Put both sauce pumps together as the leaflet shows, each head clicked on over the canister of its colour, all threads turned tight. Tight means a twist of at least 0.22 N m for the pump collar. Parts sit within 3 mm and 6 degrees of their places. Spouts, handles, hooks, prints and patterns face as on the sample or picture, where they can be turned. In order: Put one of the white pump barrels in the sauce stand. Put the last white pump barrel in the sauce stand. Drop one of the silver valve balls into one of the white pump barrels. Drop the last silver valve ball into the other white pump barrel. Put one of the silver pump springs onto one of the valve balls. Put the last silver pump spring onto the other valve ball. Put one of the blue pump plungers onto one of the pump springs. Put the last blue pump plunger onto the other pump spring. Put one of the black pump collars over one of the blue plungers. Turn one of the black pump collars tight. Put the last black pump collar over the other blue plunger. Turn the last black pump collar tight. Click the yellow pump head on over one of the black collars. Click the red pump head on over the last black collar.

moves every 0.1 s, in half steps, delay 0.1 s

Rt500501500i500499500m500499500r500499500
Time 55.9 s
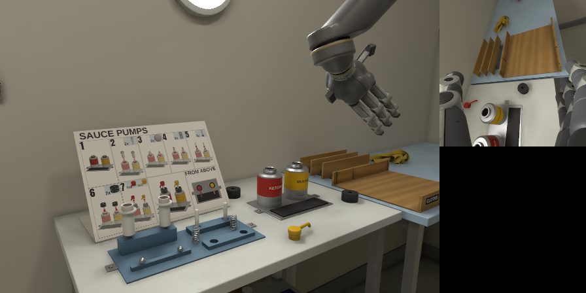C511 R595517476553550568554542427152t500408676i530590678m500590678r470590678e622416393

R492502497501504506500t500509500i500491500m500491500r500491500
R482504495504508515500t500512500i500488500m500488500r500488500
R463510490511514527500t500511499i500489499m500489499r500489499
R444514484514522541500t500508499i500490499m500490499r500490499
R430518479515528549500t500507500i500489500m500489500r500489500
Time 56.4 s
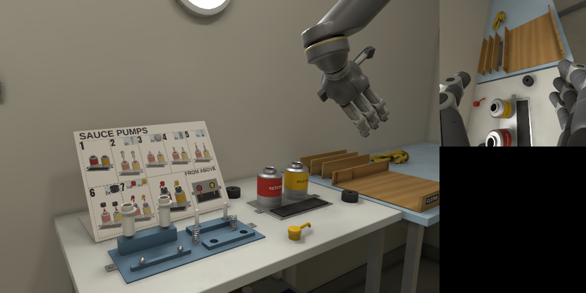C511 R589519474551554567539554426134t500420676i530577678m500577678r470577678e621416394

R424518477516532554500t500507500i500488500m500488500r500488500
R421520478515536556500t500507500i500488500m500488500r500488500
R421520478515538556500t500507499i500488500m500488500r500488500
R421520478514540555500t500508499i500488500m500488500r500488500
R421520478511540556500t500508499i500488500m500488500r500488500
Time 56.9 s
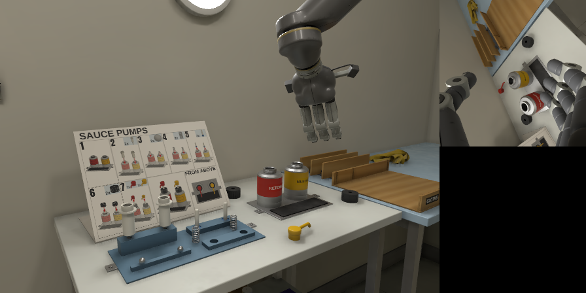C511 R567524468541568561480571433107t500429676i530560678m500560678r470560678e614418396

R421520478509542554500t500509500i500488500m500488500r500488500
R421520478507544553500t500510500i500488500m500488500r500488500
R419520477506546552500t500511500i500488500m500488500r500488500
R422520476505546549500t500511500i500488500m500488500r500488500
R422520479504548548500t500511500i500488500m500488500r500488500
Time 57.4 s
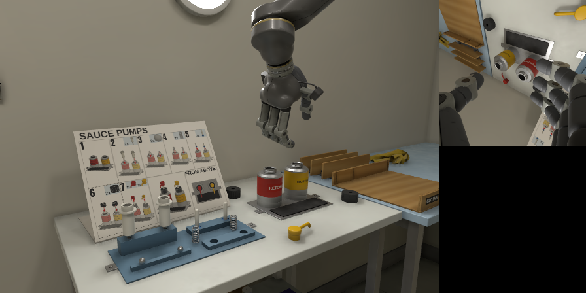C511 R542531460526582552420548465073t500444676i530540678m500540678r470540678e604422399

R422520479501550549500t500512500i500495500m500495500r500495500
R421520478499550548500t500512500i500495500m500495500r500495500
R421520478497550547500t500512500i500497500m500497500r500497500
R421520478496552545500t500512500
R421520478494554544500t500505499i500497499m500497499r500497499
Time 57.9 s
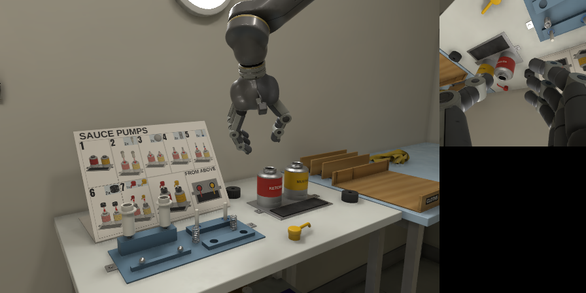C511 R522536454513590543401511507051t500458676i530532678m500532678r470532678e597425401

R421522478491554542500t500518496i500490498m500490498r500490498
R421522478489556541500t500502500i500499500m500499500r500499500
R422520479488556540500t500513497i500495499m500495499r500495499
R424520480487556537500t500497502i500505501m500505501r500505501
R429520481485556536500
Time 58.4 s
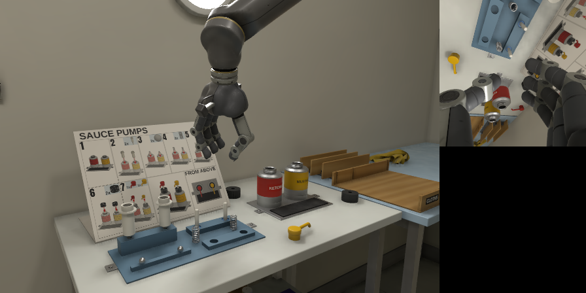C511 R497543447496595530426477563032t500471674i530527677m500527677r470527677e585433403

R430522482483556537500
R436522484481556535500
R442520485479558531500
R448520487477558530500
R453520488475556529500
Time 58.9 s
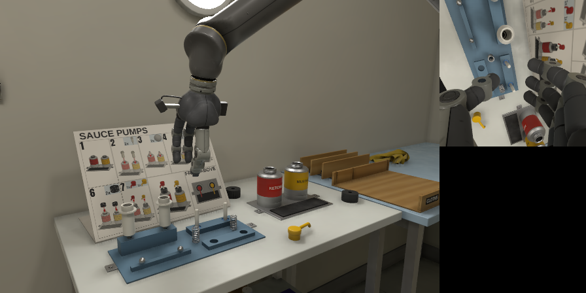C511 R481548442482596520474476593041t500467676i530531678m500531678r470531678e579438404

R453526488476548525500
R446536487482538519500
R455540489485528514500
R474534492488522511500
R491520499493514507500
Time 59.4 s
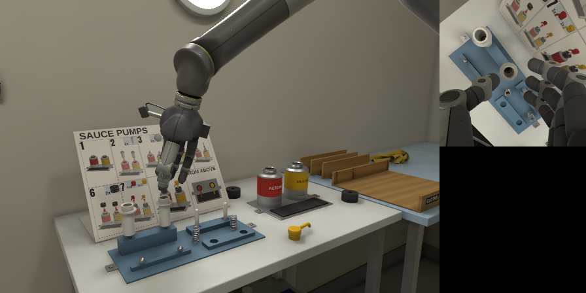C511 R467558438470595511517494598041t500467676i530531678m500531678r470531678e571446406

hold
hold
hold
R500502500
R498510499
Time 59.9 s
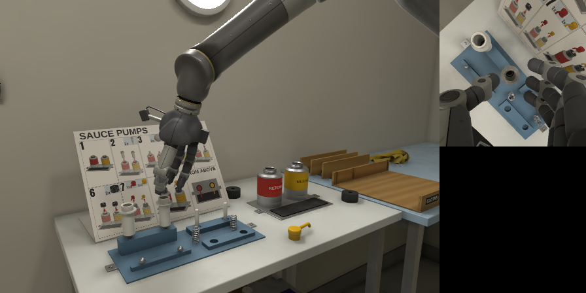C511 R467559438469595511519495598041t500467676i530531678m500531678r470531678e571446407

R497522498
R497530498
R498534499t500504500i500496500m500496500r500496500
R498526499t500512500i500489500m500489500r500489500
R500518500t500512500i500488500m500488500r500489500
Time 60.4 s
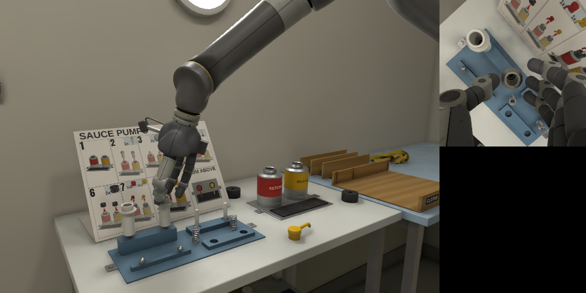C511 R466567438469595511519495598034t500470676i530528678m500528678r470528678e568449407

R500508500t500504500i500497500m500497500r500497500
Rt500504499i500499500m500499500r500499500
Rt500507497i500498499m500496498r500498499
Rt500511496i500495498m500493498r500495498
hold
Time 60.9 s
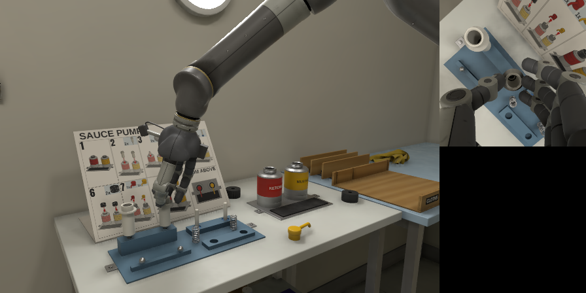C511 R466568438469595511519495598022t500478675i530520677m500524678r470521677e568450407

Ri500496499m500491498r500496499
hold
Rm500490497
Rm500489497r500499500
R500500500499498502500i500499500r500499500
hold
R503500499500500500500
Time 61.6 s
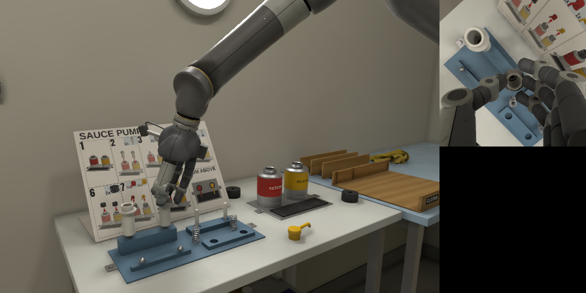C511 R466568438469594510518495598022t500479675i530516676m500524678r470517676e568450408

R501500498
R500496500
R500484500
R500466500
R502446501
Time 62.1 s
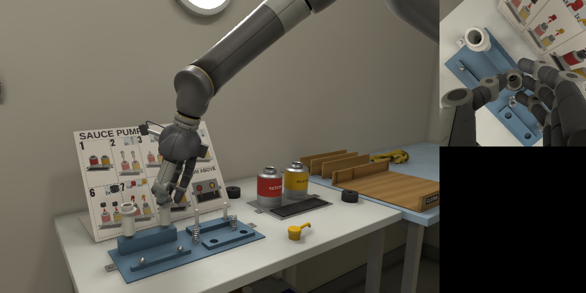C511 R466567438469594510519495598022t500479675i530516676m500524678r470516676e569449407

R508434506500502500500
R530436523500506500500
R554446541498510499500
R570454557499516497500
R577464564499520497500e550464512
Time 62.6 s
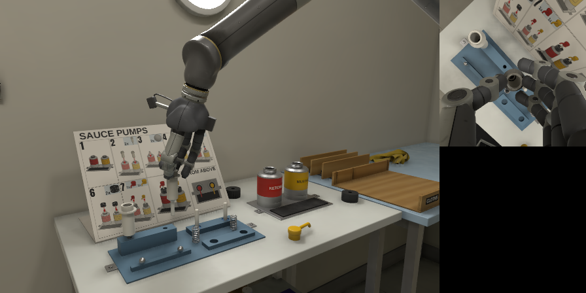C511 R472551442469594512523496597022t500479675i530516676m500524678r470516676e577440406

R580470561498520499500
R582474565498518499500t500507498m500488496
R582476565499516497500
R580478564499516497500
R582478565499516497500
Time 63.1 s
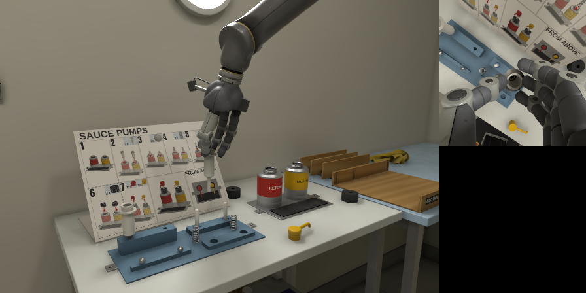C511 R497542462473595517541496591021t500479675i530516676m500524678r470516676e594429409

R583478566499516497500
R582478565499516497500
R583480563500516500500
R582478565500516500500
R583478566501516498500
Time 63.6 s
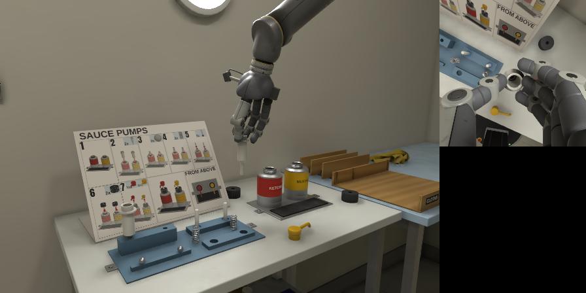C511 R520536480476595520555496584021t500479675i530516676m500524678r470516676e605424410

R582478565501516498500
R581478562501516498500
R583480563500516500500
R582482565500516500500
R582486568501520498500
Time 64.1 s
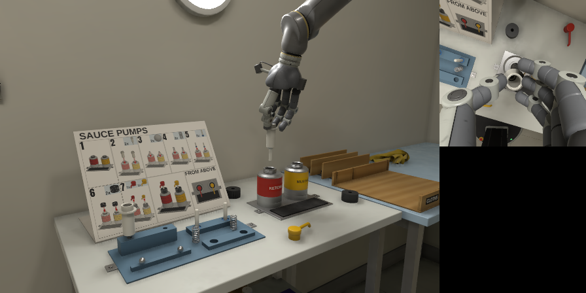C511 R541530497479595524566496575021t500479675i530516676m500524678r470516676e612422411

R582494565503522499500
R578508560502518501500
R566522552502514501500
R541530535503512499500
R515530513500508500500
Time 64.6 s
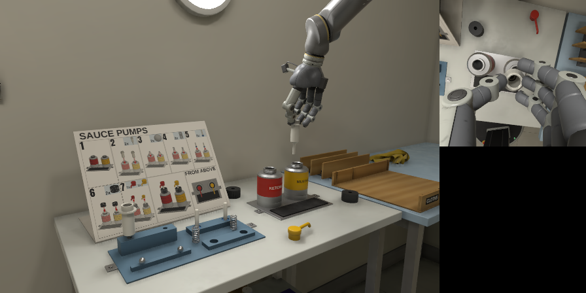C511 R564532515483594528579495562021t500479675i530516676m500524678r470516676e615423416

R503518502
hold
hold
hold
hold
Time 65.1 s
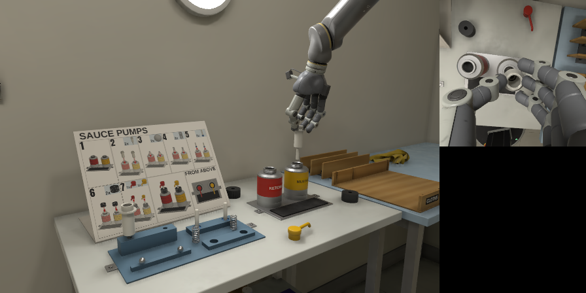C511 R565535516484595528580496560021t500479675i530516676m500524678r470516676e614424417

hold
R497512498504500498500
R492524497506500494500
R495540497
R498552499
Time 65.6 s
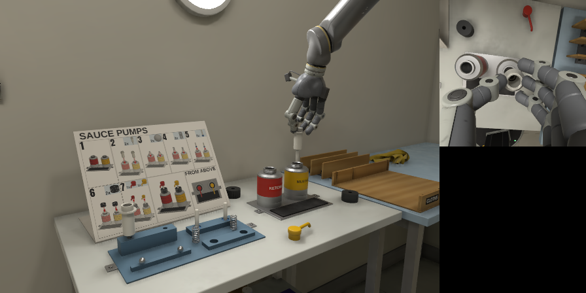C511 R564538516486594531580492560021t500479675i530516676m500524678r470516676e612425418

R502556501
R500556500t500507498m500487496r500499500
R499556497
R500556500
R502546501
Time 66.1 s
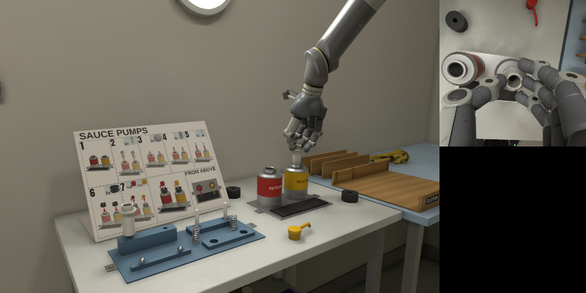C511 R564554516486594531580492560021t500479675i530516676m500524678r470515676e607429425

R501536498
R499526497
R500518500t500506498m500490497
R500508500t500502499m500497499
R500502500t500499500i500501500m500501500r500501500
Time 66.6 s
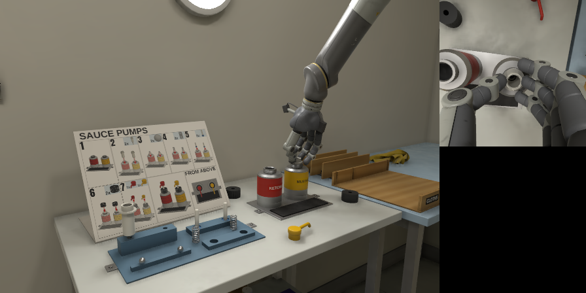C511 R564563516486594531580492560021t500479675i530516676m500524678r470515676e605432428

Rt500498500i500502500m500502500r500503500
Rt500496500i500504500m500503500r500504500
Rt500495500i500505500m500504500r500505500
Rt500493500i500508501m500505500r500508501
Ri500508502m500501500r500508502
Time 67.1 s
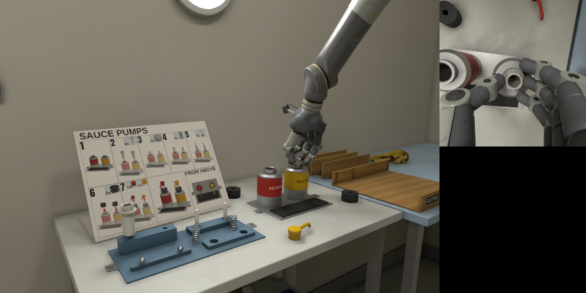C511 R564563516486594531580492560030t500474675i530520676m500528678r470520676e605432428

Rr500507502
Ri500504501
hold
hold
R500484500t500496501i500504500m500503500r500504500e511494498
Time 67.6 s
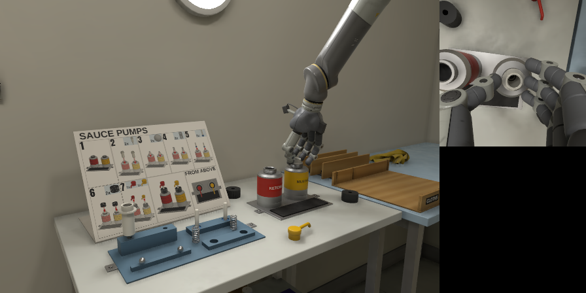C511 R564563516486594531580492560035t500470675i530527678m500529678r470527678e605432428

R497468498i500504500
R481458482498496499500t500497500
R454460464498492499500r500502500
R434468451498486499500
R424480441497480498500
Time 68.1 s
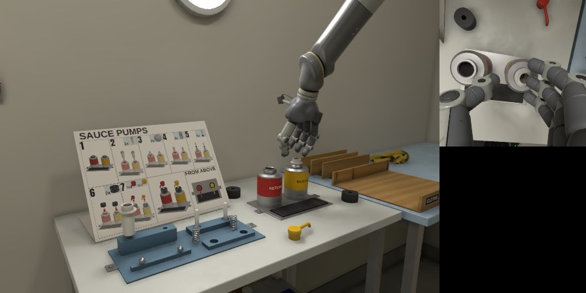C511 R555553509485594529576492565041t500467676i530531678m500531678r470531678e606428421

R420486436497480498500
R418492435497482501500
R417494437497484501500
R417496437498484499500
R417498437498484499500
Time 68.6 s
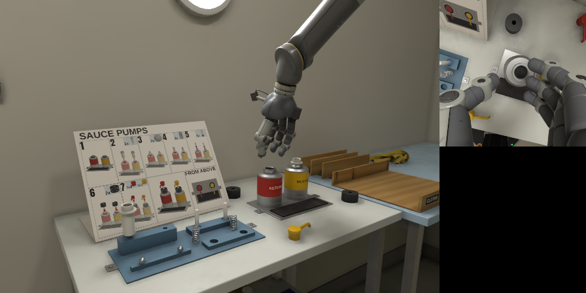C511 R534551493482595525565493576041t500467676i530531678m500531678r470532678e602428416

R417498434499484502500
R418496435499484502500
R418498435499486502500
R417498437499486502500
R417498437499484502500
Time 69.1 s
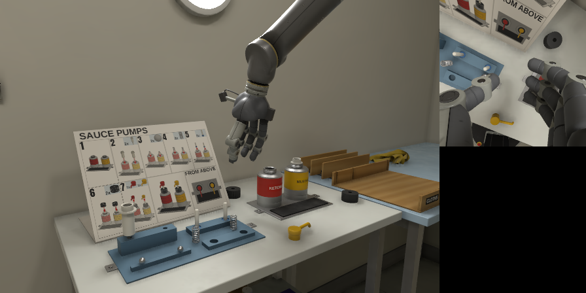C511 R511550474478595521553494585041t500467676i530531678m500531678r470532678e594430411

R418498435499484502500
R417496437499484502500e468518493
R418496435499484502500e467520495
R417496437499484502500e463522490
R418498435499486502500e462526489
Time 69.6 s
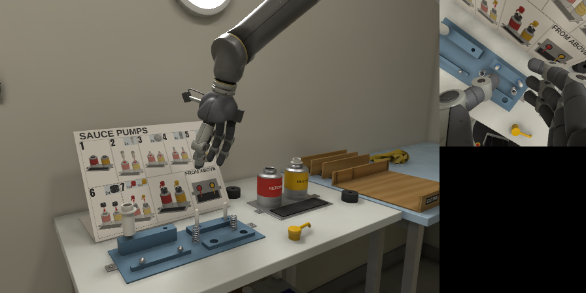C511 R485549454474595516538495592041t500467676i530531678m500531678r470532678e582436407

R418498435501486503500
R417500437501484503500
R417502437501482503500
R419508438501480503500
R422514437501478503500
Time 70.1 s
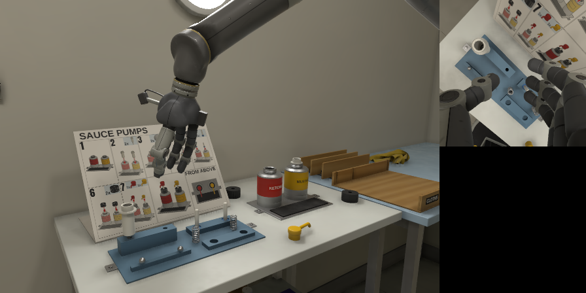C511 R462550436471595512522495597041t500467676i530531678m500531678r470532678e570446403

R429526445499482504500
R439536451499486504500
R461538471501492503500
R485532490501494503500
R498518499
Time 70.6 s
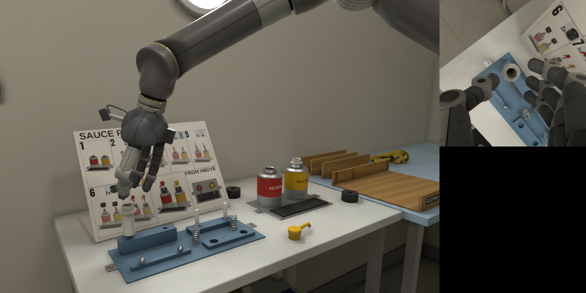C511 R448559425468594508510495599041t500467676i530531678m500531678r470532678e561457402

hold
hold
hold
R497510501
R494520501
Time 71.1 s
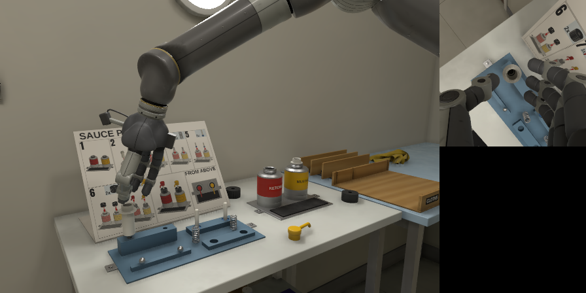C511 R448560425468594508510495599041t500467676i530531678m500531678r470532678e561458402

R492530502
R493532503498500499500t500504500i500496500m500495500r500496500
R497526501t500511500i500488500m500487500r500488500
R499516502t500511500i500488500m500487500r500488500
R500508500t500511500i500490500m500494499r500493500
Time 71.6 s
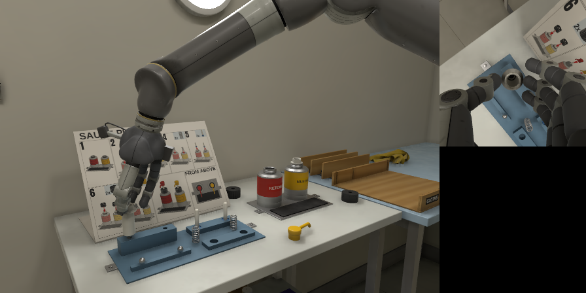C511 R447568426468595507510496599025t500474676i530523678m500522679r470523678e558462403

Rt500499500r500494500
Rt500502499i500500499m500495498r500499499
Rt500505498i500499499m500491498r500497499
Rt500511496i500497498m500491498r500496498
hold
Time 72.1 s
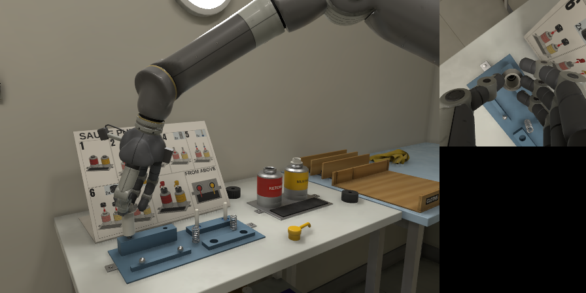C511 R447568426468594507510496599022t500476675i530518677m500522679r470518677e558462403

Rt500511496i500497499m500490497r500497499
Rt500509497i500498500
Rm500488497
Rr500499500
R501496498
R501482498
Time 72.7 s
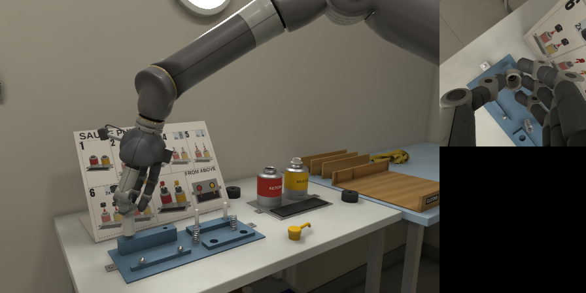C511 R447568426468594507510496599021t500478675i530515676m500523679r470515676e558462403

R500466500
R502446501500502500500
R508434506
R532434524500506500500
R558444546498510499500
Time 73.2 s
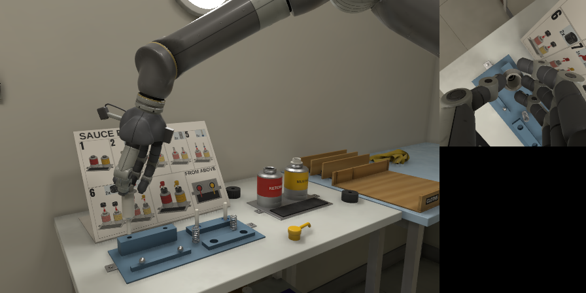C511 R450553428468594509512495599021t500478675i530515676m500523679r470514676e563454402

R573456559498514499500i500499500m500487496r500499500
R579466565499520497500
R580474564499520497500e551454518
R582476565499516497500e553458519
R586478570499516497500
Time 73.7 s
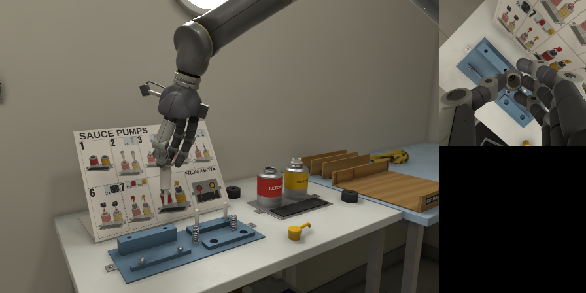C511 R472544445470595513528496596021t500478675i530514676m500523679r470514676e578439406

R583478566499516497500
R583480566498514499500
R585480567498514499500
R585480567501516498500
R582480565501514498500
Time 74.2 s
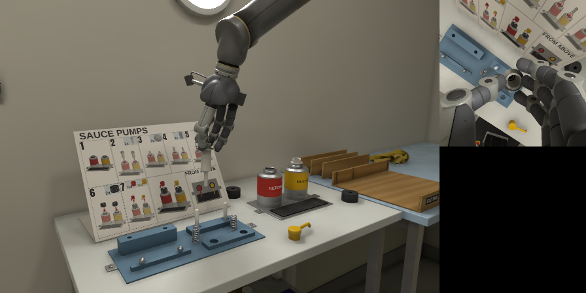C511 R495538464473595517542496591021t500478675i530514676m500523679r470513676e592430408

R582480565499514497500t500508498m500486495
R582480568499516497500
R582480568500516500500
R583480566500516500500
R585484567500518500500
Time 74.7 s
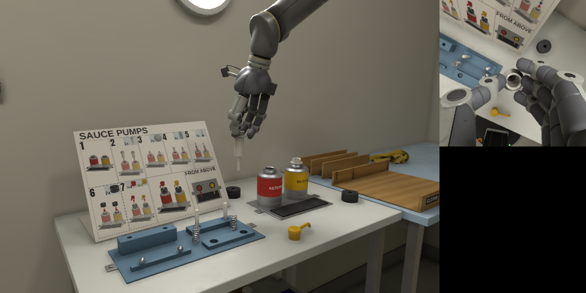C511 R516533481475595520553496584021t500478675i530514676m500523679r470513676e601426410

R585488567503518499500
R578496563503516499500
R570506557500514500500
R548518540500510500500
R527522521501508498500
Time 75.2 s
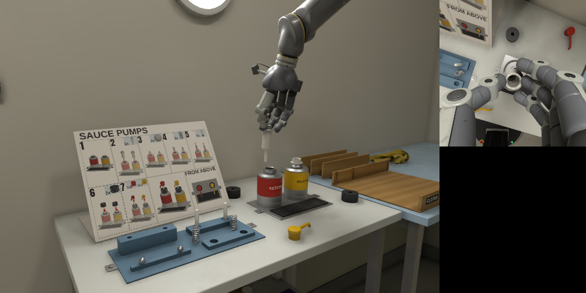C511 R538533499478595524566496575021t500478675i530514676m500523679r470513676e609424413

R510514507
hold
hold
hold
R497512498504500498500
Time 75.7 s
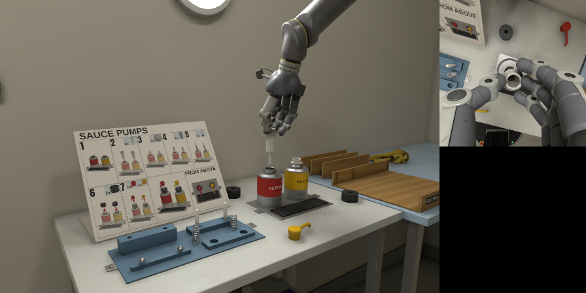C511 R540535500479595525567495574021t500478675i530514676m500523679r470513676e608424413

R497526498508500496500
R497540498
R498550499
R500554500
R500556500
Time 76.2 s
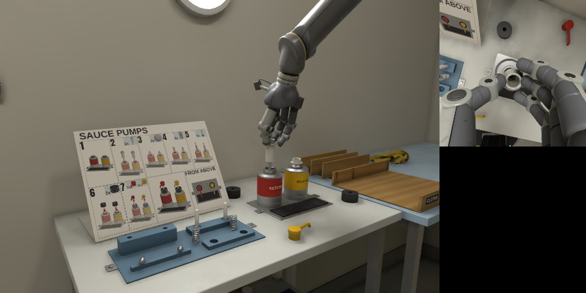C511 R539546500481594528567491574021t500478675i530514676m500523679r470513676e603427415

R500556500
R500556500
R500546500
R500534500
R501524498
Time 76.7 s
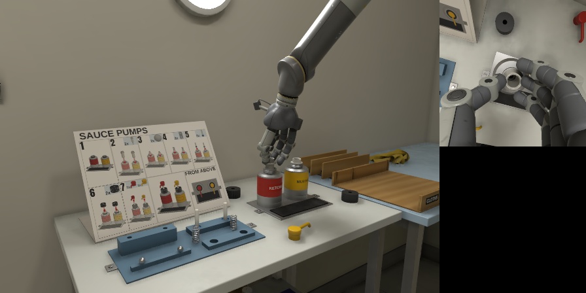C511 R539560500481594528567491574021t500478675i530514676m500523679r470513676e598431420

R501518498t500507498m500489497
R500510500t500502499m500496499
Rt500499500i500501500m500501500r500501500
Rt500498500i500503500m500502500r500503500
Rt500497500i500504500m500503500r500504500
Rt500496500i500505500m500504499r500505500
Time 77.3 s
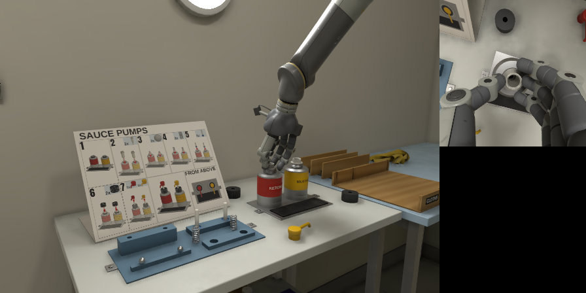C511 R539563500481594528567491574025t500476676i530515676m500525680r470515676e597432421

Rt500493500i500510501m500505499r500510501
Rt500495500i500510501m500503499r500510501
Ri500508501m500501499r500508501
Ri500504501
Rm500499500r500502501
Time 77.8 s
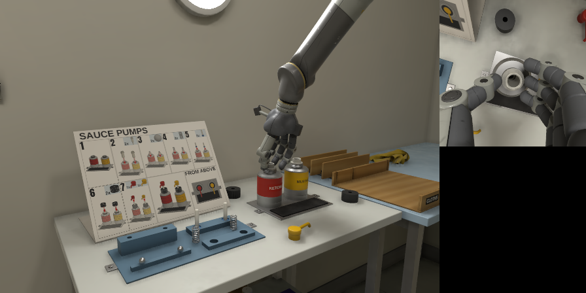C511 R539563500481594528567491574035t500470676i530527677m500529678r470526677e597432421

hold
Ri500501500
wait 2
R500486500t500504500i500495500m500494500r500495500
R498470499500498500500i500495500
R488458485499488497500t500504500
R475456469500478493500t500501500i500499500m500499500r500499500e517484485
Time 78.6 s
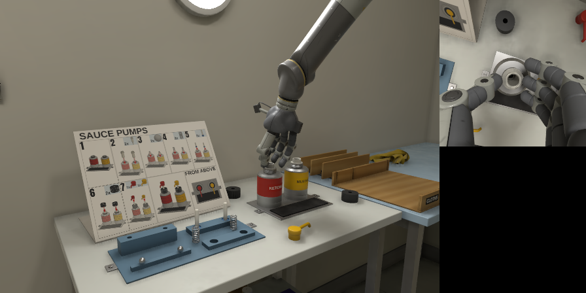C511 R539559499481594528567491574029t500472676i530525678m500524678r470525678e599431420

R468470459498474492500t500505499i500498499m500497499r500497499e511490488
R466488458498472492500t500501500i500499500m500499500r500499500
R464502454498468492500t500505498i500497499m500497499r500497499
R462506453498466492500t500499500i500501500m500501500r500501500
R458510448498466492500t500500501i500500501r500501500
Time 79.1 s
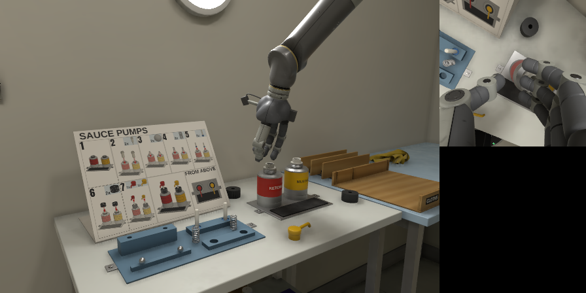C511 R530553487482596522542488590021t500476675i530522677m500521678r470521678e600429417

R454514443500466493500i500501501
R448520434499466494500
R445522431499466494500
R443524430499466494500
R443526428499466494500
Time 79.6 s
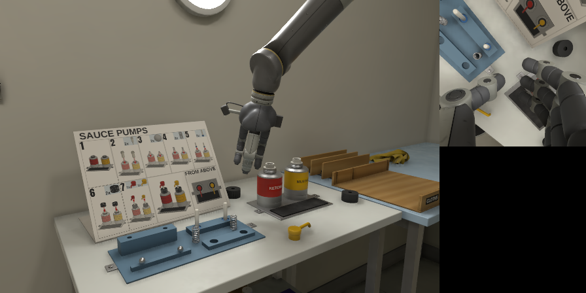C511 R517558471482597516513486598023t500475676i530523678m500522678r470522678e595431416

R442524425498466496500
R442524425498464496500
R443524428498464496500
R444526429498466496500
R445526431498466499500
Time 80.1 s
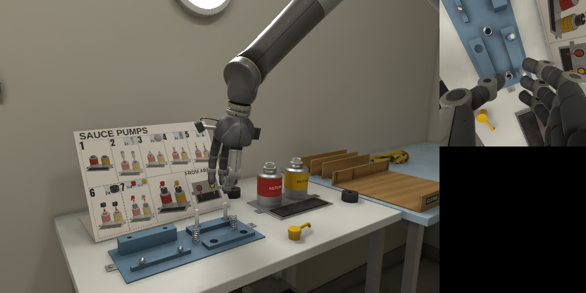C511 R499566448483598507475488596023t500476676i530523678m500522678r470522678e583438414

R449524436498466499500
R454524440498466499500
R459524446498466499500
R462522453499464502500
R464524457499466502500e479528517
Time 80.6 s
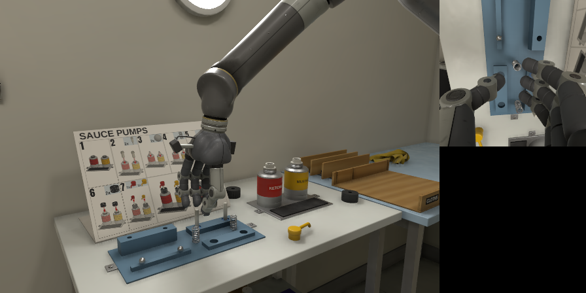C511 R486573431483599501444490582023t500476676i530523678m500522678r470522678e575446415

R466530458497474501500
R466538458497484501500
R475536466500488500500
R486528481502490501500
R496514495499494502500
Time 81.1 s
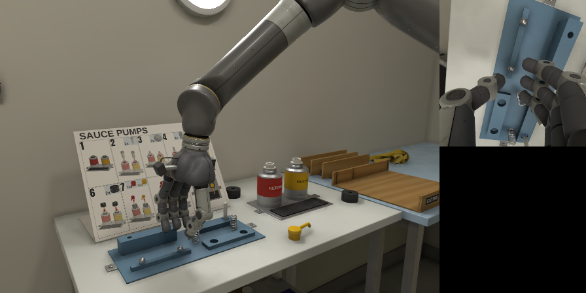C511 R478582420484599497429491569023t500476676i530523678m500522678r470522678e567454416

R500504500
hold
hold
R502512501
R499524502502500501500
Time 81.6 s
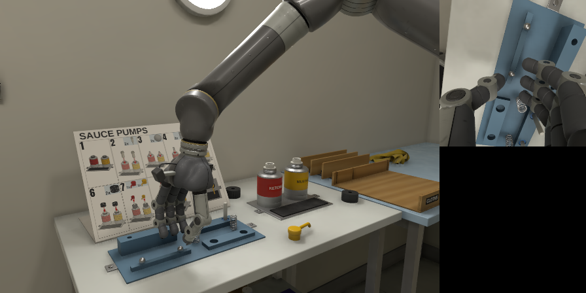C511 R477583420484599496427491568023t500476676i530523678m500522678r470522678e567455416

R497532501
R498532499t500505500i500496500m500496500r500497500
R500526500i500495500r500496500
R502518501t500505500i500495500m500496500
R500508500t500505500i500495500m500495500r500496500
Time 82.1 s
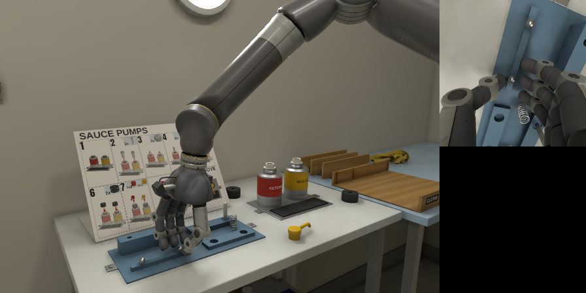C511 R477591420483599496427490568017t500479676i530519678m500519678r470520678e564459417

Rt500505500i500495500r500496500
Rt500505500i500495500m500495500r500496500
Rt500501500i500495500m500501500r500496500
Ri500499500r500496501
Rr500496500
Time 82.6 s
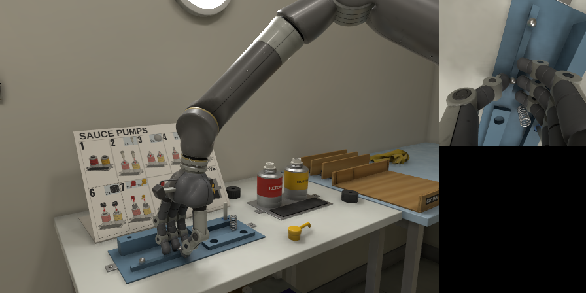C511 R477592420483598496427490568011t500483677i530514679m500517679r470515678e564459417

Rt500500499r500495500
Rm500499500r500494500
hold
Rt500504499i500497499m500498499r500500499
Rt500506499i500496499m500497499r500501499
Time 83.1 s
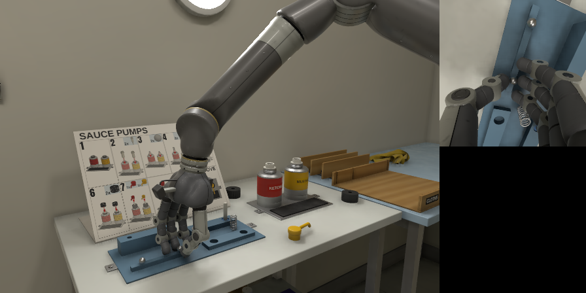C511 R477592420483598496427490568012t500482676i530514679m500518678r470508678e564459417

hold
Rt500504499m500496499
Ri500497499
Rt500504498i500497499m500494498r500499499
Rt500505498r500498499
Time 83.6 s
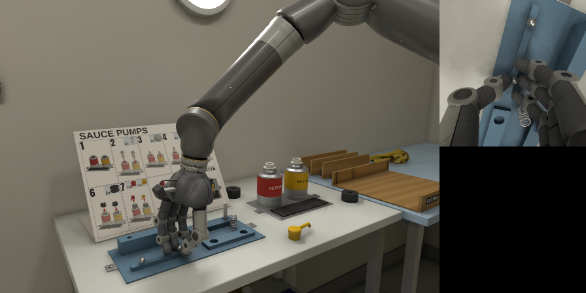C511 R477592420483598496427490568010t500485676i530511678m500519678r470509677e564459417

Rt500506498m500493498
R500498500500502500500t500506498r500498500
R502484501500504500500
R504468505502506501500i500499500
R518450520502512501500m500492497
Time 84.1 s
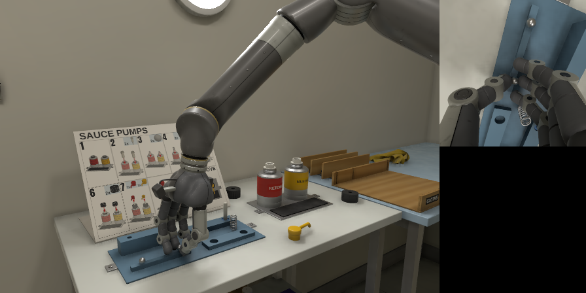C511 R477589420483598497429490570009t500486675i530509677m500519679r470507677e566457416

R533442534501520498500
R540446544501526498500
R544460546500530500500
R547468551500534500500
R554470556500536500500
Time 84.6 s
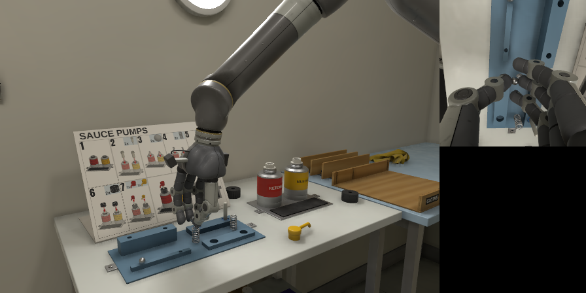C511 R487576431482598502447489584009t500486675i530508677m500519679r470506677e576445414

R560470565502536501500
R564472570502536501500
R569474573502536501500
R569474576502534501500
R571472574502534501500
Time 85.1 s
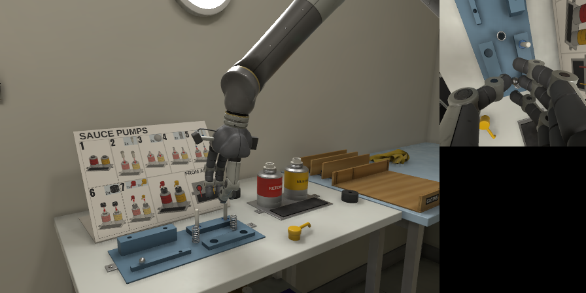C511 R505568450482598509479487597009t500486675i530508677m500519679r470506677e587435414

R571474574501534503500
R569474576502534504500
R570474579502534504500
R572474575502534504500
R571474574501534506500
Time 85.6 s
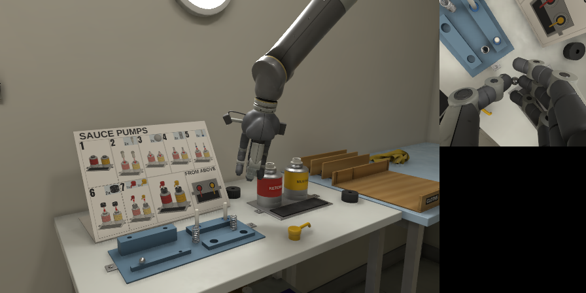C511 R522561470483597516510486599009t500486675i530508677m500519679r470506677e596430415

R569472576501534506500
R571474577501534506500e534490511
R568474575501534506500e533492512
R569476573503534507500
R564480570502534508500
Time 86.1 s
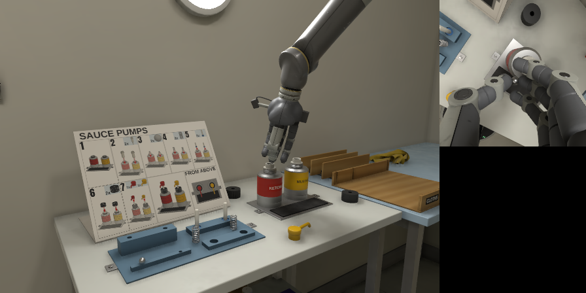C511 R544553493483596523545487588009t500486675i530508677m500519679r470506677e607426418

R558486564502536508500
R551492556502536508500
R547498549503534509500
R547508549503528509500
R544518546503524507500
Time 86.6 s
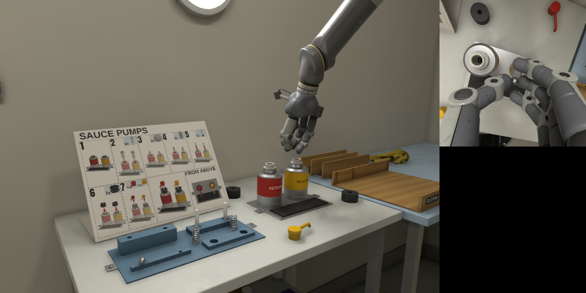C511 R559551510483594530573491568009t500486675i530508677m500519679r470506677e610426421

R530528535501518506500
R513530513501512503500
R503518502502506501500
R500504500502502501500i500499500m500491497
hold
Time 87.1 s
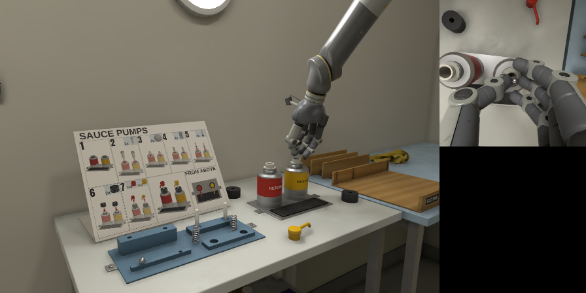C511 R565557516484593533581494558009t500486675i530508677m500519679r470506677e609429425

hold
R498506499
R497510498
R495512497
R497510498t500504499m500493498
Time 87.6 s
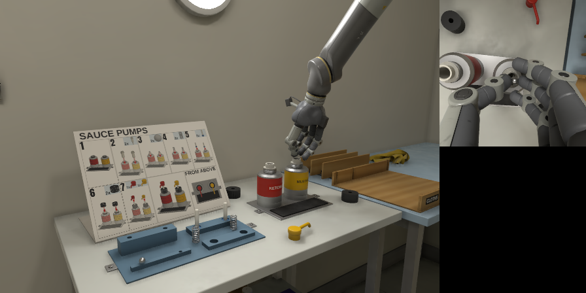C511 R565558516484593533581494558009t500486675i530508677m500519679r470506677e608429425

R498506499t500501500m500498500
Rt500499500i500501500m500501500r500501500
Rt500498500i500503500m500502500r500503500
Rt500497499i500504500m500503499r500504500
Rt500496499i500505500m500504499r500505500
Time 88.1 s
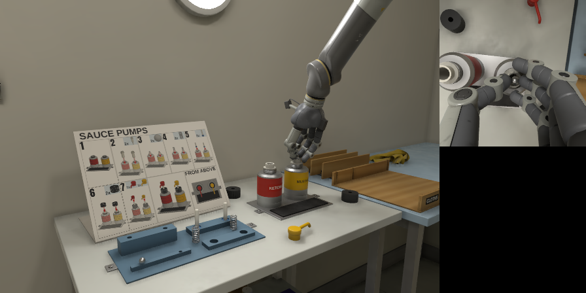C511 R564559515484593533581494558012t500485676i530508677m500521679r470507677e608430426

Rt500493500i500511501m500505500r500511501
Rt500493501m500502500r500511501
Ri500508501m500498500
hold
hold
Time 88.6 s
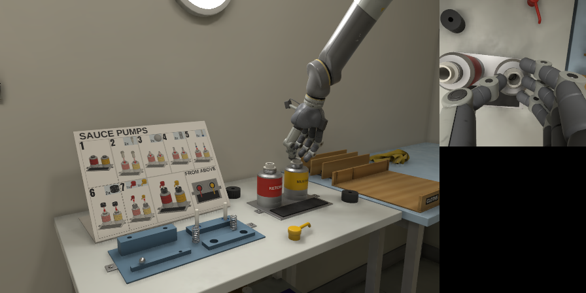C511 R564559516484593533581494558022t500477676i530520678m500523678r470520678e608430426

Rr500501500
hold
hold
R499486497498496499500t500498500i500501500m500501500r500502500
R493470493499492497500
R475462476501486496500i500501500
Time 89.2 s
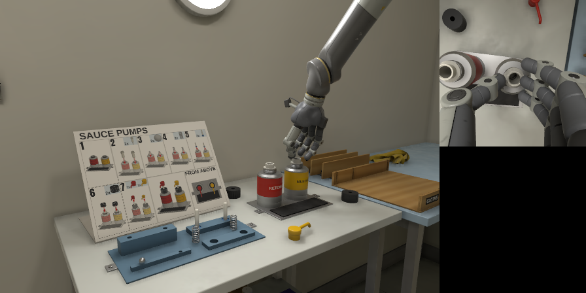C511 R563556515483593532579493561023t500476676i530522678m500522678r470522678e609428424

R457468456497480493500
R451480450497474491500
R451494450498468489500
R445502446500464490500
R438508439498464492500
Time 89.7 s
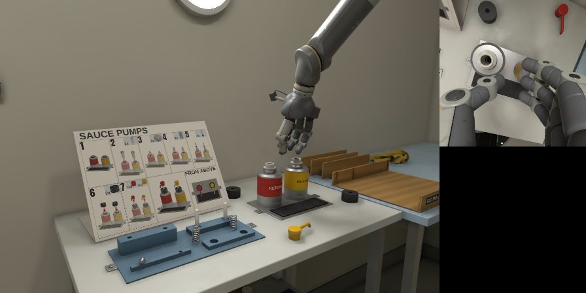C511 R550551501484595527559488580024t500475676i530522678m500523678r470523678e607426418

R431512431497466491500
R427516429498466492500
R427520426498466492500
R428520425497468493500
R425520425499468494500
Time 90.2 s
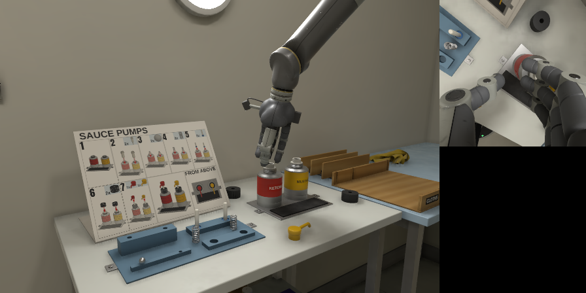C511 R532556483484597520532486594024t500475676i530522678m500523678r470523678e601428416

R425520425499468494500
R426520424499468494500
R426520424498466496500e467518502
R425518425498466496500e468522505
R427518426498468496500e464524500
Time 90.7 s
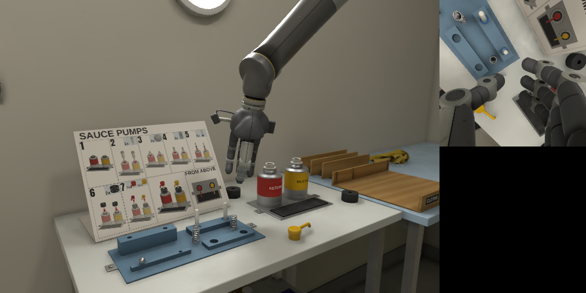C511 R509562459484598513497486599024t500475676i530522678m500523678r470523678e589434414

R425520425498466496500e459526496
R425520425497466498500
R427520426498468499500
R427520426498468499500
R426520424498466499500
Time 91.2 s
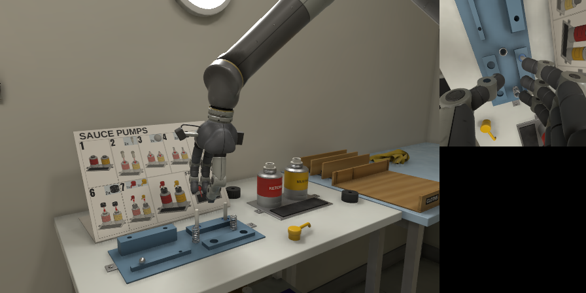C511 R490567440484598507468488594024t500475676i530522678m500523678r470523678e580440412

R427520426498466499500
R431520431497466501500
R434522434497464501500
R443522442499464502500
R448524448499466502500
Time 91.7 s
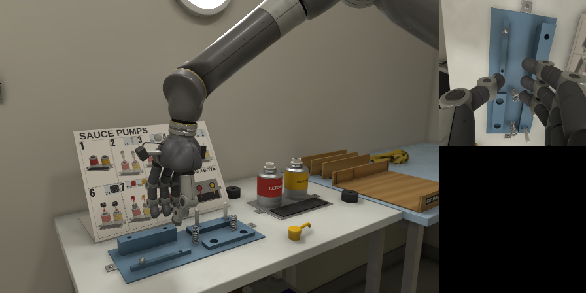C511 R469574419485599499435490576024t500475676i530522678m500523678r470523678e565455410

R451528450499472502500
R454534454499480502500
R467534466499486502500
R482530483499490502500
R493516496
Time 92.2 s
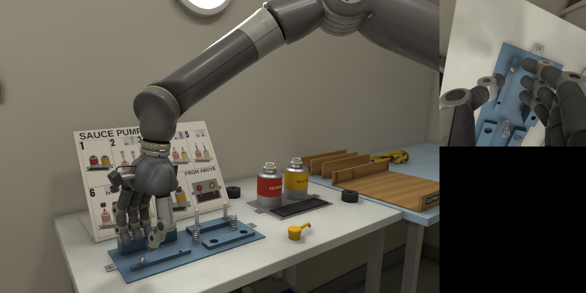C511 R459582408485599496422491562024t500475676i530522678m500523678r470523678e556467408

R500504500499498502500
hold
hold
R498512499
R498524499
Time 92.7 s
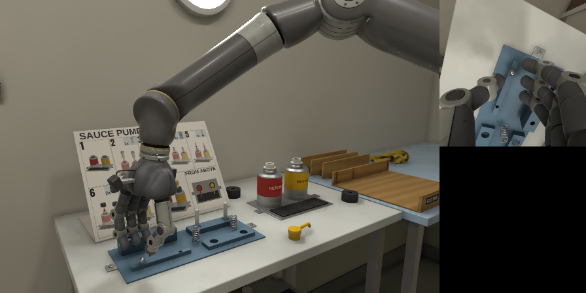C511 R459584408484599495422491561024t500475676i530522678m500523678r470523678e556468409

R497530501499502502500
R497532501t500505500i500495500m500495500r500497500
R499528502m500494500r500496500
R500518500502500501500t500505500i500495500r500496500
R500508500t500505500i500494500m500494500r500496500
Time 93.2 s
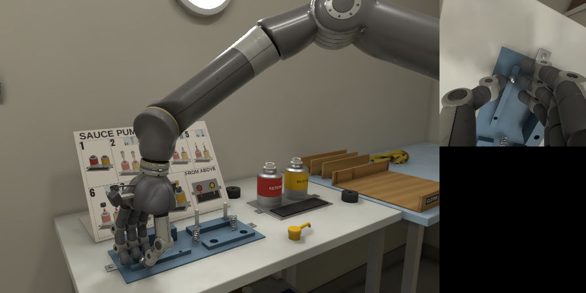C511 R458591408484598495422490562017t500479676i530518678m500519678r470520678e554472409

Rt500505500i500495500m500494500r500496500
Rt500505500i500494500m500494500r500496501
Rt500501500i500494500m500500499r500496500
Ri500494500m500500499r500495500
Ri500495500r500494500
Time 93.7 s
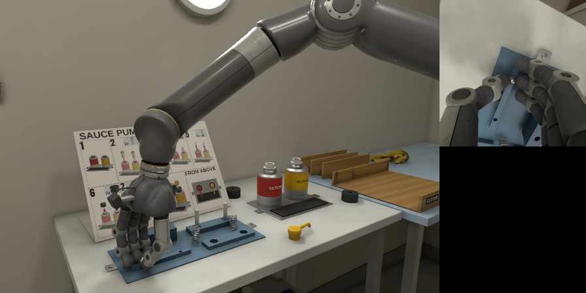C511 R458592408483598495422490562011t500482677i530510678m500516679r470514678e554472409

Rr500495500
Rr500495500
Rt500503499i500499499m500498499r500500499
Rt500506498i500498499m500496499r500499499
R502498501t500509496i500496498m500495498r500499498
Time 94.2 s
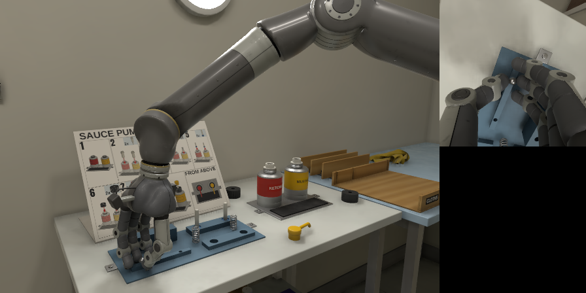C511 R458592408483598495422490562010t500482676i530506678m500516678r470509678e554472409

R502486501500502500500r500498499
R506470506500504500500m500493498
R520458521500510500500t500505498m500492497
R533454537500516500500
R540460544500522500500m500491497
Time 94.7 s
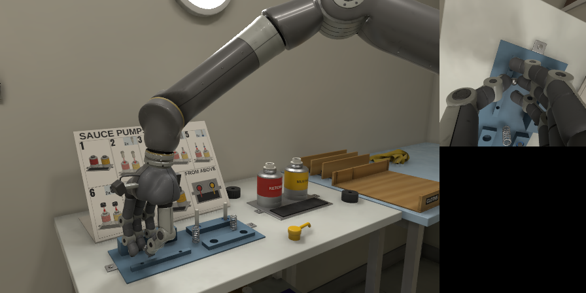C511 R461585411483598497426489566009t500485675i530503676m500518679r470507676e557467409

R540468544500528500500
R542474548500532500500e530460509
R547474551500534500500e533460508
R553474560502534501500e535458505
R557474562502534501500e538456504
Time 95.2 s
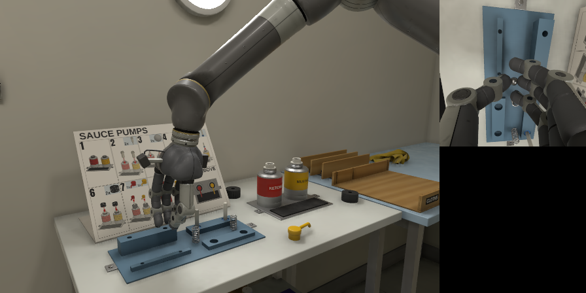C511 R475575427481598503451488587009t500485675i530503676m500518679r470507676e568451412

R562472566502534501500
R564472573502534501500
R566474574501532503500
R566474574499532504500
R566474574499534504500
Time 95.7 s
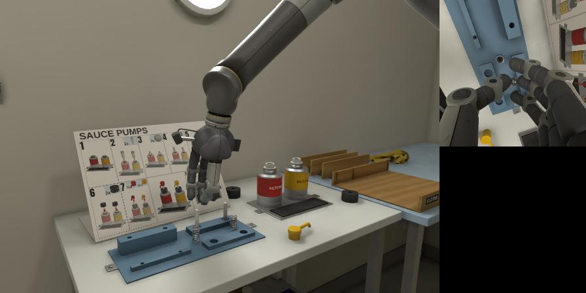C511 R493568447480597510482487598009t500485675i530503676m500518679r470507676e580440413

R566472571501534503500
R566474571502534504500
R566474574501534506500
R566474574500534507500
R566474574499534504500
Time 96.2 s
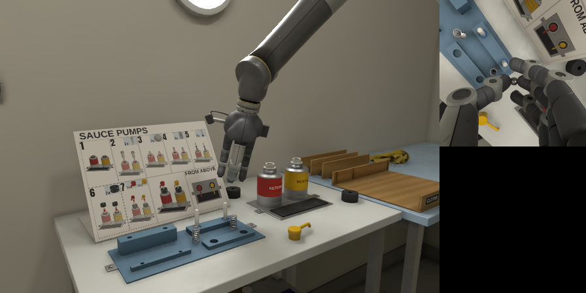C511 R511560468479596517516487598009t500485675i530503676m500518679r470507676e591432414

R563474571501532506500t500504499m500490496
R561476567500532507500
R560478565500534507500
R555484559500534507500
R546488550500532510500
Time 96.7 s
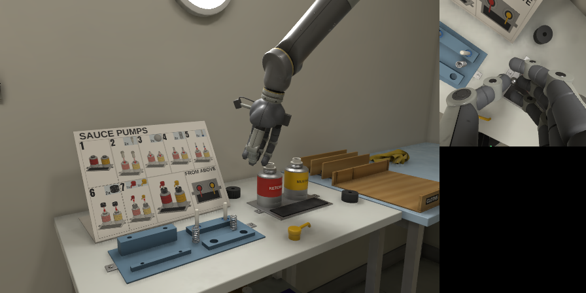C511 R527555485478595523544489589009t500484675i530503676m500517678r470507676e598429415

R541492547500532510500
R542498548500526507500
R541504547499518504500
R531514533499514504500
R517518518501512503500
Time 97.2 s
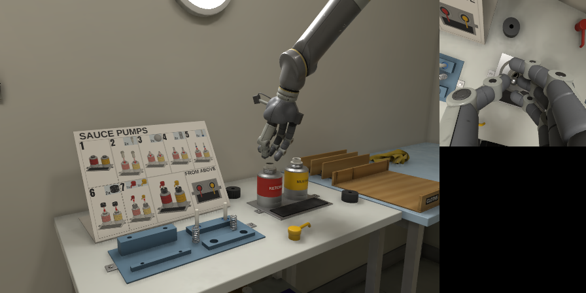C511 R539555499477593528566494575009t500484675i530503676m500517678r470507676e602428419

R507514507502506501500
hold
hold
hold
R498504499
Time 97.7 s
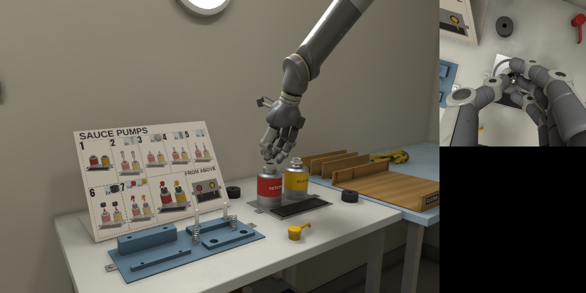C511 R540556500478593529568494573009t500484675i530503676m500517678r470507676e602429419

R498510499
R498512499
R498510499t500504499m500493498
R498506499t500501500m500498499
Rt500499500i500501500m500501500r500501500
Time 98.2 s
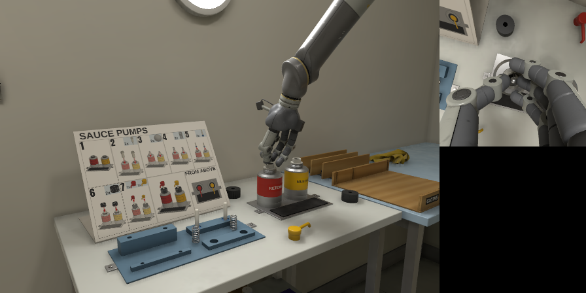C511 R539559500478593529568494573009t500484675i530503676m500517678r470507676e600430420

Rt500498500i500503500m500502500r500503500
Rt500496500i500504500m500503500r500504500
Rt500495499i500505500m500504499r500505500
Rt500494500i500515501m500505500r500510501
Rt500496500m500502500r500510501
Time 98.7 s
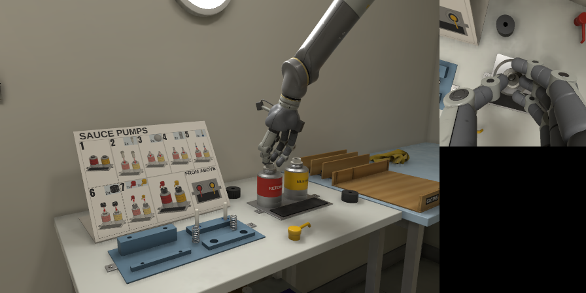C511 R539559500478593529568494573019t500479675i530509676m500522678r470513677e600430420

Ri500512501r500508501
Ri500506501m500499500
hold
hold
R499486497500502500500t500491500i500509500m500508500r500509500
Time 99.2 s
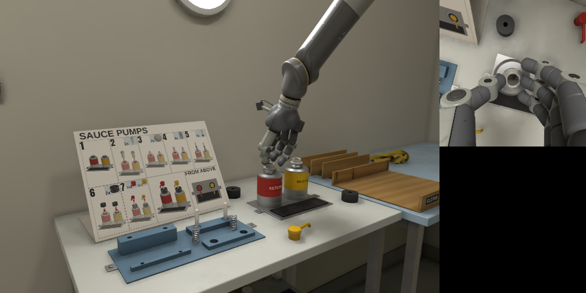C511 R539559500478593529568494573021t500477676i530521678m500522678r470521678e600430420

R496472492t500487500i500512500m500512500r500513500
R483468472498506499500i500511500e503488473
R467474449497510498500t500493500
R452492431499512497500
R444510421501514496500
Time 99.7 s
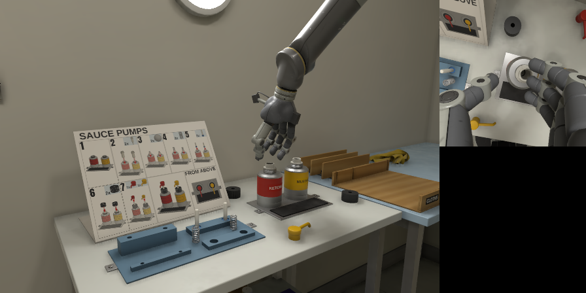C511 R533553489480594529573494568045t500465676i530533678m500534678r470533678e599427411

R447526418499514494500
R447532421498512496500
R449536422499512497500
R449540422499512497500
R449546425499514497500
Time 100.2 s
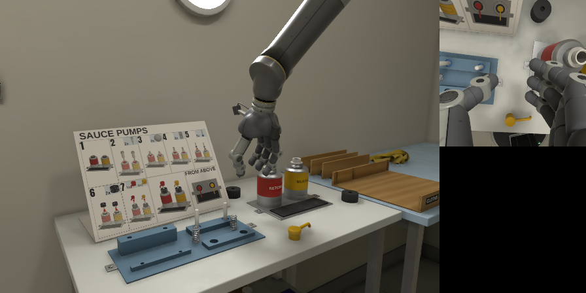C511 R518562467488594531581492558046t500464676i530533678m500534678r470534678e584432398

R453550430501514496500
R461558440501510498500
R469560453501508498500
R482550473
R492534490500502500500
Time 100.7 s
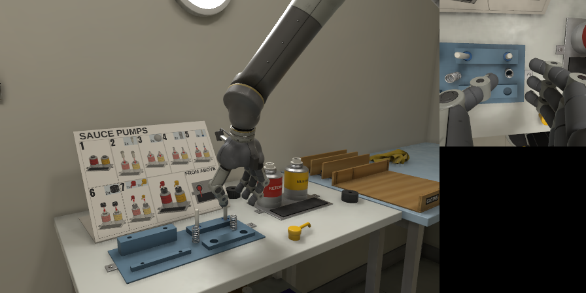C511 R509576452493594532586489550046t500464676i530533678m500534678r470534678e572441389

R499516497
hold
hold
R502500501
hold
hold
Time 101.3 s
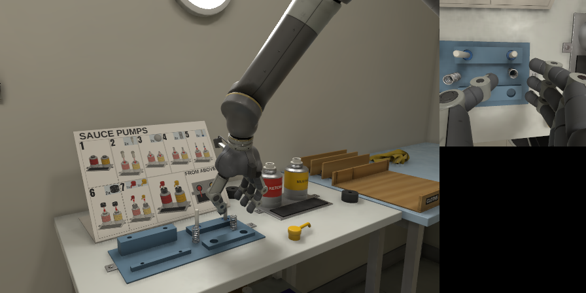C511 R508579452493594532586489549046t500464676i530533678m500534678r470534678e569444388

R499510504
R500524507
R499532509
R500534507t500504500i500496500m500495500r500497500
R501528506t500512500i500488500m500488500r500489500
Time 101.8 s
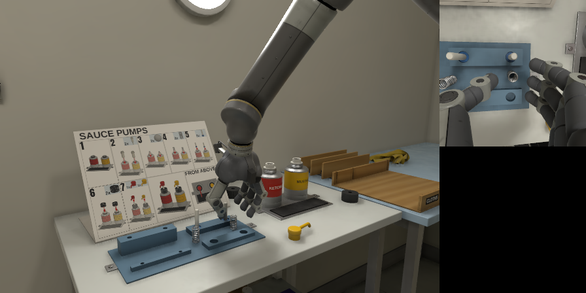C511 R508584453493594532586489549046t500464676i530533678m500534678r470534678e567447389

R501518503500502500500m500488500
R500508500t500512500i500488500m500487500r500489500
R500502500t500511500i500494500m500494500r500489500
Rt500505500i500495500m500494500r500496500
Rt500505500i500495500m500496500r500496500
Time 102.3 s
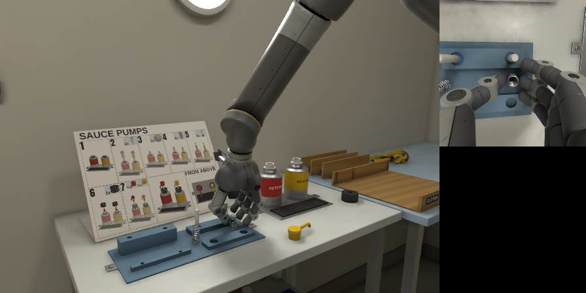C511 R508588454494594532587489549018t500478676i530520678m500519678r470521678e564450390

Rt500501499i500499500m500497499r500501500
Rt500504498i500499499m500496498r500499499
Rt500506497i500499499m500495498r500498499
Rt500504499i500500499m500496499r500499500
Rt500503499
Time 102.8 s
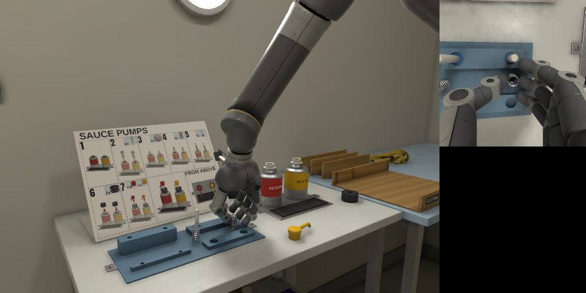C511 R508588454494594532587489549015t500481675i530516677m500519679r470517677e564450390

hold
Rm500495498
hold
hold
R500484500e510488507
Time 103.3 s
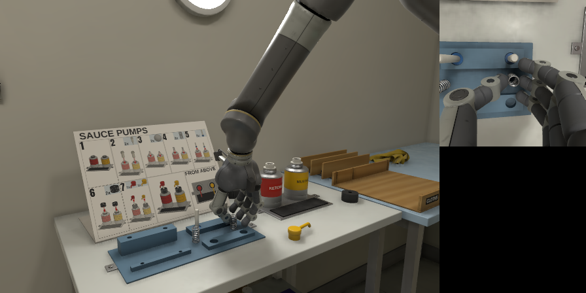C511 R508588454494594532587489549015t500481675i530517677m500519679r470517678e564450390

R502466501e520478506
R509444508500498500500e532466502
R518428517500496500500
R531422533500494500500
R546428550498494499500
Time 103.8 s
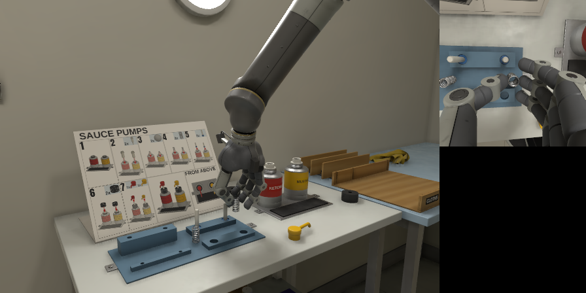C511 R511574457493594532585489551015t500481675i530517677m500519679r470517678e572442391

R555438561498494499500t500502500
R557446565500492500500t500503499
R561452567500492500500t500502500
R562456569500494500500t500503499
R564462570498494499500t500504499r500499500
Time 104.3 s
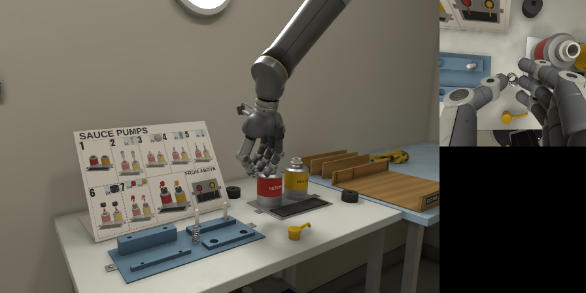C511 R527558474490595531582490557015t500480676i530517677m500519679r470517678e588431400

R565464568499494497500t500503499
R566464571501496498500
R564464570500496500500r500501500
R564466573500494500500r500501500
R566468574500492500500
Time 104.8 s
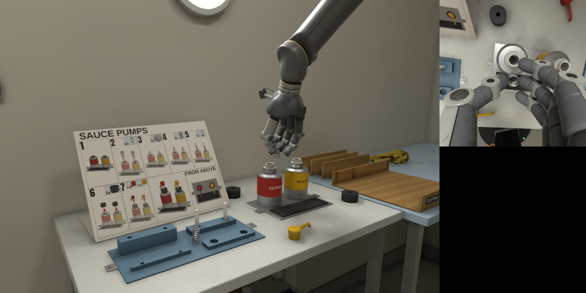C511 R546547496489595530578489562015t500481676i530517677m500519679r470517678e602425410

R567476572500492500500t500504499r500499500
R566486571500492500500i500499500m500494498
R559508566502492501500t500505498
R548530554502494501500t500506498i500498500r500499499
R529538532t500505498i500499500
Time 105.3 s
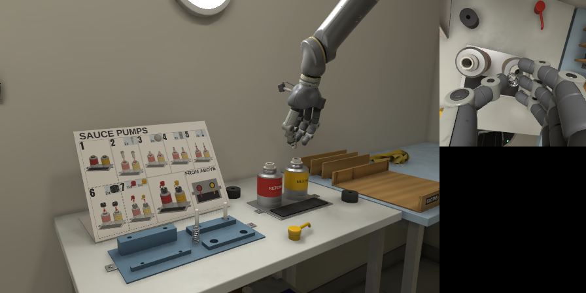C511 R562546513486595530573490567015t500481676i530516677m500519679r470516678e608426418

R511532512501498498500t500504499
R503518499t500503499i500501500r500501500
Rt500501500m500495499r500502501
hold
Rt500502499m500495498
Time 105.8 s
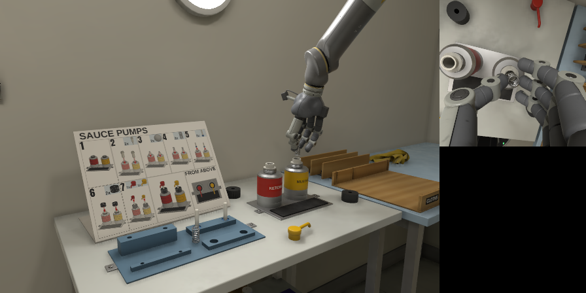C511 R565551516487595530572489568015t500481676i530516677m500519679r470517677e608428423

R499500502499500502500
R499508502498500503500
R500518500496500502500
R500524500
R498526499497500501500
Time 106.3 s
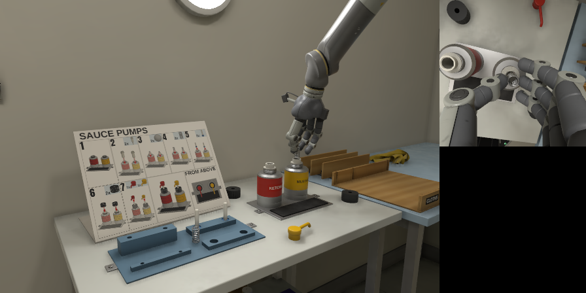C511 R565555516485595528573491568015t500480676i530516677m500519678r470517678e607429425

R501526498
R502522501t500502499m500497499
R500514500t500501500m500499500
Rt500499500i500501500m500501500r500501500
Rt500498500i500503500m500502500r500503500
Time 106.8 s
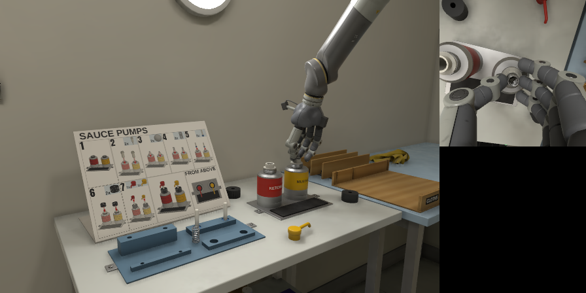C511 R565560516485595527573492568016t500480676i530516677m500520679r470517678e606431428

Rt500496500i500504500m500503500r500504500
Rm500503500
Rt500497500m500502500
Ri500502501r500502501
Ri500502501
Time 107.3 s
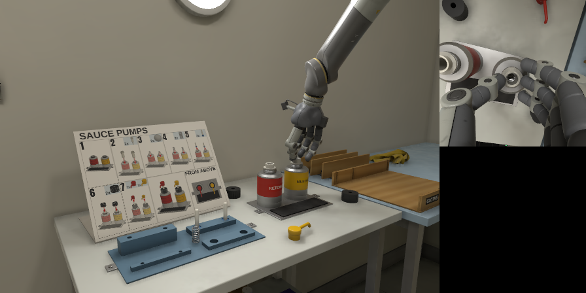C511 R565560516485595527573492568024t500476676i530521678m500523679r470522678e606431428

hold
Rr500501500
Ri500501500
hold
R500498500t500497500i500504500m500503500r500503500
R498486499500496500500
R494472494501490498500t500497500
R480462479501482496500
R464464464498474492500
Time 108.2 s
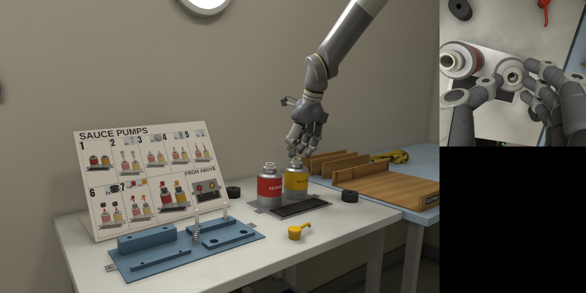C511 R562554514484595526567491574029t500473676i530525678m500526679r470525678e608429425

R458474459500468490500
R458488459500466490500
R458498459498464492500
R454502454498460492500
R450504449498460492500e496502499
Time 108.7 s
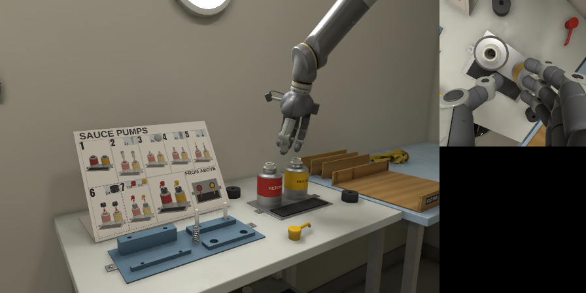C511 R550551502485597520537486592030t500472676i530526678m500526679r470525678e607428421

R443506445498462492500e493502500
R438510441497462493500e484504499
R433514435499460494500
R432514432499460494500
R432514432499460494500
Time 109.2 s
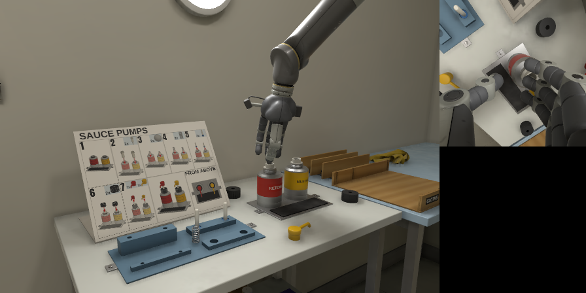C511 R533554484485598514499486599030t500472676i530526678m500526679r470525678e602429420

R433516435499460494500
R433514435498460496500
R432514432498460496500
R432514432499460497500
R434516434498460499500
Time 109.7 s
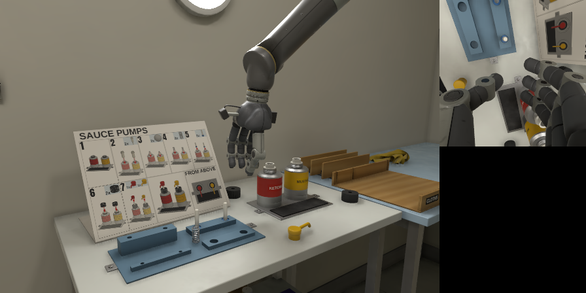C511 R516557467486599508463488592030t500472676i530526678m500526679r470525678e595432419

R434514436498460499500
R439516440498460499500
R445518446498460499500
R449520451498460499500
R455522455499460502500
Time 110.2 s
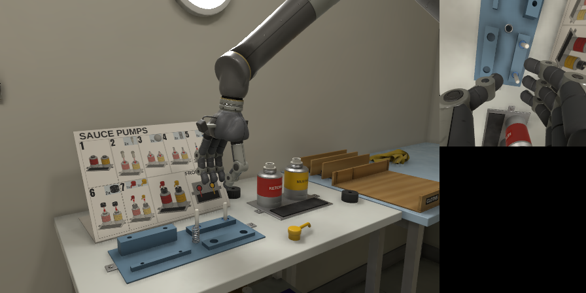C511 R498562450486599501430490571030t500472676i530526678m500526679r470525678e586438420

R458526459499462502500
R459532460499466502500
R461546461499466502500
R466556468499468502500
R479550481499476502500
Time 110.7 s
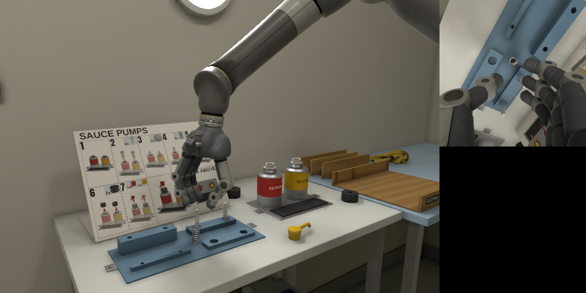C511 R487573439487599495410490542030t500472676i530526678m500526679r470525678e577447423

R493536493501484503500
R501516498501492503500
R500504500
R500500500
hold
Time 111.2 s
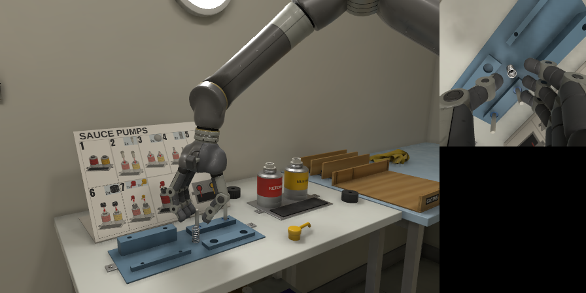C511 R485579437486599494406489533030t500472676i530526678m500526679r470525678e573453425

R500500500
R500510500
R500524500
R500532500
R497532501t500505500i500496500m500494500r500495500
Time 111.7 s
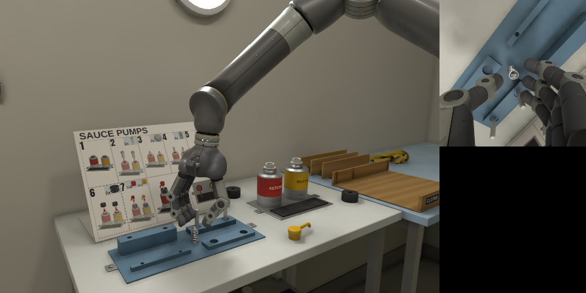C511 R485584437486599494406489533030t500472676i530526678m500526679r470525678e572455426

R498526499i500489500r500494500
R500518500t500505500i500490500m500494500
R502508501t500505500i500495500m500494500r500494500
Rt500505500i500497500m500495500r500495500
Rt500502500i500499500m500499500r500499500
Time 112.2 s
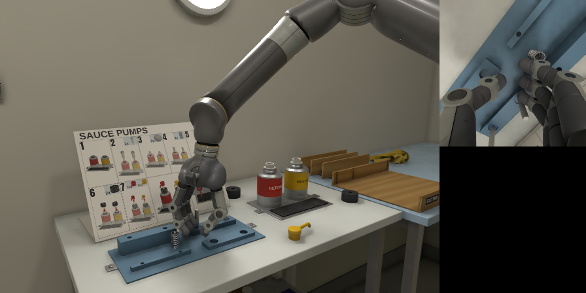C511 R485588437486599494406489533015t500479676i530516678m500517679r470518678e570458427

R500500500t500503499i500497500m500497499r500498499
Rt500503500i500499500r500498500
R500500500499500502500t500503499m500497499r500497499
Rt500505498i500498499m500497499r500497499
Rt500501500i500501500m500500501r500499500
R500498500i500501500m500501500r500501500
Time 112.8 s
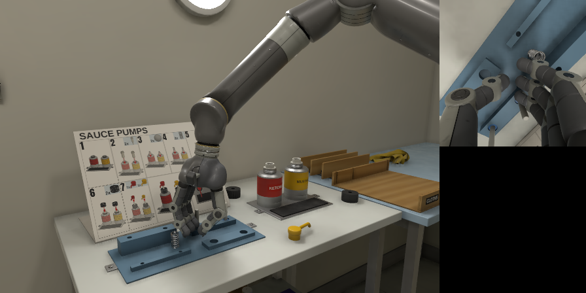C511 R485588437485599493406488533007t500484675i530514678m500514678r470514677e571458427

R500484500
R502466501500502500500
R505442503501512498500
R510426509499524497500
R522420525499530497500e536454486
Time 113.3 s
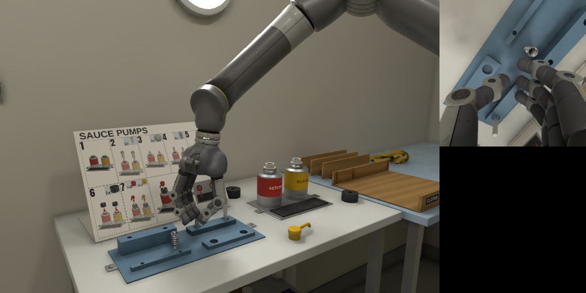C511 R486576438486599495410489542009t500483676i530515678m500515678r470515678e575451424

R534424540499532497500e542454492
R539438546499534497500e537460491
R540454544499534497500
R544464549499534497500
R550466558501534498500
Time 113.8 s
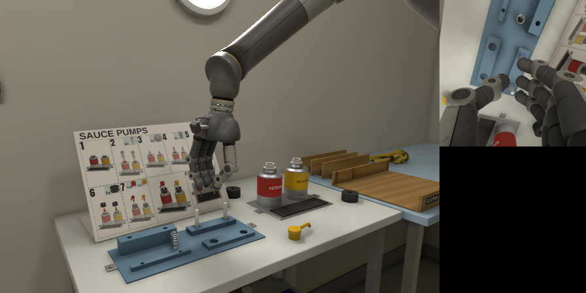C511 R495561449486599499426490566009t500483676i530515678m500515678r470515678e583441422

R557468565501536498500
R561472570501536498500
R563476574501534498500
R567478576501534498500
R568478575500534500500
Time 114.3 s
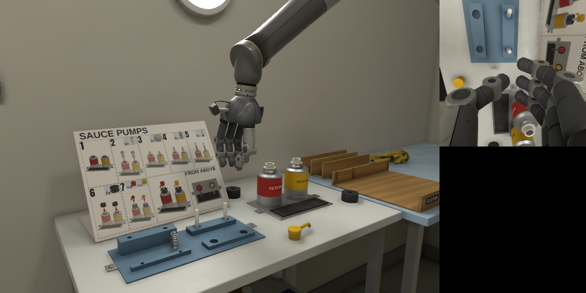C511 R512553468487599504452490587009t500483676i530515678m500515678r470515678e593434421

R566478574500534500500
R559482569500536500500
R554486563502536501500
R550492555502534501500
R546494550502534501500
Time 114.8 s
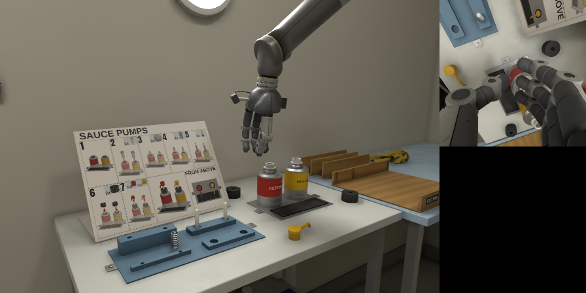C511 R529548488488599509485490598009t500483676i530515678m500515678r470515678e600431423

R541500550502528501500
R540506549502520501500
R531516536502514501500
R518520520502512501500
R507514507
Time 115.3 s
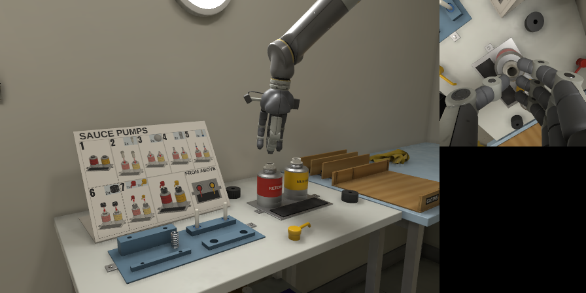C511 R539550499489599512507489599009t500483676i530515678m500515678r470515678e602432426

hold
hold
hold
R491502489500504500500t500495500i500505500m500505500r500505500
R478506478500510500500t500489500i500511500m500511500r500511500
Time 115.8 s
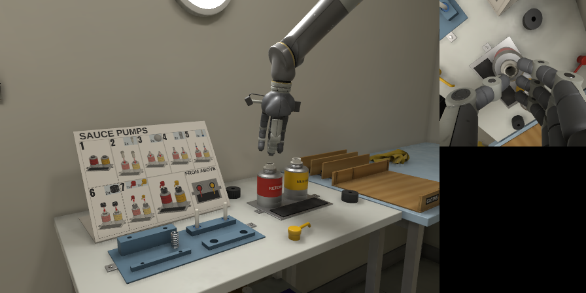C511 R539551499489599512510489599010t500482676i530516678m500516678r470516678e601432426

R461508461500518500500
R448512445501526498500
R438514434501530498500
R433516428502532501500
R432516430502534501500
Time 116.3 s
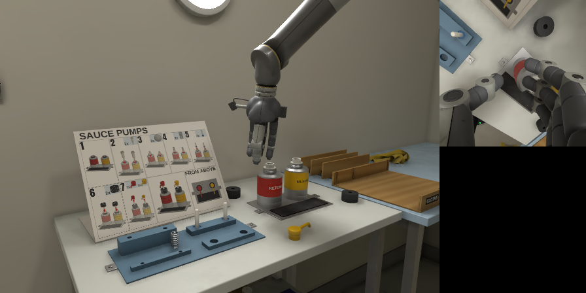C511 R524555484493599515534488593030t500472676i530526678m500526678r470526678e591434417

R431518427503536499500e454516461
R431518427504534501500e455518460
R433516428503534502500
R431516427503534502500
R430516429503534502500
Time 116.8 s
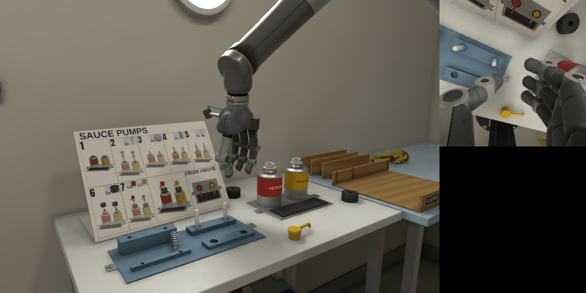C511 R505560464498598520563486576030t500472676i530526678m500526678r470526678e577439405

R430516429503534502500
R432516430505534503500
R437518433505532503500
R440520438505532503500
R446520444505534503500
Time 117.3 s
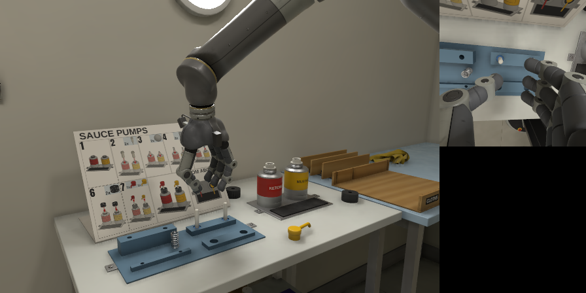C511 R487564445503597524584485551030t500472676i530526678m500526678r470526678e564450392

R451520448506534506500
R455522453506530506500
R459526458505528503500
R461538461505524503500
R464548461505520503500
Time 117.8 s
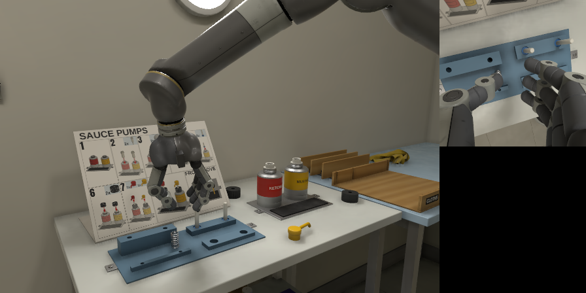C511 R474572432507596527596486524030t500472676i530526678m500526678r470526678e554464383

R476542474503516502500
R490530491502510504500
R497516498501504503500
hold
hold
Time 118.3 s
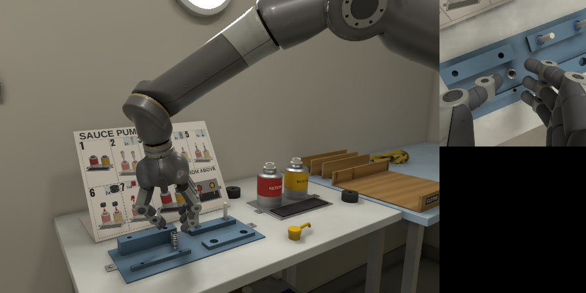C511 R471579428508596528598487515030t500472676i530526678m500526678r470526678e551471380

hold
hold
hold
R502512504
R503524507
R503532507500502500500
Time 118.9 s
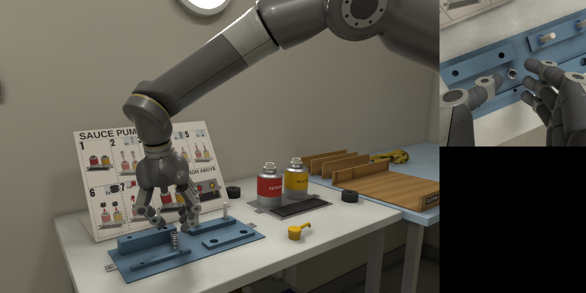C511 R471580428508596528598488515030t500472676i530526678m500526678r470526678e551472381

R501532506t500504500i500496500m500497500r500497500
R502526504t500511500i500489500m500489500r500489500
R502518501t500502500i500499500m500499500r500499500
R500508500t500502500i500498500m500498500r500499500
Rt500505500i500495500m500495500r500495500
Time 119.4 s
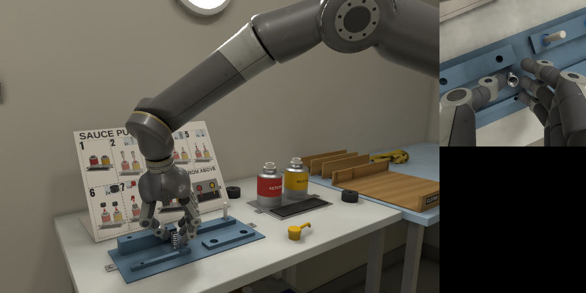C511 R472588429508596528598487515020t500478676i530521678m500521678r470521678e549476381

Rt500505500i500495500m500496500r500496500
Ri500495500m500495500r500495500
Rt500501500i500500499m500499500r500501500
Rt500503499i500499500m500497499r500499500
Rt500506497i500498499m500495498r500498499
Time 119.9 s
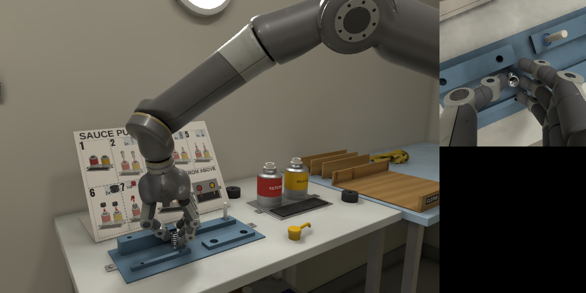C511 R472588429508596528598488515016t500480676i530516678m500519679r470518678e549476381

Rt500507497i500497499
R502498501t500507497i500497499m500494498r500497499
R502484501t500506498
R503464502500498500500m500493498
R514442515500492500500
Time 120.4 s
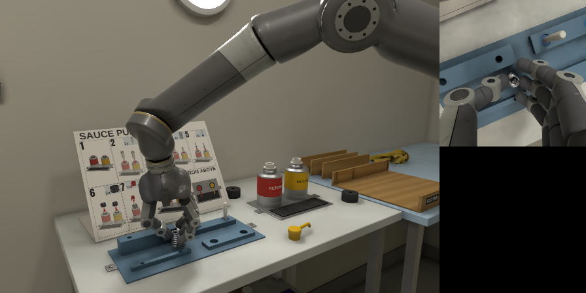C511 R472586430508596528598488515014t500482675i530513677m500520678r470515677e550473381

R530430530498486499500
R547432549497478501500
R560442562497472501500e552416537
R568452568497472498500
R570458571497472498500
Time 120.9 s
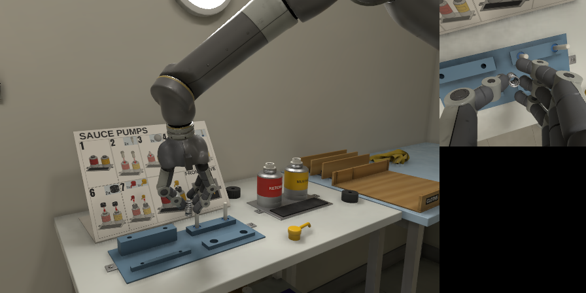C511 R483568442502596528593488534014t500482675i530513677m500520679r470515677e562452388

R572464575498472499500
R575466575500474500500
R573468574500476500500
R572470575498478499500
R574470576498478499500
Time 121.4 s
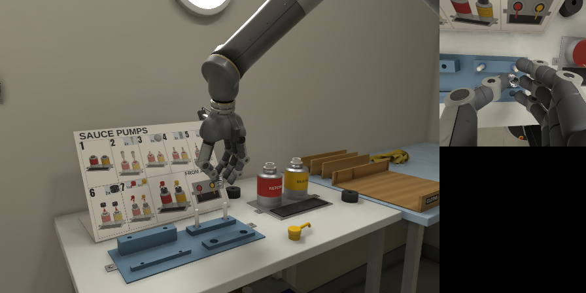C511 R501560460496596526583489555014t500482675i530513677m500520679r470515677e575440397

R574468576500476500500
R572468575502476501500
R572472575502474501500
R574476576500472500500
R573478574502470501500t500505499m500492497
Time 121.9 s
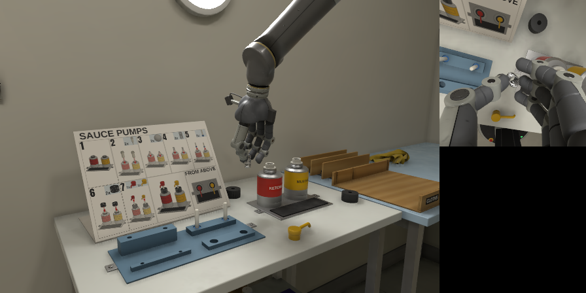C511 R524551484488596525565489575014t500482675i530513677m500520679r470515677e594430411

R567486569502472501500
R559496559502478501500
R541512542502484501500
R523520523503490499500
R509514508
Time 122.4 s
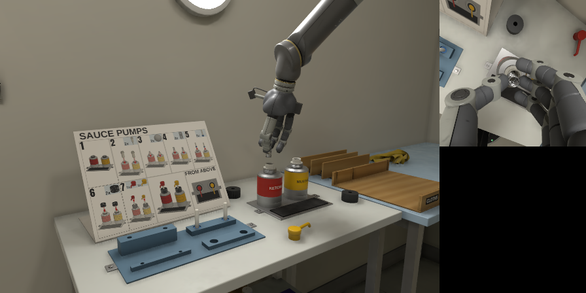C511 R539550499482596523548488587014t500482676i530513677m500519678r470515677e603429420

hold
R502498501500500500500
hold
hold
R497510498
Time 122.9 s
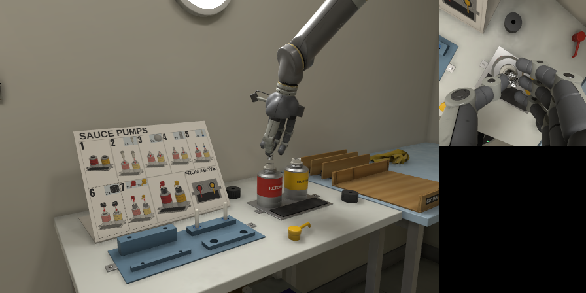C511 R540551500482596523547488588014t500482676i530513677m500519678r470515677e603429420

R495520497497500501500
R497526498
R500526500
R501526498
R500524500t500504498i500499500m500494498r500499500
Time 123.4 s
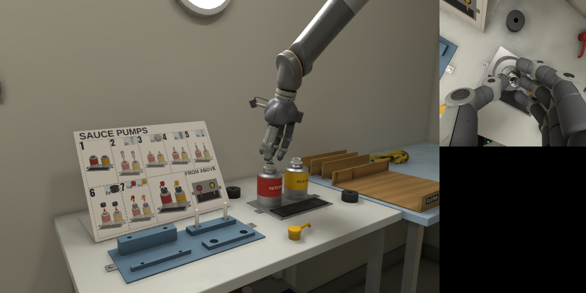C511 R539557500482596522547489588014t500482676i530513677m500519678r470515677e600431423

R500514500t500501499m500498499
Rt500499500i500501500m500501500r500501500
Rt500498500i500503500m500502500r500503500
Rt500497500i500505500m500503500r500505500
Rt500496500i500505500m500504500r500505500
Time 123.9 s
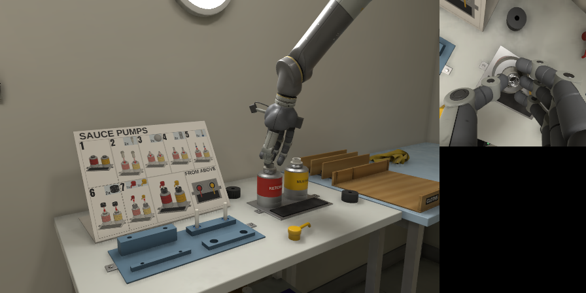C511 R539559500482596522547489588017t500480676i530514677m500521679r470516677e600432423

Rt500496500i500505500m500503500
Ri500505501m500500499r500503501
Rt500498500m500499500r500503501
Ri500503501
Rt500499500m500499500
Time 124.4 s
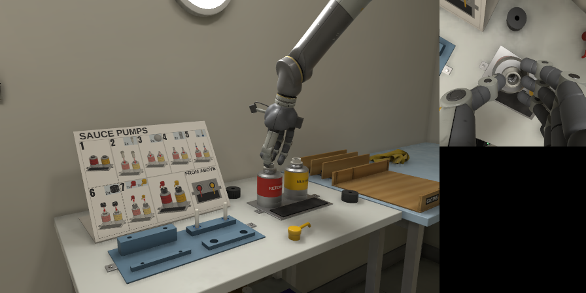C511 R539559500482596522547489588023t500476676i530521677m500523678r470521678e600432423

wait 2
R498484499500498500500m500499500
R494470494500496500500t500501500
R477464473502492501500e514484483
R457472449502488501500
R443492435503484499500
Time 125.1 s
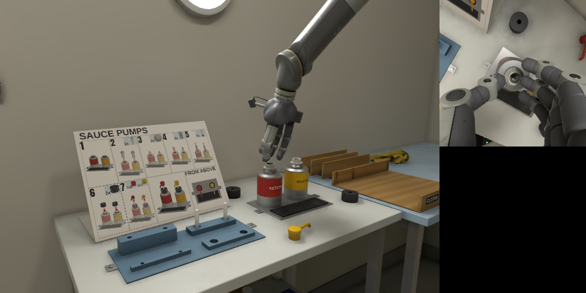C511 R537554497481596522544489589022t500476676i530522678m500522678r470522678e602430421

R434512426503482499500
R433526424502484501500
R435534425503486502500
R437538426503484502500
R437542429502484501500
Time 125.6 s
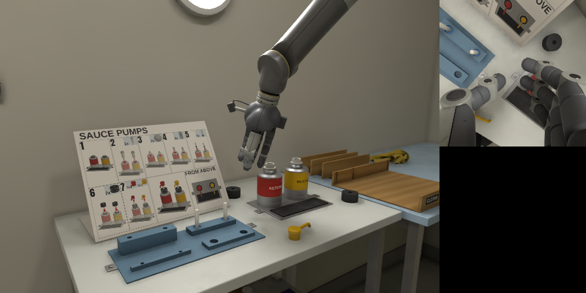C511 R517559475477595521528486595022t500477676i530522678m500522678r470522678e593431413

R444548436502486501500
R452550446503488502500
R469544464502492501500
R487532484
R498518496499498502500
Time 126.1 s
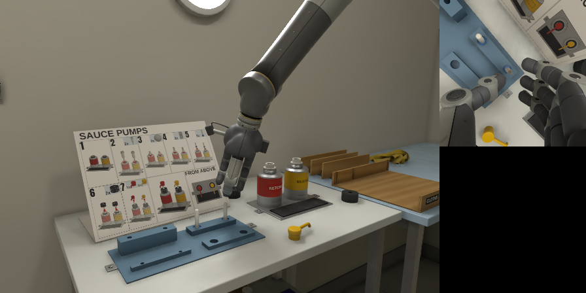C511 R505571460474595520518484597022t500477676i530522678m500522678r470522678e583437411

hold
hold
hold
R499514502
R495528504502500501500
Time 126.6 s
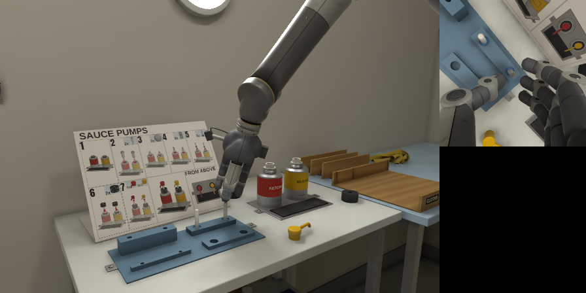C511 R505573460473594520517485597022t500477676i530522678m500522678r470522678e582438412

R494538506
R495540504t500504500i500497500m500496500r500497500
R498532503i500496500m500495500r500496500
R499520502t500505500i500496500m500495500
R500510500t500505500i500496500m500495500r500496500
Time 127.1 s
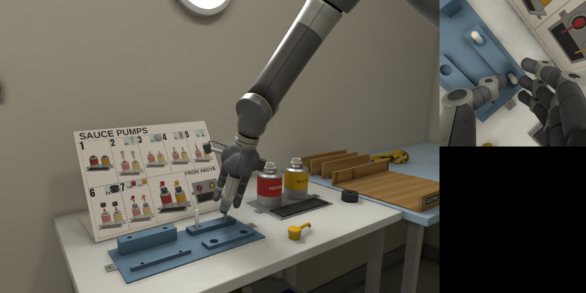C511 R503582461473594520517484597017t500479676i530520678m500519678r470520678e578442414

R500502500501500498500t500504500i500496500m500495500r500496500
Rt500504500i500496500m500495500r500496500
Rt500505500i500496500m500494500r500496500
Rt500499500i500496500m500500499r500496500
Rt500499500i500496500m500500499r500496500
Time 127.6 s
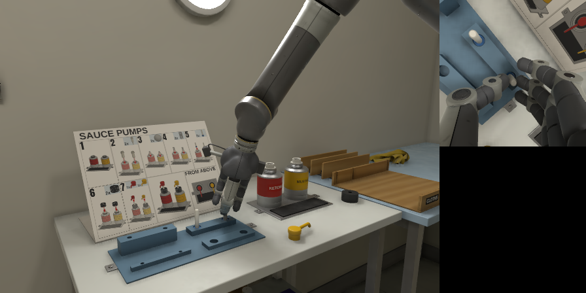C511 R503583461474594521517483597007t500484676i530514678m500514679r470514678e577443413

R500500500i500496500r500496500
Ri500495500r500496500
Rr500496500
Rt500505498i500499499m500497499r500499499
Rt500510496i500498498m500494498r500498498
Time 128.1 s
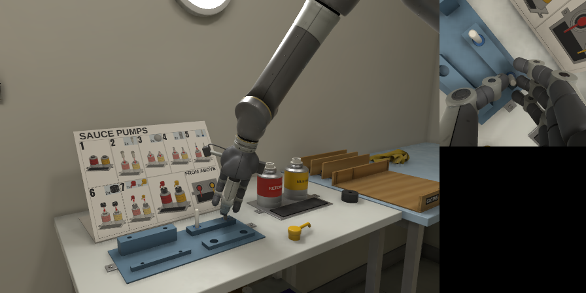C511 R503583461474594521517483597009t500482676i530508678m500515678r470508678e577443413

Rt500514494i500496498m500492497r500496498
hold
Rt500510496m500490496
Rm500488496
hold
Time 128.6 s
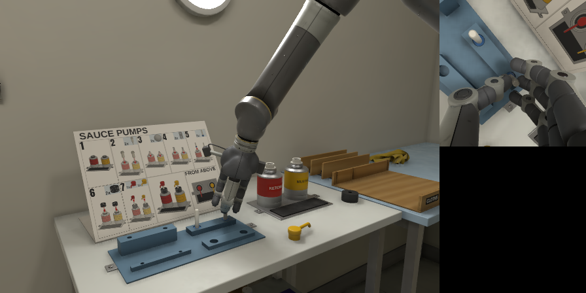C511 R503583461474594521517483597005t500487674i530504676m500516679r470504676e577443413

hold
R500484500r500499500
R502466501
R505440503500504500500
R512424511500508500500
R526414522500508500500
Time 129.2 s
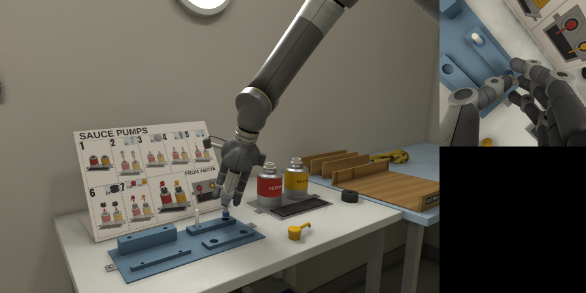C511 R504576462474594521519483597005t500488674i530504676m500516679r470504676e580439411

R541416535498508499500
R552426547498510499500t500508497i500499500m500487495
R560438555500512500500
R565448558501512498500e552476509
R570456561499512497500e547480512
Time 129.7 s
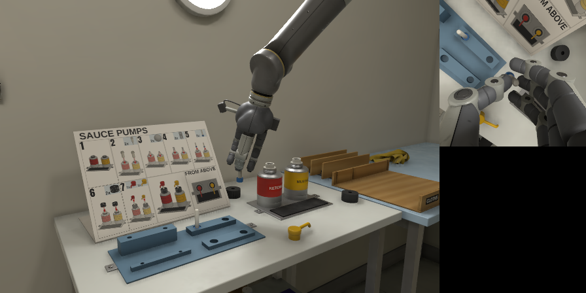C511 R517553474476594524529483594005t500487675i530503676m500516679r470503676e598427410

R572464565498510499500e541484511
R572468565500510500500
R573468564500510500500
R574468565500510500500
R573472566501510498500
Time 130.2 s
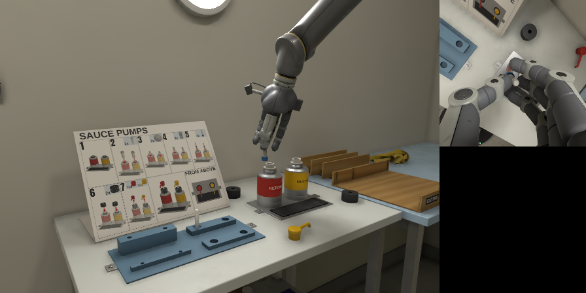C511 R538543492479594526538484591005t500487675i530503676m500516679r470503676e609424413

R573476566501510498500m500486495
R573482566500512500500
R575492568500514500500
R566516559501512498500
R552536547501510498500
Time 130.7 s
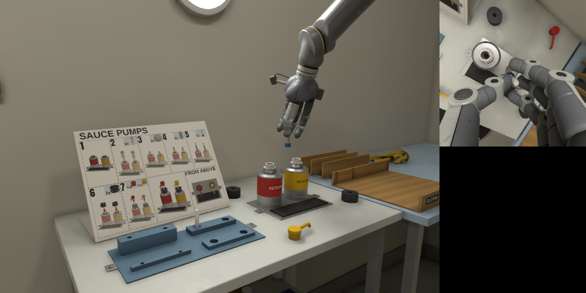C511 R559539511482594528548484586005t500487675i530503676m500516679r470503676e613424418

R531540528503508499500
R514532512502504501500
R504518501500502500500
hold
hold
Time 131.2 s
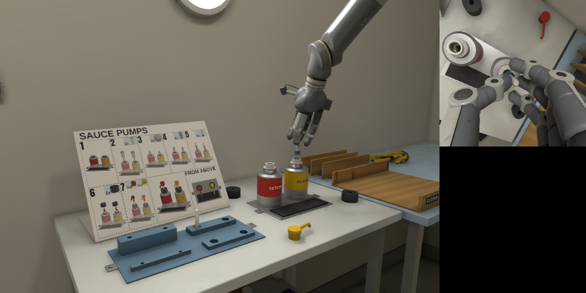C511 R565547516483594529552483584005t500487675i530503676m500516678r470503676e612426422

hold
hold
R497510498504500498500
R495518497507500497500
R495522497504500498500
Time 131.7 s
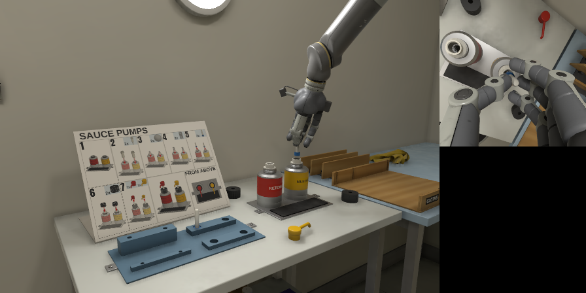C511 R564548516484594531552481583005t500487675i530503676m500516678r470503676e612426422

R498522499t500508497m500485494
R502522501
R500520500
R501518498
R500516500
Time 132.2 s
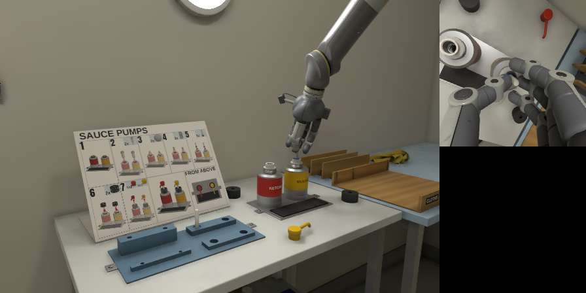C511 R564554515485593532552480583005t500487675i530503676m500516678r470503676e609428424

hold
hold
R500500500
R500498500t500506498m500489496
R500498500t500502499m500496499
Rt500499500i500501500m500501500r500501500
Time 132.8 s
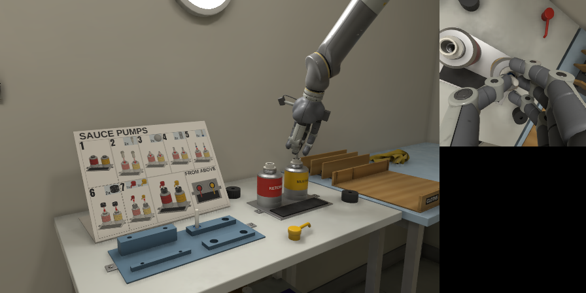C511 R564554515485594532552480583007t500486675i530503676m500517679r470504676e609428424

Rt500498500i500503500m500502500r500503500
Rt500497499i500504500m500503499r500504500
Rt500496499i500505500m500504499r500505500
Rt500491500i500514501m500507499r500513501
Rt500493501i500514502m500504500r500513502
Rm500501500r500511502
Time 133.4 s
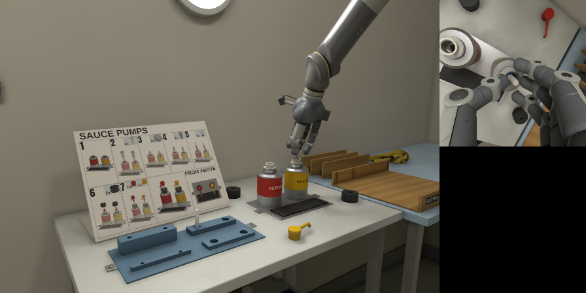C511 R564554516485594532552480583021t500479675i530515676m500523678r470515676e609428424

Ri500506501
Rt500498501i500503501m500498500r500503501
hold
hold
R500484500r500501500
R498468499
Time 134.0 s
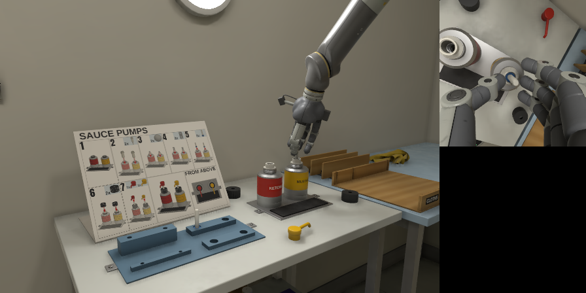C511 R564553516485594532552480583021t500476676i530521678m500521678r470521678e609428423

R490452491500496500500
R477448480498492499500
R455464460498486499500
R434486444498482499500
R426504435497480498500
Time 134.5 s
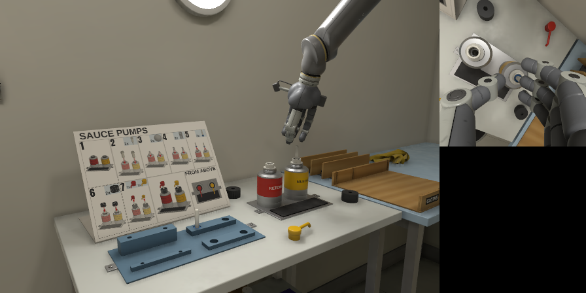C511 R556543509483594530545480587021t500476676i530521678m500521678r470521678e611424418

R422516433496480499500
R424522437497482501500
R426524435497484501500
R426526435497486501500
R424526437499486502500
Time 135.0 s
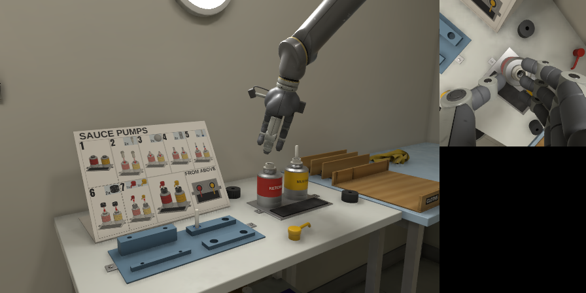C511 R533549489478595524528483594021t500476676i530521678m500521678r470521678e604426414

R424526437500484500500
R426526435500484500500
R426526435499486502500
R424526437499486502500
R427528436499484502500e467520502
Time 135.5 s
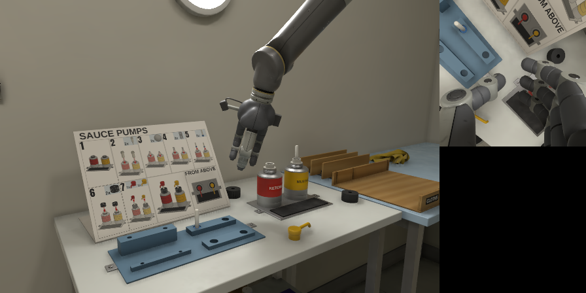C511 R512556470475595520514483598021t500476676i530521678m500521678r470521678e593430411

R426530435498482503500e466522504
R428532439498482503500e461524500
R428536439501480503500e460528499
R434540444501484503500
R448542453501488503500
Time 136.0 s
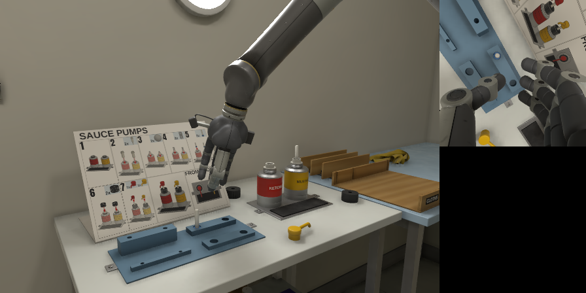C511 R491566453471594515497484599021t500476676i530521678m500521678r470521678e581438411

R465538469499492502500
R483530486499496502500
R495516497
hold
hold
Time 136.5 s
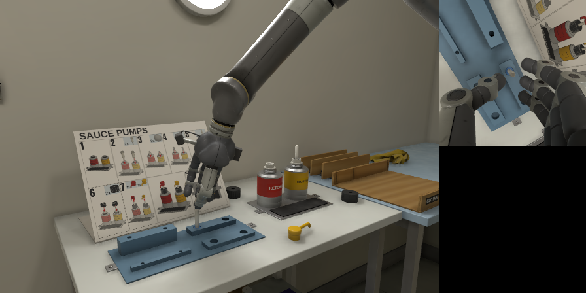C511 R486573449469594513493484598021t500476676i530521678m500521678r470521678e577443411

hold
hold
R497514501
R494528501500498500500
R493538503
R495540504t500505500i500496500m500497500r500496500
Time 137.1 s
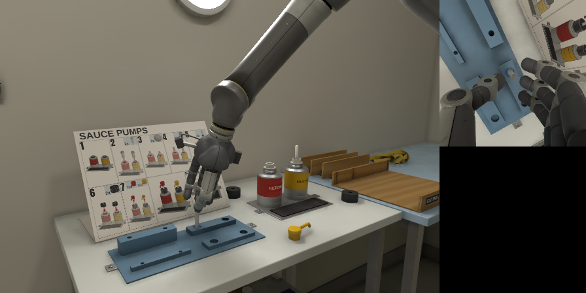C511 R485577449469594513493484598021t500476676i530521678m500521678r470521678e574446413

R496532502i500495500m500496500r500495500
R499522502t500505500i500495500m500496500
Rt500505500i500495500m500496500r500495500
R502502501t500505500i500495500m500496500r500495500
Rt500505500i500495500m500496500r500495500
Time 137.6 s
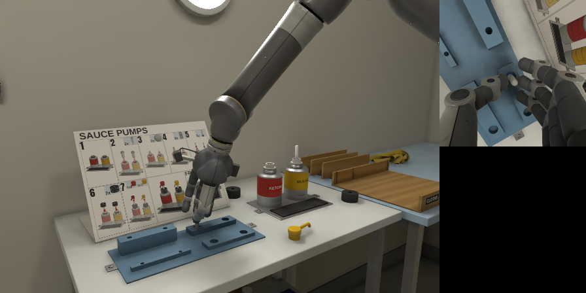C511 R485583449469594513493484598011t500482676i530515678m500517678r470516678e571449414

Rt500505500i500495500m500495500r500495500
Rt500500499i500495500m500501500r500495500
Ri500495500r500495500
Rt500504499i500499500m500497499r500499500
Rt500510497i500498498m500493498r500498498
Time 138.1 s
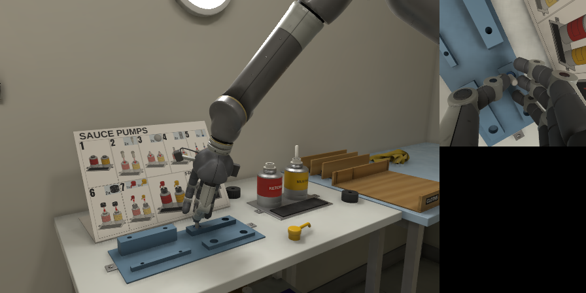C511 R485583449469594513493484598009t500484676i530509678m500517678r470509678e572449414

Rt500514495i500496497m500491497r500497497
Rt500514494m500490496r500496497
R500498500t500512495m500489496r500497499
R500484500m500488496
R503466502t500509496m500487496
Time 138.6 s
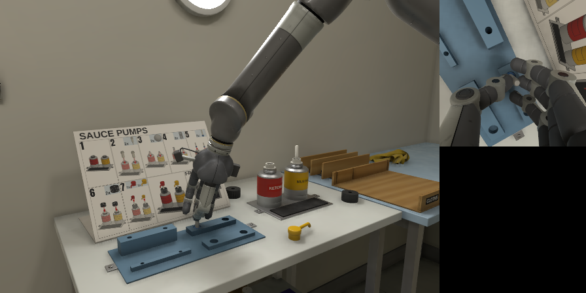C511 R485583449469594513493484598005t500489675i530505675m500518679r470505675e572448414

R517446514500504500500i500499500
R535434531500508500500
R552434547500512500500
R563442560498516499500
R568448563498516499500m500486495
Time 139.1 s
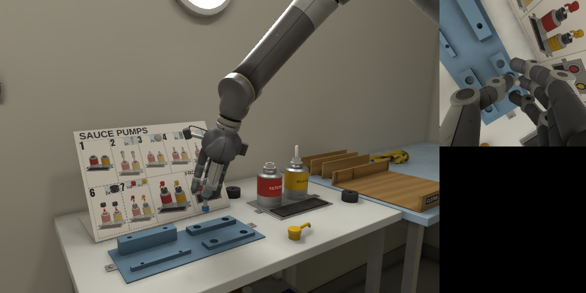C511 R494567457470594515500484599005t500489675i530504675m500518679r470504675e584437413

R572452565501516498500
R572454565501516498500
R573456566498516499500
R573458566498514499500
R573460566501514498500
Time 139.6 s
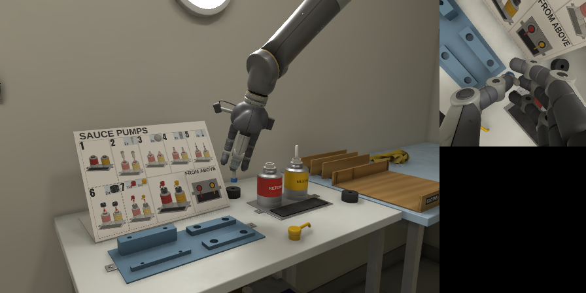C511 R514554476473594519515484598005t500489675i530504675m500518679r470504675e598429415

R573460566501518498500
R575464568500518500500
R572472568500516500500
R566484559500516500500
R544502542500512500500
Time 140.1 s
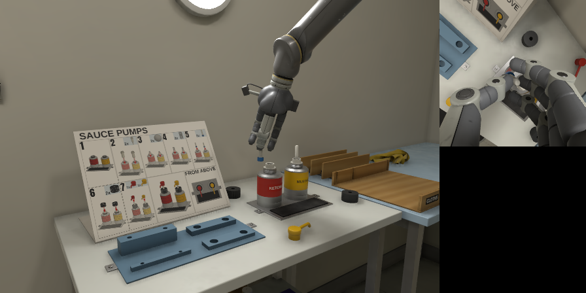C511 R533545493476594523529484594005t500489675i530504675m500518679r470504675e606426416

R526514522500506500500
R510514509
hold
hold
hold
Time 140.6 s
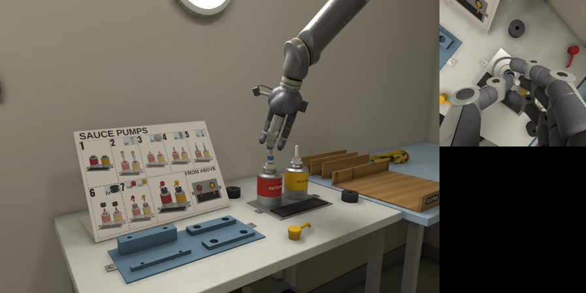C511 R540547499477594524534484593005t500489675i530504675m500518679r470504675e607426418

R498506499508502496500m500485495
R495514497513500495500
R493516496511500495500
R498516499508500496500
R500518500
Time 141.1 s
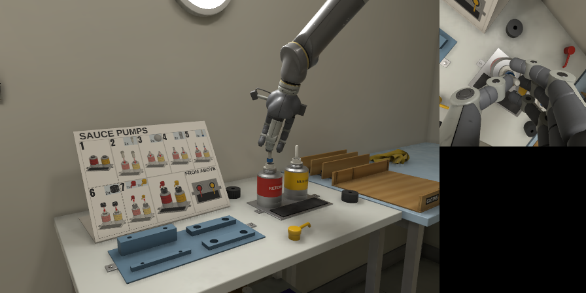C511 R539549499480593531534477591005t500489675i530504675m500518679r470504675e603427415

R501518498
R498516499
R500516500
R500516500
R500514500
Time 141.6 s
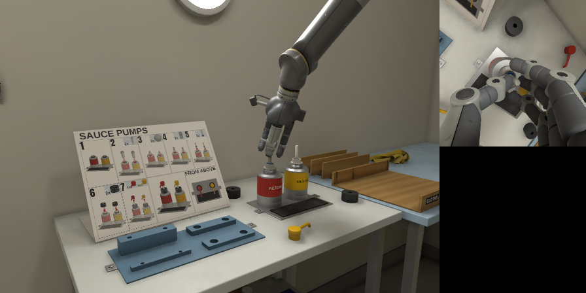C511 R539553499481593532534475591005t500489675i530504675m500518679r470504675e601428416

hold
hold
R500500500t500508497m500484494
R500498500t500506498m500488496
Rt500502499m500496499
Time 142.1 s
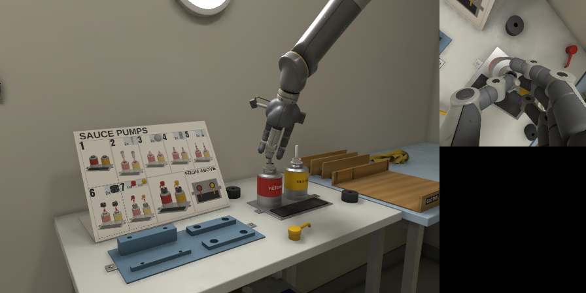C511 R539554499481593532534475591005t500489675i530504675m500518679r470504675e601428416

Rt500499500i500501500m500501500r500501500
Rt500498500i500503500m500502500r500503500
Rt500497499i500504500m500503499r500504500
Rt500496499i500505500m500504499r500505500
Rt500489500i500513501m500507499r500512501
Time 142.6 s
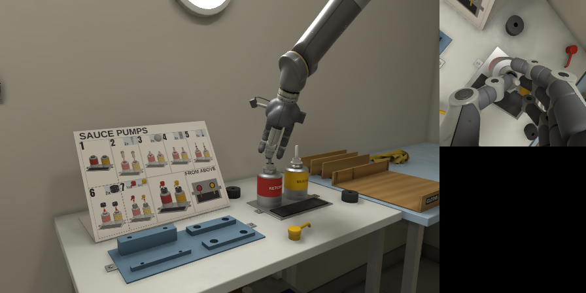C511 R539554499481593532534475591011t500487675i530506675m500521679r470507675e601428417

Rt500491501i500513502m500504500r500512502
Rt500493501i500511502m500499500r500510502
Rr500506502
Rt500498501i500503501
Rm500498500
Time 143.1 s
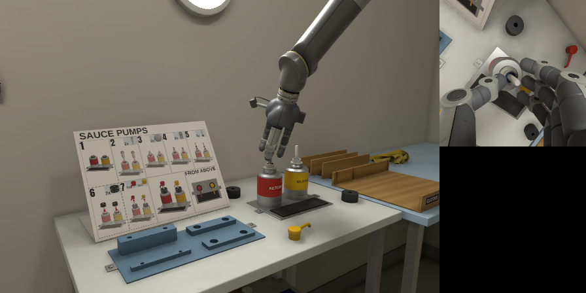C511 R539554499481593532534475591022t500477675i530520677m500523678r470520678e601428417

Rr500501500
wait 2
R500490500
R500480500
R500468500
R500462500
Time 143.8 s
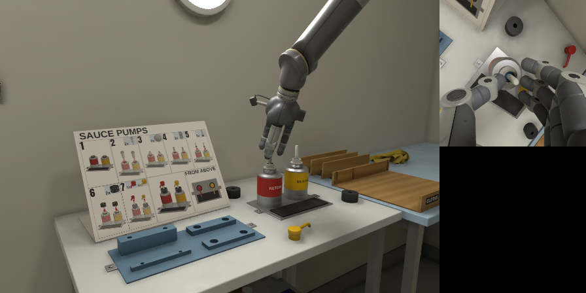C511 R539552499481593532534475591022t500476676i530521678m500522678r470521678e602427416

R500466500
R500476500
hold
R500498500
hold
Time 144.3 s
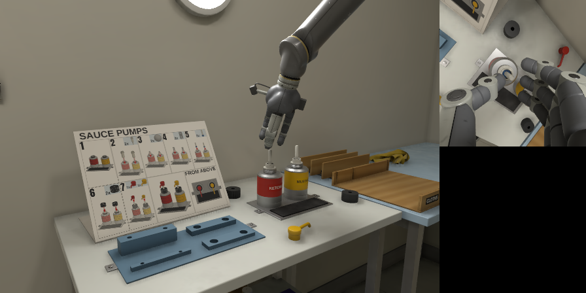C511 R539545499481593532533475591022t500476676i530521678m500522678r470521678e605425413

hold
R502500501 B505500500
B517500500
B531500500
B540500500
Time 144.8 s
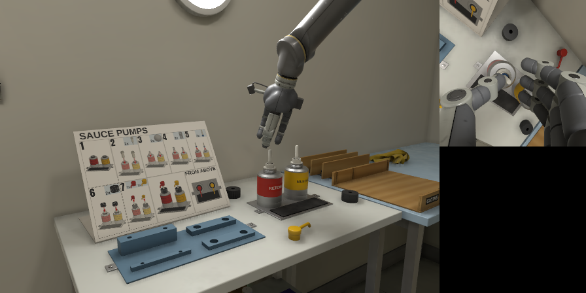C511 R534544503481593532534475591022t500476676i530521678m500522678r470521678e599425418

B538500500
B526500500
hold
hold
hold
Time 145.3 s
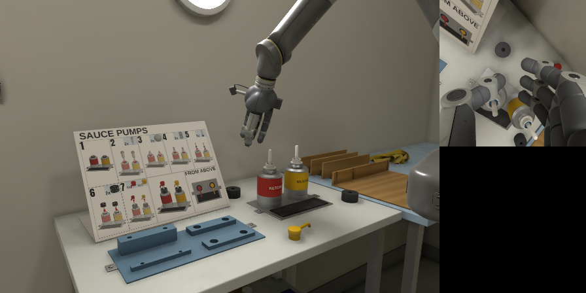C511 R525544511481593532534475591022t500476676i530521678m500522678r470521678e591425426

hold
hold
hold
R495508504499492497500t500499500i500502500m500501500r500502500
R487520508498482492500t500490500i500510500m500509500r500510500
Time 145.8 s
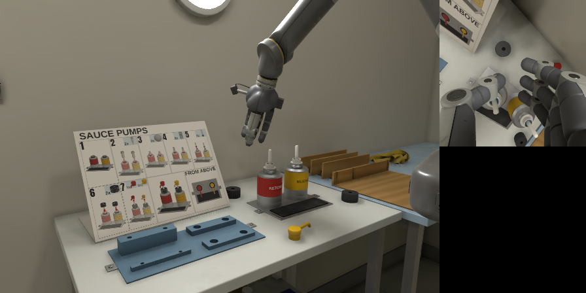C511 R525545511481593532531475592022t500476676i530521678m500522678r470522678e590426426

R476534515497472486500t500482500i500518500m500518500r500518500
R469542520495460482500t500481499i500519500m500519499r500519500
R465550523495454479500
R466554525493452481500t500492500m500507500
R467556521492450483500
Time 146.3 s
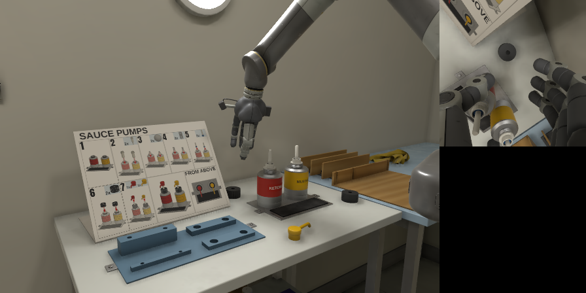C511 R517558517487597521491478597061t500457676i530542678m500542678r470542678e582437441

R470558519492448483500
R477560516491448484500t500499500
R482560512492450487500
R489560509491452489500
R493556507490454491500
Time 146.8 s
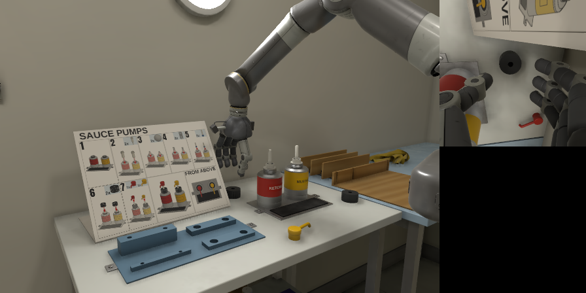C511 R511574520495600507443491582064t500455676i530542678m500543678r470542678e575454456

R495544504492464494500
R497528501495478497500
R501512498498490499500
R500504500
hold
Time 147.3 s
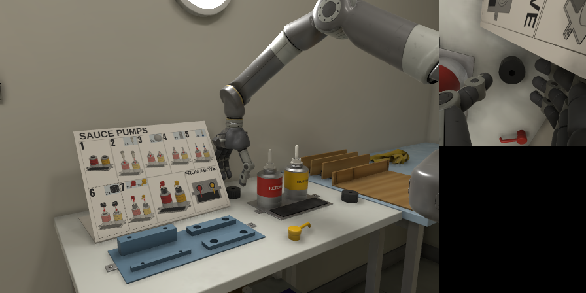C511 R510582521498600502428497569064t500455676i530542678m500543678r470542678e573461461

hold
R500512500
R500528500
R500538500
R501540503t500504500i500496500m500495500r500496500
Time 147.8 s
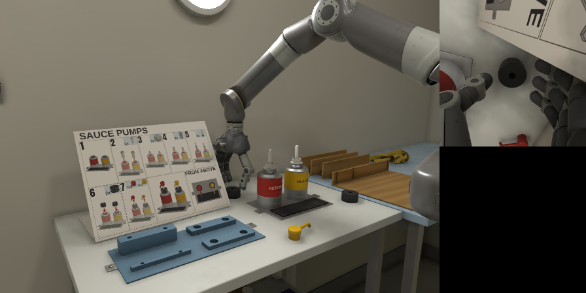C511 R510587521498600502428497569064t500455676i530542678m500543678r470542678e572464462

R502532501t500505500i500495500r500495500
R500520500t500505500m500495500
R500510500t500505500i500495500m500494500r500495500
Rt500505500i500495500m500494500r500495500
Rt500505500i500495500m500494500r500495500
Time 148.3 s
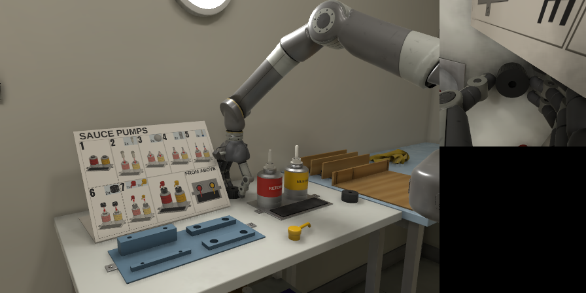C511 R510592521497600502428497569051t500461676i530536678m500535678r470536678e571467463

Rt500506500i500495500m500494500r500495500
Rt500500499i500495500m500499500r500495500
Ri500495500r500495500
Ri500495500m500499499r500495500
Ri500495500r500495500
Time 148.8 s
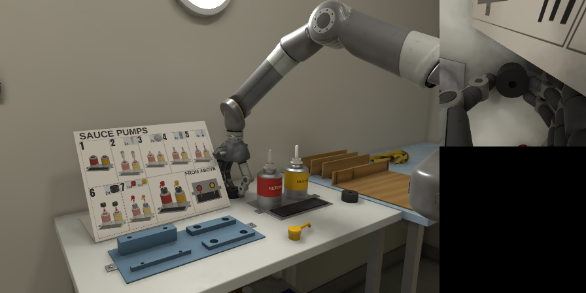C511 R510592521497600502428496569049t500462676i530529678m500535679r470529678e571467463

Ri500495500r500495500
Rt500500501i500495500r500495500
R500496500i500495500r500495500
R500484500i500495500r500495500
R500466500i500495500r500495500
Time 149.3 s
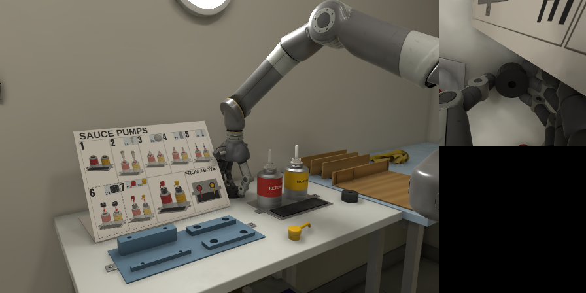C511 R510591521497600502428496569050t500461676i530521678m500534678r470522678e572466463

R500442500i500495500r500495500
R500424500i500495500r500495500
R501416498i500495500r500495500
R501414498t500500499i500495500r500495500
R500412500i500495500r500500499
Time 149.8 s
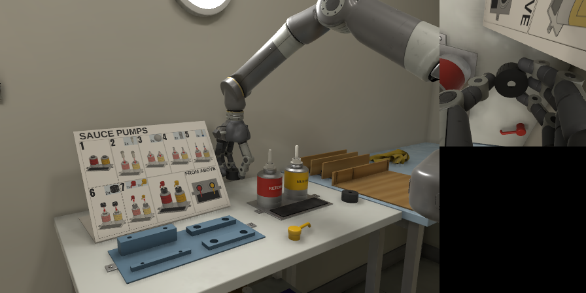C511 R510570521497600503428496569050t500460676i530515678m500534678r470516679e576455458

R499412502i500495500r500501500
R500414500i500494500
R500414500i500493499r500501500
R500414500t500504499i500497498m500498499r500498499
R500416500500494500500t500512498i500494497m500494499r500494498
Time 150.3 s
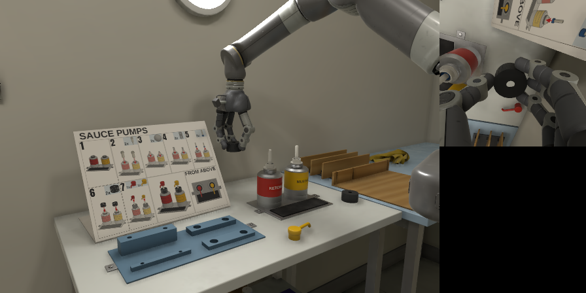C511 R510548521497600503428496569051t500459676i530511679m500534678r470517678e579448453

R503426499499470497500t500519496i500492496m500491498r500490497
R507440497499444497500t500517496i500491496
R513454492499430497500t500517495i500491496m500492498r500490496
R519468486501422496500t500518495i500491496m500491498
R525480481499416497500
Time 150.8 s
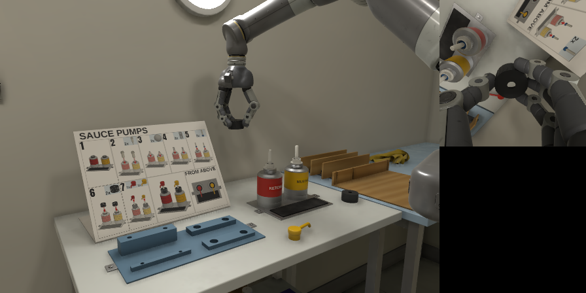C511 R513530519498600502403498523046t500462675i530510678m500532677r470516678e585442451

R529490479499414497500r500490496
R535498477499412497500e539480500
R536504471498410496500
R542510470497410498500
R544516467498410499500
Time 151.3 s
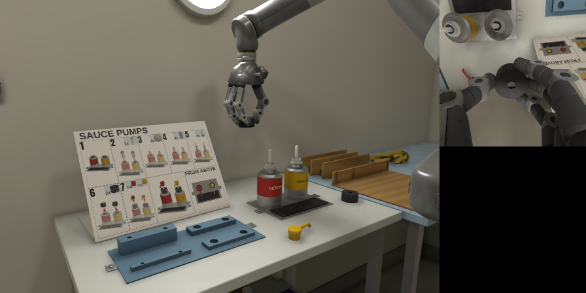C511 R523530512499600500419499441046t500462675i530510678m500532677r470516678e596436449

R544518467498410499500
R542518470498410499500
R537520474496412499500
R533522476496412499500
R530530477497420501500
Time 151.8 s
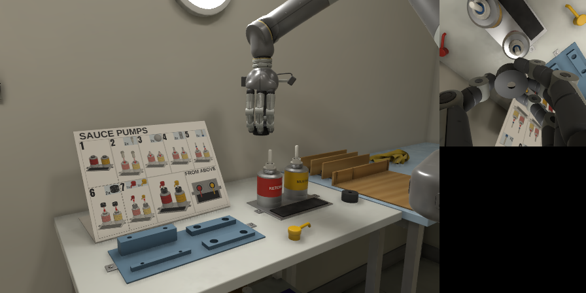C511 R533535504500600498485498401046t500462675i530510678m500532677r470516678e604432447

R529536479497430501500
R519532486498446499500
R509524494498464499500
R501512498500482500500
hold
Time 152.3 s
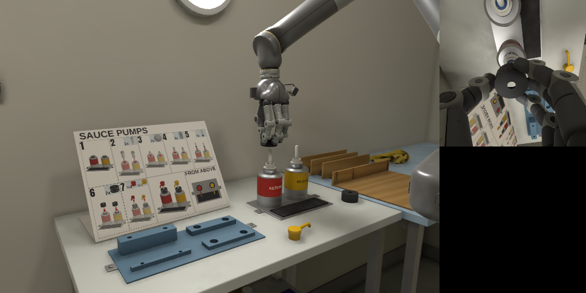C511 R538543501502600497538497407046t500462675i530510678m500532677r470516678e609432449

Rt500515496i500493497m500492498r500491496
Rt500511497i500495498m500494498r500492497
R500502500
R503514499497502501500
R504528501496500499500m500494499r500493497
R504534501
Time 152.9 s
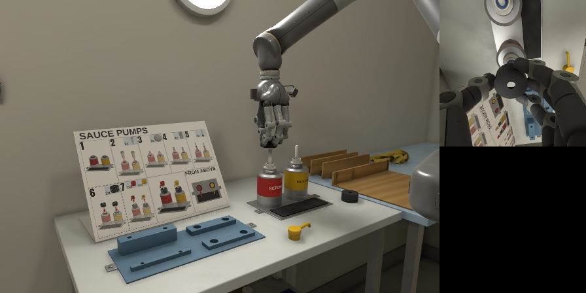C511 R539545500502600496537495407046t500462675i530510678m500532677r470516678e609433451

R503534499498500499500
R503530499
R502526501
R500526500
R501528498
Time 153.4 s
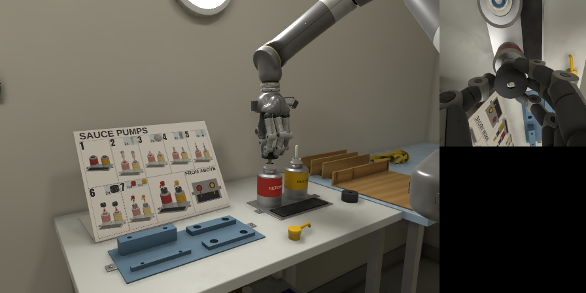C511 R539554501502600495537494407046t500462675i530510678m500532677r470516678e607436455

R500530500
R502528501
R502522501i500496499
R500514500
hold
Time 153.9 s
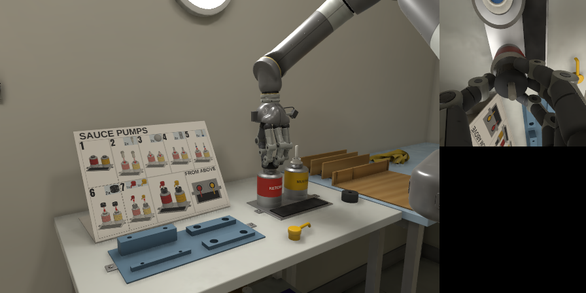C511 R540561500503600494537494407046t500462675i530510678m500532677r470516678e606438457

R500502500
Rt500512498
Rt500514497i500495498m500492498r500491497
R500502500500504500500t500517496i500493497m500491498r500490496
R500502500499526502500m500490497r500489496
R500502500499554502500t500519495i500492497r500488496
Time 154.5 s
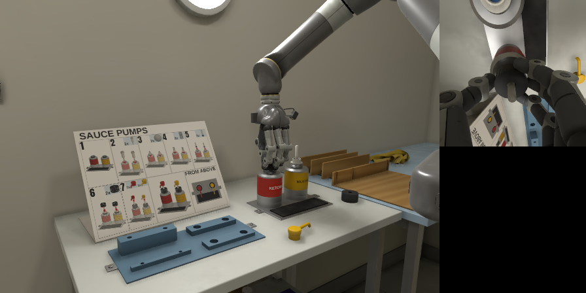C511 R540562500502600494529494405046t500462675i530510678m500532677r470516678e606438457

R500502500500580500500i500493498m500489498
R500502500500596500500
R500502500500602500500
R500502500500604500500
R500502500499604502500
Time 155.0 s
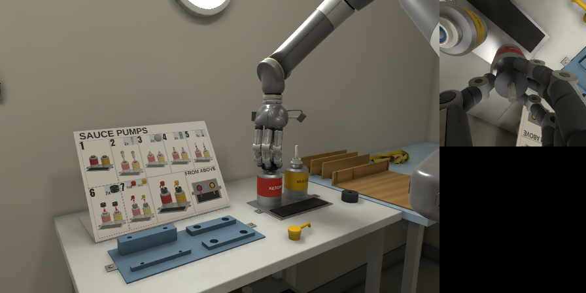C511 R539562500497600495444494417046t500462675i530510678m500532677r470516678e603435452

R500502500499604502500
R500502500500604500500
R499502502500600500500
R499502502500598500500
R500502500500598500500
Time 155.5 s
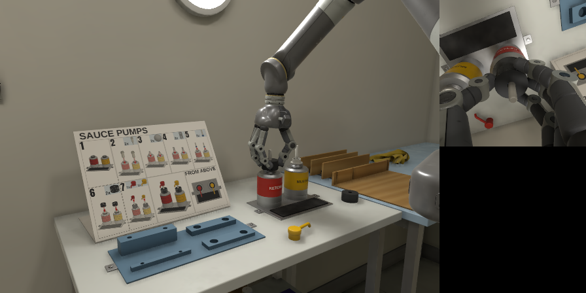C511 R539562500494600500400494500046t500462675i530510678m500532678r470516678e597432445

R500502500500598500500
R499502502500598500500
R499504502500598500500
R502502501500598500500
R502502501500598500500
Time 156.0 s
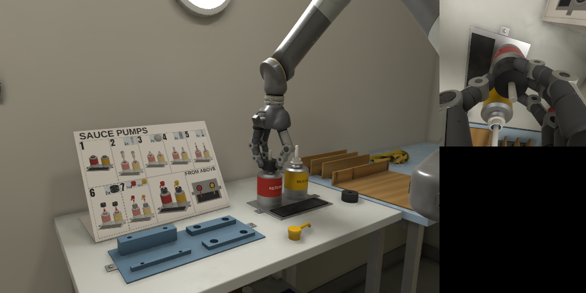C511 R539562501496600505442494581046t500462675i530510678m500532678r470516678e590431438

R502504501501602498500
R502504501501604498500
R502504501500604500500
R502504501500602500500
R502504501498602499500e469512489
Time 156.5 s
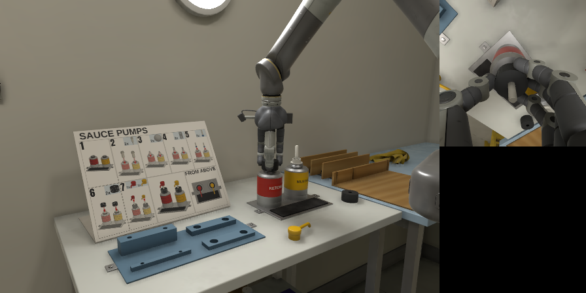C511 R539562501502600506537494593046t500462675i530510678m500531678r470516678e581433432

R503504499498604499500
R503504499500604500500
R503504499500602500500
R503504499500602500500
R501504498498602499500
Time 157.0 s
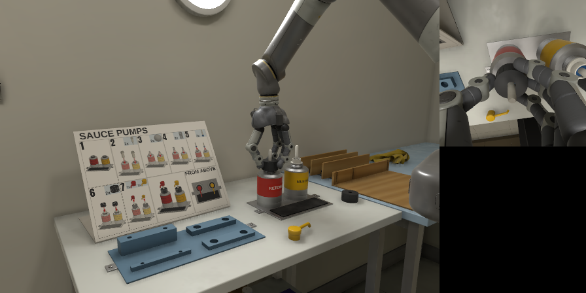C511 R539562501505600502596494529046t500462675i530510678m500531678r470516678e574435429

R501504498498604499500
R501504498500604500500
R501504498500602500500
R501504498498602499500
R501504498498604499500
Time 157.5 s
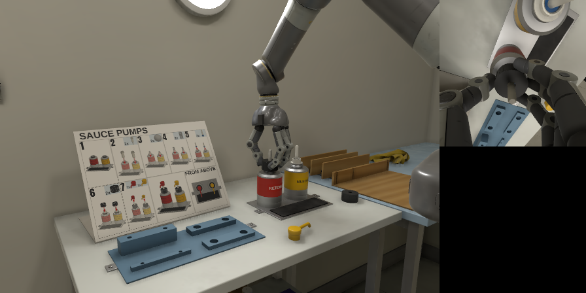C511 R540562501505600496569494428046t500462675i530510678m500531678r470516678e564442424

R501504498500604500500
R501504498500602500500t500517496i500494498m500489497r500489496e474518485
R501504498500592500500t500508498i500497499m500495498r500495498e466528479
R501504498500576500500t500499500i500501500m500501500r500501500e449546468
R501504498500548500500t500498500i500502500m500502500r500501500e456544473
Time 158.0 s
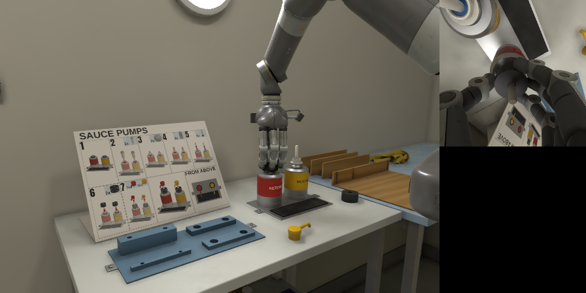C511 R539562500500600494493494400046t500462675i530510678m500532677r470516678e557447419

Rt500497500i500503500m500503500r500503500
Rt500497500i500504500m500504500r500504500
R502502501500500500500t500491500i500515500m500508500r500514500
R500502500i500523499r500525499
Rt500495501i500526500m500503501
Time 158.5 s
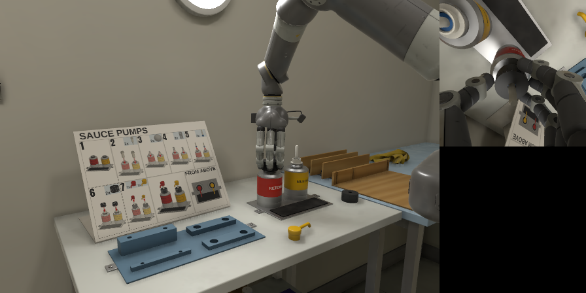C511 R539563500499600494478494403062t500454675i530522678m500539677r470529678e551452415

Rt500501501i500517501r500511500
R500500500500492500500t500504500i500509500r500501500e496504499
R500500500500468500500t500506500m500499500e486516495
R500500500500440500500i500501500e486516495
R500500500500416500500
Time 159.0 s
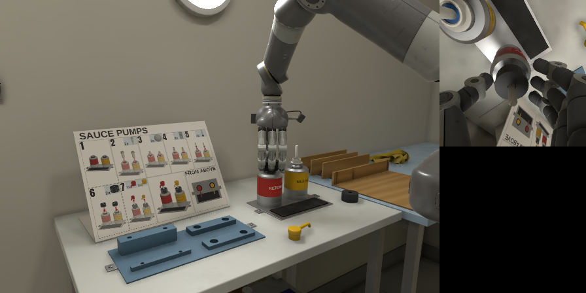C511 R539563500500600494503494400059t500457676i530540678m500540678r470540678e549454414

R503500502500400500500
R502498504500396500500e540460522
R499498502502396501500
R497498501501396503500
R498498499500396500500
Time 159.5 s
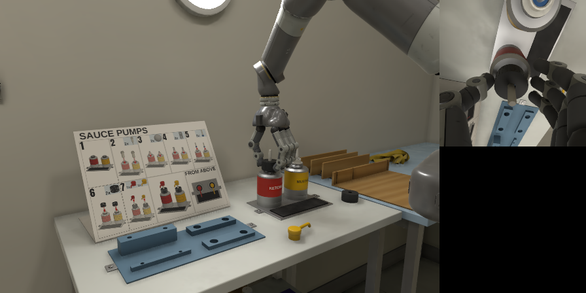C511 R540563501504600497585495448058t500458676i530540678m500539678r470540678e559445420

R499498502500396500500
R497500501499396502500
R500500500499396502500
R500500500500396500500
R498498499500396500500
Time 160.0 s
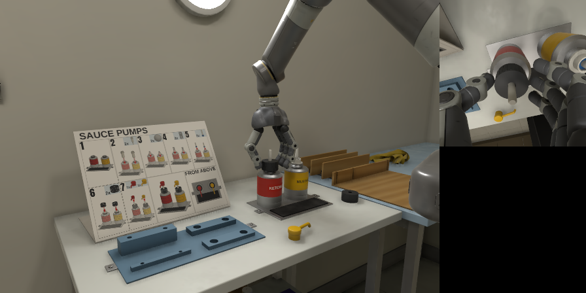C511 R539563501505600502589495546058t500458676i530540678m500539678r470540678e569438425

R498498499499396502500
R501500498499396502500
R501500498499396502500
R500498500500396500500
R500498500500396500500
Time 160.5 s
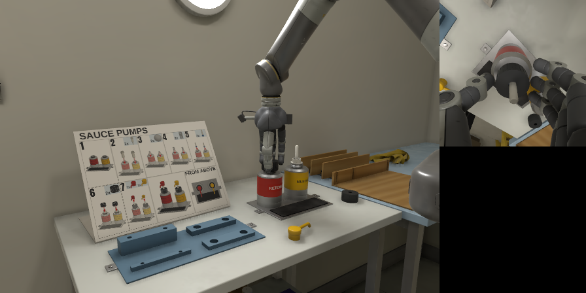C511 R539562501501600504507496600058t500458676i530540678m500539678r470540678e579433430

R501500498498396499500
R501500498498396499500
R500500500497396501500
R502500501500396500500
R502500501500396500500
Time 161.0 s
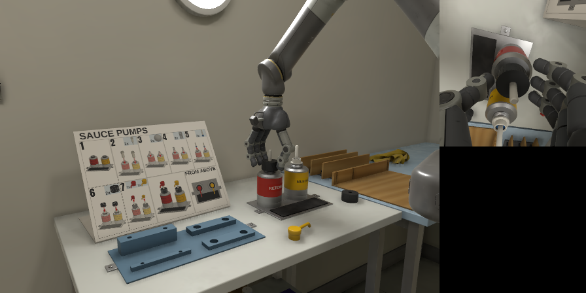C511 R539563501498600502425497566058t500458676i530540678m500539678r470540678e586432436

R501500498498396499500
R500500500498396499500
R502500501500396500500
R502500501500396500500
R500500500500396500500
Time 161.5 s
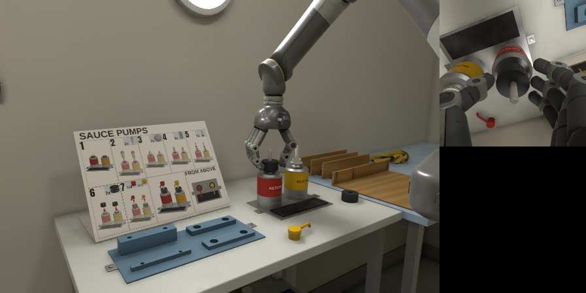C511 R539562501497600500404497471058t500458676i530540678m500539678r470540678e593432442

R499500502500396500500
R499498502501396498500
R499498502501396498500
R500500500500396500500t500506500i500494500m500494500r500495500
R500502500500396500500t500504500i500498500m500498500r500498500
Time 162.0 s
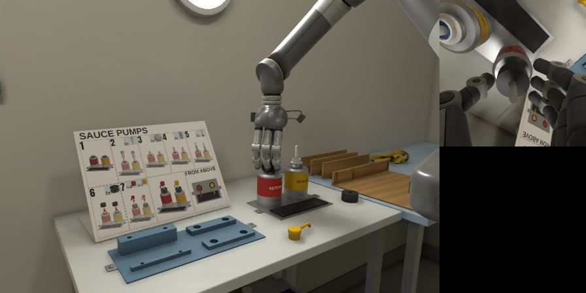C511 R539562501500600498485498401056t500459676i530539678m500539678r470539678e600435450

R499500502500402500500t500506499i500497499m500497499r500498500
R498498499500418500500t500504500i500495500m500495500r500496500
R500500500500440500500t500505500
R500500500500470500500t500499500m500501500r500495500
Ri500495500m500501500r500496500
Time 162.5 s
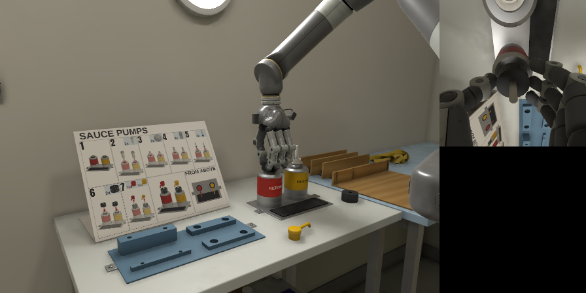C511 R539562501501600498549498413048t500464676i530533678m500535679r470534678e603436453

Rr500496500
Rt500504499i500499499m500497499r500499500
Rt500511498i500497499m500494499r500497499
Rt500517496i500494498m500490498r500494498
Rt500517495i500493498m500490498
Rt500517496i500494499m500488498r500494499
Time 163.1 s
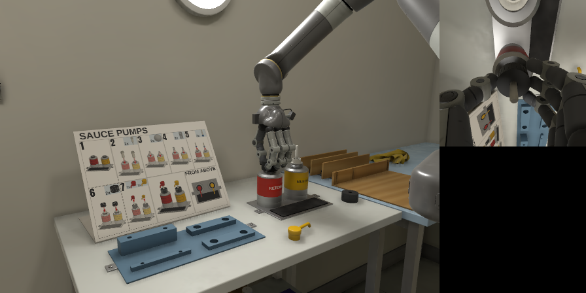C511 R539562501501600498549498413046t500466675i530526677m500536678r470527676e603436454

Ri500496500m500487498
Rt500516496i500497500m500486497r500497500
Rm500485497
R502500497500508500500
R502500497500530500500
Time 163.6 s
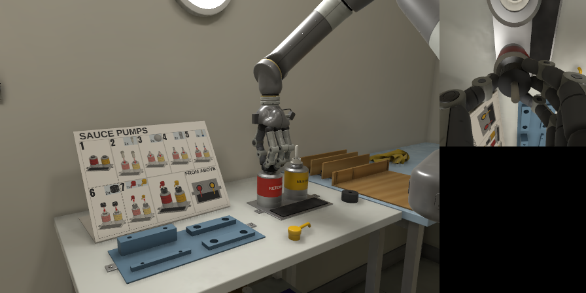C511 R539562501501600498549498413046t500467675i530522676m500537678r470523676e603436454

R502500497500558500500
R502500497500582500500
R502500497500598500500
R502500497500604500500
R501500496502604501500
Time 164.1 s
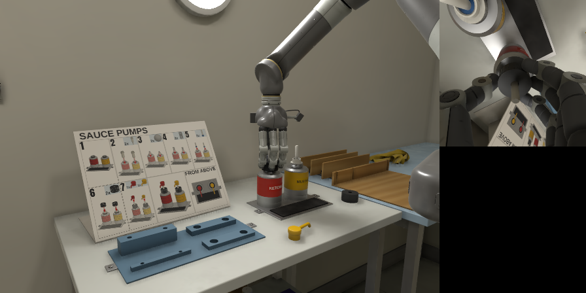C511 R539562501500600498481498402046t500468675i530522676m500537678r470522676e599435450

R501500496502604501500
R499500494500604500500
R498500496500604500500
R498500496500604500500
R498500496500602500500
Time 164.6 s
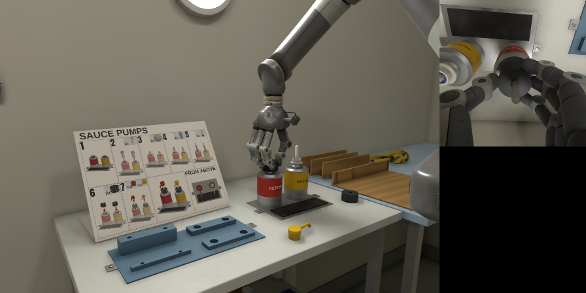C511 R540563501498600499412498453046t500468675i530522676m500537678r470522676e595433445

R497500498500604500500
R497500498500604500500
R496500499500604500500
R496500499500604500500
R497500501501604498500
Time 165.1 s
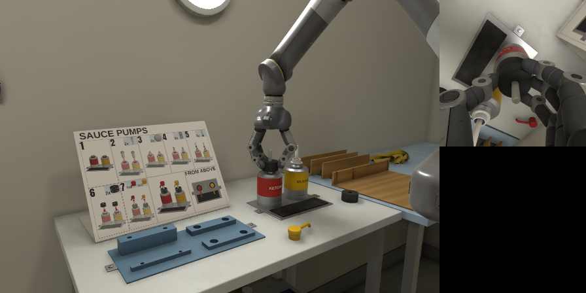C511 R540563500498600501413498549046t500468675i530522676m500537678r470522676e589432439

R496500502501604498500
R498500503500604500500
R498500503500604500500
R498500503500604500500
R499500504500604500500
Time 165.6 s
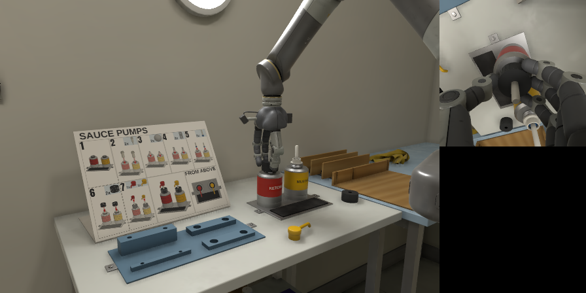C511 R539563500500600501493499600046t500468675i530522676m500537678r470522676e581433433

R501502503500604500500
R501502503500602500500
R502500504500602500500
R503502502500604500500
R503502502500606500500
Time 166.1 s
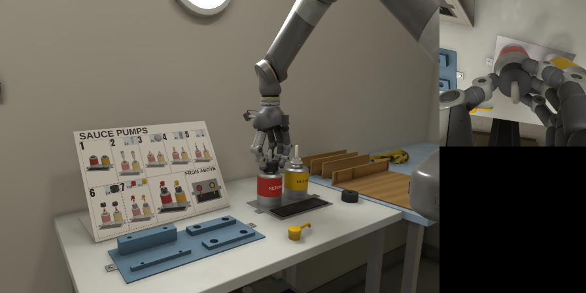C511 R538563500501600501585499553046t500468675i530522676m500537678r470522676e571437427

R503502502498606499500
R506502502498604499500
R506502502500602500500
R506502499500604500500
R506502499500604500500
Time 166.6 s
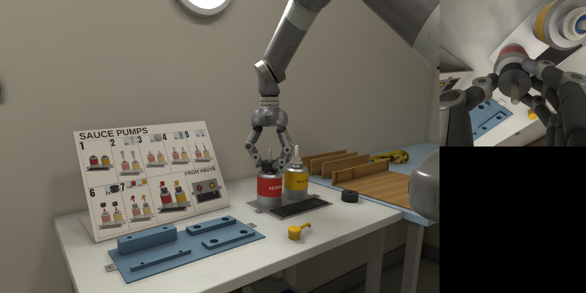C511 R538563501501600499590499457046t500467675i530522676m500536678r470522676e562442421

R506502499498604499500
R504502498498604499500
R504502498500598500500t500510497m500490498
R505502496500582500500t500502500i500499500m500498500
R502502497500560500500t500499500i500501500m500501500r500501500e469530479
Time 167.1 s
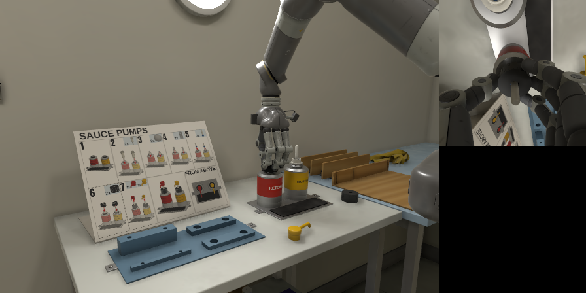C511 R539563501499600498517498401046t500467675i530521676m500536678r470522676e553450415

R502502497500532500500t500498500i500503500m500503500r500503500
Rt500497500i500505500m500504500r500504500
Rt500495500i500508501m500505500r500508501
Rt500493500i500514501m500505500r500513501
Rt500493500m500501500r500512502
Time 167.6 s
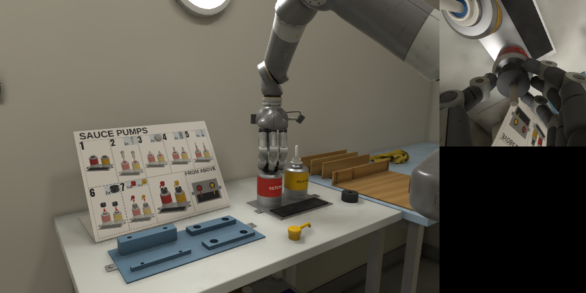C511 R539563501499600498497498400056t500462676i530527677m500541678r470528676e550452413

Rt500497500i500509501m500498500r500509501
R500498500500496500500i500505501
R500500500500474500500
R500500500500448500500
R499500502500424500500r500501500
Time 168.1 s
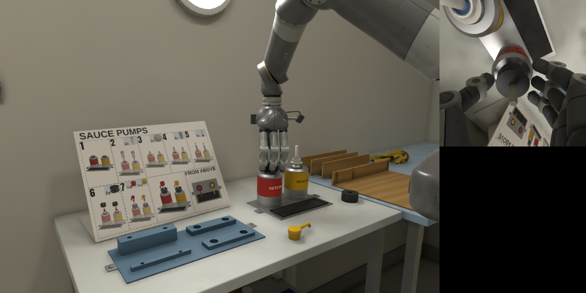C511 R539563501499600498506498400059t500458676i530539678m500540679r470538678e551452414

R500498500500406500500
R498498499500398500500
R498500499500398500500
R500500500500398500500
R500498500500398500500
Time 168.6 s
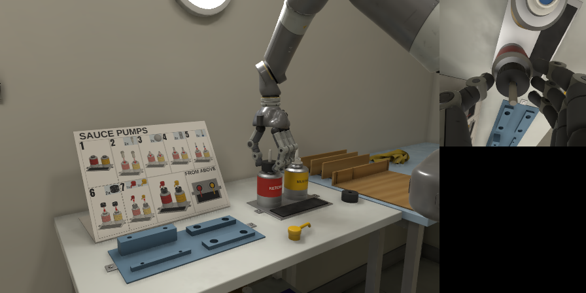C511 R539563501501600498586498449059t500458676i530539678m500540679r470539678e562442421

R501498498500400500500
R501500498500400500500
R500500500500398500500
R500500500499398502500
R501500498499400502500
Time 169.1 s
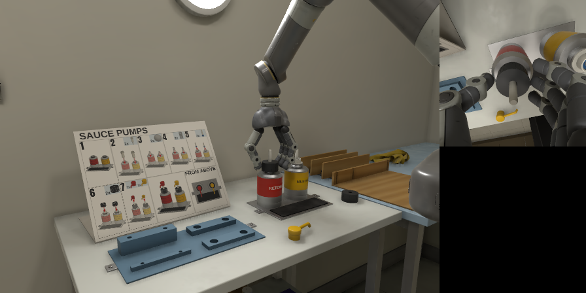C511 R539563501502600500589498545059t500458676i530539678m500540679r470539678e571437427

R501498498500400500500
R501500498500398500500
R500500500500398500500
R502500501500398500500
R502498501499400502500
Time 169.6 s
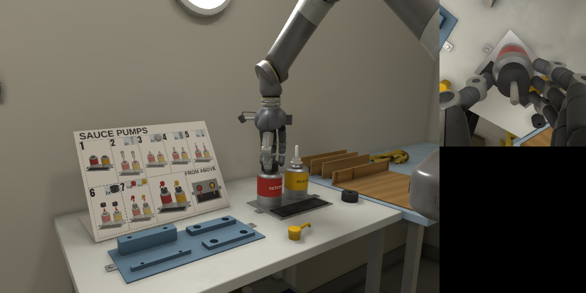C511 R539563500501600502511498599059t500458676i530539678m500540679r470539678e579434432

R503500499499400502500
R502500501500398500500
R500500500500398500500
R500500500500398500500
R502500501500400500500
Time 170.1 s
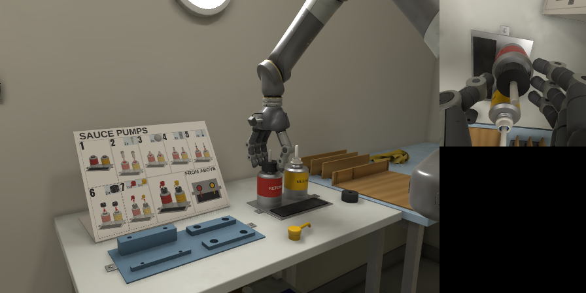C511 R539563501499600502429498571059t500458676i530539678m500540679r470539678e586432437

R502500501500400500500
R500500500500398500500
R499500502500398500500
R501500503500398500500
R501500503500398500500
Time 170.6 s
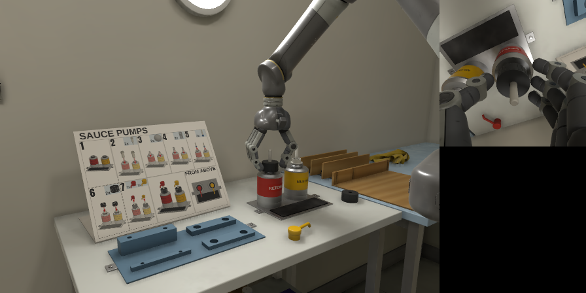C511 R539563501498600500405498470059t500458676i530539678m500540679r470539678e594433444

R499498502500398500500
R498500499500398500500
R500500500500400500500
R500500500500400500500t500504500i500496500m500495499r500496500
R498500499500398500500t500512500i500490500m500488499r500489500
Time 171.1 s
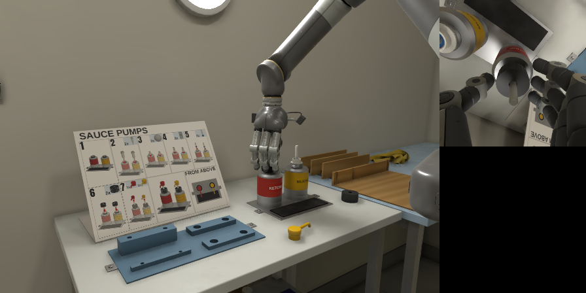C511 R539563501499600498463498407059t500458676i530539678m500540679r470539678e599434449

R498500499500400500500t500504499i500498499m500497499r500498500
R500500500500416500500t500502500i500498500r500499500
R500500500500436500500t500502500i500499500m500499500r500500501
R498500499500466500500t500509499i500495500m500494500r500495500
R498500499500490500500t500516497i500492499m500491499r500491499
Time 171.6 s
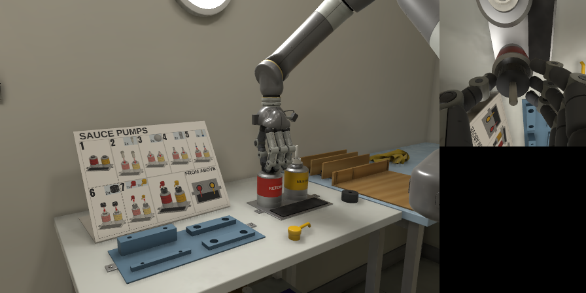C511 R539563501500600498548498412050t500463676i530533678m500536678r470534678e604436454

R500500500t500519495i500491498m500489498r500491498
Rt500517495
R501500498500506500500t500518495i500494499m500486497r500494499
R502500497500528500500m500485497r500496499
R502500497500556500500
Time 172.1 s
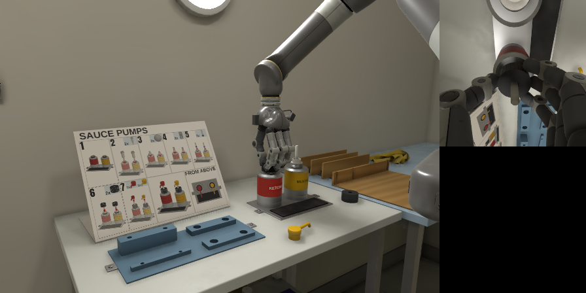C511 R539563501500600498549498413046t500467676i530524676m500536678r470524676e603437455

R502500497500582500500
R502500497500600500500m500484497
R502500497500606500500
R501500496500608500500
R501500496500610500500
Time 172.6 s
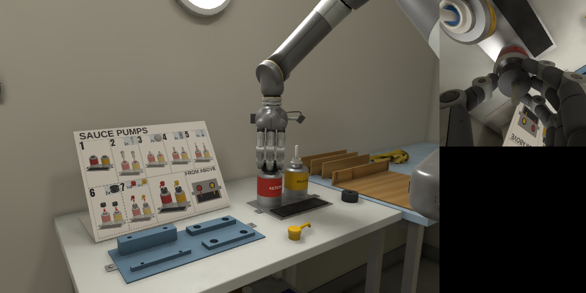C511 R539563501499600498474498404046t500467676i530522676m500537678r470522676e600435450

R499500494500610500500
R498500496501608498500
R498500496501608498500t500515496
R498500496500608500500
R497500498500608500500
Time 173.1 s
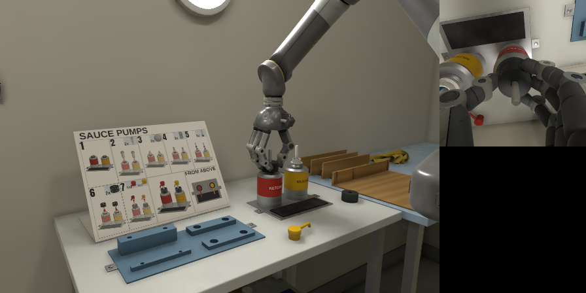C511 R540563501498600500404498473046t500467676i530522676m500537678r470522676e594433444

R497500498500608500500
R496500499501608498500e467500470
R497500501501608498500r500501500
R497500501500608500500
R497502501500608500500m500485497
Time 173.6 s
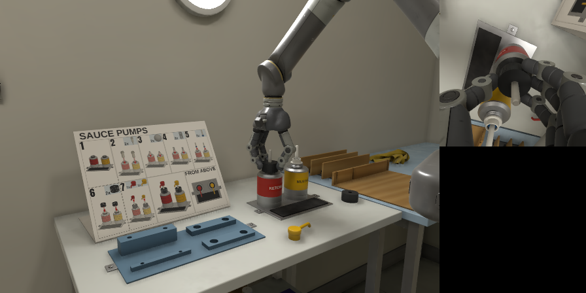C511 R540563500499600501435498576046t500467676i530522676m500537678r470522676e585433436

R499502502500608500500
R499500502500610500500
R499500502500608500500
R501502503500608500500
R501502503498608499500
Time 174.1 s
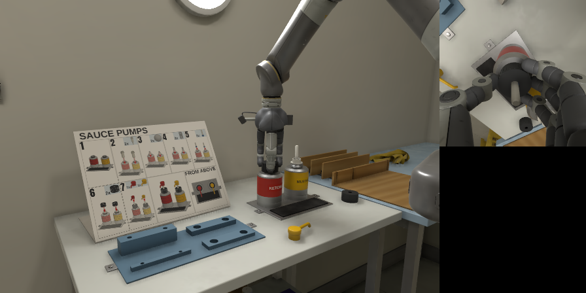C511 R539564500500600502522498598046t500467676i530522676m500537678r470523676e578434431

R502502504498608499500
R503502502500606500500
R503502502500606500500
R503502502500608500500
R504502501500608500500
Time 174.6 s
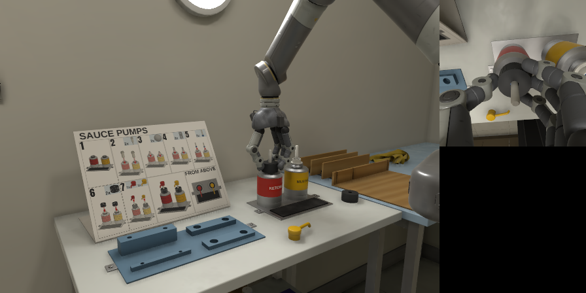C511 R538564500502600500595498532046t500467676i530522676m500537678r470523676e569438426

R504502501500608500500
R504502501498608499500
R506502499498608499500
R506502499500608500500
R506502499500606500500
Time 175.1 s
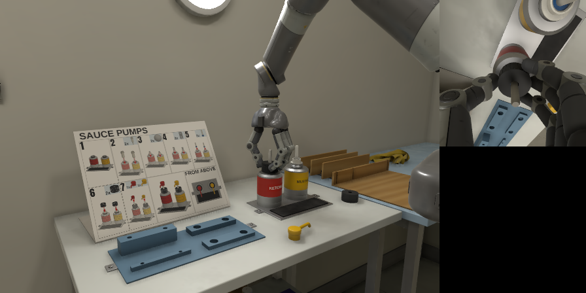C511 R538564501501600498570498428046t500467676i530522676m500537679r470523676e557446418

R506502499500590500500
R505502496500570500500
R503500495500542500500
hold
hold
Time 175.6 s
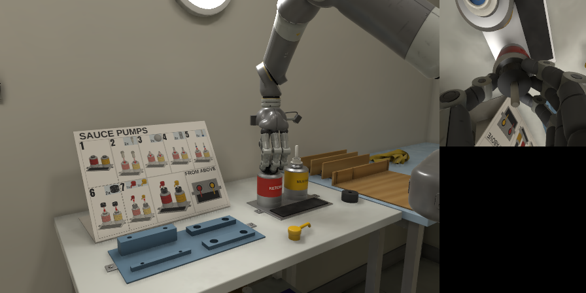C511 R539564501500600499515499401046t500467676i530522676m500536679r470523676e552451415

hold
Rt500507498i500501500m500492498
Rt500499500i500499500m500499500
Rt500498500i500502500m500502500r500502500
Rt500498500i500503500m500503500r500503500
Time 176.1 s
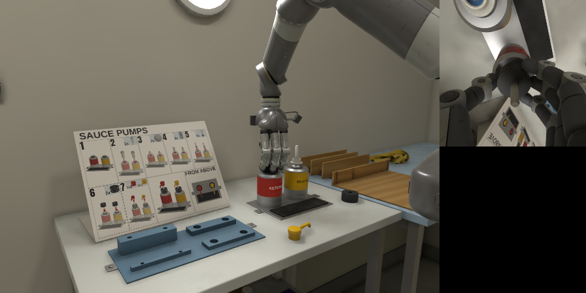C511 R539564501500600498515498401048t500465676i530522676m500536679r470523676e552451415

Rt500498500i500505500m500505500r500505500
Rt500494500i500513501m500507500r500512501
Rt500493500i500513502m500504500r500512502
Ri500511502m500499500r500510502
Rt500498500i500506501r500506501
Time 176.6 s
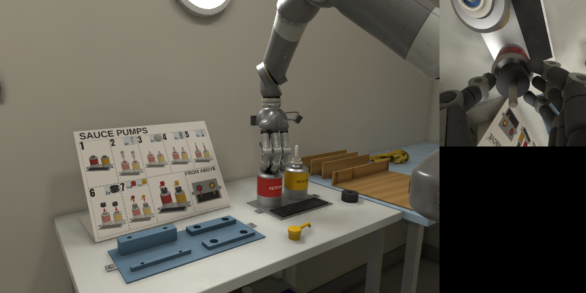C511 R539564501500600498514498401060t500459676i530534678m500543679r470535677e552451414

Ri500503500
Rt500501500i500502500
Rr500501500
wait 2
R502486501t500497500i500504500m500502499r500504500
R502468501
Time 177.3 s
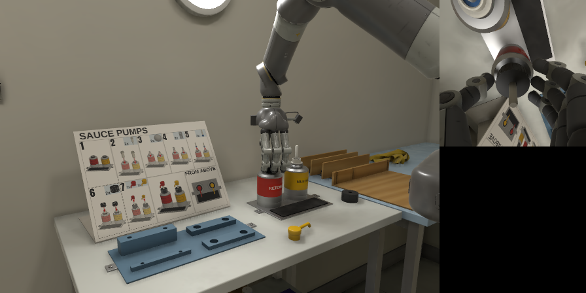C511 R539563501500600498514498401059t500458676i530539678m500540678r470539678e552450414

R500446500
R500432500500498500500t500499500
R504438501500488500500
R514456500500476500500
R535480505500466500500
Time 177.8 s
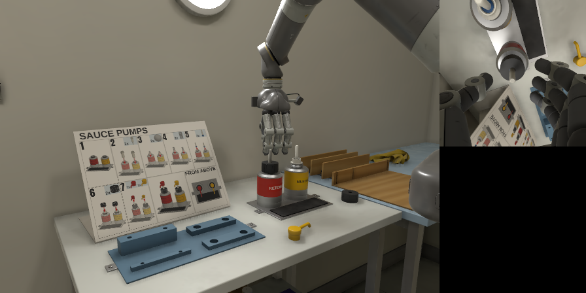C511 R540548501500600499523499403063t500456676i530542678m500542678r470542678e559442412

R553498507500454500500
R555508508500436500500
R549512506500422500500
R547516505500418500500
R553520507500416500500
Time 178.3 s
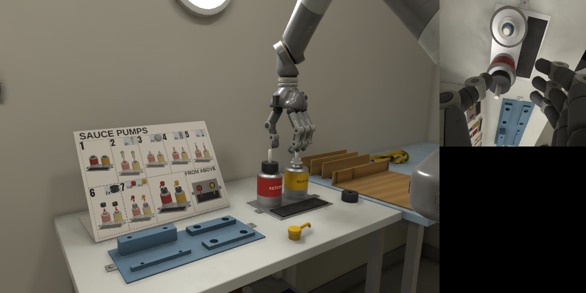C511 R553549503500600499571499430063t500456676i530542678m500542678r470543678e568436416

R560524507500416500500
R565526508500416500500
R569530508502416501500
R574534509502416501500
R574534509500418500500
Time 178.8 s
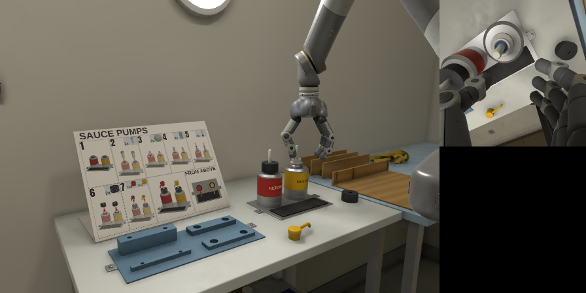C511 R573558505500600500599500513063t500456676i530542678m500542678r470543678e583429427

R574534509500416500500
R569534508500416500500
R565532508503416499500
R559530506503416499500
R554530505500416500500
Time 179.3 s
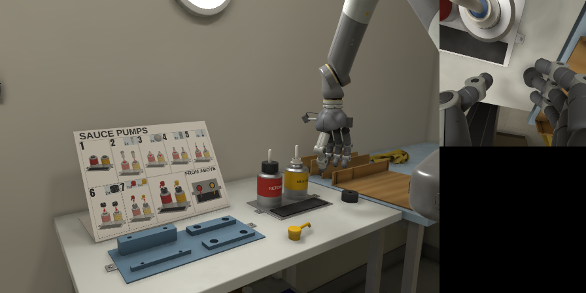C511 R590567507500600501565499576063t500456676i530542678m500542678r470543678e593429435

R550530508500418500500
R549532506501422498500
R550540505501438498500
R550546505500454500500
R535540505500466500500
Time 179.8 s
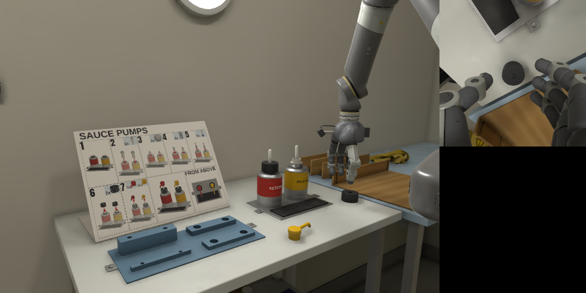C511 R605577509500600501500499600063t500456676i530542678m500542678r470543678e603430445

R516528501503476499500
R504514498503488499500
hold
hold
R500512500
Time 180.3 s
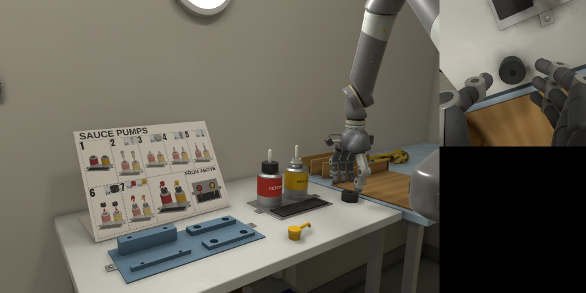C511 R608582509500600502485498599063t500456676i530542678m500542678r470543678e606433450

R500526500497500501500
R501536503
R503540502t500504500i500496500m500496500r500496500
R502530501t500505500i500495500r500495500
R500520500t500505500i500495500m500495500
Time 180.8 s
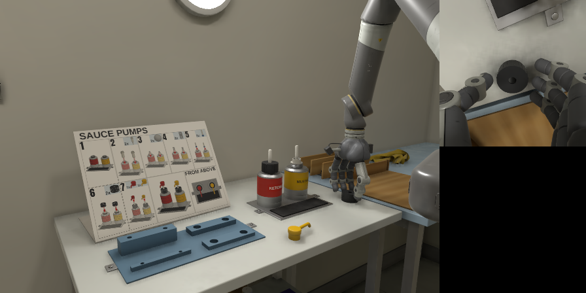C511 R608591510500600501485499599059t500458676i530540678m500540678r470540678e606438457

R500510500t500505500i500495500m500495500r500495500
Rt500505500i500495500m500495500r500495500
Rt500505500i500495500m500495500r500495500
Rt500506500i500495500m500496500r500495500
Rt500500499i500495500m500501500r500495500
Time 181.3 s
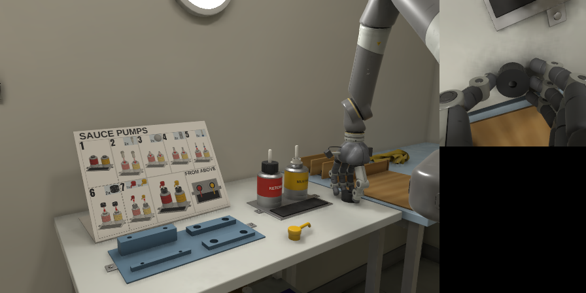C511 R608592510500600501485499599049t500463676i530533678m500536678r470533678e606439457

Ri500495500r500495500
Ri500495500r500495500
Ri500495500r500495500
Ri500495500r500496500
Rt500499500i500495500r500496500
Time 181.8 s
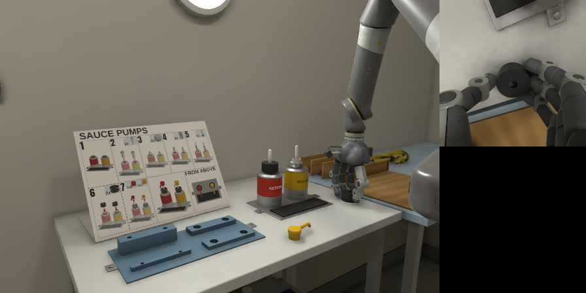C511 R608592510500600501485499599051t500462675i530527678m500537678r470527678e606439457

R500498500i500495500r500496500
R500486500500494500500i500495500r500496500
R500470500500484500500i500495500r500496500
R498450499500462500500i500495500r500496500
R496434499500438500500i500495500r500496500
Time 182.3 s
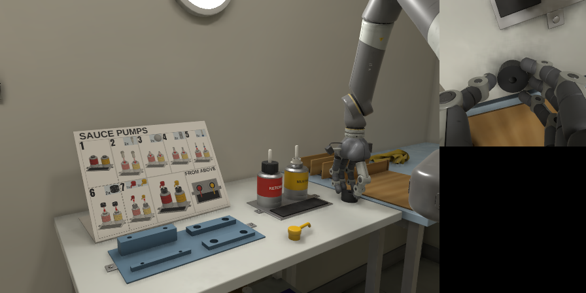C511 R608586510500600501470499595052t500462675i530519678m500537678r470521678e608435453

R487424501498422499500i500495500r500496500
R483420503498412499500i500495500r500496500
R475422505498408499500i500495500r500496500
R469424506498408499500i500495500r500496500
R459428506498408499500i500495500r500495500
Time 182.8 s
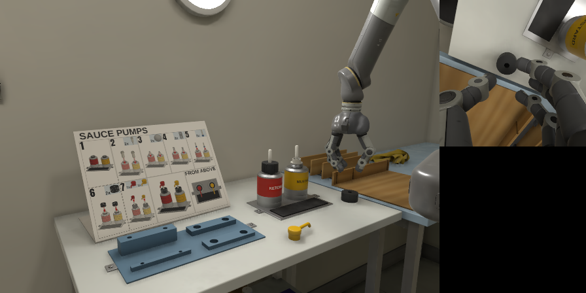C511 R603564511500600501409499541052t500462675i530512678m500537678r470515678e616425441

R451430508498410499500i500495500r500495500
R443434510498410499500r500495500
R434440511498408499500r500495500
R429446512498408499500r500501500
R426454513498410499500t500508499i500496498m500496499r500498499
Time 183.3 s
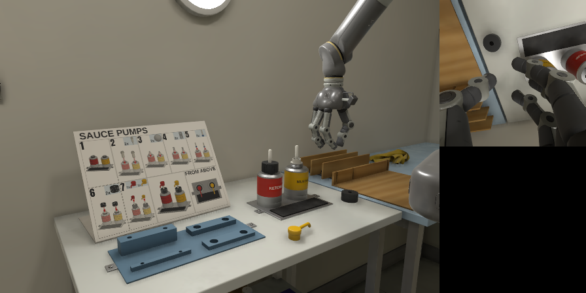C511 R588547513501600500407501463052t500462675i530507678m500537678r470509678e617423436

R430462511499410502500t500503501i500499500m500497500r500498500
R436470510499410502500t500504500m500495500
R444478508499412502500t500504501i500502501m500496501
R448488509499414502500i500501500m500496500
R457502507500424500500t500504500m500495500
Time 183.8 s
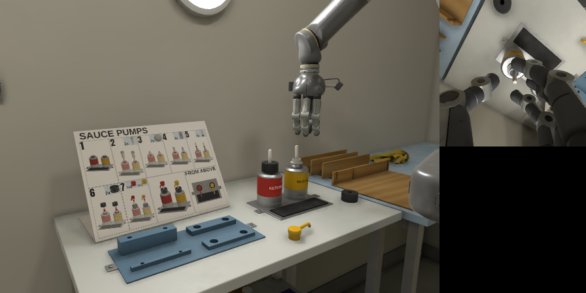C511 R569538516500600499476499403040t500468676i530506678m500531678r470507678e615425440

R465516505500440500500t500505500m500495500
R476522503499454502500t500505500m500495500
R492522502499468502500t500505500m500495500
R499514502502484501500t500505500m500495500
Rt500505500m500495500
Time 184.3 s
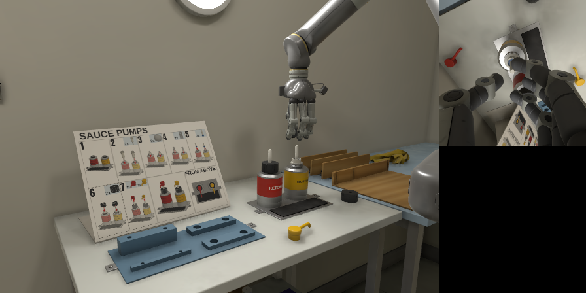C511 R563543517500600499516499401027t500474676i530506678m500524678r470507678e614428446

Rt500505500m500495500
Rt500505500m500495500
Rt500505500m500495500
Rt500505500m500495500
Rt500505500m500495500
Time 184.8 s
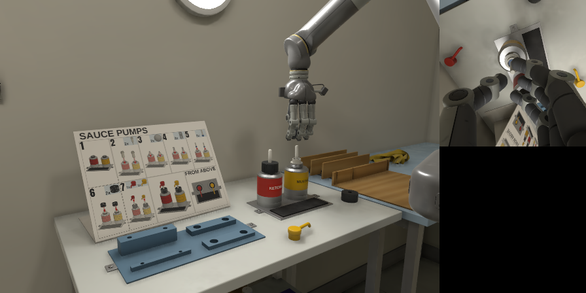C511 R563543517500600500516500401013t500481676i530506678m500517678r470507678e614428445

Rt500505500m500495500
Rt500501500i500509500m500500499r500509500
R508506498500502500500t500491500i500517500m500510500r500517500
R522514496500506500500t500481500i500524500m500519500r500524500
R543528493500512500500t500474500i500527500m500525500r500527500
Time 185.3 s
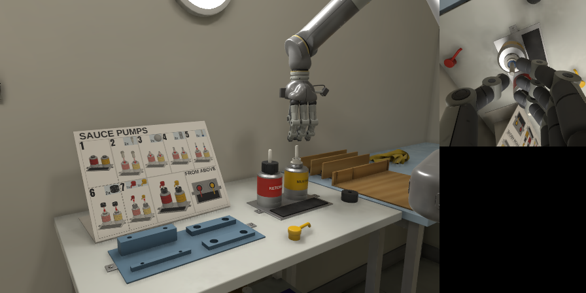C511 R565544517500600500514499401014t500480676i530517678m500518678r470517678e614428445

R560542490500518500500t500478500i500522500m500521500r500522500
R573550489499522502500
R580554489499524502500r500506500
R584558487500526500500
R582560486500526500500
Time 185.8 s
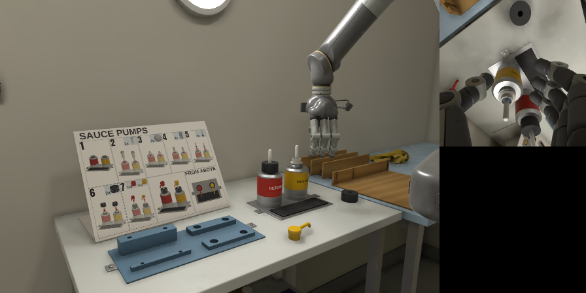C511 R586559513499600499492499400063t500456676i530542678m500542678r470542678e620427445

R578560488500528500500
R576562488498532499500
R567562490498528499500
R556562492500518500500
R536552493500512500500
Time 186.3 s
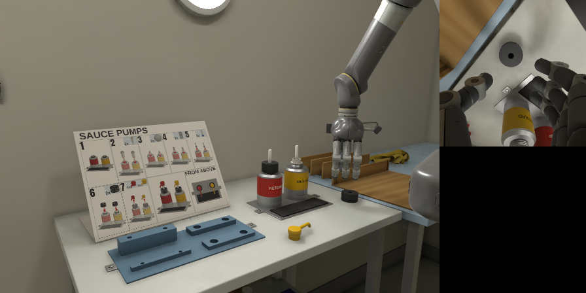C511 R604575511499600498469498405063t500455676i530542678m500542678r470542678e625430449

R519538496501508498500
R506520499501504498500
hold
hold
R501512498
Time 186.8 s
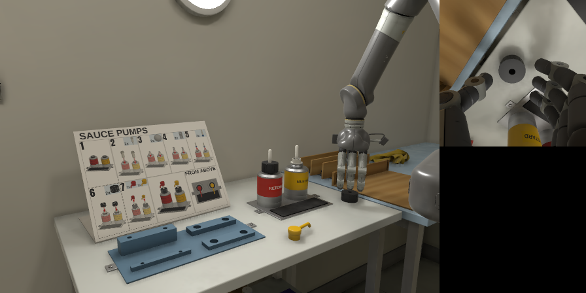C511 R608582510499600499464498407063t500455676i530542678m500542678r470542678e626433454

R501528498
R502538501
R502538501t500504500i500496500m500496500r500496500
R501532498t500505500i500495500m500495500r500495500
R500520500t500505500r500495500
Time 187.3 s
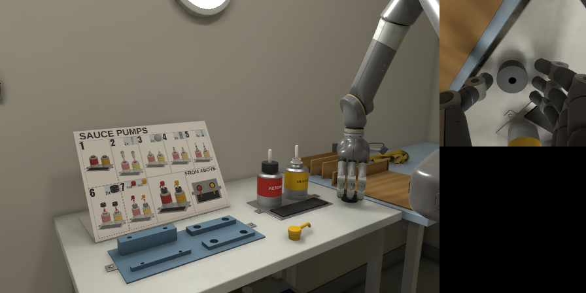C511 R608590510500600498464498407061t500457676i530541678m500541678r470541678e625437459

R500510500t500505500i500495500m500495500r500495500
R500502500t500505500i500495500m500495500r500495500
Rt500505500i500495500m500495500r500495500
Rt500506500i500495500m500495500r500495500
Rt500501500i500495500m500501500r500495500
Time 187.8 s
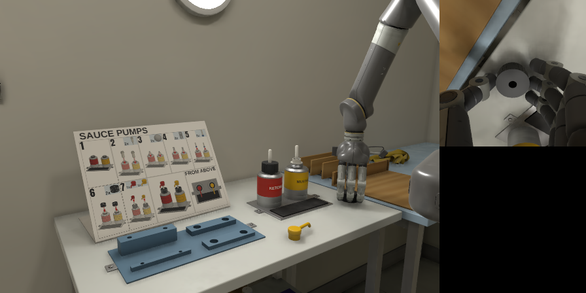C511 R608592510499600499464499407048t500463676i530533678m500535678r470533678e625439461

Ri500495500r500495500
Ri500495500r500495500
Ri500495500m500499500r500495500
Ri500495500m500499500r500495500
Ri500495500r500495500
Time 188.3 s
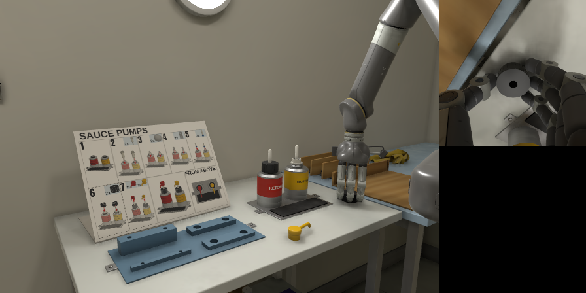C511 R608592510499600499464499407050t500463676i530526678m500536678r470525678e625439461

Ri500495500r500495500
Ri500495500r500495500
Ri500495500r500495500
Ri500495500r500495500
Ri500495500r500495500
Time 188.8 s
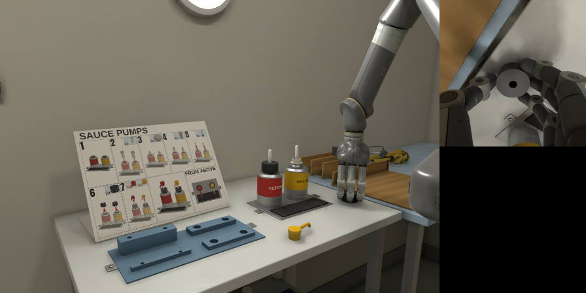C511 R608592510499600499464499407050t500462676i530519678m500536678r470519678e625439461

Ri500495500r500500499
Ri500494500r500501500
R500498500i500494500
R500486500500498500500i500493499
R500472500500496500500i500492499
R498448499500492500500i500492499
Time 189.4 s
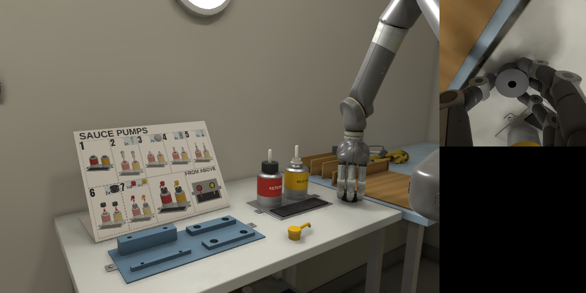C511 R608590510500600499465499406050t500462676i530514679m500536678r470519678e625437459

R493428500500488500500t500505499i500496498m500498500r500497499
R486414503500486500500t500513497i500493497m500494499r500494498
R476410503500482500500t500520495i500490495m500490498r500490497
R468412505498480499500t500521494i500489495m500490498r500490497
R457416507498480499500t500521494i500488495m500490498r500488496
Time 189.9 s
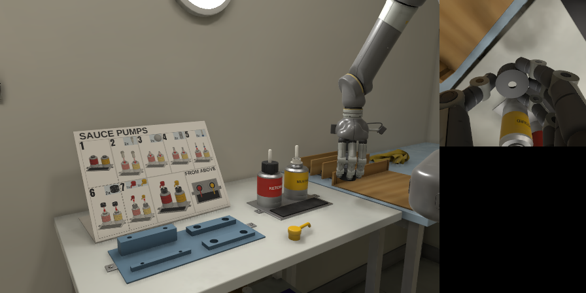C511 R604568510500600499478499402046t500464676i530512679m500534678r470518678e626427445

R444422511499482502500t500520494
R434430511499482502500m500489497
R426438513498482499500
R419446513500482500500
R416456513500482500500
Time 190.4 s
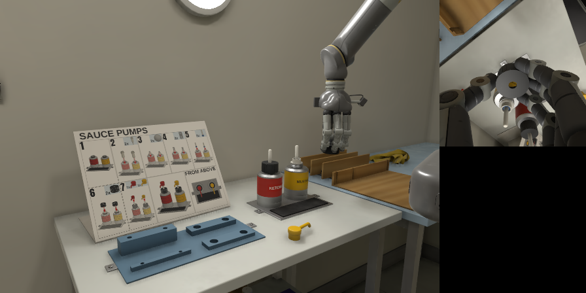C511 R589550513500600499494499400045t500464676i530511678m500533678r470518678e623424440

R416462513500480500500t500518495i500490496m500491498r500490496
R418472514500480500500t500514496i500492497m500493498r500492497
R429486512500482500500
R453504509500488500500
R476516503499494502500
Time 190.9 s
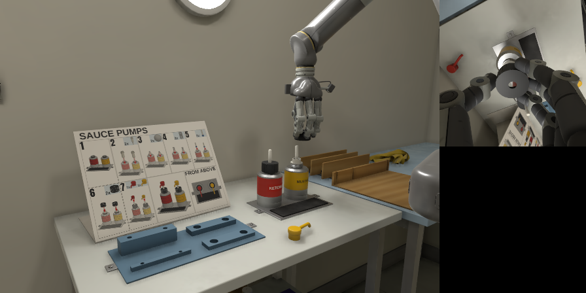C511 R565541517501600499514499401046t500464676i530511678m500533678r470518678e615428445

R492514502501496503500
hold
hold
hold
R503514499498500499500
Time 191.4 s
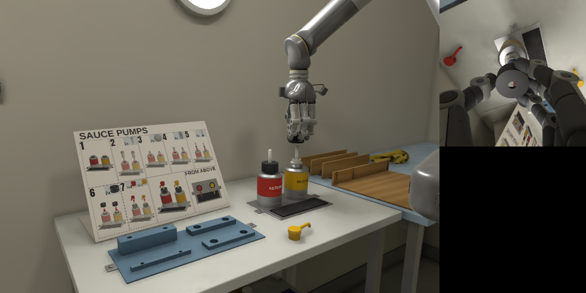C511 R563543517500600499516499401046t500464676i530511678m500533678r470518678e615429446

R503528499497500498500
R503536499496500499500
R503536499496500499500
R503530499
R502526501
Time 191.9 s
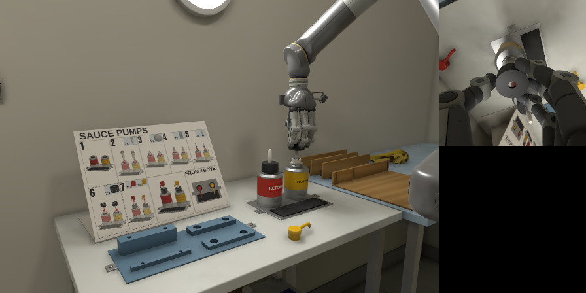C511 R564551517501600495516495401046t500464676i530511678m500533678r470518678e614432451

R503526499
R503528499
R503530499e490508508
R502528501e490508508
R500520500
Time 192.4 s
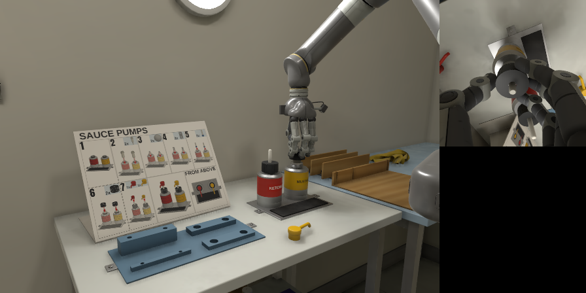C511 R565559517501600495516495401046t500464676i530511678m500533678r470518678e613435454

R500514500
hold
R500502500i500494498r500491497
hold
Rt500516496m500492499
R501502498500506500500t500519495i500492497m500491498r500489496
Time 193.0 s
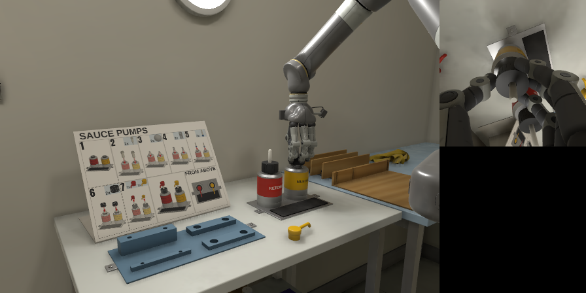C511 R565561517501600496516495401046t500464676i530511678m500533678r470518678e612435455

R501502498500528500500t500521494i500491497m500489498r500488496
R501502498500552500500
R501502498500578500500
R501502498500596500500
R501502498500604500500
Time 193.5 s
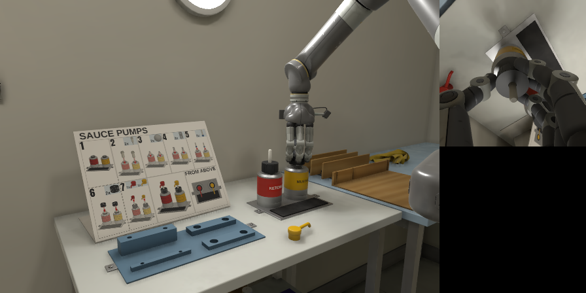C511 R565562517499600496469495405046t500464676i530511678m500533678r470517678e610434453

R501502498500604500500
R501502498500604500500
R501502498500604500500
R501502498500604500500
R501502498500604500500
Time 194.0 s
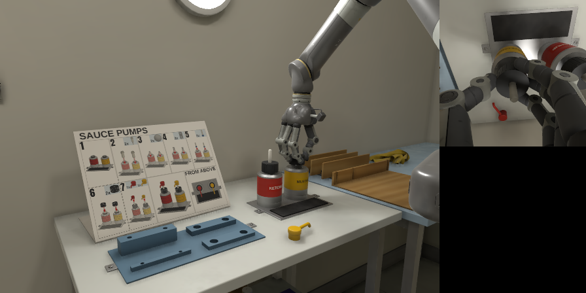C511 R564562517495600499403495475045t500464676i530511678m500533678r470518678e604432448

R500502500500604500500
R500502500500604500500
R500502500500604500500
R500502500500604500500
R500502500500604500500
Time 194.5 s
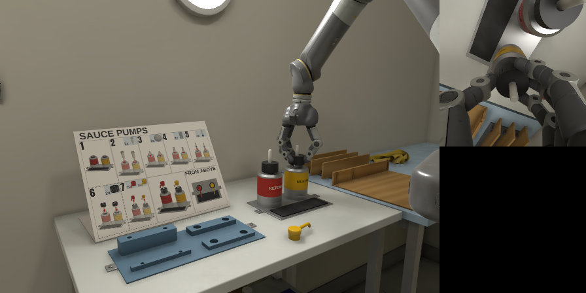C511 R564562517496600503420495560045t500464676i530511679m500533678r470518678e598431444

R500502500498604499500
R500504500498604499500
R500504500500602500500
R502502501500602500500
R502504501498604499500
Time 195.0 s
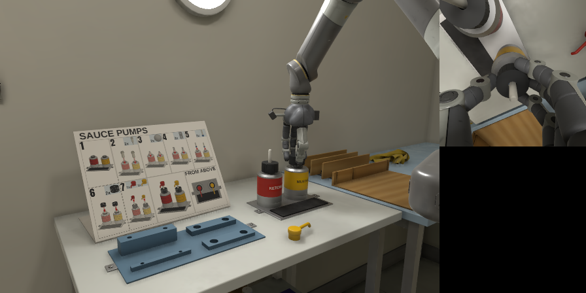C511 R564562517500600505517495598045t500464676i530511679m500533678r470518678e586433438

R502504501498604499500
R503504499500604500500e450520485
R503504499500604500500
R503504499498602499500
R503504499498602499500
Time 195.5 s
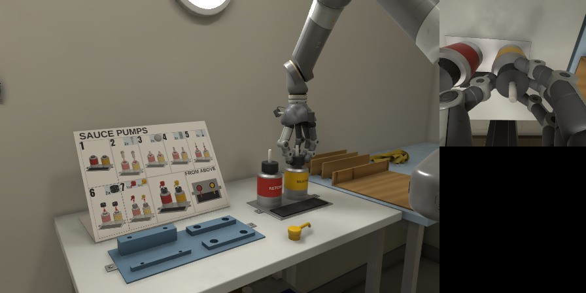C511 R564562517504600502592496538045t500464676i530511679m500533678r470517678e574438435

R503504499500604500500
R503504499500604500500t500520494i500493497m500489497r500488495
R503504499498602499500
R503504499498602499500
R503504499500604500500
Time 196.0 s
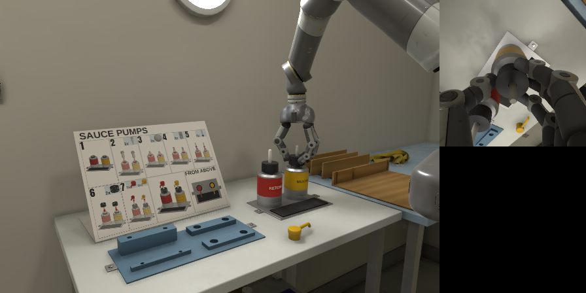C511 R564562517504600498582495443045t500464676i530510678m500533678r470517678e562447432

R504504498500604500500
R504504498500604500500
R501504498500602500500
R501504498498600499500t500516496i500495498m500492498r500491497
R503504499498586499500t500505499i500498499m500497499r500497499
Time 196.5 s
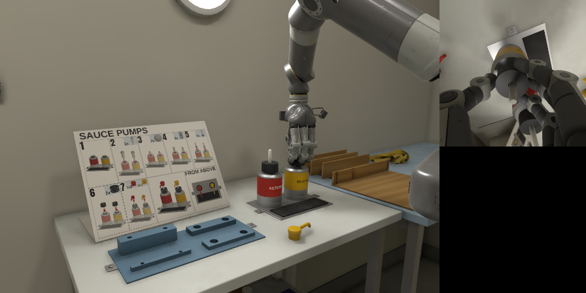C511 R565562517500600496497496400045t500464676i530510678m500533678r470517678e552457429

R503504499500566500500t500499500i500501500m500501500r500501500e463548490
R503504499500536500500t500498500i500502500m500502500r500502500
Rt500497500i500503500m500503500r500503500
Rt500496500i500505500m500504500r500504500
R501502498500500500500t500489500i500521500m500511500r500520500
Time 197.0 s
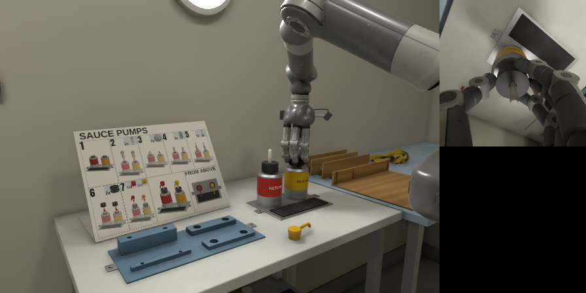C511 R565562517498600496457496410050t500462676i530512678m500536678r470520678e547463427

Rt500492500i500530499m500508500r500523499
Rt500496500i500525499m500503500r500518499
R500500500500498500500t500502500i500512500m500497500r500506500
R499500502500480500500t500504500m500496500r500499500
R499500502500454500500
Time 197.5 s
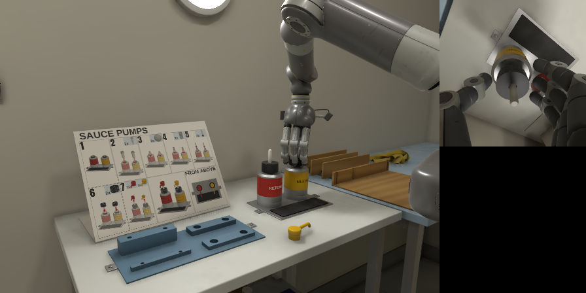C511 R565563517499600496459496409063t500455676i530540678m500542678r470542678e548462428

R500500500500428500500r500498500
R500498500500406500500
R500498500500398500500
R499500502500396500500
R499500502502396501500
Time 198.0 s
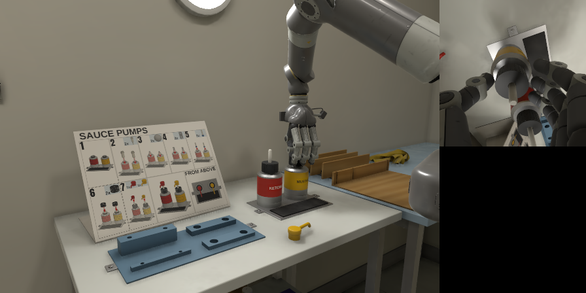C511 R565563517502600496538496408059t500458676i530540678m500540678r470540678e556452430

R500498500502396501500
R498498499500396500500
R498498499500396500500
R498500499500396500500
R500500500499396502500
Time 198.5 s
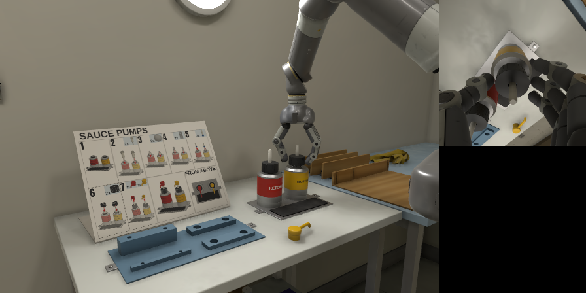C511 R564563517504600499597496475059t500458676i530540678m500540678r470539678e566444432

R500498500499396502500
R500498500500396500500
R499498497500396500500
R499500497499396502500
R500500500499396502500
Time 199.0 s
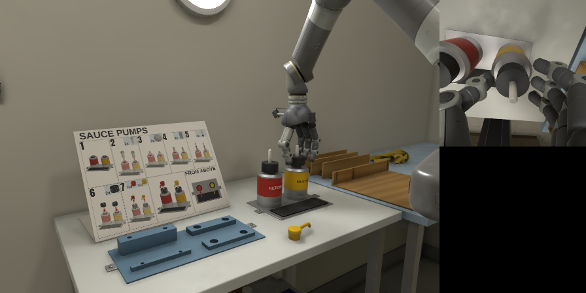C511 R564562517502600502564497576059t500458676i530540678m500540678r470539678e580435437

R502500501499398502500
R501500498500396500500
R501498498500396500500
R501498498500396500500
R502500501500396500500
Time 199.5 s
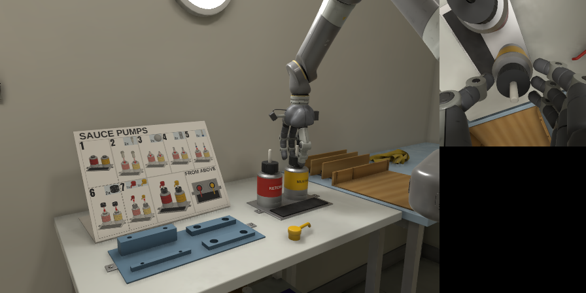C511 R564562517500600503478497598059t500458676i530540678m500540678r470539678e589433440

R502500501498396499500
R500500500498396499500
R500500500498396499500
R502500501500396500500
R502500501500396500500
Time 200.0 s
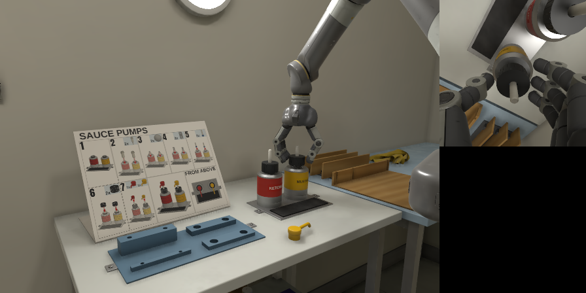C511 R565562517498600501403498523059t500458676i530540678m500540678r470539678e599432446

R500500500500396500500e520504513
R499500502500396500500
R499500502498396499500
R501498503500396500500
R500500500500396500500t500502500i500498500m500499500r500499500
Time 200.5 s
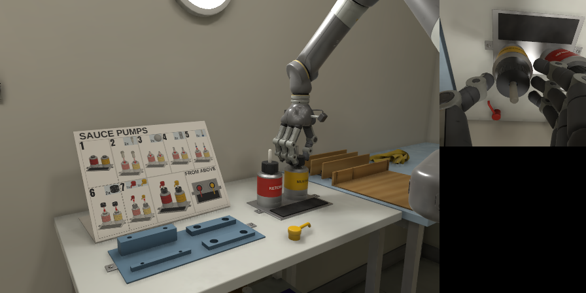C511 R565562517499600498429498429059t500458676i530540678m500540678r470539678e606433450

R498500499500396500500t500510500i500490500m500490500r500490500
R497500501500396500500t500503500i500499500m500499500r500499500
R500500500500408500500i500499500m500499500r500499500
R500500500500428500500t500501500i500495500m500501500r500496500e523504513
R498498499500456500500t500501500i500495500r500495500
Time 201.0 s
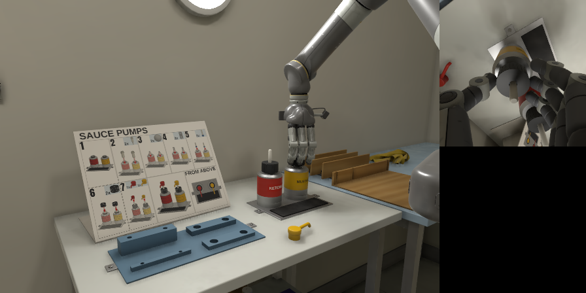C511 R564562517501600498516498401052t500462676i530536678m500537678r470536678e612435454

R500498500500482500500t500501500i500495500
R500500500t500501500i500499500r500500501e508502503
Rt500508498i500497499m500496499r500498499
Rt500515497i500494499m500493499r500494499
R500500500500502500500t500519495i500492498m500491499r500491498
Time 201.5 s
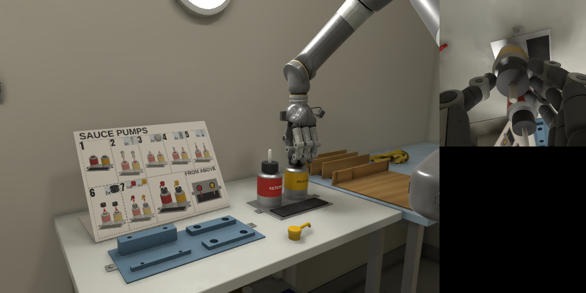C511 R564562517501600498530498405048t500464676i530530678m500536678r470531678e614435455

R501500498500520500500t500516495m500491498
R502500497500546500500t500517495i500494499m500487498r500494499
R501500496500572500500i500495499r500496499
R501500496500592500500
R501500496500602500500m500486497
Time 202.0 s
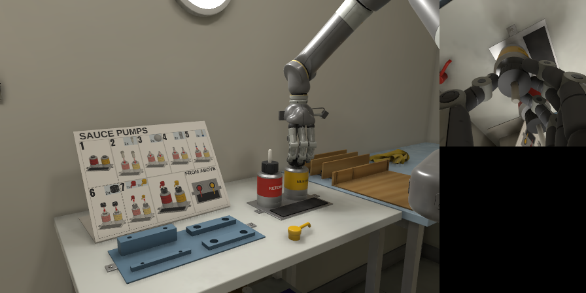C511 R564562518500600498489498401046t500467675i530521676m500537678r470522676e610434454

R501500496500604500500i500499500
R501500496500604500500
R498500496500604500500
R498500496501604498500
R498500496501604498500
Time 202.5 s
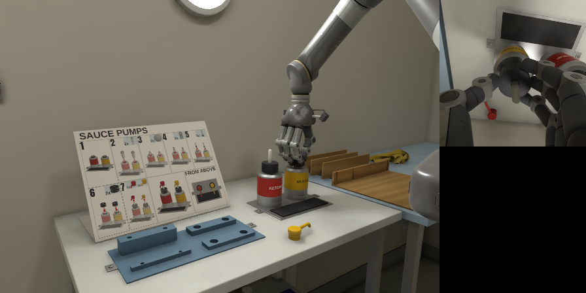C511 R565562517498600499411498455046t500468675i530521676m500537678r470522676e604433449

R497500498500604500500
R498500499500604500500
R498500499500604500500
R497500501501604498500
R497500501501604498500
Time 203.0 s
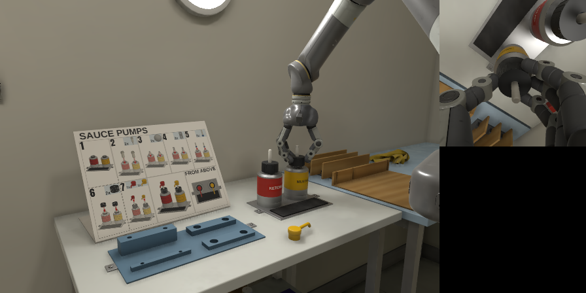C511 R565562517498600500414498550046t500468675i530521676m500537678r470522676e597432445

R497500501500604500500
R499500502500604500500
R499500502500604500500
R501500503501604498500
R501500503498604499500
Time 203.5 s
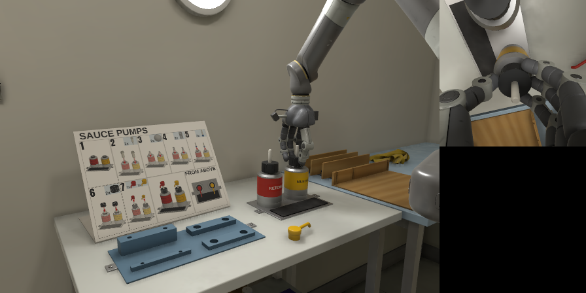C511 R564563516499600502495498600046t500468675i530521676m500537678r470522676e589433441

R501500503500604500500
R503500502500604500500
R503500502500604500500
R503500502498604499500
R504500501498604499500
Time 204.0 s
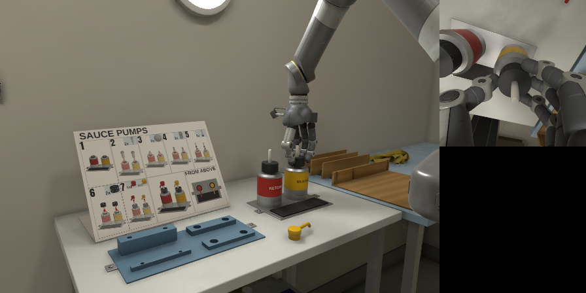C511 R564563516501600501575499567046t500468675i530521676m500537678r470522676e581435438

R506500502500604500500e455520484
R507502500500606500500
R506502499500606500500
R506500499500604500500
R507500497498604499500
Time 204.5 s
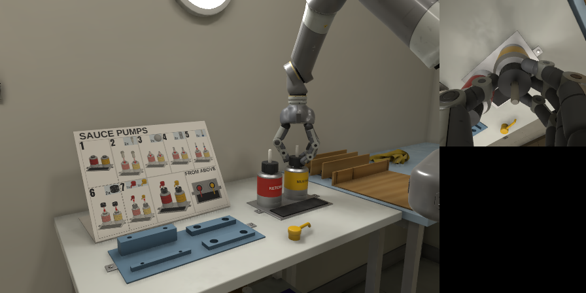C511 R564563517501600500596499473046t500467675i530521676m500536678r470522676e570441434

R507502497498604499500
R505502496500604500500
R505502496500604500500
R505502496500604500500t500515496i500499499r500500501
R503502495500592500500t500507499i500499500m500494499r500500501
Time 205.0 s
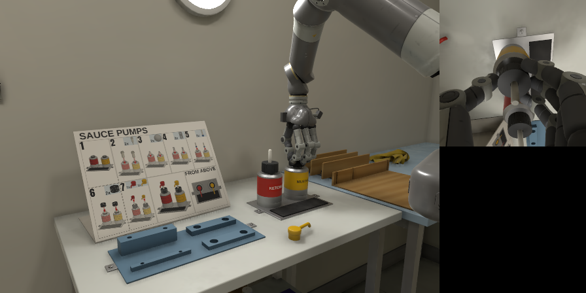C511 R564563518500600499521498402046t500467675i530521676m500536678r470521676e556452429

R503502495500572500500t500499500i500501500m500501500r500501500
R502502497500546500500t500498500i500502500m500502500r500502499
Rt500497499i500504500m500503500r500503499
Rt500497500i500505500m500504500r500505500
Rt500493500i500514501m500506500r500513501
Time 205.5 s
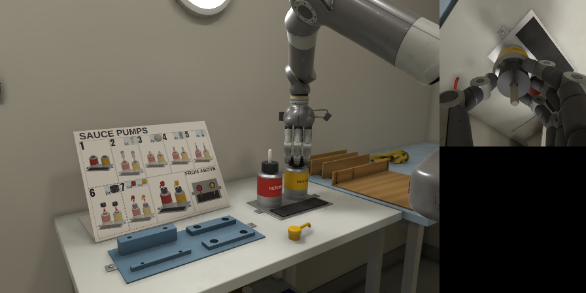C511 R565563517500600499475499403051t500463676i530523676m500538678r470524676e551457427

Rt500492500i500514502m500503500r500513502
Rt500496500i500512502m500499500r500511502
R500498500r500506501
R500498500500484500500r500504500
R498500499500458500500r500502500
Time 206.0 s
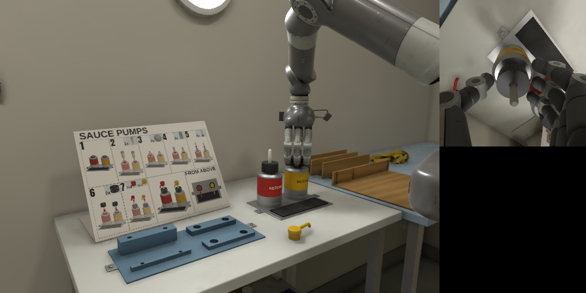C511 R564563517500600499477499403059t500458676i530538678m500541678r470538678e552456428

R500500500500432500500i500501500
R500500500500412500500
R500498500500402500500
R498498499500398500500
R500500500500398500500
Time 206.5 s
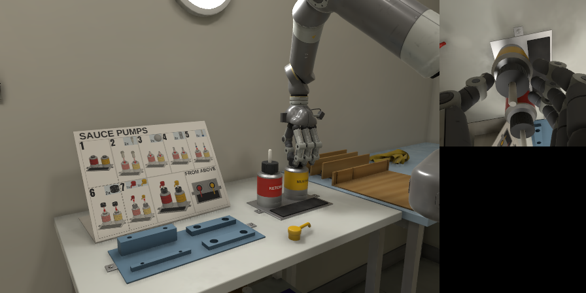C511 R564563517501600499551498414059t500458676i530539678m500540678r470539678e562447431

R500500500500400500500
R500498500500398500500
R501498498500398500500
R501500498500400500500
R501500498500400500500
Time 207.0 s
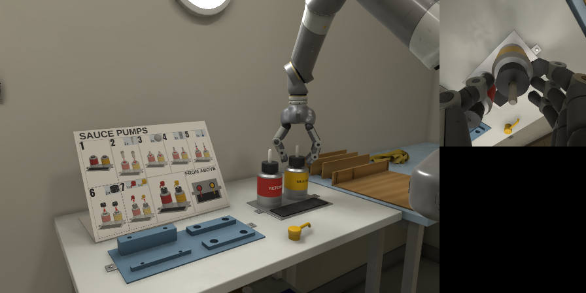C511 R564563517502600500599498487059t500458676i530539678m500540678r470539678e571441434

R499500497500398500500
R500498500499398502500
R500498500499400502500
R502500501500400500500
R500500500500398500500
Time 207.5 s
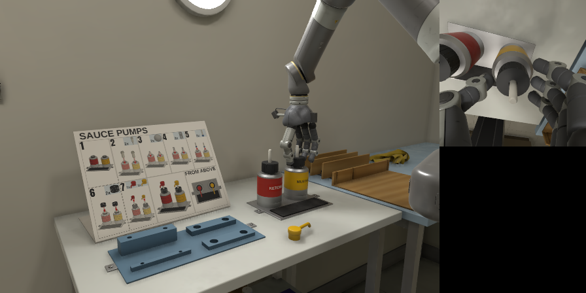C511 R564563517501600501558498582059t500458676i530539678m500540678r470539678e584435439

R501500498500398500500
R502500501500398500500
R503500499500398500500
R502500501500400500500
R502498501500400500500
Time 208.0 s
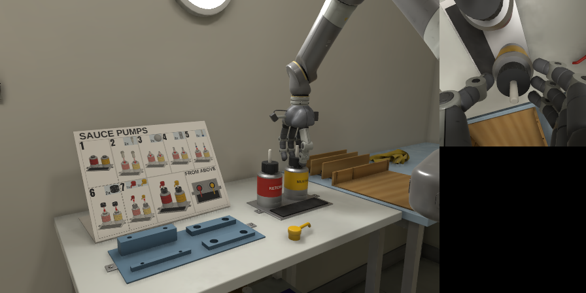C511 R565563517500600502463498593059t500458676i530539678m500540678r470539678e593433443

R500498500500398500500
R500500500498398499500
R500502500498400499500
R501502503499398502500
R501500503499398502500
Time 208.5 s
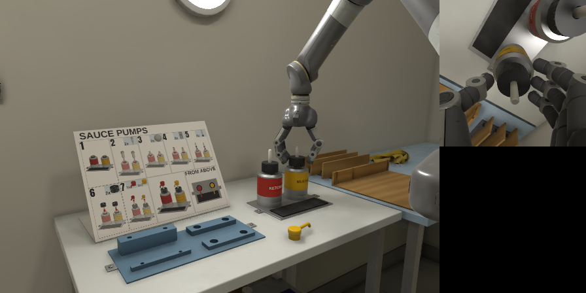C511 R565563517499600500405499530059t500458676i530539678m500540678r470539678e599432447

R500498500500398500500
R498498499500398500500
R500500500500398500500
R501500503500398500500
R499500502500398500500i500499500
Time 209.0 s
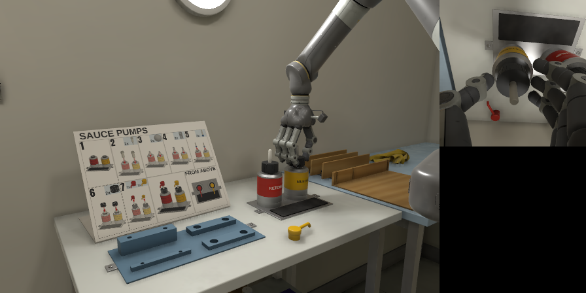C511 R565563517499600499430498428059t500458676i530539678m500540678r470539678e608434452

R498500499500400500500t500509500i500491500m500491500r500491500
R498500499500400500500t500502500i500499500m500499500r500499500
R500500500500410500500t500508499i500496499m500496500r500496500
R500500500500428500500t500505500i500495500m500495500r500496500
R500500500500452500500i500495500m500499500
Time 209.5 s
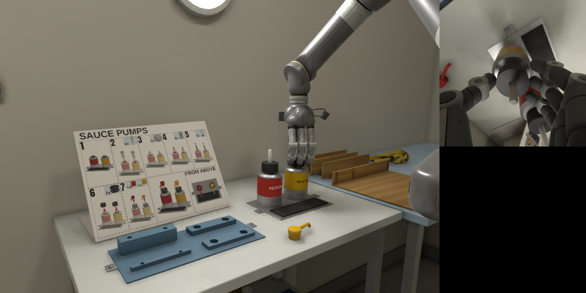C511 R564563517501600498515498401050t500463675i530535678m500536678r470535678e614435456

Rt500498500i500496500m500501500r500496500
Rt500502500i500499500m500498500r500500501
Rt500508498i500497499m500494499r500498499
Rt500516496i500494498m500490498r500494498
R500500500500516500500t500518495i500492498m500490498r500492498
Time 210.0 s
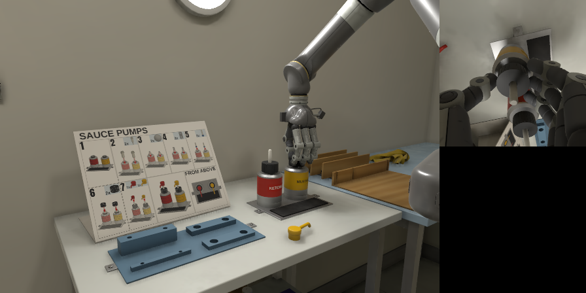C511 R564563517501600499529498404047t500464676i530530678m500535678r470531678e614435456

R501500498500544500500m500489498
R501500498500572500500t500517495i500495499m500487497r500496499
R501500496500594500500m500486498r500497500
R501500496500604500500t500516496m500485497
R501500496500608500500r500498500
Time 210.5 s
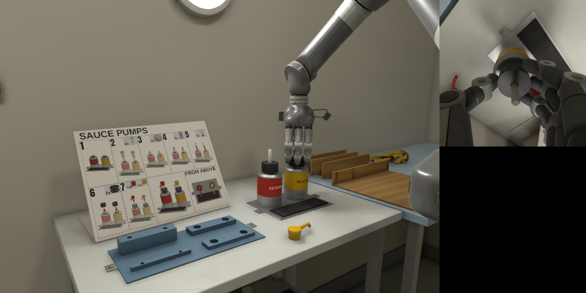C511 R565563518500600498460498408045t500467675i530522676m500536678r470523676e610434454

R499500497500608500500
R498500496500608500500
R498500496500608500500
R497500498501608498500
R497500498501606498500
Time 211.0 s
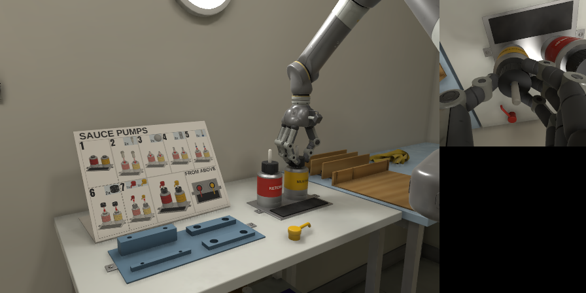C511 R565563517498600499403498478045t500468675i530522676m500536678r470523676e605433450

R498500499502606501500
R497500501502608501500
R497500501500608500500
R497500501500606500500
R499500502500606500500
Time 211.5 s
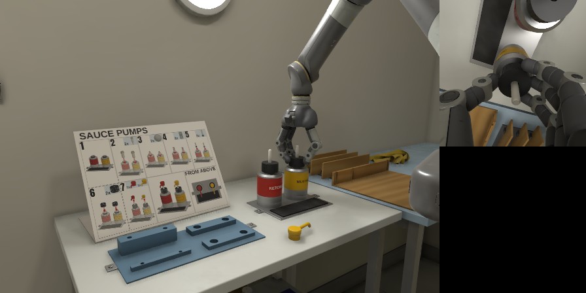C511 R565563516498600501438498578045t500468675i530522676m500536678r470523676e596432444

R499500502500608500500
R501502503500608500500
R501502503498608499500
R501500503498606499500
R502502504501606498500
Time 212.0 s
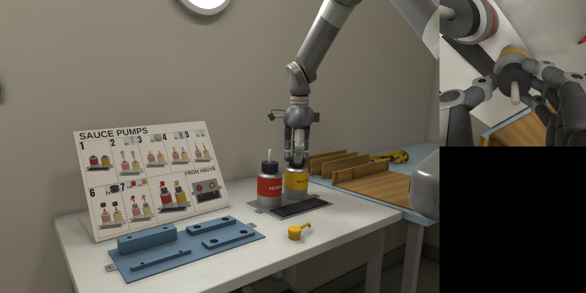C511 R564563516500600501535499594045t500468675i530522676m500537678r470523676e586434440

R503502502501608498500
R503500502500608500500
R504502501500608500500
R506502502500608500500
R506502502500608500500
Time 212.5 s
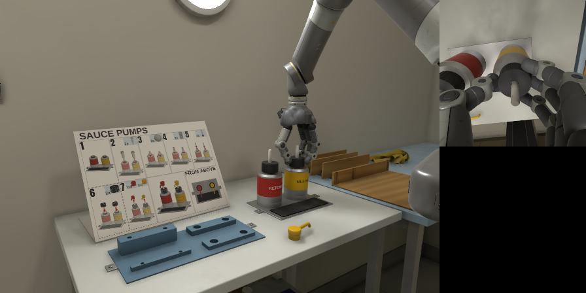C511 R564563517501600501596498528045t500467675i530521676m500536678r470523676e578437437

R506502499498608499500
R506502499498606499500
R507502497500608500500
R507502497500608500500
R505502496500608500500
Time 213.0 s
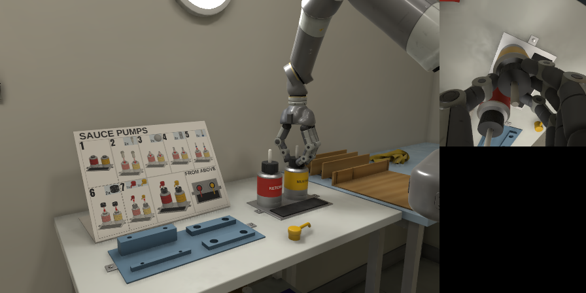C511 R564563517501600499574499432045t500467676i530521676m500536678r470522676e566443433

R507502497500608500500
R508502498498598499500
R505502496498580499500
R508502496500554500500e485516494
R503500495500524500500
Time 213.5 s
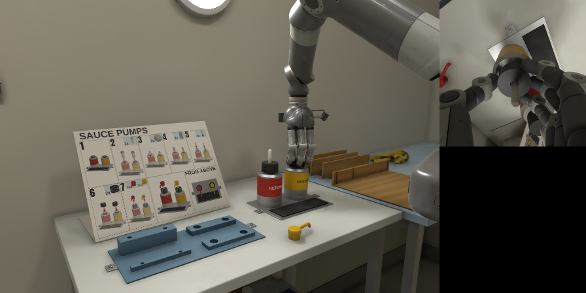C511 R564564518500600499498499400045t500467676i530521676m500536678r470522676e556453429

hold
hold
Rt500511497m500489498
Rt500503499m500497499
Rt500499500i500501500m500501500r500501500
R502500497t500498500i500503500m500503500r500503500
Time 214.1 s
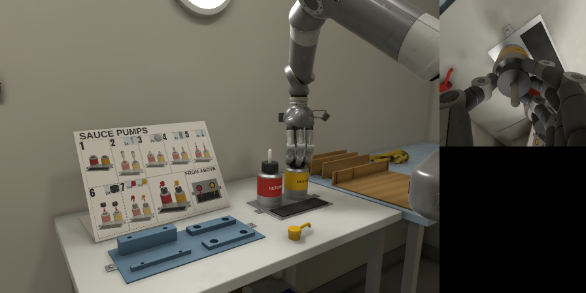C511 R564564517500600499493499400047t500466676i530521676m500536678r470522676e555453429

Rt500498500i500504500m500504500r500504500
Rt500497500i500506500m500505500r500506500
Rt500493500i500513502m500505500r500513502
Rt500492500i500513502m500501500r500513502
Rt500495500i500511502m500499500
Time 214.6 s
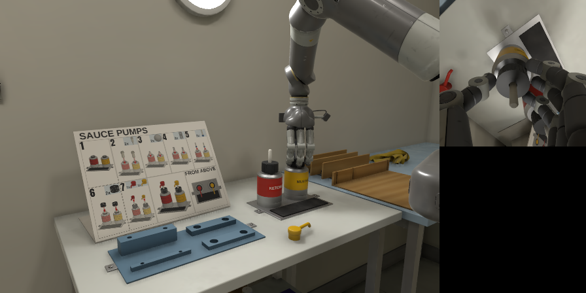C511 R564564517500600499492499400058t500460676i530531677m500542678r470531677e555453429

Rt500499500m500498500
Rt500501500r500503500
hold
Ri500501500
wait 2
R500486500
R500470500
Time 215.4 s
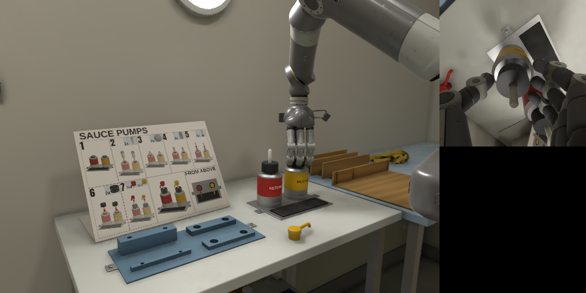C511 R564564517500600498492498400059t500458676i530539678m500540678r470539678e555453429

R500450500
R500440500
R500448500
R501464498
R500482500
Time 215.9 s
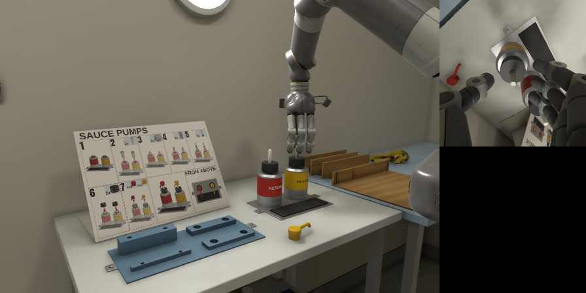C511 R564550517500600499492499400059t500458676i530539678m500540678r470539678e559447425

hold
hold
hold
hold
Rt500498501i500505501m500502500r500505501
Rt500486504i500522503m500514503r500520502
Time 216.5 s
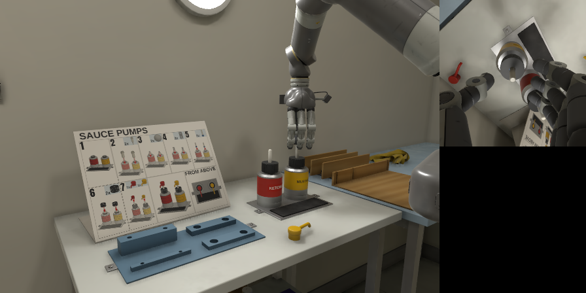C511 R564549517500600498492499400059t500458676i530539678m500540678r470540678e559447425

Rt500467504i500554498m500532503r500550499
Rt500456500i500570485m500543500r500566488
Rt500465498i500561477m500537497r500561479
Ri500528486m500522496r500531486
Rt500488496i500515489r500516489
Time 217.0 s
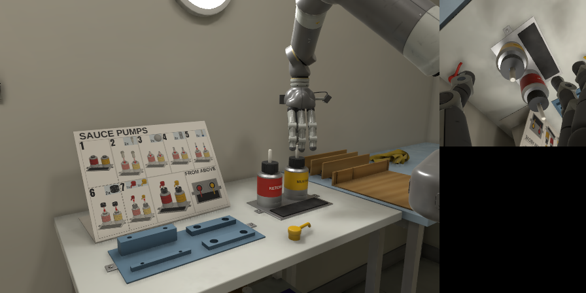C511 R564549517500600498492499400139t500419679i530608669m500582681r470605671e559447425

Ri500508493r500510492
Rt500495498i500507494
R500494500500494500500t500505499m500492500
R500484500499482502500t500511500m500488500
R501474496501462503500t500511500
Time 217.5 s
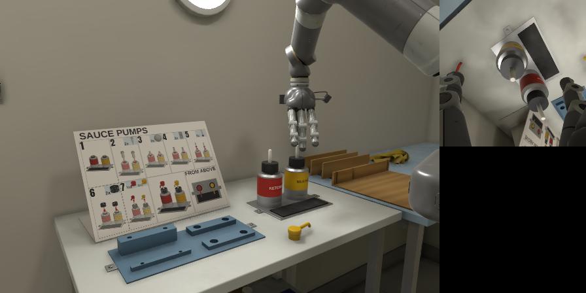C511 R564548517500600498496498400150t500412676i530624657m500586679r470624657e560445425

R499466487499438504500t500510499m500490499
R495466472499422504500t500508499m500490499
R492472461501416506500t500507500m500489500
R490480457501412506500t500506500m500488500
R491488463501410506500t500507500m500488500
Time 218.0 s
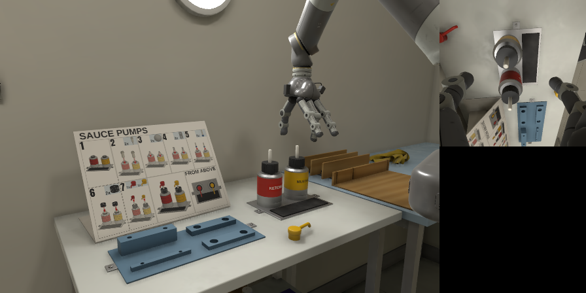C511 R563541511497600498552500415122t500425676i530624657m500570678r470625657e572434421

R494494467501410506500t500507500m500488500
R492498466503412507500t500508500m500488500
R491500463503412507500t500508500m500488500
R492502461503410507500t500509500m500488500
R492504458504410508500t500509500m500488500
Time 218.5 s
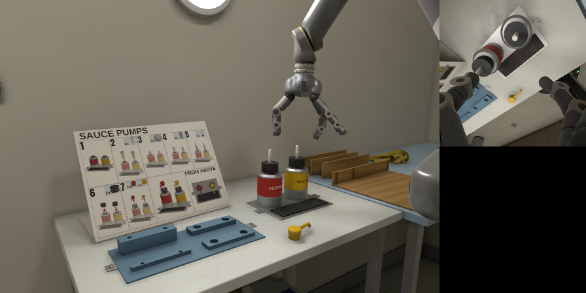C511 R561539501494600497599506486094t500434676i530624657m500552678r470625657e587425418

R491506456504410508500t500510500m500488500
R491506453506410509500t500510500m500488500
R489510452506412509500t500509500m500495500
R489512449506412509500t500510500m500495500
R488512446508412510500t500511500
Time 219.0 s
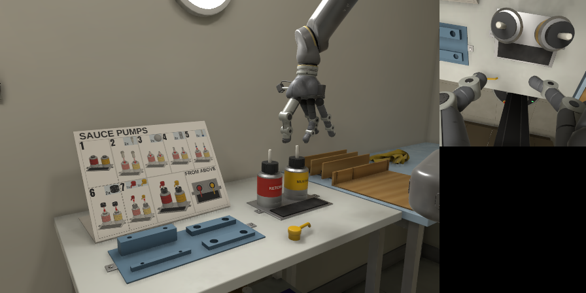C511 R558541487489599495566511574064t500448676i530624657m500536678r470625657e600419414

R489514444509412508500t500512500
R489514444509410508500t500512500
R488514446509410511500t500503499i500499501m500493499r500499501
R489516449509412511500t500503499i500501500m500500499r500500499
R490518450512412511500t500505499i500500501m500495499r500499501
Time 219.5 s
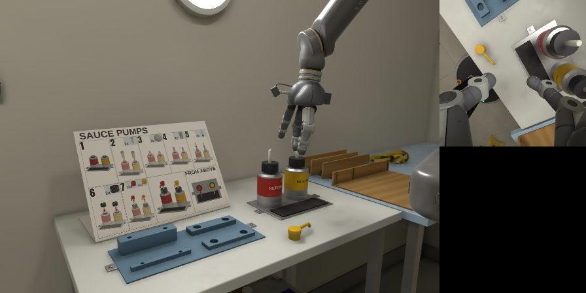C511 R554545472485599493484505599047t500461676i530624657m500531678r470624657e608417410

R491520453512412511500t500504500i500501500m500503501r500501499
R491522456512410511500
R491524460514410512500
R491526463514412512500m500502500
R493526464514412512500
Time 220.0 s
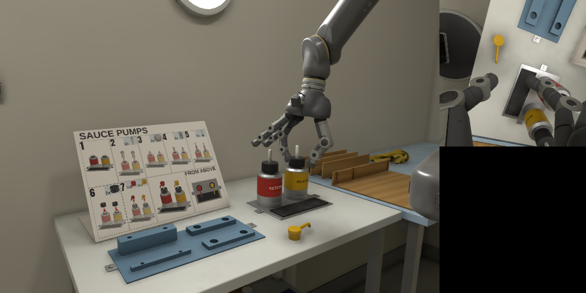C511 R552551459482598492415488551045t500464676i530625657m500533678r470625657e610416409

R494528467515412513500
R494530469515414513500
R496532471517418511500
R494534474517420511500
R495538475517420511500
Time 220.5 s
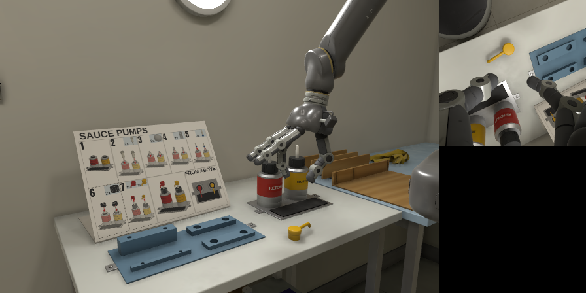C511 R550560450479597490408476469046t500464676i530625657m500534678r470625657e607417411

R496540481515422513500
R497540483517424514500
R497540486518424512500
R499540487518426512500
R498534492515438510500e483512532
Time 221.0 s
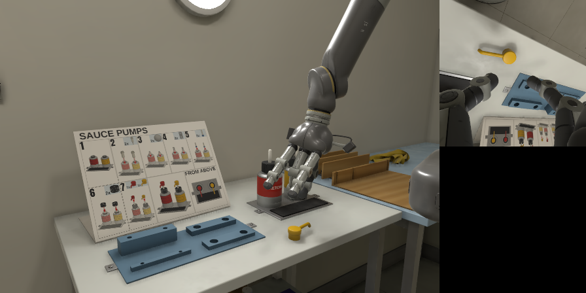C511 R549571445476596488458479412046t500464676i530625657m500534678r470625657e602420420

R499524497510460507500
R499516497507474504500
R501514498507478504500
R503514499507478504500
R501514498505478503500
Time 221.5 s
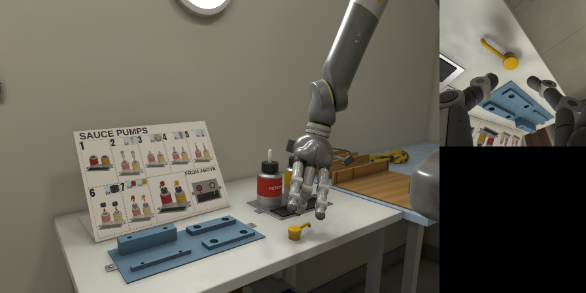C511 R549578444474596488492486401046t500464676i530625657m500534678r470625657e602422428

R500514500504476505500
R498516499506474506500
R500516500508474506500
R501512498505480503500
R498506499502492501500
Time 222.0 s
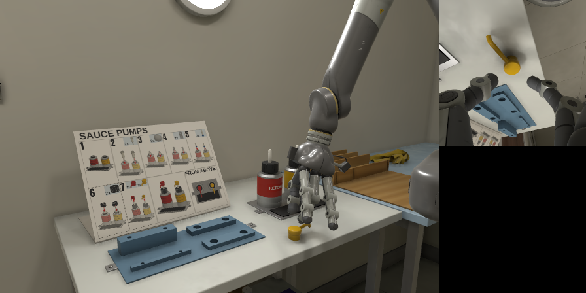C511 R549582444473595487516492402046t500464676i530625657m500534678r470625657e606426439

hold
hold
R501512498
R498526499e499520538
R495534497
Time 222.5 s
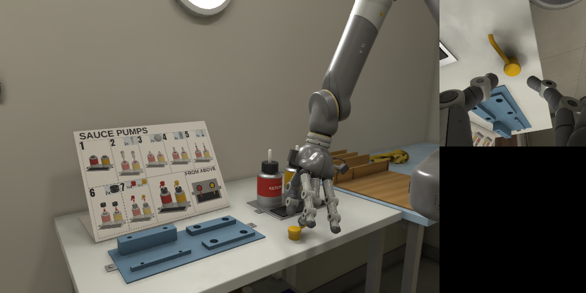C511 R548584443473595487518492402046t500464676i530625657m500534678r470625657e606429443

R495536497499500502500t500504500m500496500
R497528498t500505500m500495500
R499518502t500505500m500495500
R500510500t500505500m500495500
Rt500505500m500495500
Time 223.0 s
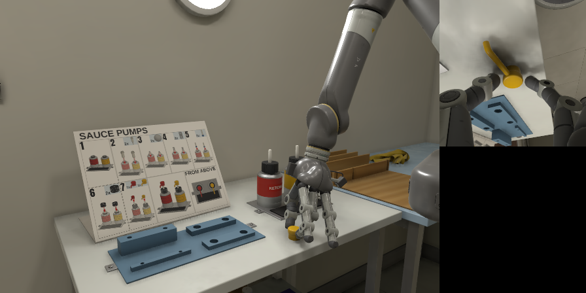C511 R547592443472595487518492402037t500469676i530625657m500529678r470625657e603434451

Rt500505500m500495500
Rt500505500m500495500
Rt500507498i500499501m500488496r500499501
Rt500523491i500495505m500464483r500494505
Rt500537481i500493506m500446466r500493506
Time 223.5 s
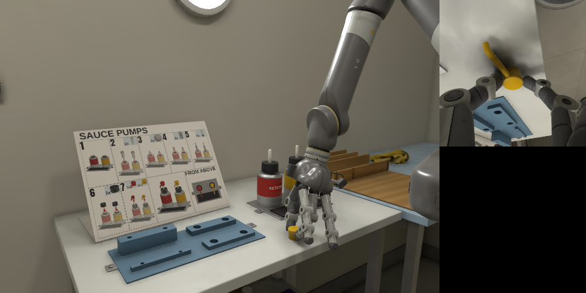C511 R547592443472595487518492402027t500473676i530624658m500524678r470624658e603434451

Rt500541477i500492506m500442460r500493506
Rt500542477i500491507m500442460r500492506
Ri500494505r500492506
R500496500t500540478i500497502r500492506
R500484500500504500500i500498501r500492505
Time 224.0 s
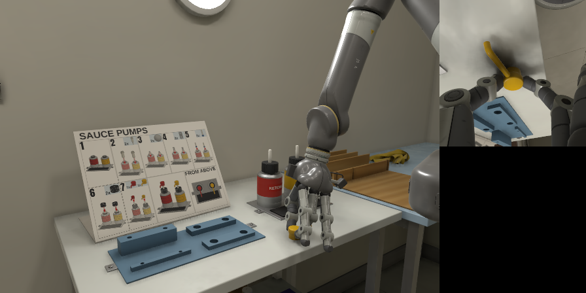C511 R547592443472595487518492402025t500475675i530610669m500523677r470612667e603434451

R501466503501508498500r500492505e517474468
R504444515501520496500i500496502r500492505e528458441
R509428530500532493500i500495503r500492505e529448418
R509430540498536492500e523456416
R509440547498538492500i500495503e514468430
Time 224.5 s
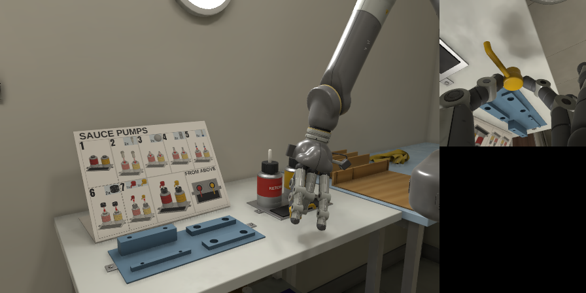C511 R549576449475596493495492400025t500475675i530604672m500523677r470600674e610423434

R510450553499540494500e508476442
R512454554501542496500e504482452
R514456558502546494500e504488459
R514456565502546494500
R517456572501544496500
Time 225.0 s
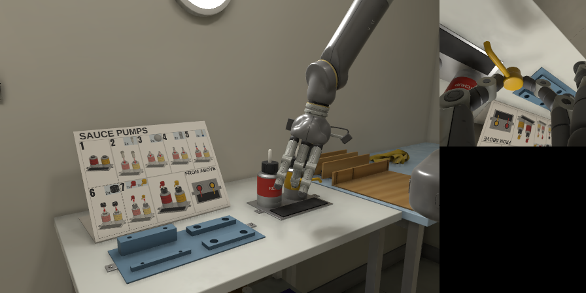C511 R552563465479598503454493411025t500475675i530601674m500523677r470599675e612418421

R518456577502544497500
R519456583504546498500
R520456581504546498500
R518458580503546499500
R518460577504544501500
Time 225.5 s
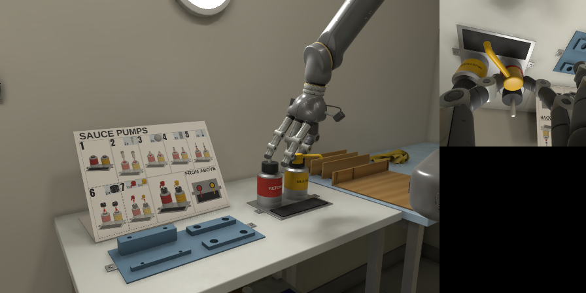C511 R557552486483598513423495436025t500475675i530601674m500523677r470599675e613417419

R517464572506544502500
R514468565506546502500
R512474557507544504500
R512478554507542504500
R514482555507538504500
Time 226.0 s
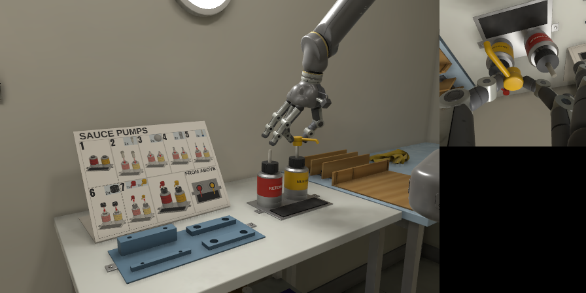C511 R562542506489596524403494479025t500475675i530601674m500523677r470599675e612418421

R514490555507532504500
R511504541505524503500
R505514525503516502500
R502512511502508501500
hold
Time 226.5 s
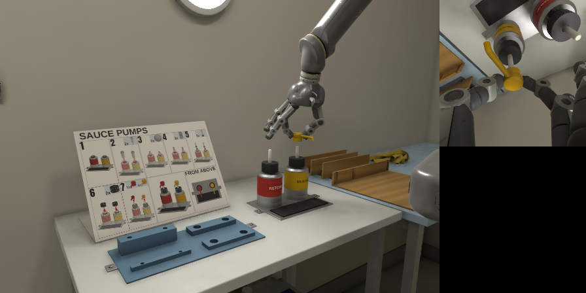C511 R564543516492595529400492499025t500475675i530601674m500523677r470599675e609420425

R500498500502500501500
hold
hold
R500510500498496499500
R500518500498494499500
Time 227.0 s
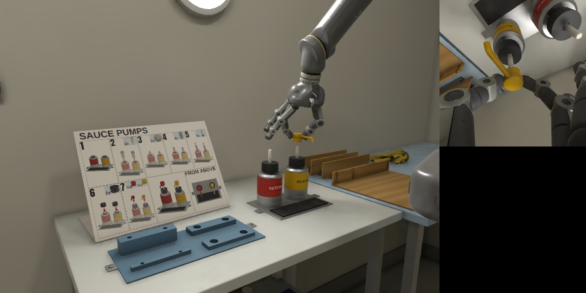C511 R564544516491595529400492498025t500475675i530601674m500523677r470599675e609420425

R499520502
R500518500
R500516500
R500516500
R500520500
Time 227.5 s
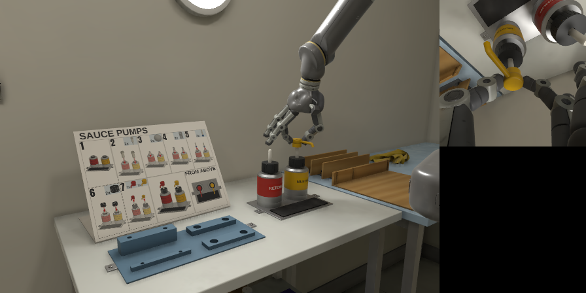C511 R564548516491595529400492496025t500475674i530601674m500524677r470599675e608421428

R500524500
R500526500
R501530498
R501530498
hold
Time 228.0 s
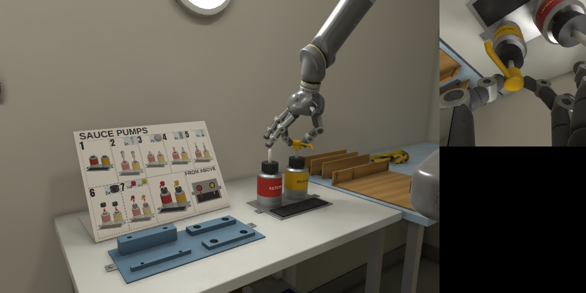C511 R564550516491595530400491496025t500476674i530601674m500524677r470599675e607421429

hold
hold
R498516499
R499510497
R499506497
R498502499t500531486m500452473
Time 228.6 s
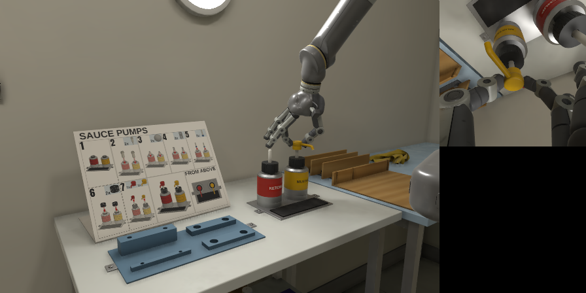C511 R565550516491595529400492496025t500476674i530601674m500524677r470599675e607421429

R498500499t500511496m500481494
Rt500499500m500500501
Rt500498500m500501500
Rt500497500m500502500
Rt500497499m500503499
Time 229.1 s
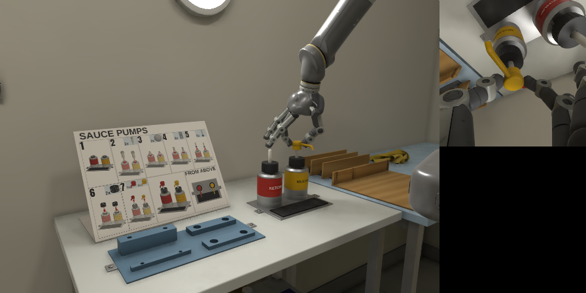C511 R564549516491595529400492496030t500473674i530601674m500527678r470599675e607421428

Rt500493501i500512493m500506500r500512492
Rt500492501i500514491r500519488
Rt500495501i500512492r500519487
Rt500497501i500513490m500501500r500514489
Ri500513490
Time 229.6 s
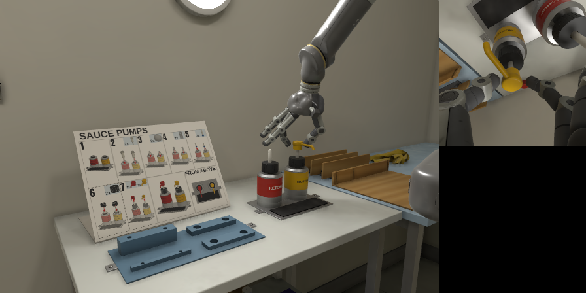C511 R564550516491595529400492496042t500466675i530612668m500532678r470616664e607421429

Rr500505496
Ri500505495
Ri500503497
Rr500505496
R502498501t500499500m500501500
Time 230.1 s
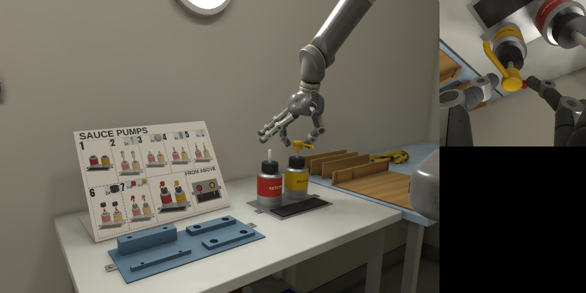C511 R564550516491595529400492496044t500465676i530624657m500532678r470622660e607421429

R502484501r500503497
R499470502498498499500r500503497
R494470515498494499500
R489480534500488500500r500504496
R482500551498480499500
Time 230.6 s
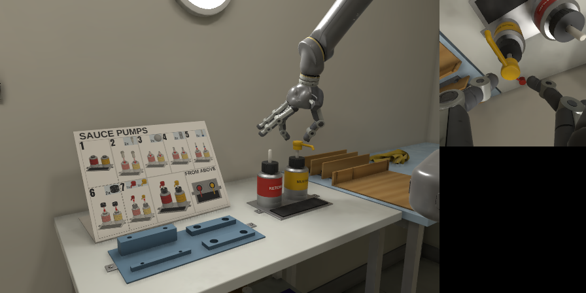C511 R563544520490595528401492491045t500465676i530624657m500533678r470622660e609421429

R477518562498474499500
R474534574500470500500
R471542582499466502500
R471548586499468502500r500503497
R471552586502470501500
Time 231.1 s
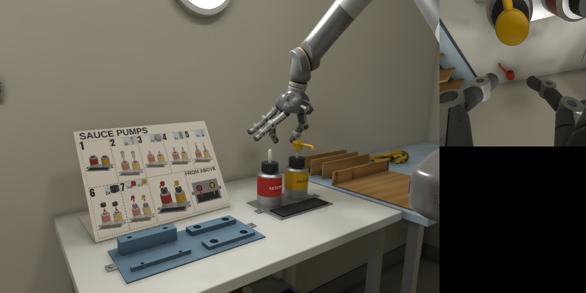C511 R556553540484596522407492463045t500464676i530624657m500533678r470622660e606433451

R469556585503468502500r500504496
R470560584503468502500
R475560577505468503500
R476562568505468503500
R480566559505474503500
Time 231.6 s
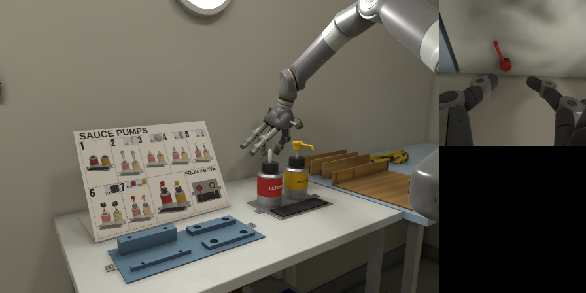C511 R548568561477596518421492439045t500464676i530624657m500533678r470621660e605451470

R481568550503480502500
R487556530503486502500
R495540514503492502500
R498518503503496502500
hold
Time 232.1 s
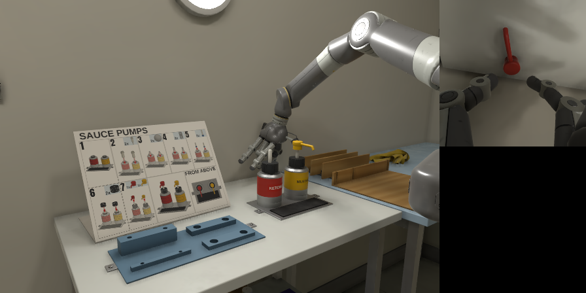C511 R545582570473595515431492428045t500464676i530624657m500533678r470621660e605470482

hold
hold
R502512501
R499526502
R498534503
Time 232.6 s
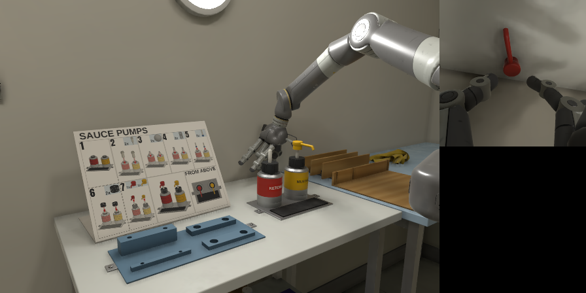C511 R545584570473595516432492427045t500464676i530624657m500533678r470621660e605471482

R498536503t500504500m500496500r500503497
R499528502m500495500
R498520499t500505500m500495500
R498508499t500504500m500495500
R500502500t500504500m500495500
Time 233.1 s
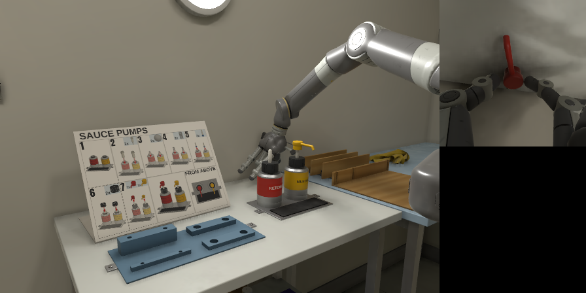C511 R544592570473595516432492427037t500468676i530624657m500529678r470621661e605476484

R500500500t500504500m500495500
Rt500504500m500495500
Rt500501500m500499500
Rt500515495i500497503m500476491r500502498
Rt500530487i500494505m500455475r500499501
Rt500542477i500493506m500442458r500495504
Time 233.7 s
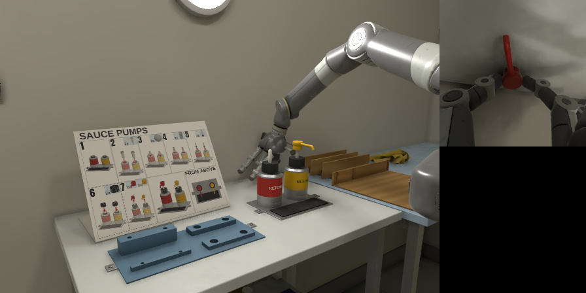C511 R544592570473595516432493427026t500473675i530623658m500522678r470620661e604476484

Ri500492506m500444460r500493505
Rt500542477i500492506m500443460r500492506
R500498500t500541478i500492506r500492505
R500486500i500492505r500492505
R499468497500502500500i500492505
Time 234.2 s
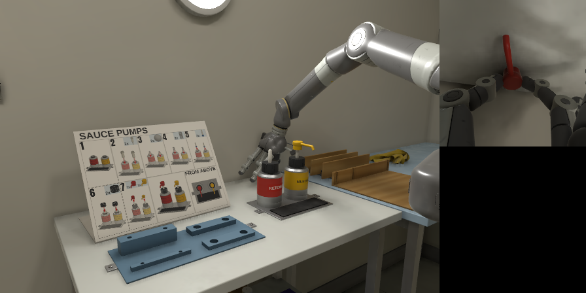C511 R544592570473595516432493427024t500474675i530613666m500522677r470611668e604476484

R500446486500506500500i500492505r500493504
R497430472498508499500i500492505r500494504
R497422454498510499500i500492505r500494503
R495426439498510499500
R494430426498512499500
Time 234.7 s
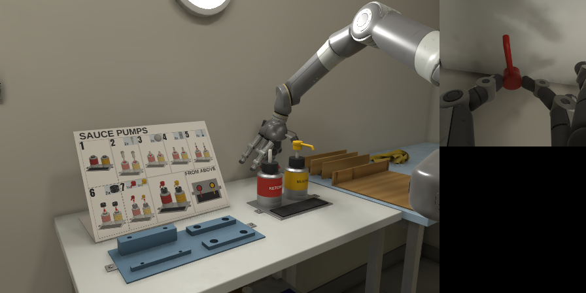C511 R544575563474595518427492433024t500474675i530600674m500522677r470600675e605457474

R495438422498514499500r500498501
R494444419498514499500r500497501
R494446416498512499500
R495448415498512499500e490434421
R494450412498512499500r500498500e492440420
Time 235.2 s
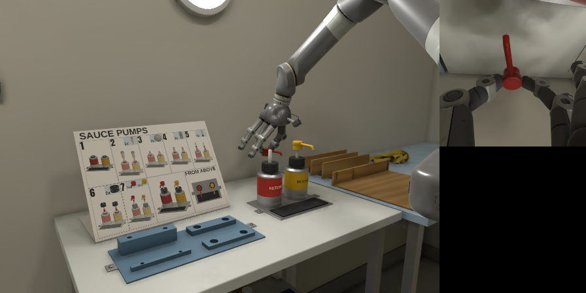C511 R542559543476595521419493441024t500474675i530598676m500522677r470596676e605440459

R493452411498512499500
R494454412498512499500
R494454412498514499500
R494458412498514499500
R492468415498514499500
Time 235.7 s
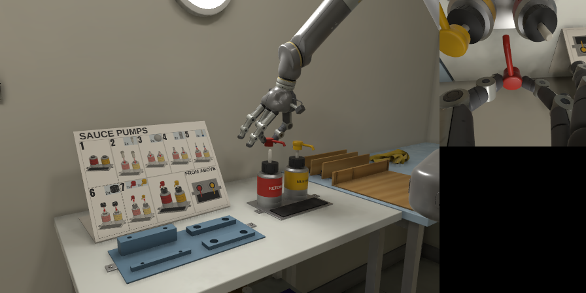C511 R541545515479595524412492454024t500474675i530598676m500522677r470594676e606423431

R494480423500512500500
R495498446500508500500
R497512472498504499500
R500512490
hold
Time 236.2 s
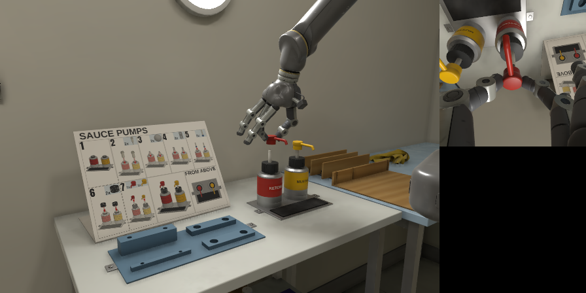C511 R540542500481595526408492461024t500474675i530598676m500522677r470594676e607419422

hold
hold
R497510501
R494518501499498502500
R496518499
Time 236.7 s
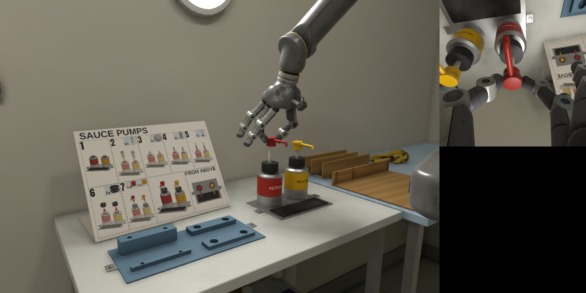C511 R540544500481595525408492461024t500474675i530598676m500522677r470594676e606420424

R498516499499500502500
R500516500
R499516502
R500518500
R500522500
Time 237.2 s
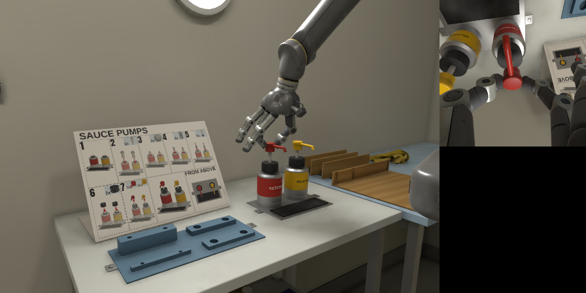C511 R539548500480595525409491460024t500474674i530598676m500522677r470594676e605421426

R500526500
R500530500
hold
R501522498
hold
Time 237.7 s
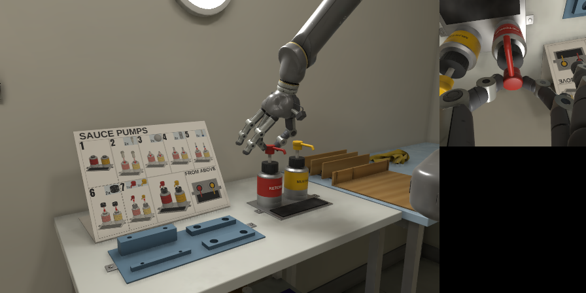C511 R539549500480595525409491460024t500475674i530598676m500523677r470594676e604421427

hold
R500516500
R501510498
R501506498
R501502498t500531486m500453473
R500500500t500511496m500482494
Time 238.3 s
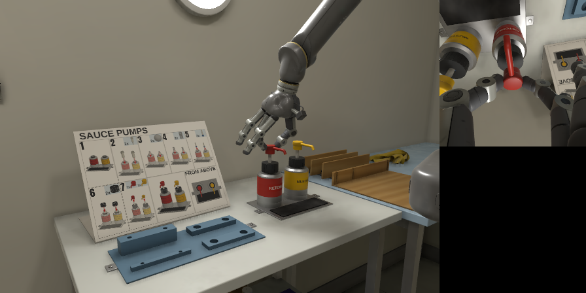C511 R539549500480595525409491460024t500475674i530598676m500522677r470594676e605421426

Rt500499500m500500501
Rt500498500m500501500
Rt500497500m500502500
Rt500497500m500503500
Rt500493501i500513492m500507500r500513493
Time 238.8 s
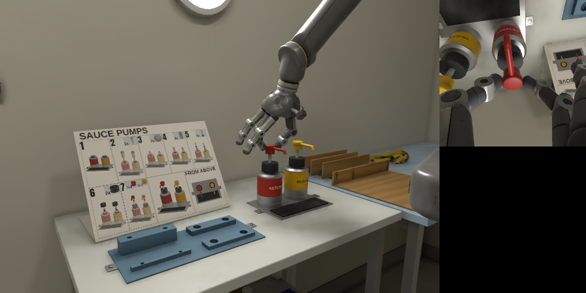C511 R539549500480595524409491460032t500471674i530598676m500526678r470594676e605421426

Rt500492501i500520487m500507500r500522488
Rt500496501i500520487m500505500
Ri500515489r500513491
Ri500509493r500511492
Ri500505496r500509493
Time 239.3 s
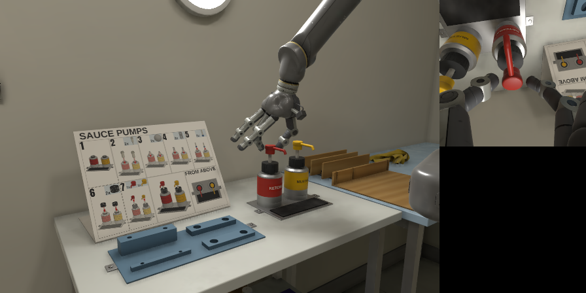C511 R539549500480595524409491460043t500465675i530621661m500532678r470616664e605421426

hold
Ri500502498r500503498
Ri500502498
R500498500
R500488500i500503497
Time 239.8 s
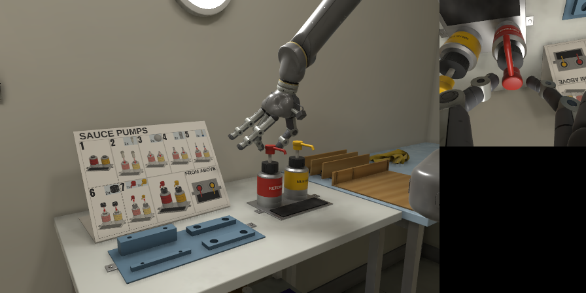C511 R539549500480595524409491460043t500466675i530622659m500532678r470624658e605421426

R500474500
R500452500r500502498
R502436497
R513426485i500504496
R523426472500500500500r500503497
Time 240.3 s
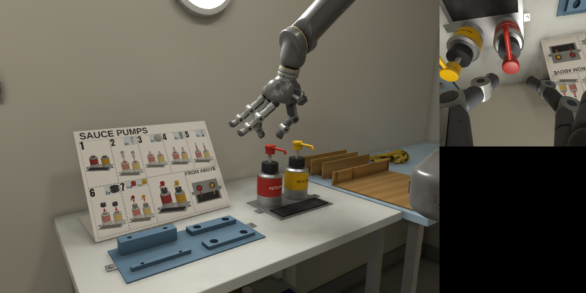C511 R540535499480595525409491460043t500466675i530622659m500532678r470623659e610418418

R533440462
R537460455500500500500
R530478462
R521490476
R509496490
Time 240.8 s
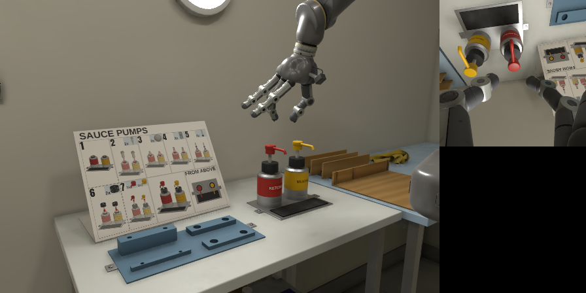C511 R548524489479594525409491460043t500466675i530622659m500532678r470623659e619415405

hold
R500500500500500500500
R500502500
hold
hold
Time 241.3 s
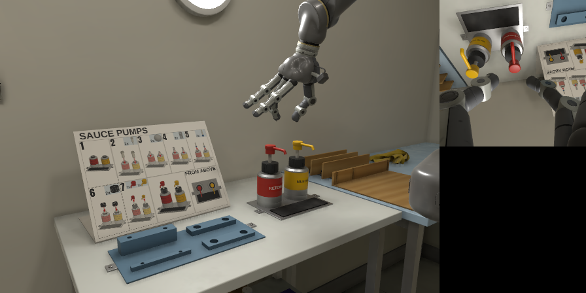C511 R549524489479595525409491460043t500466675i530622659m500532678r470623659e620414403

hold
hold
hold
hold
hold
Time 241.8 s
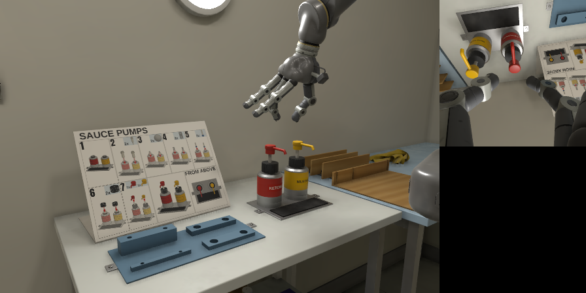C511 R549524489479595525409491460043t500466675i530622659m500532678r470623659e620414403

hold
hold
hold
hold
hold
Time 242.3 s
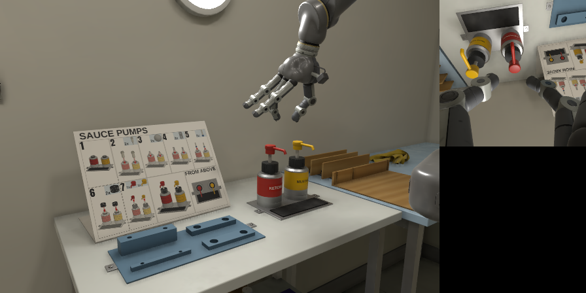C511 R549524489479595525409491460043t500466675i530622659m500532678r470623659e620414403

done
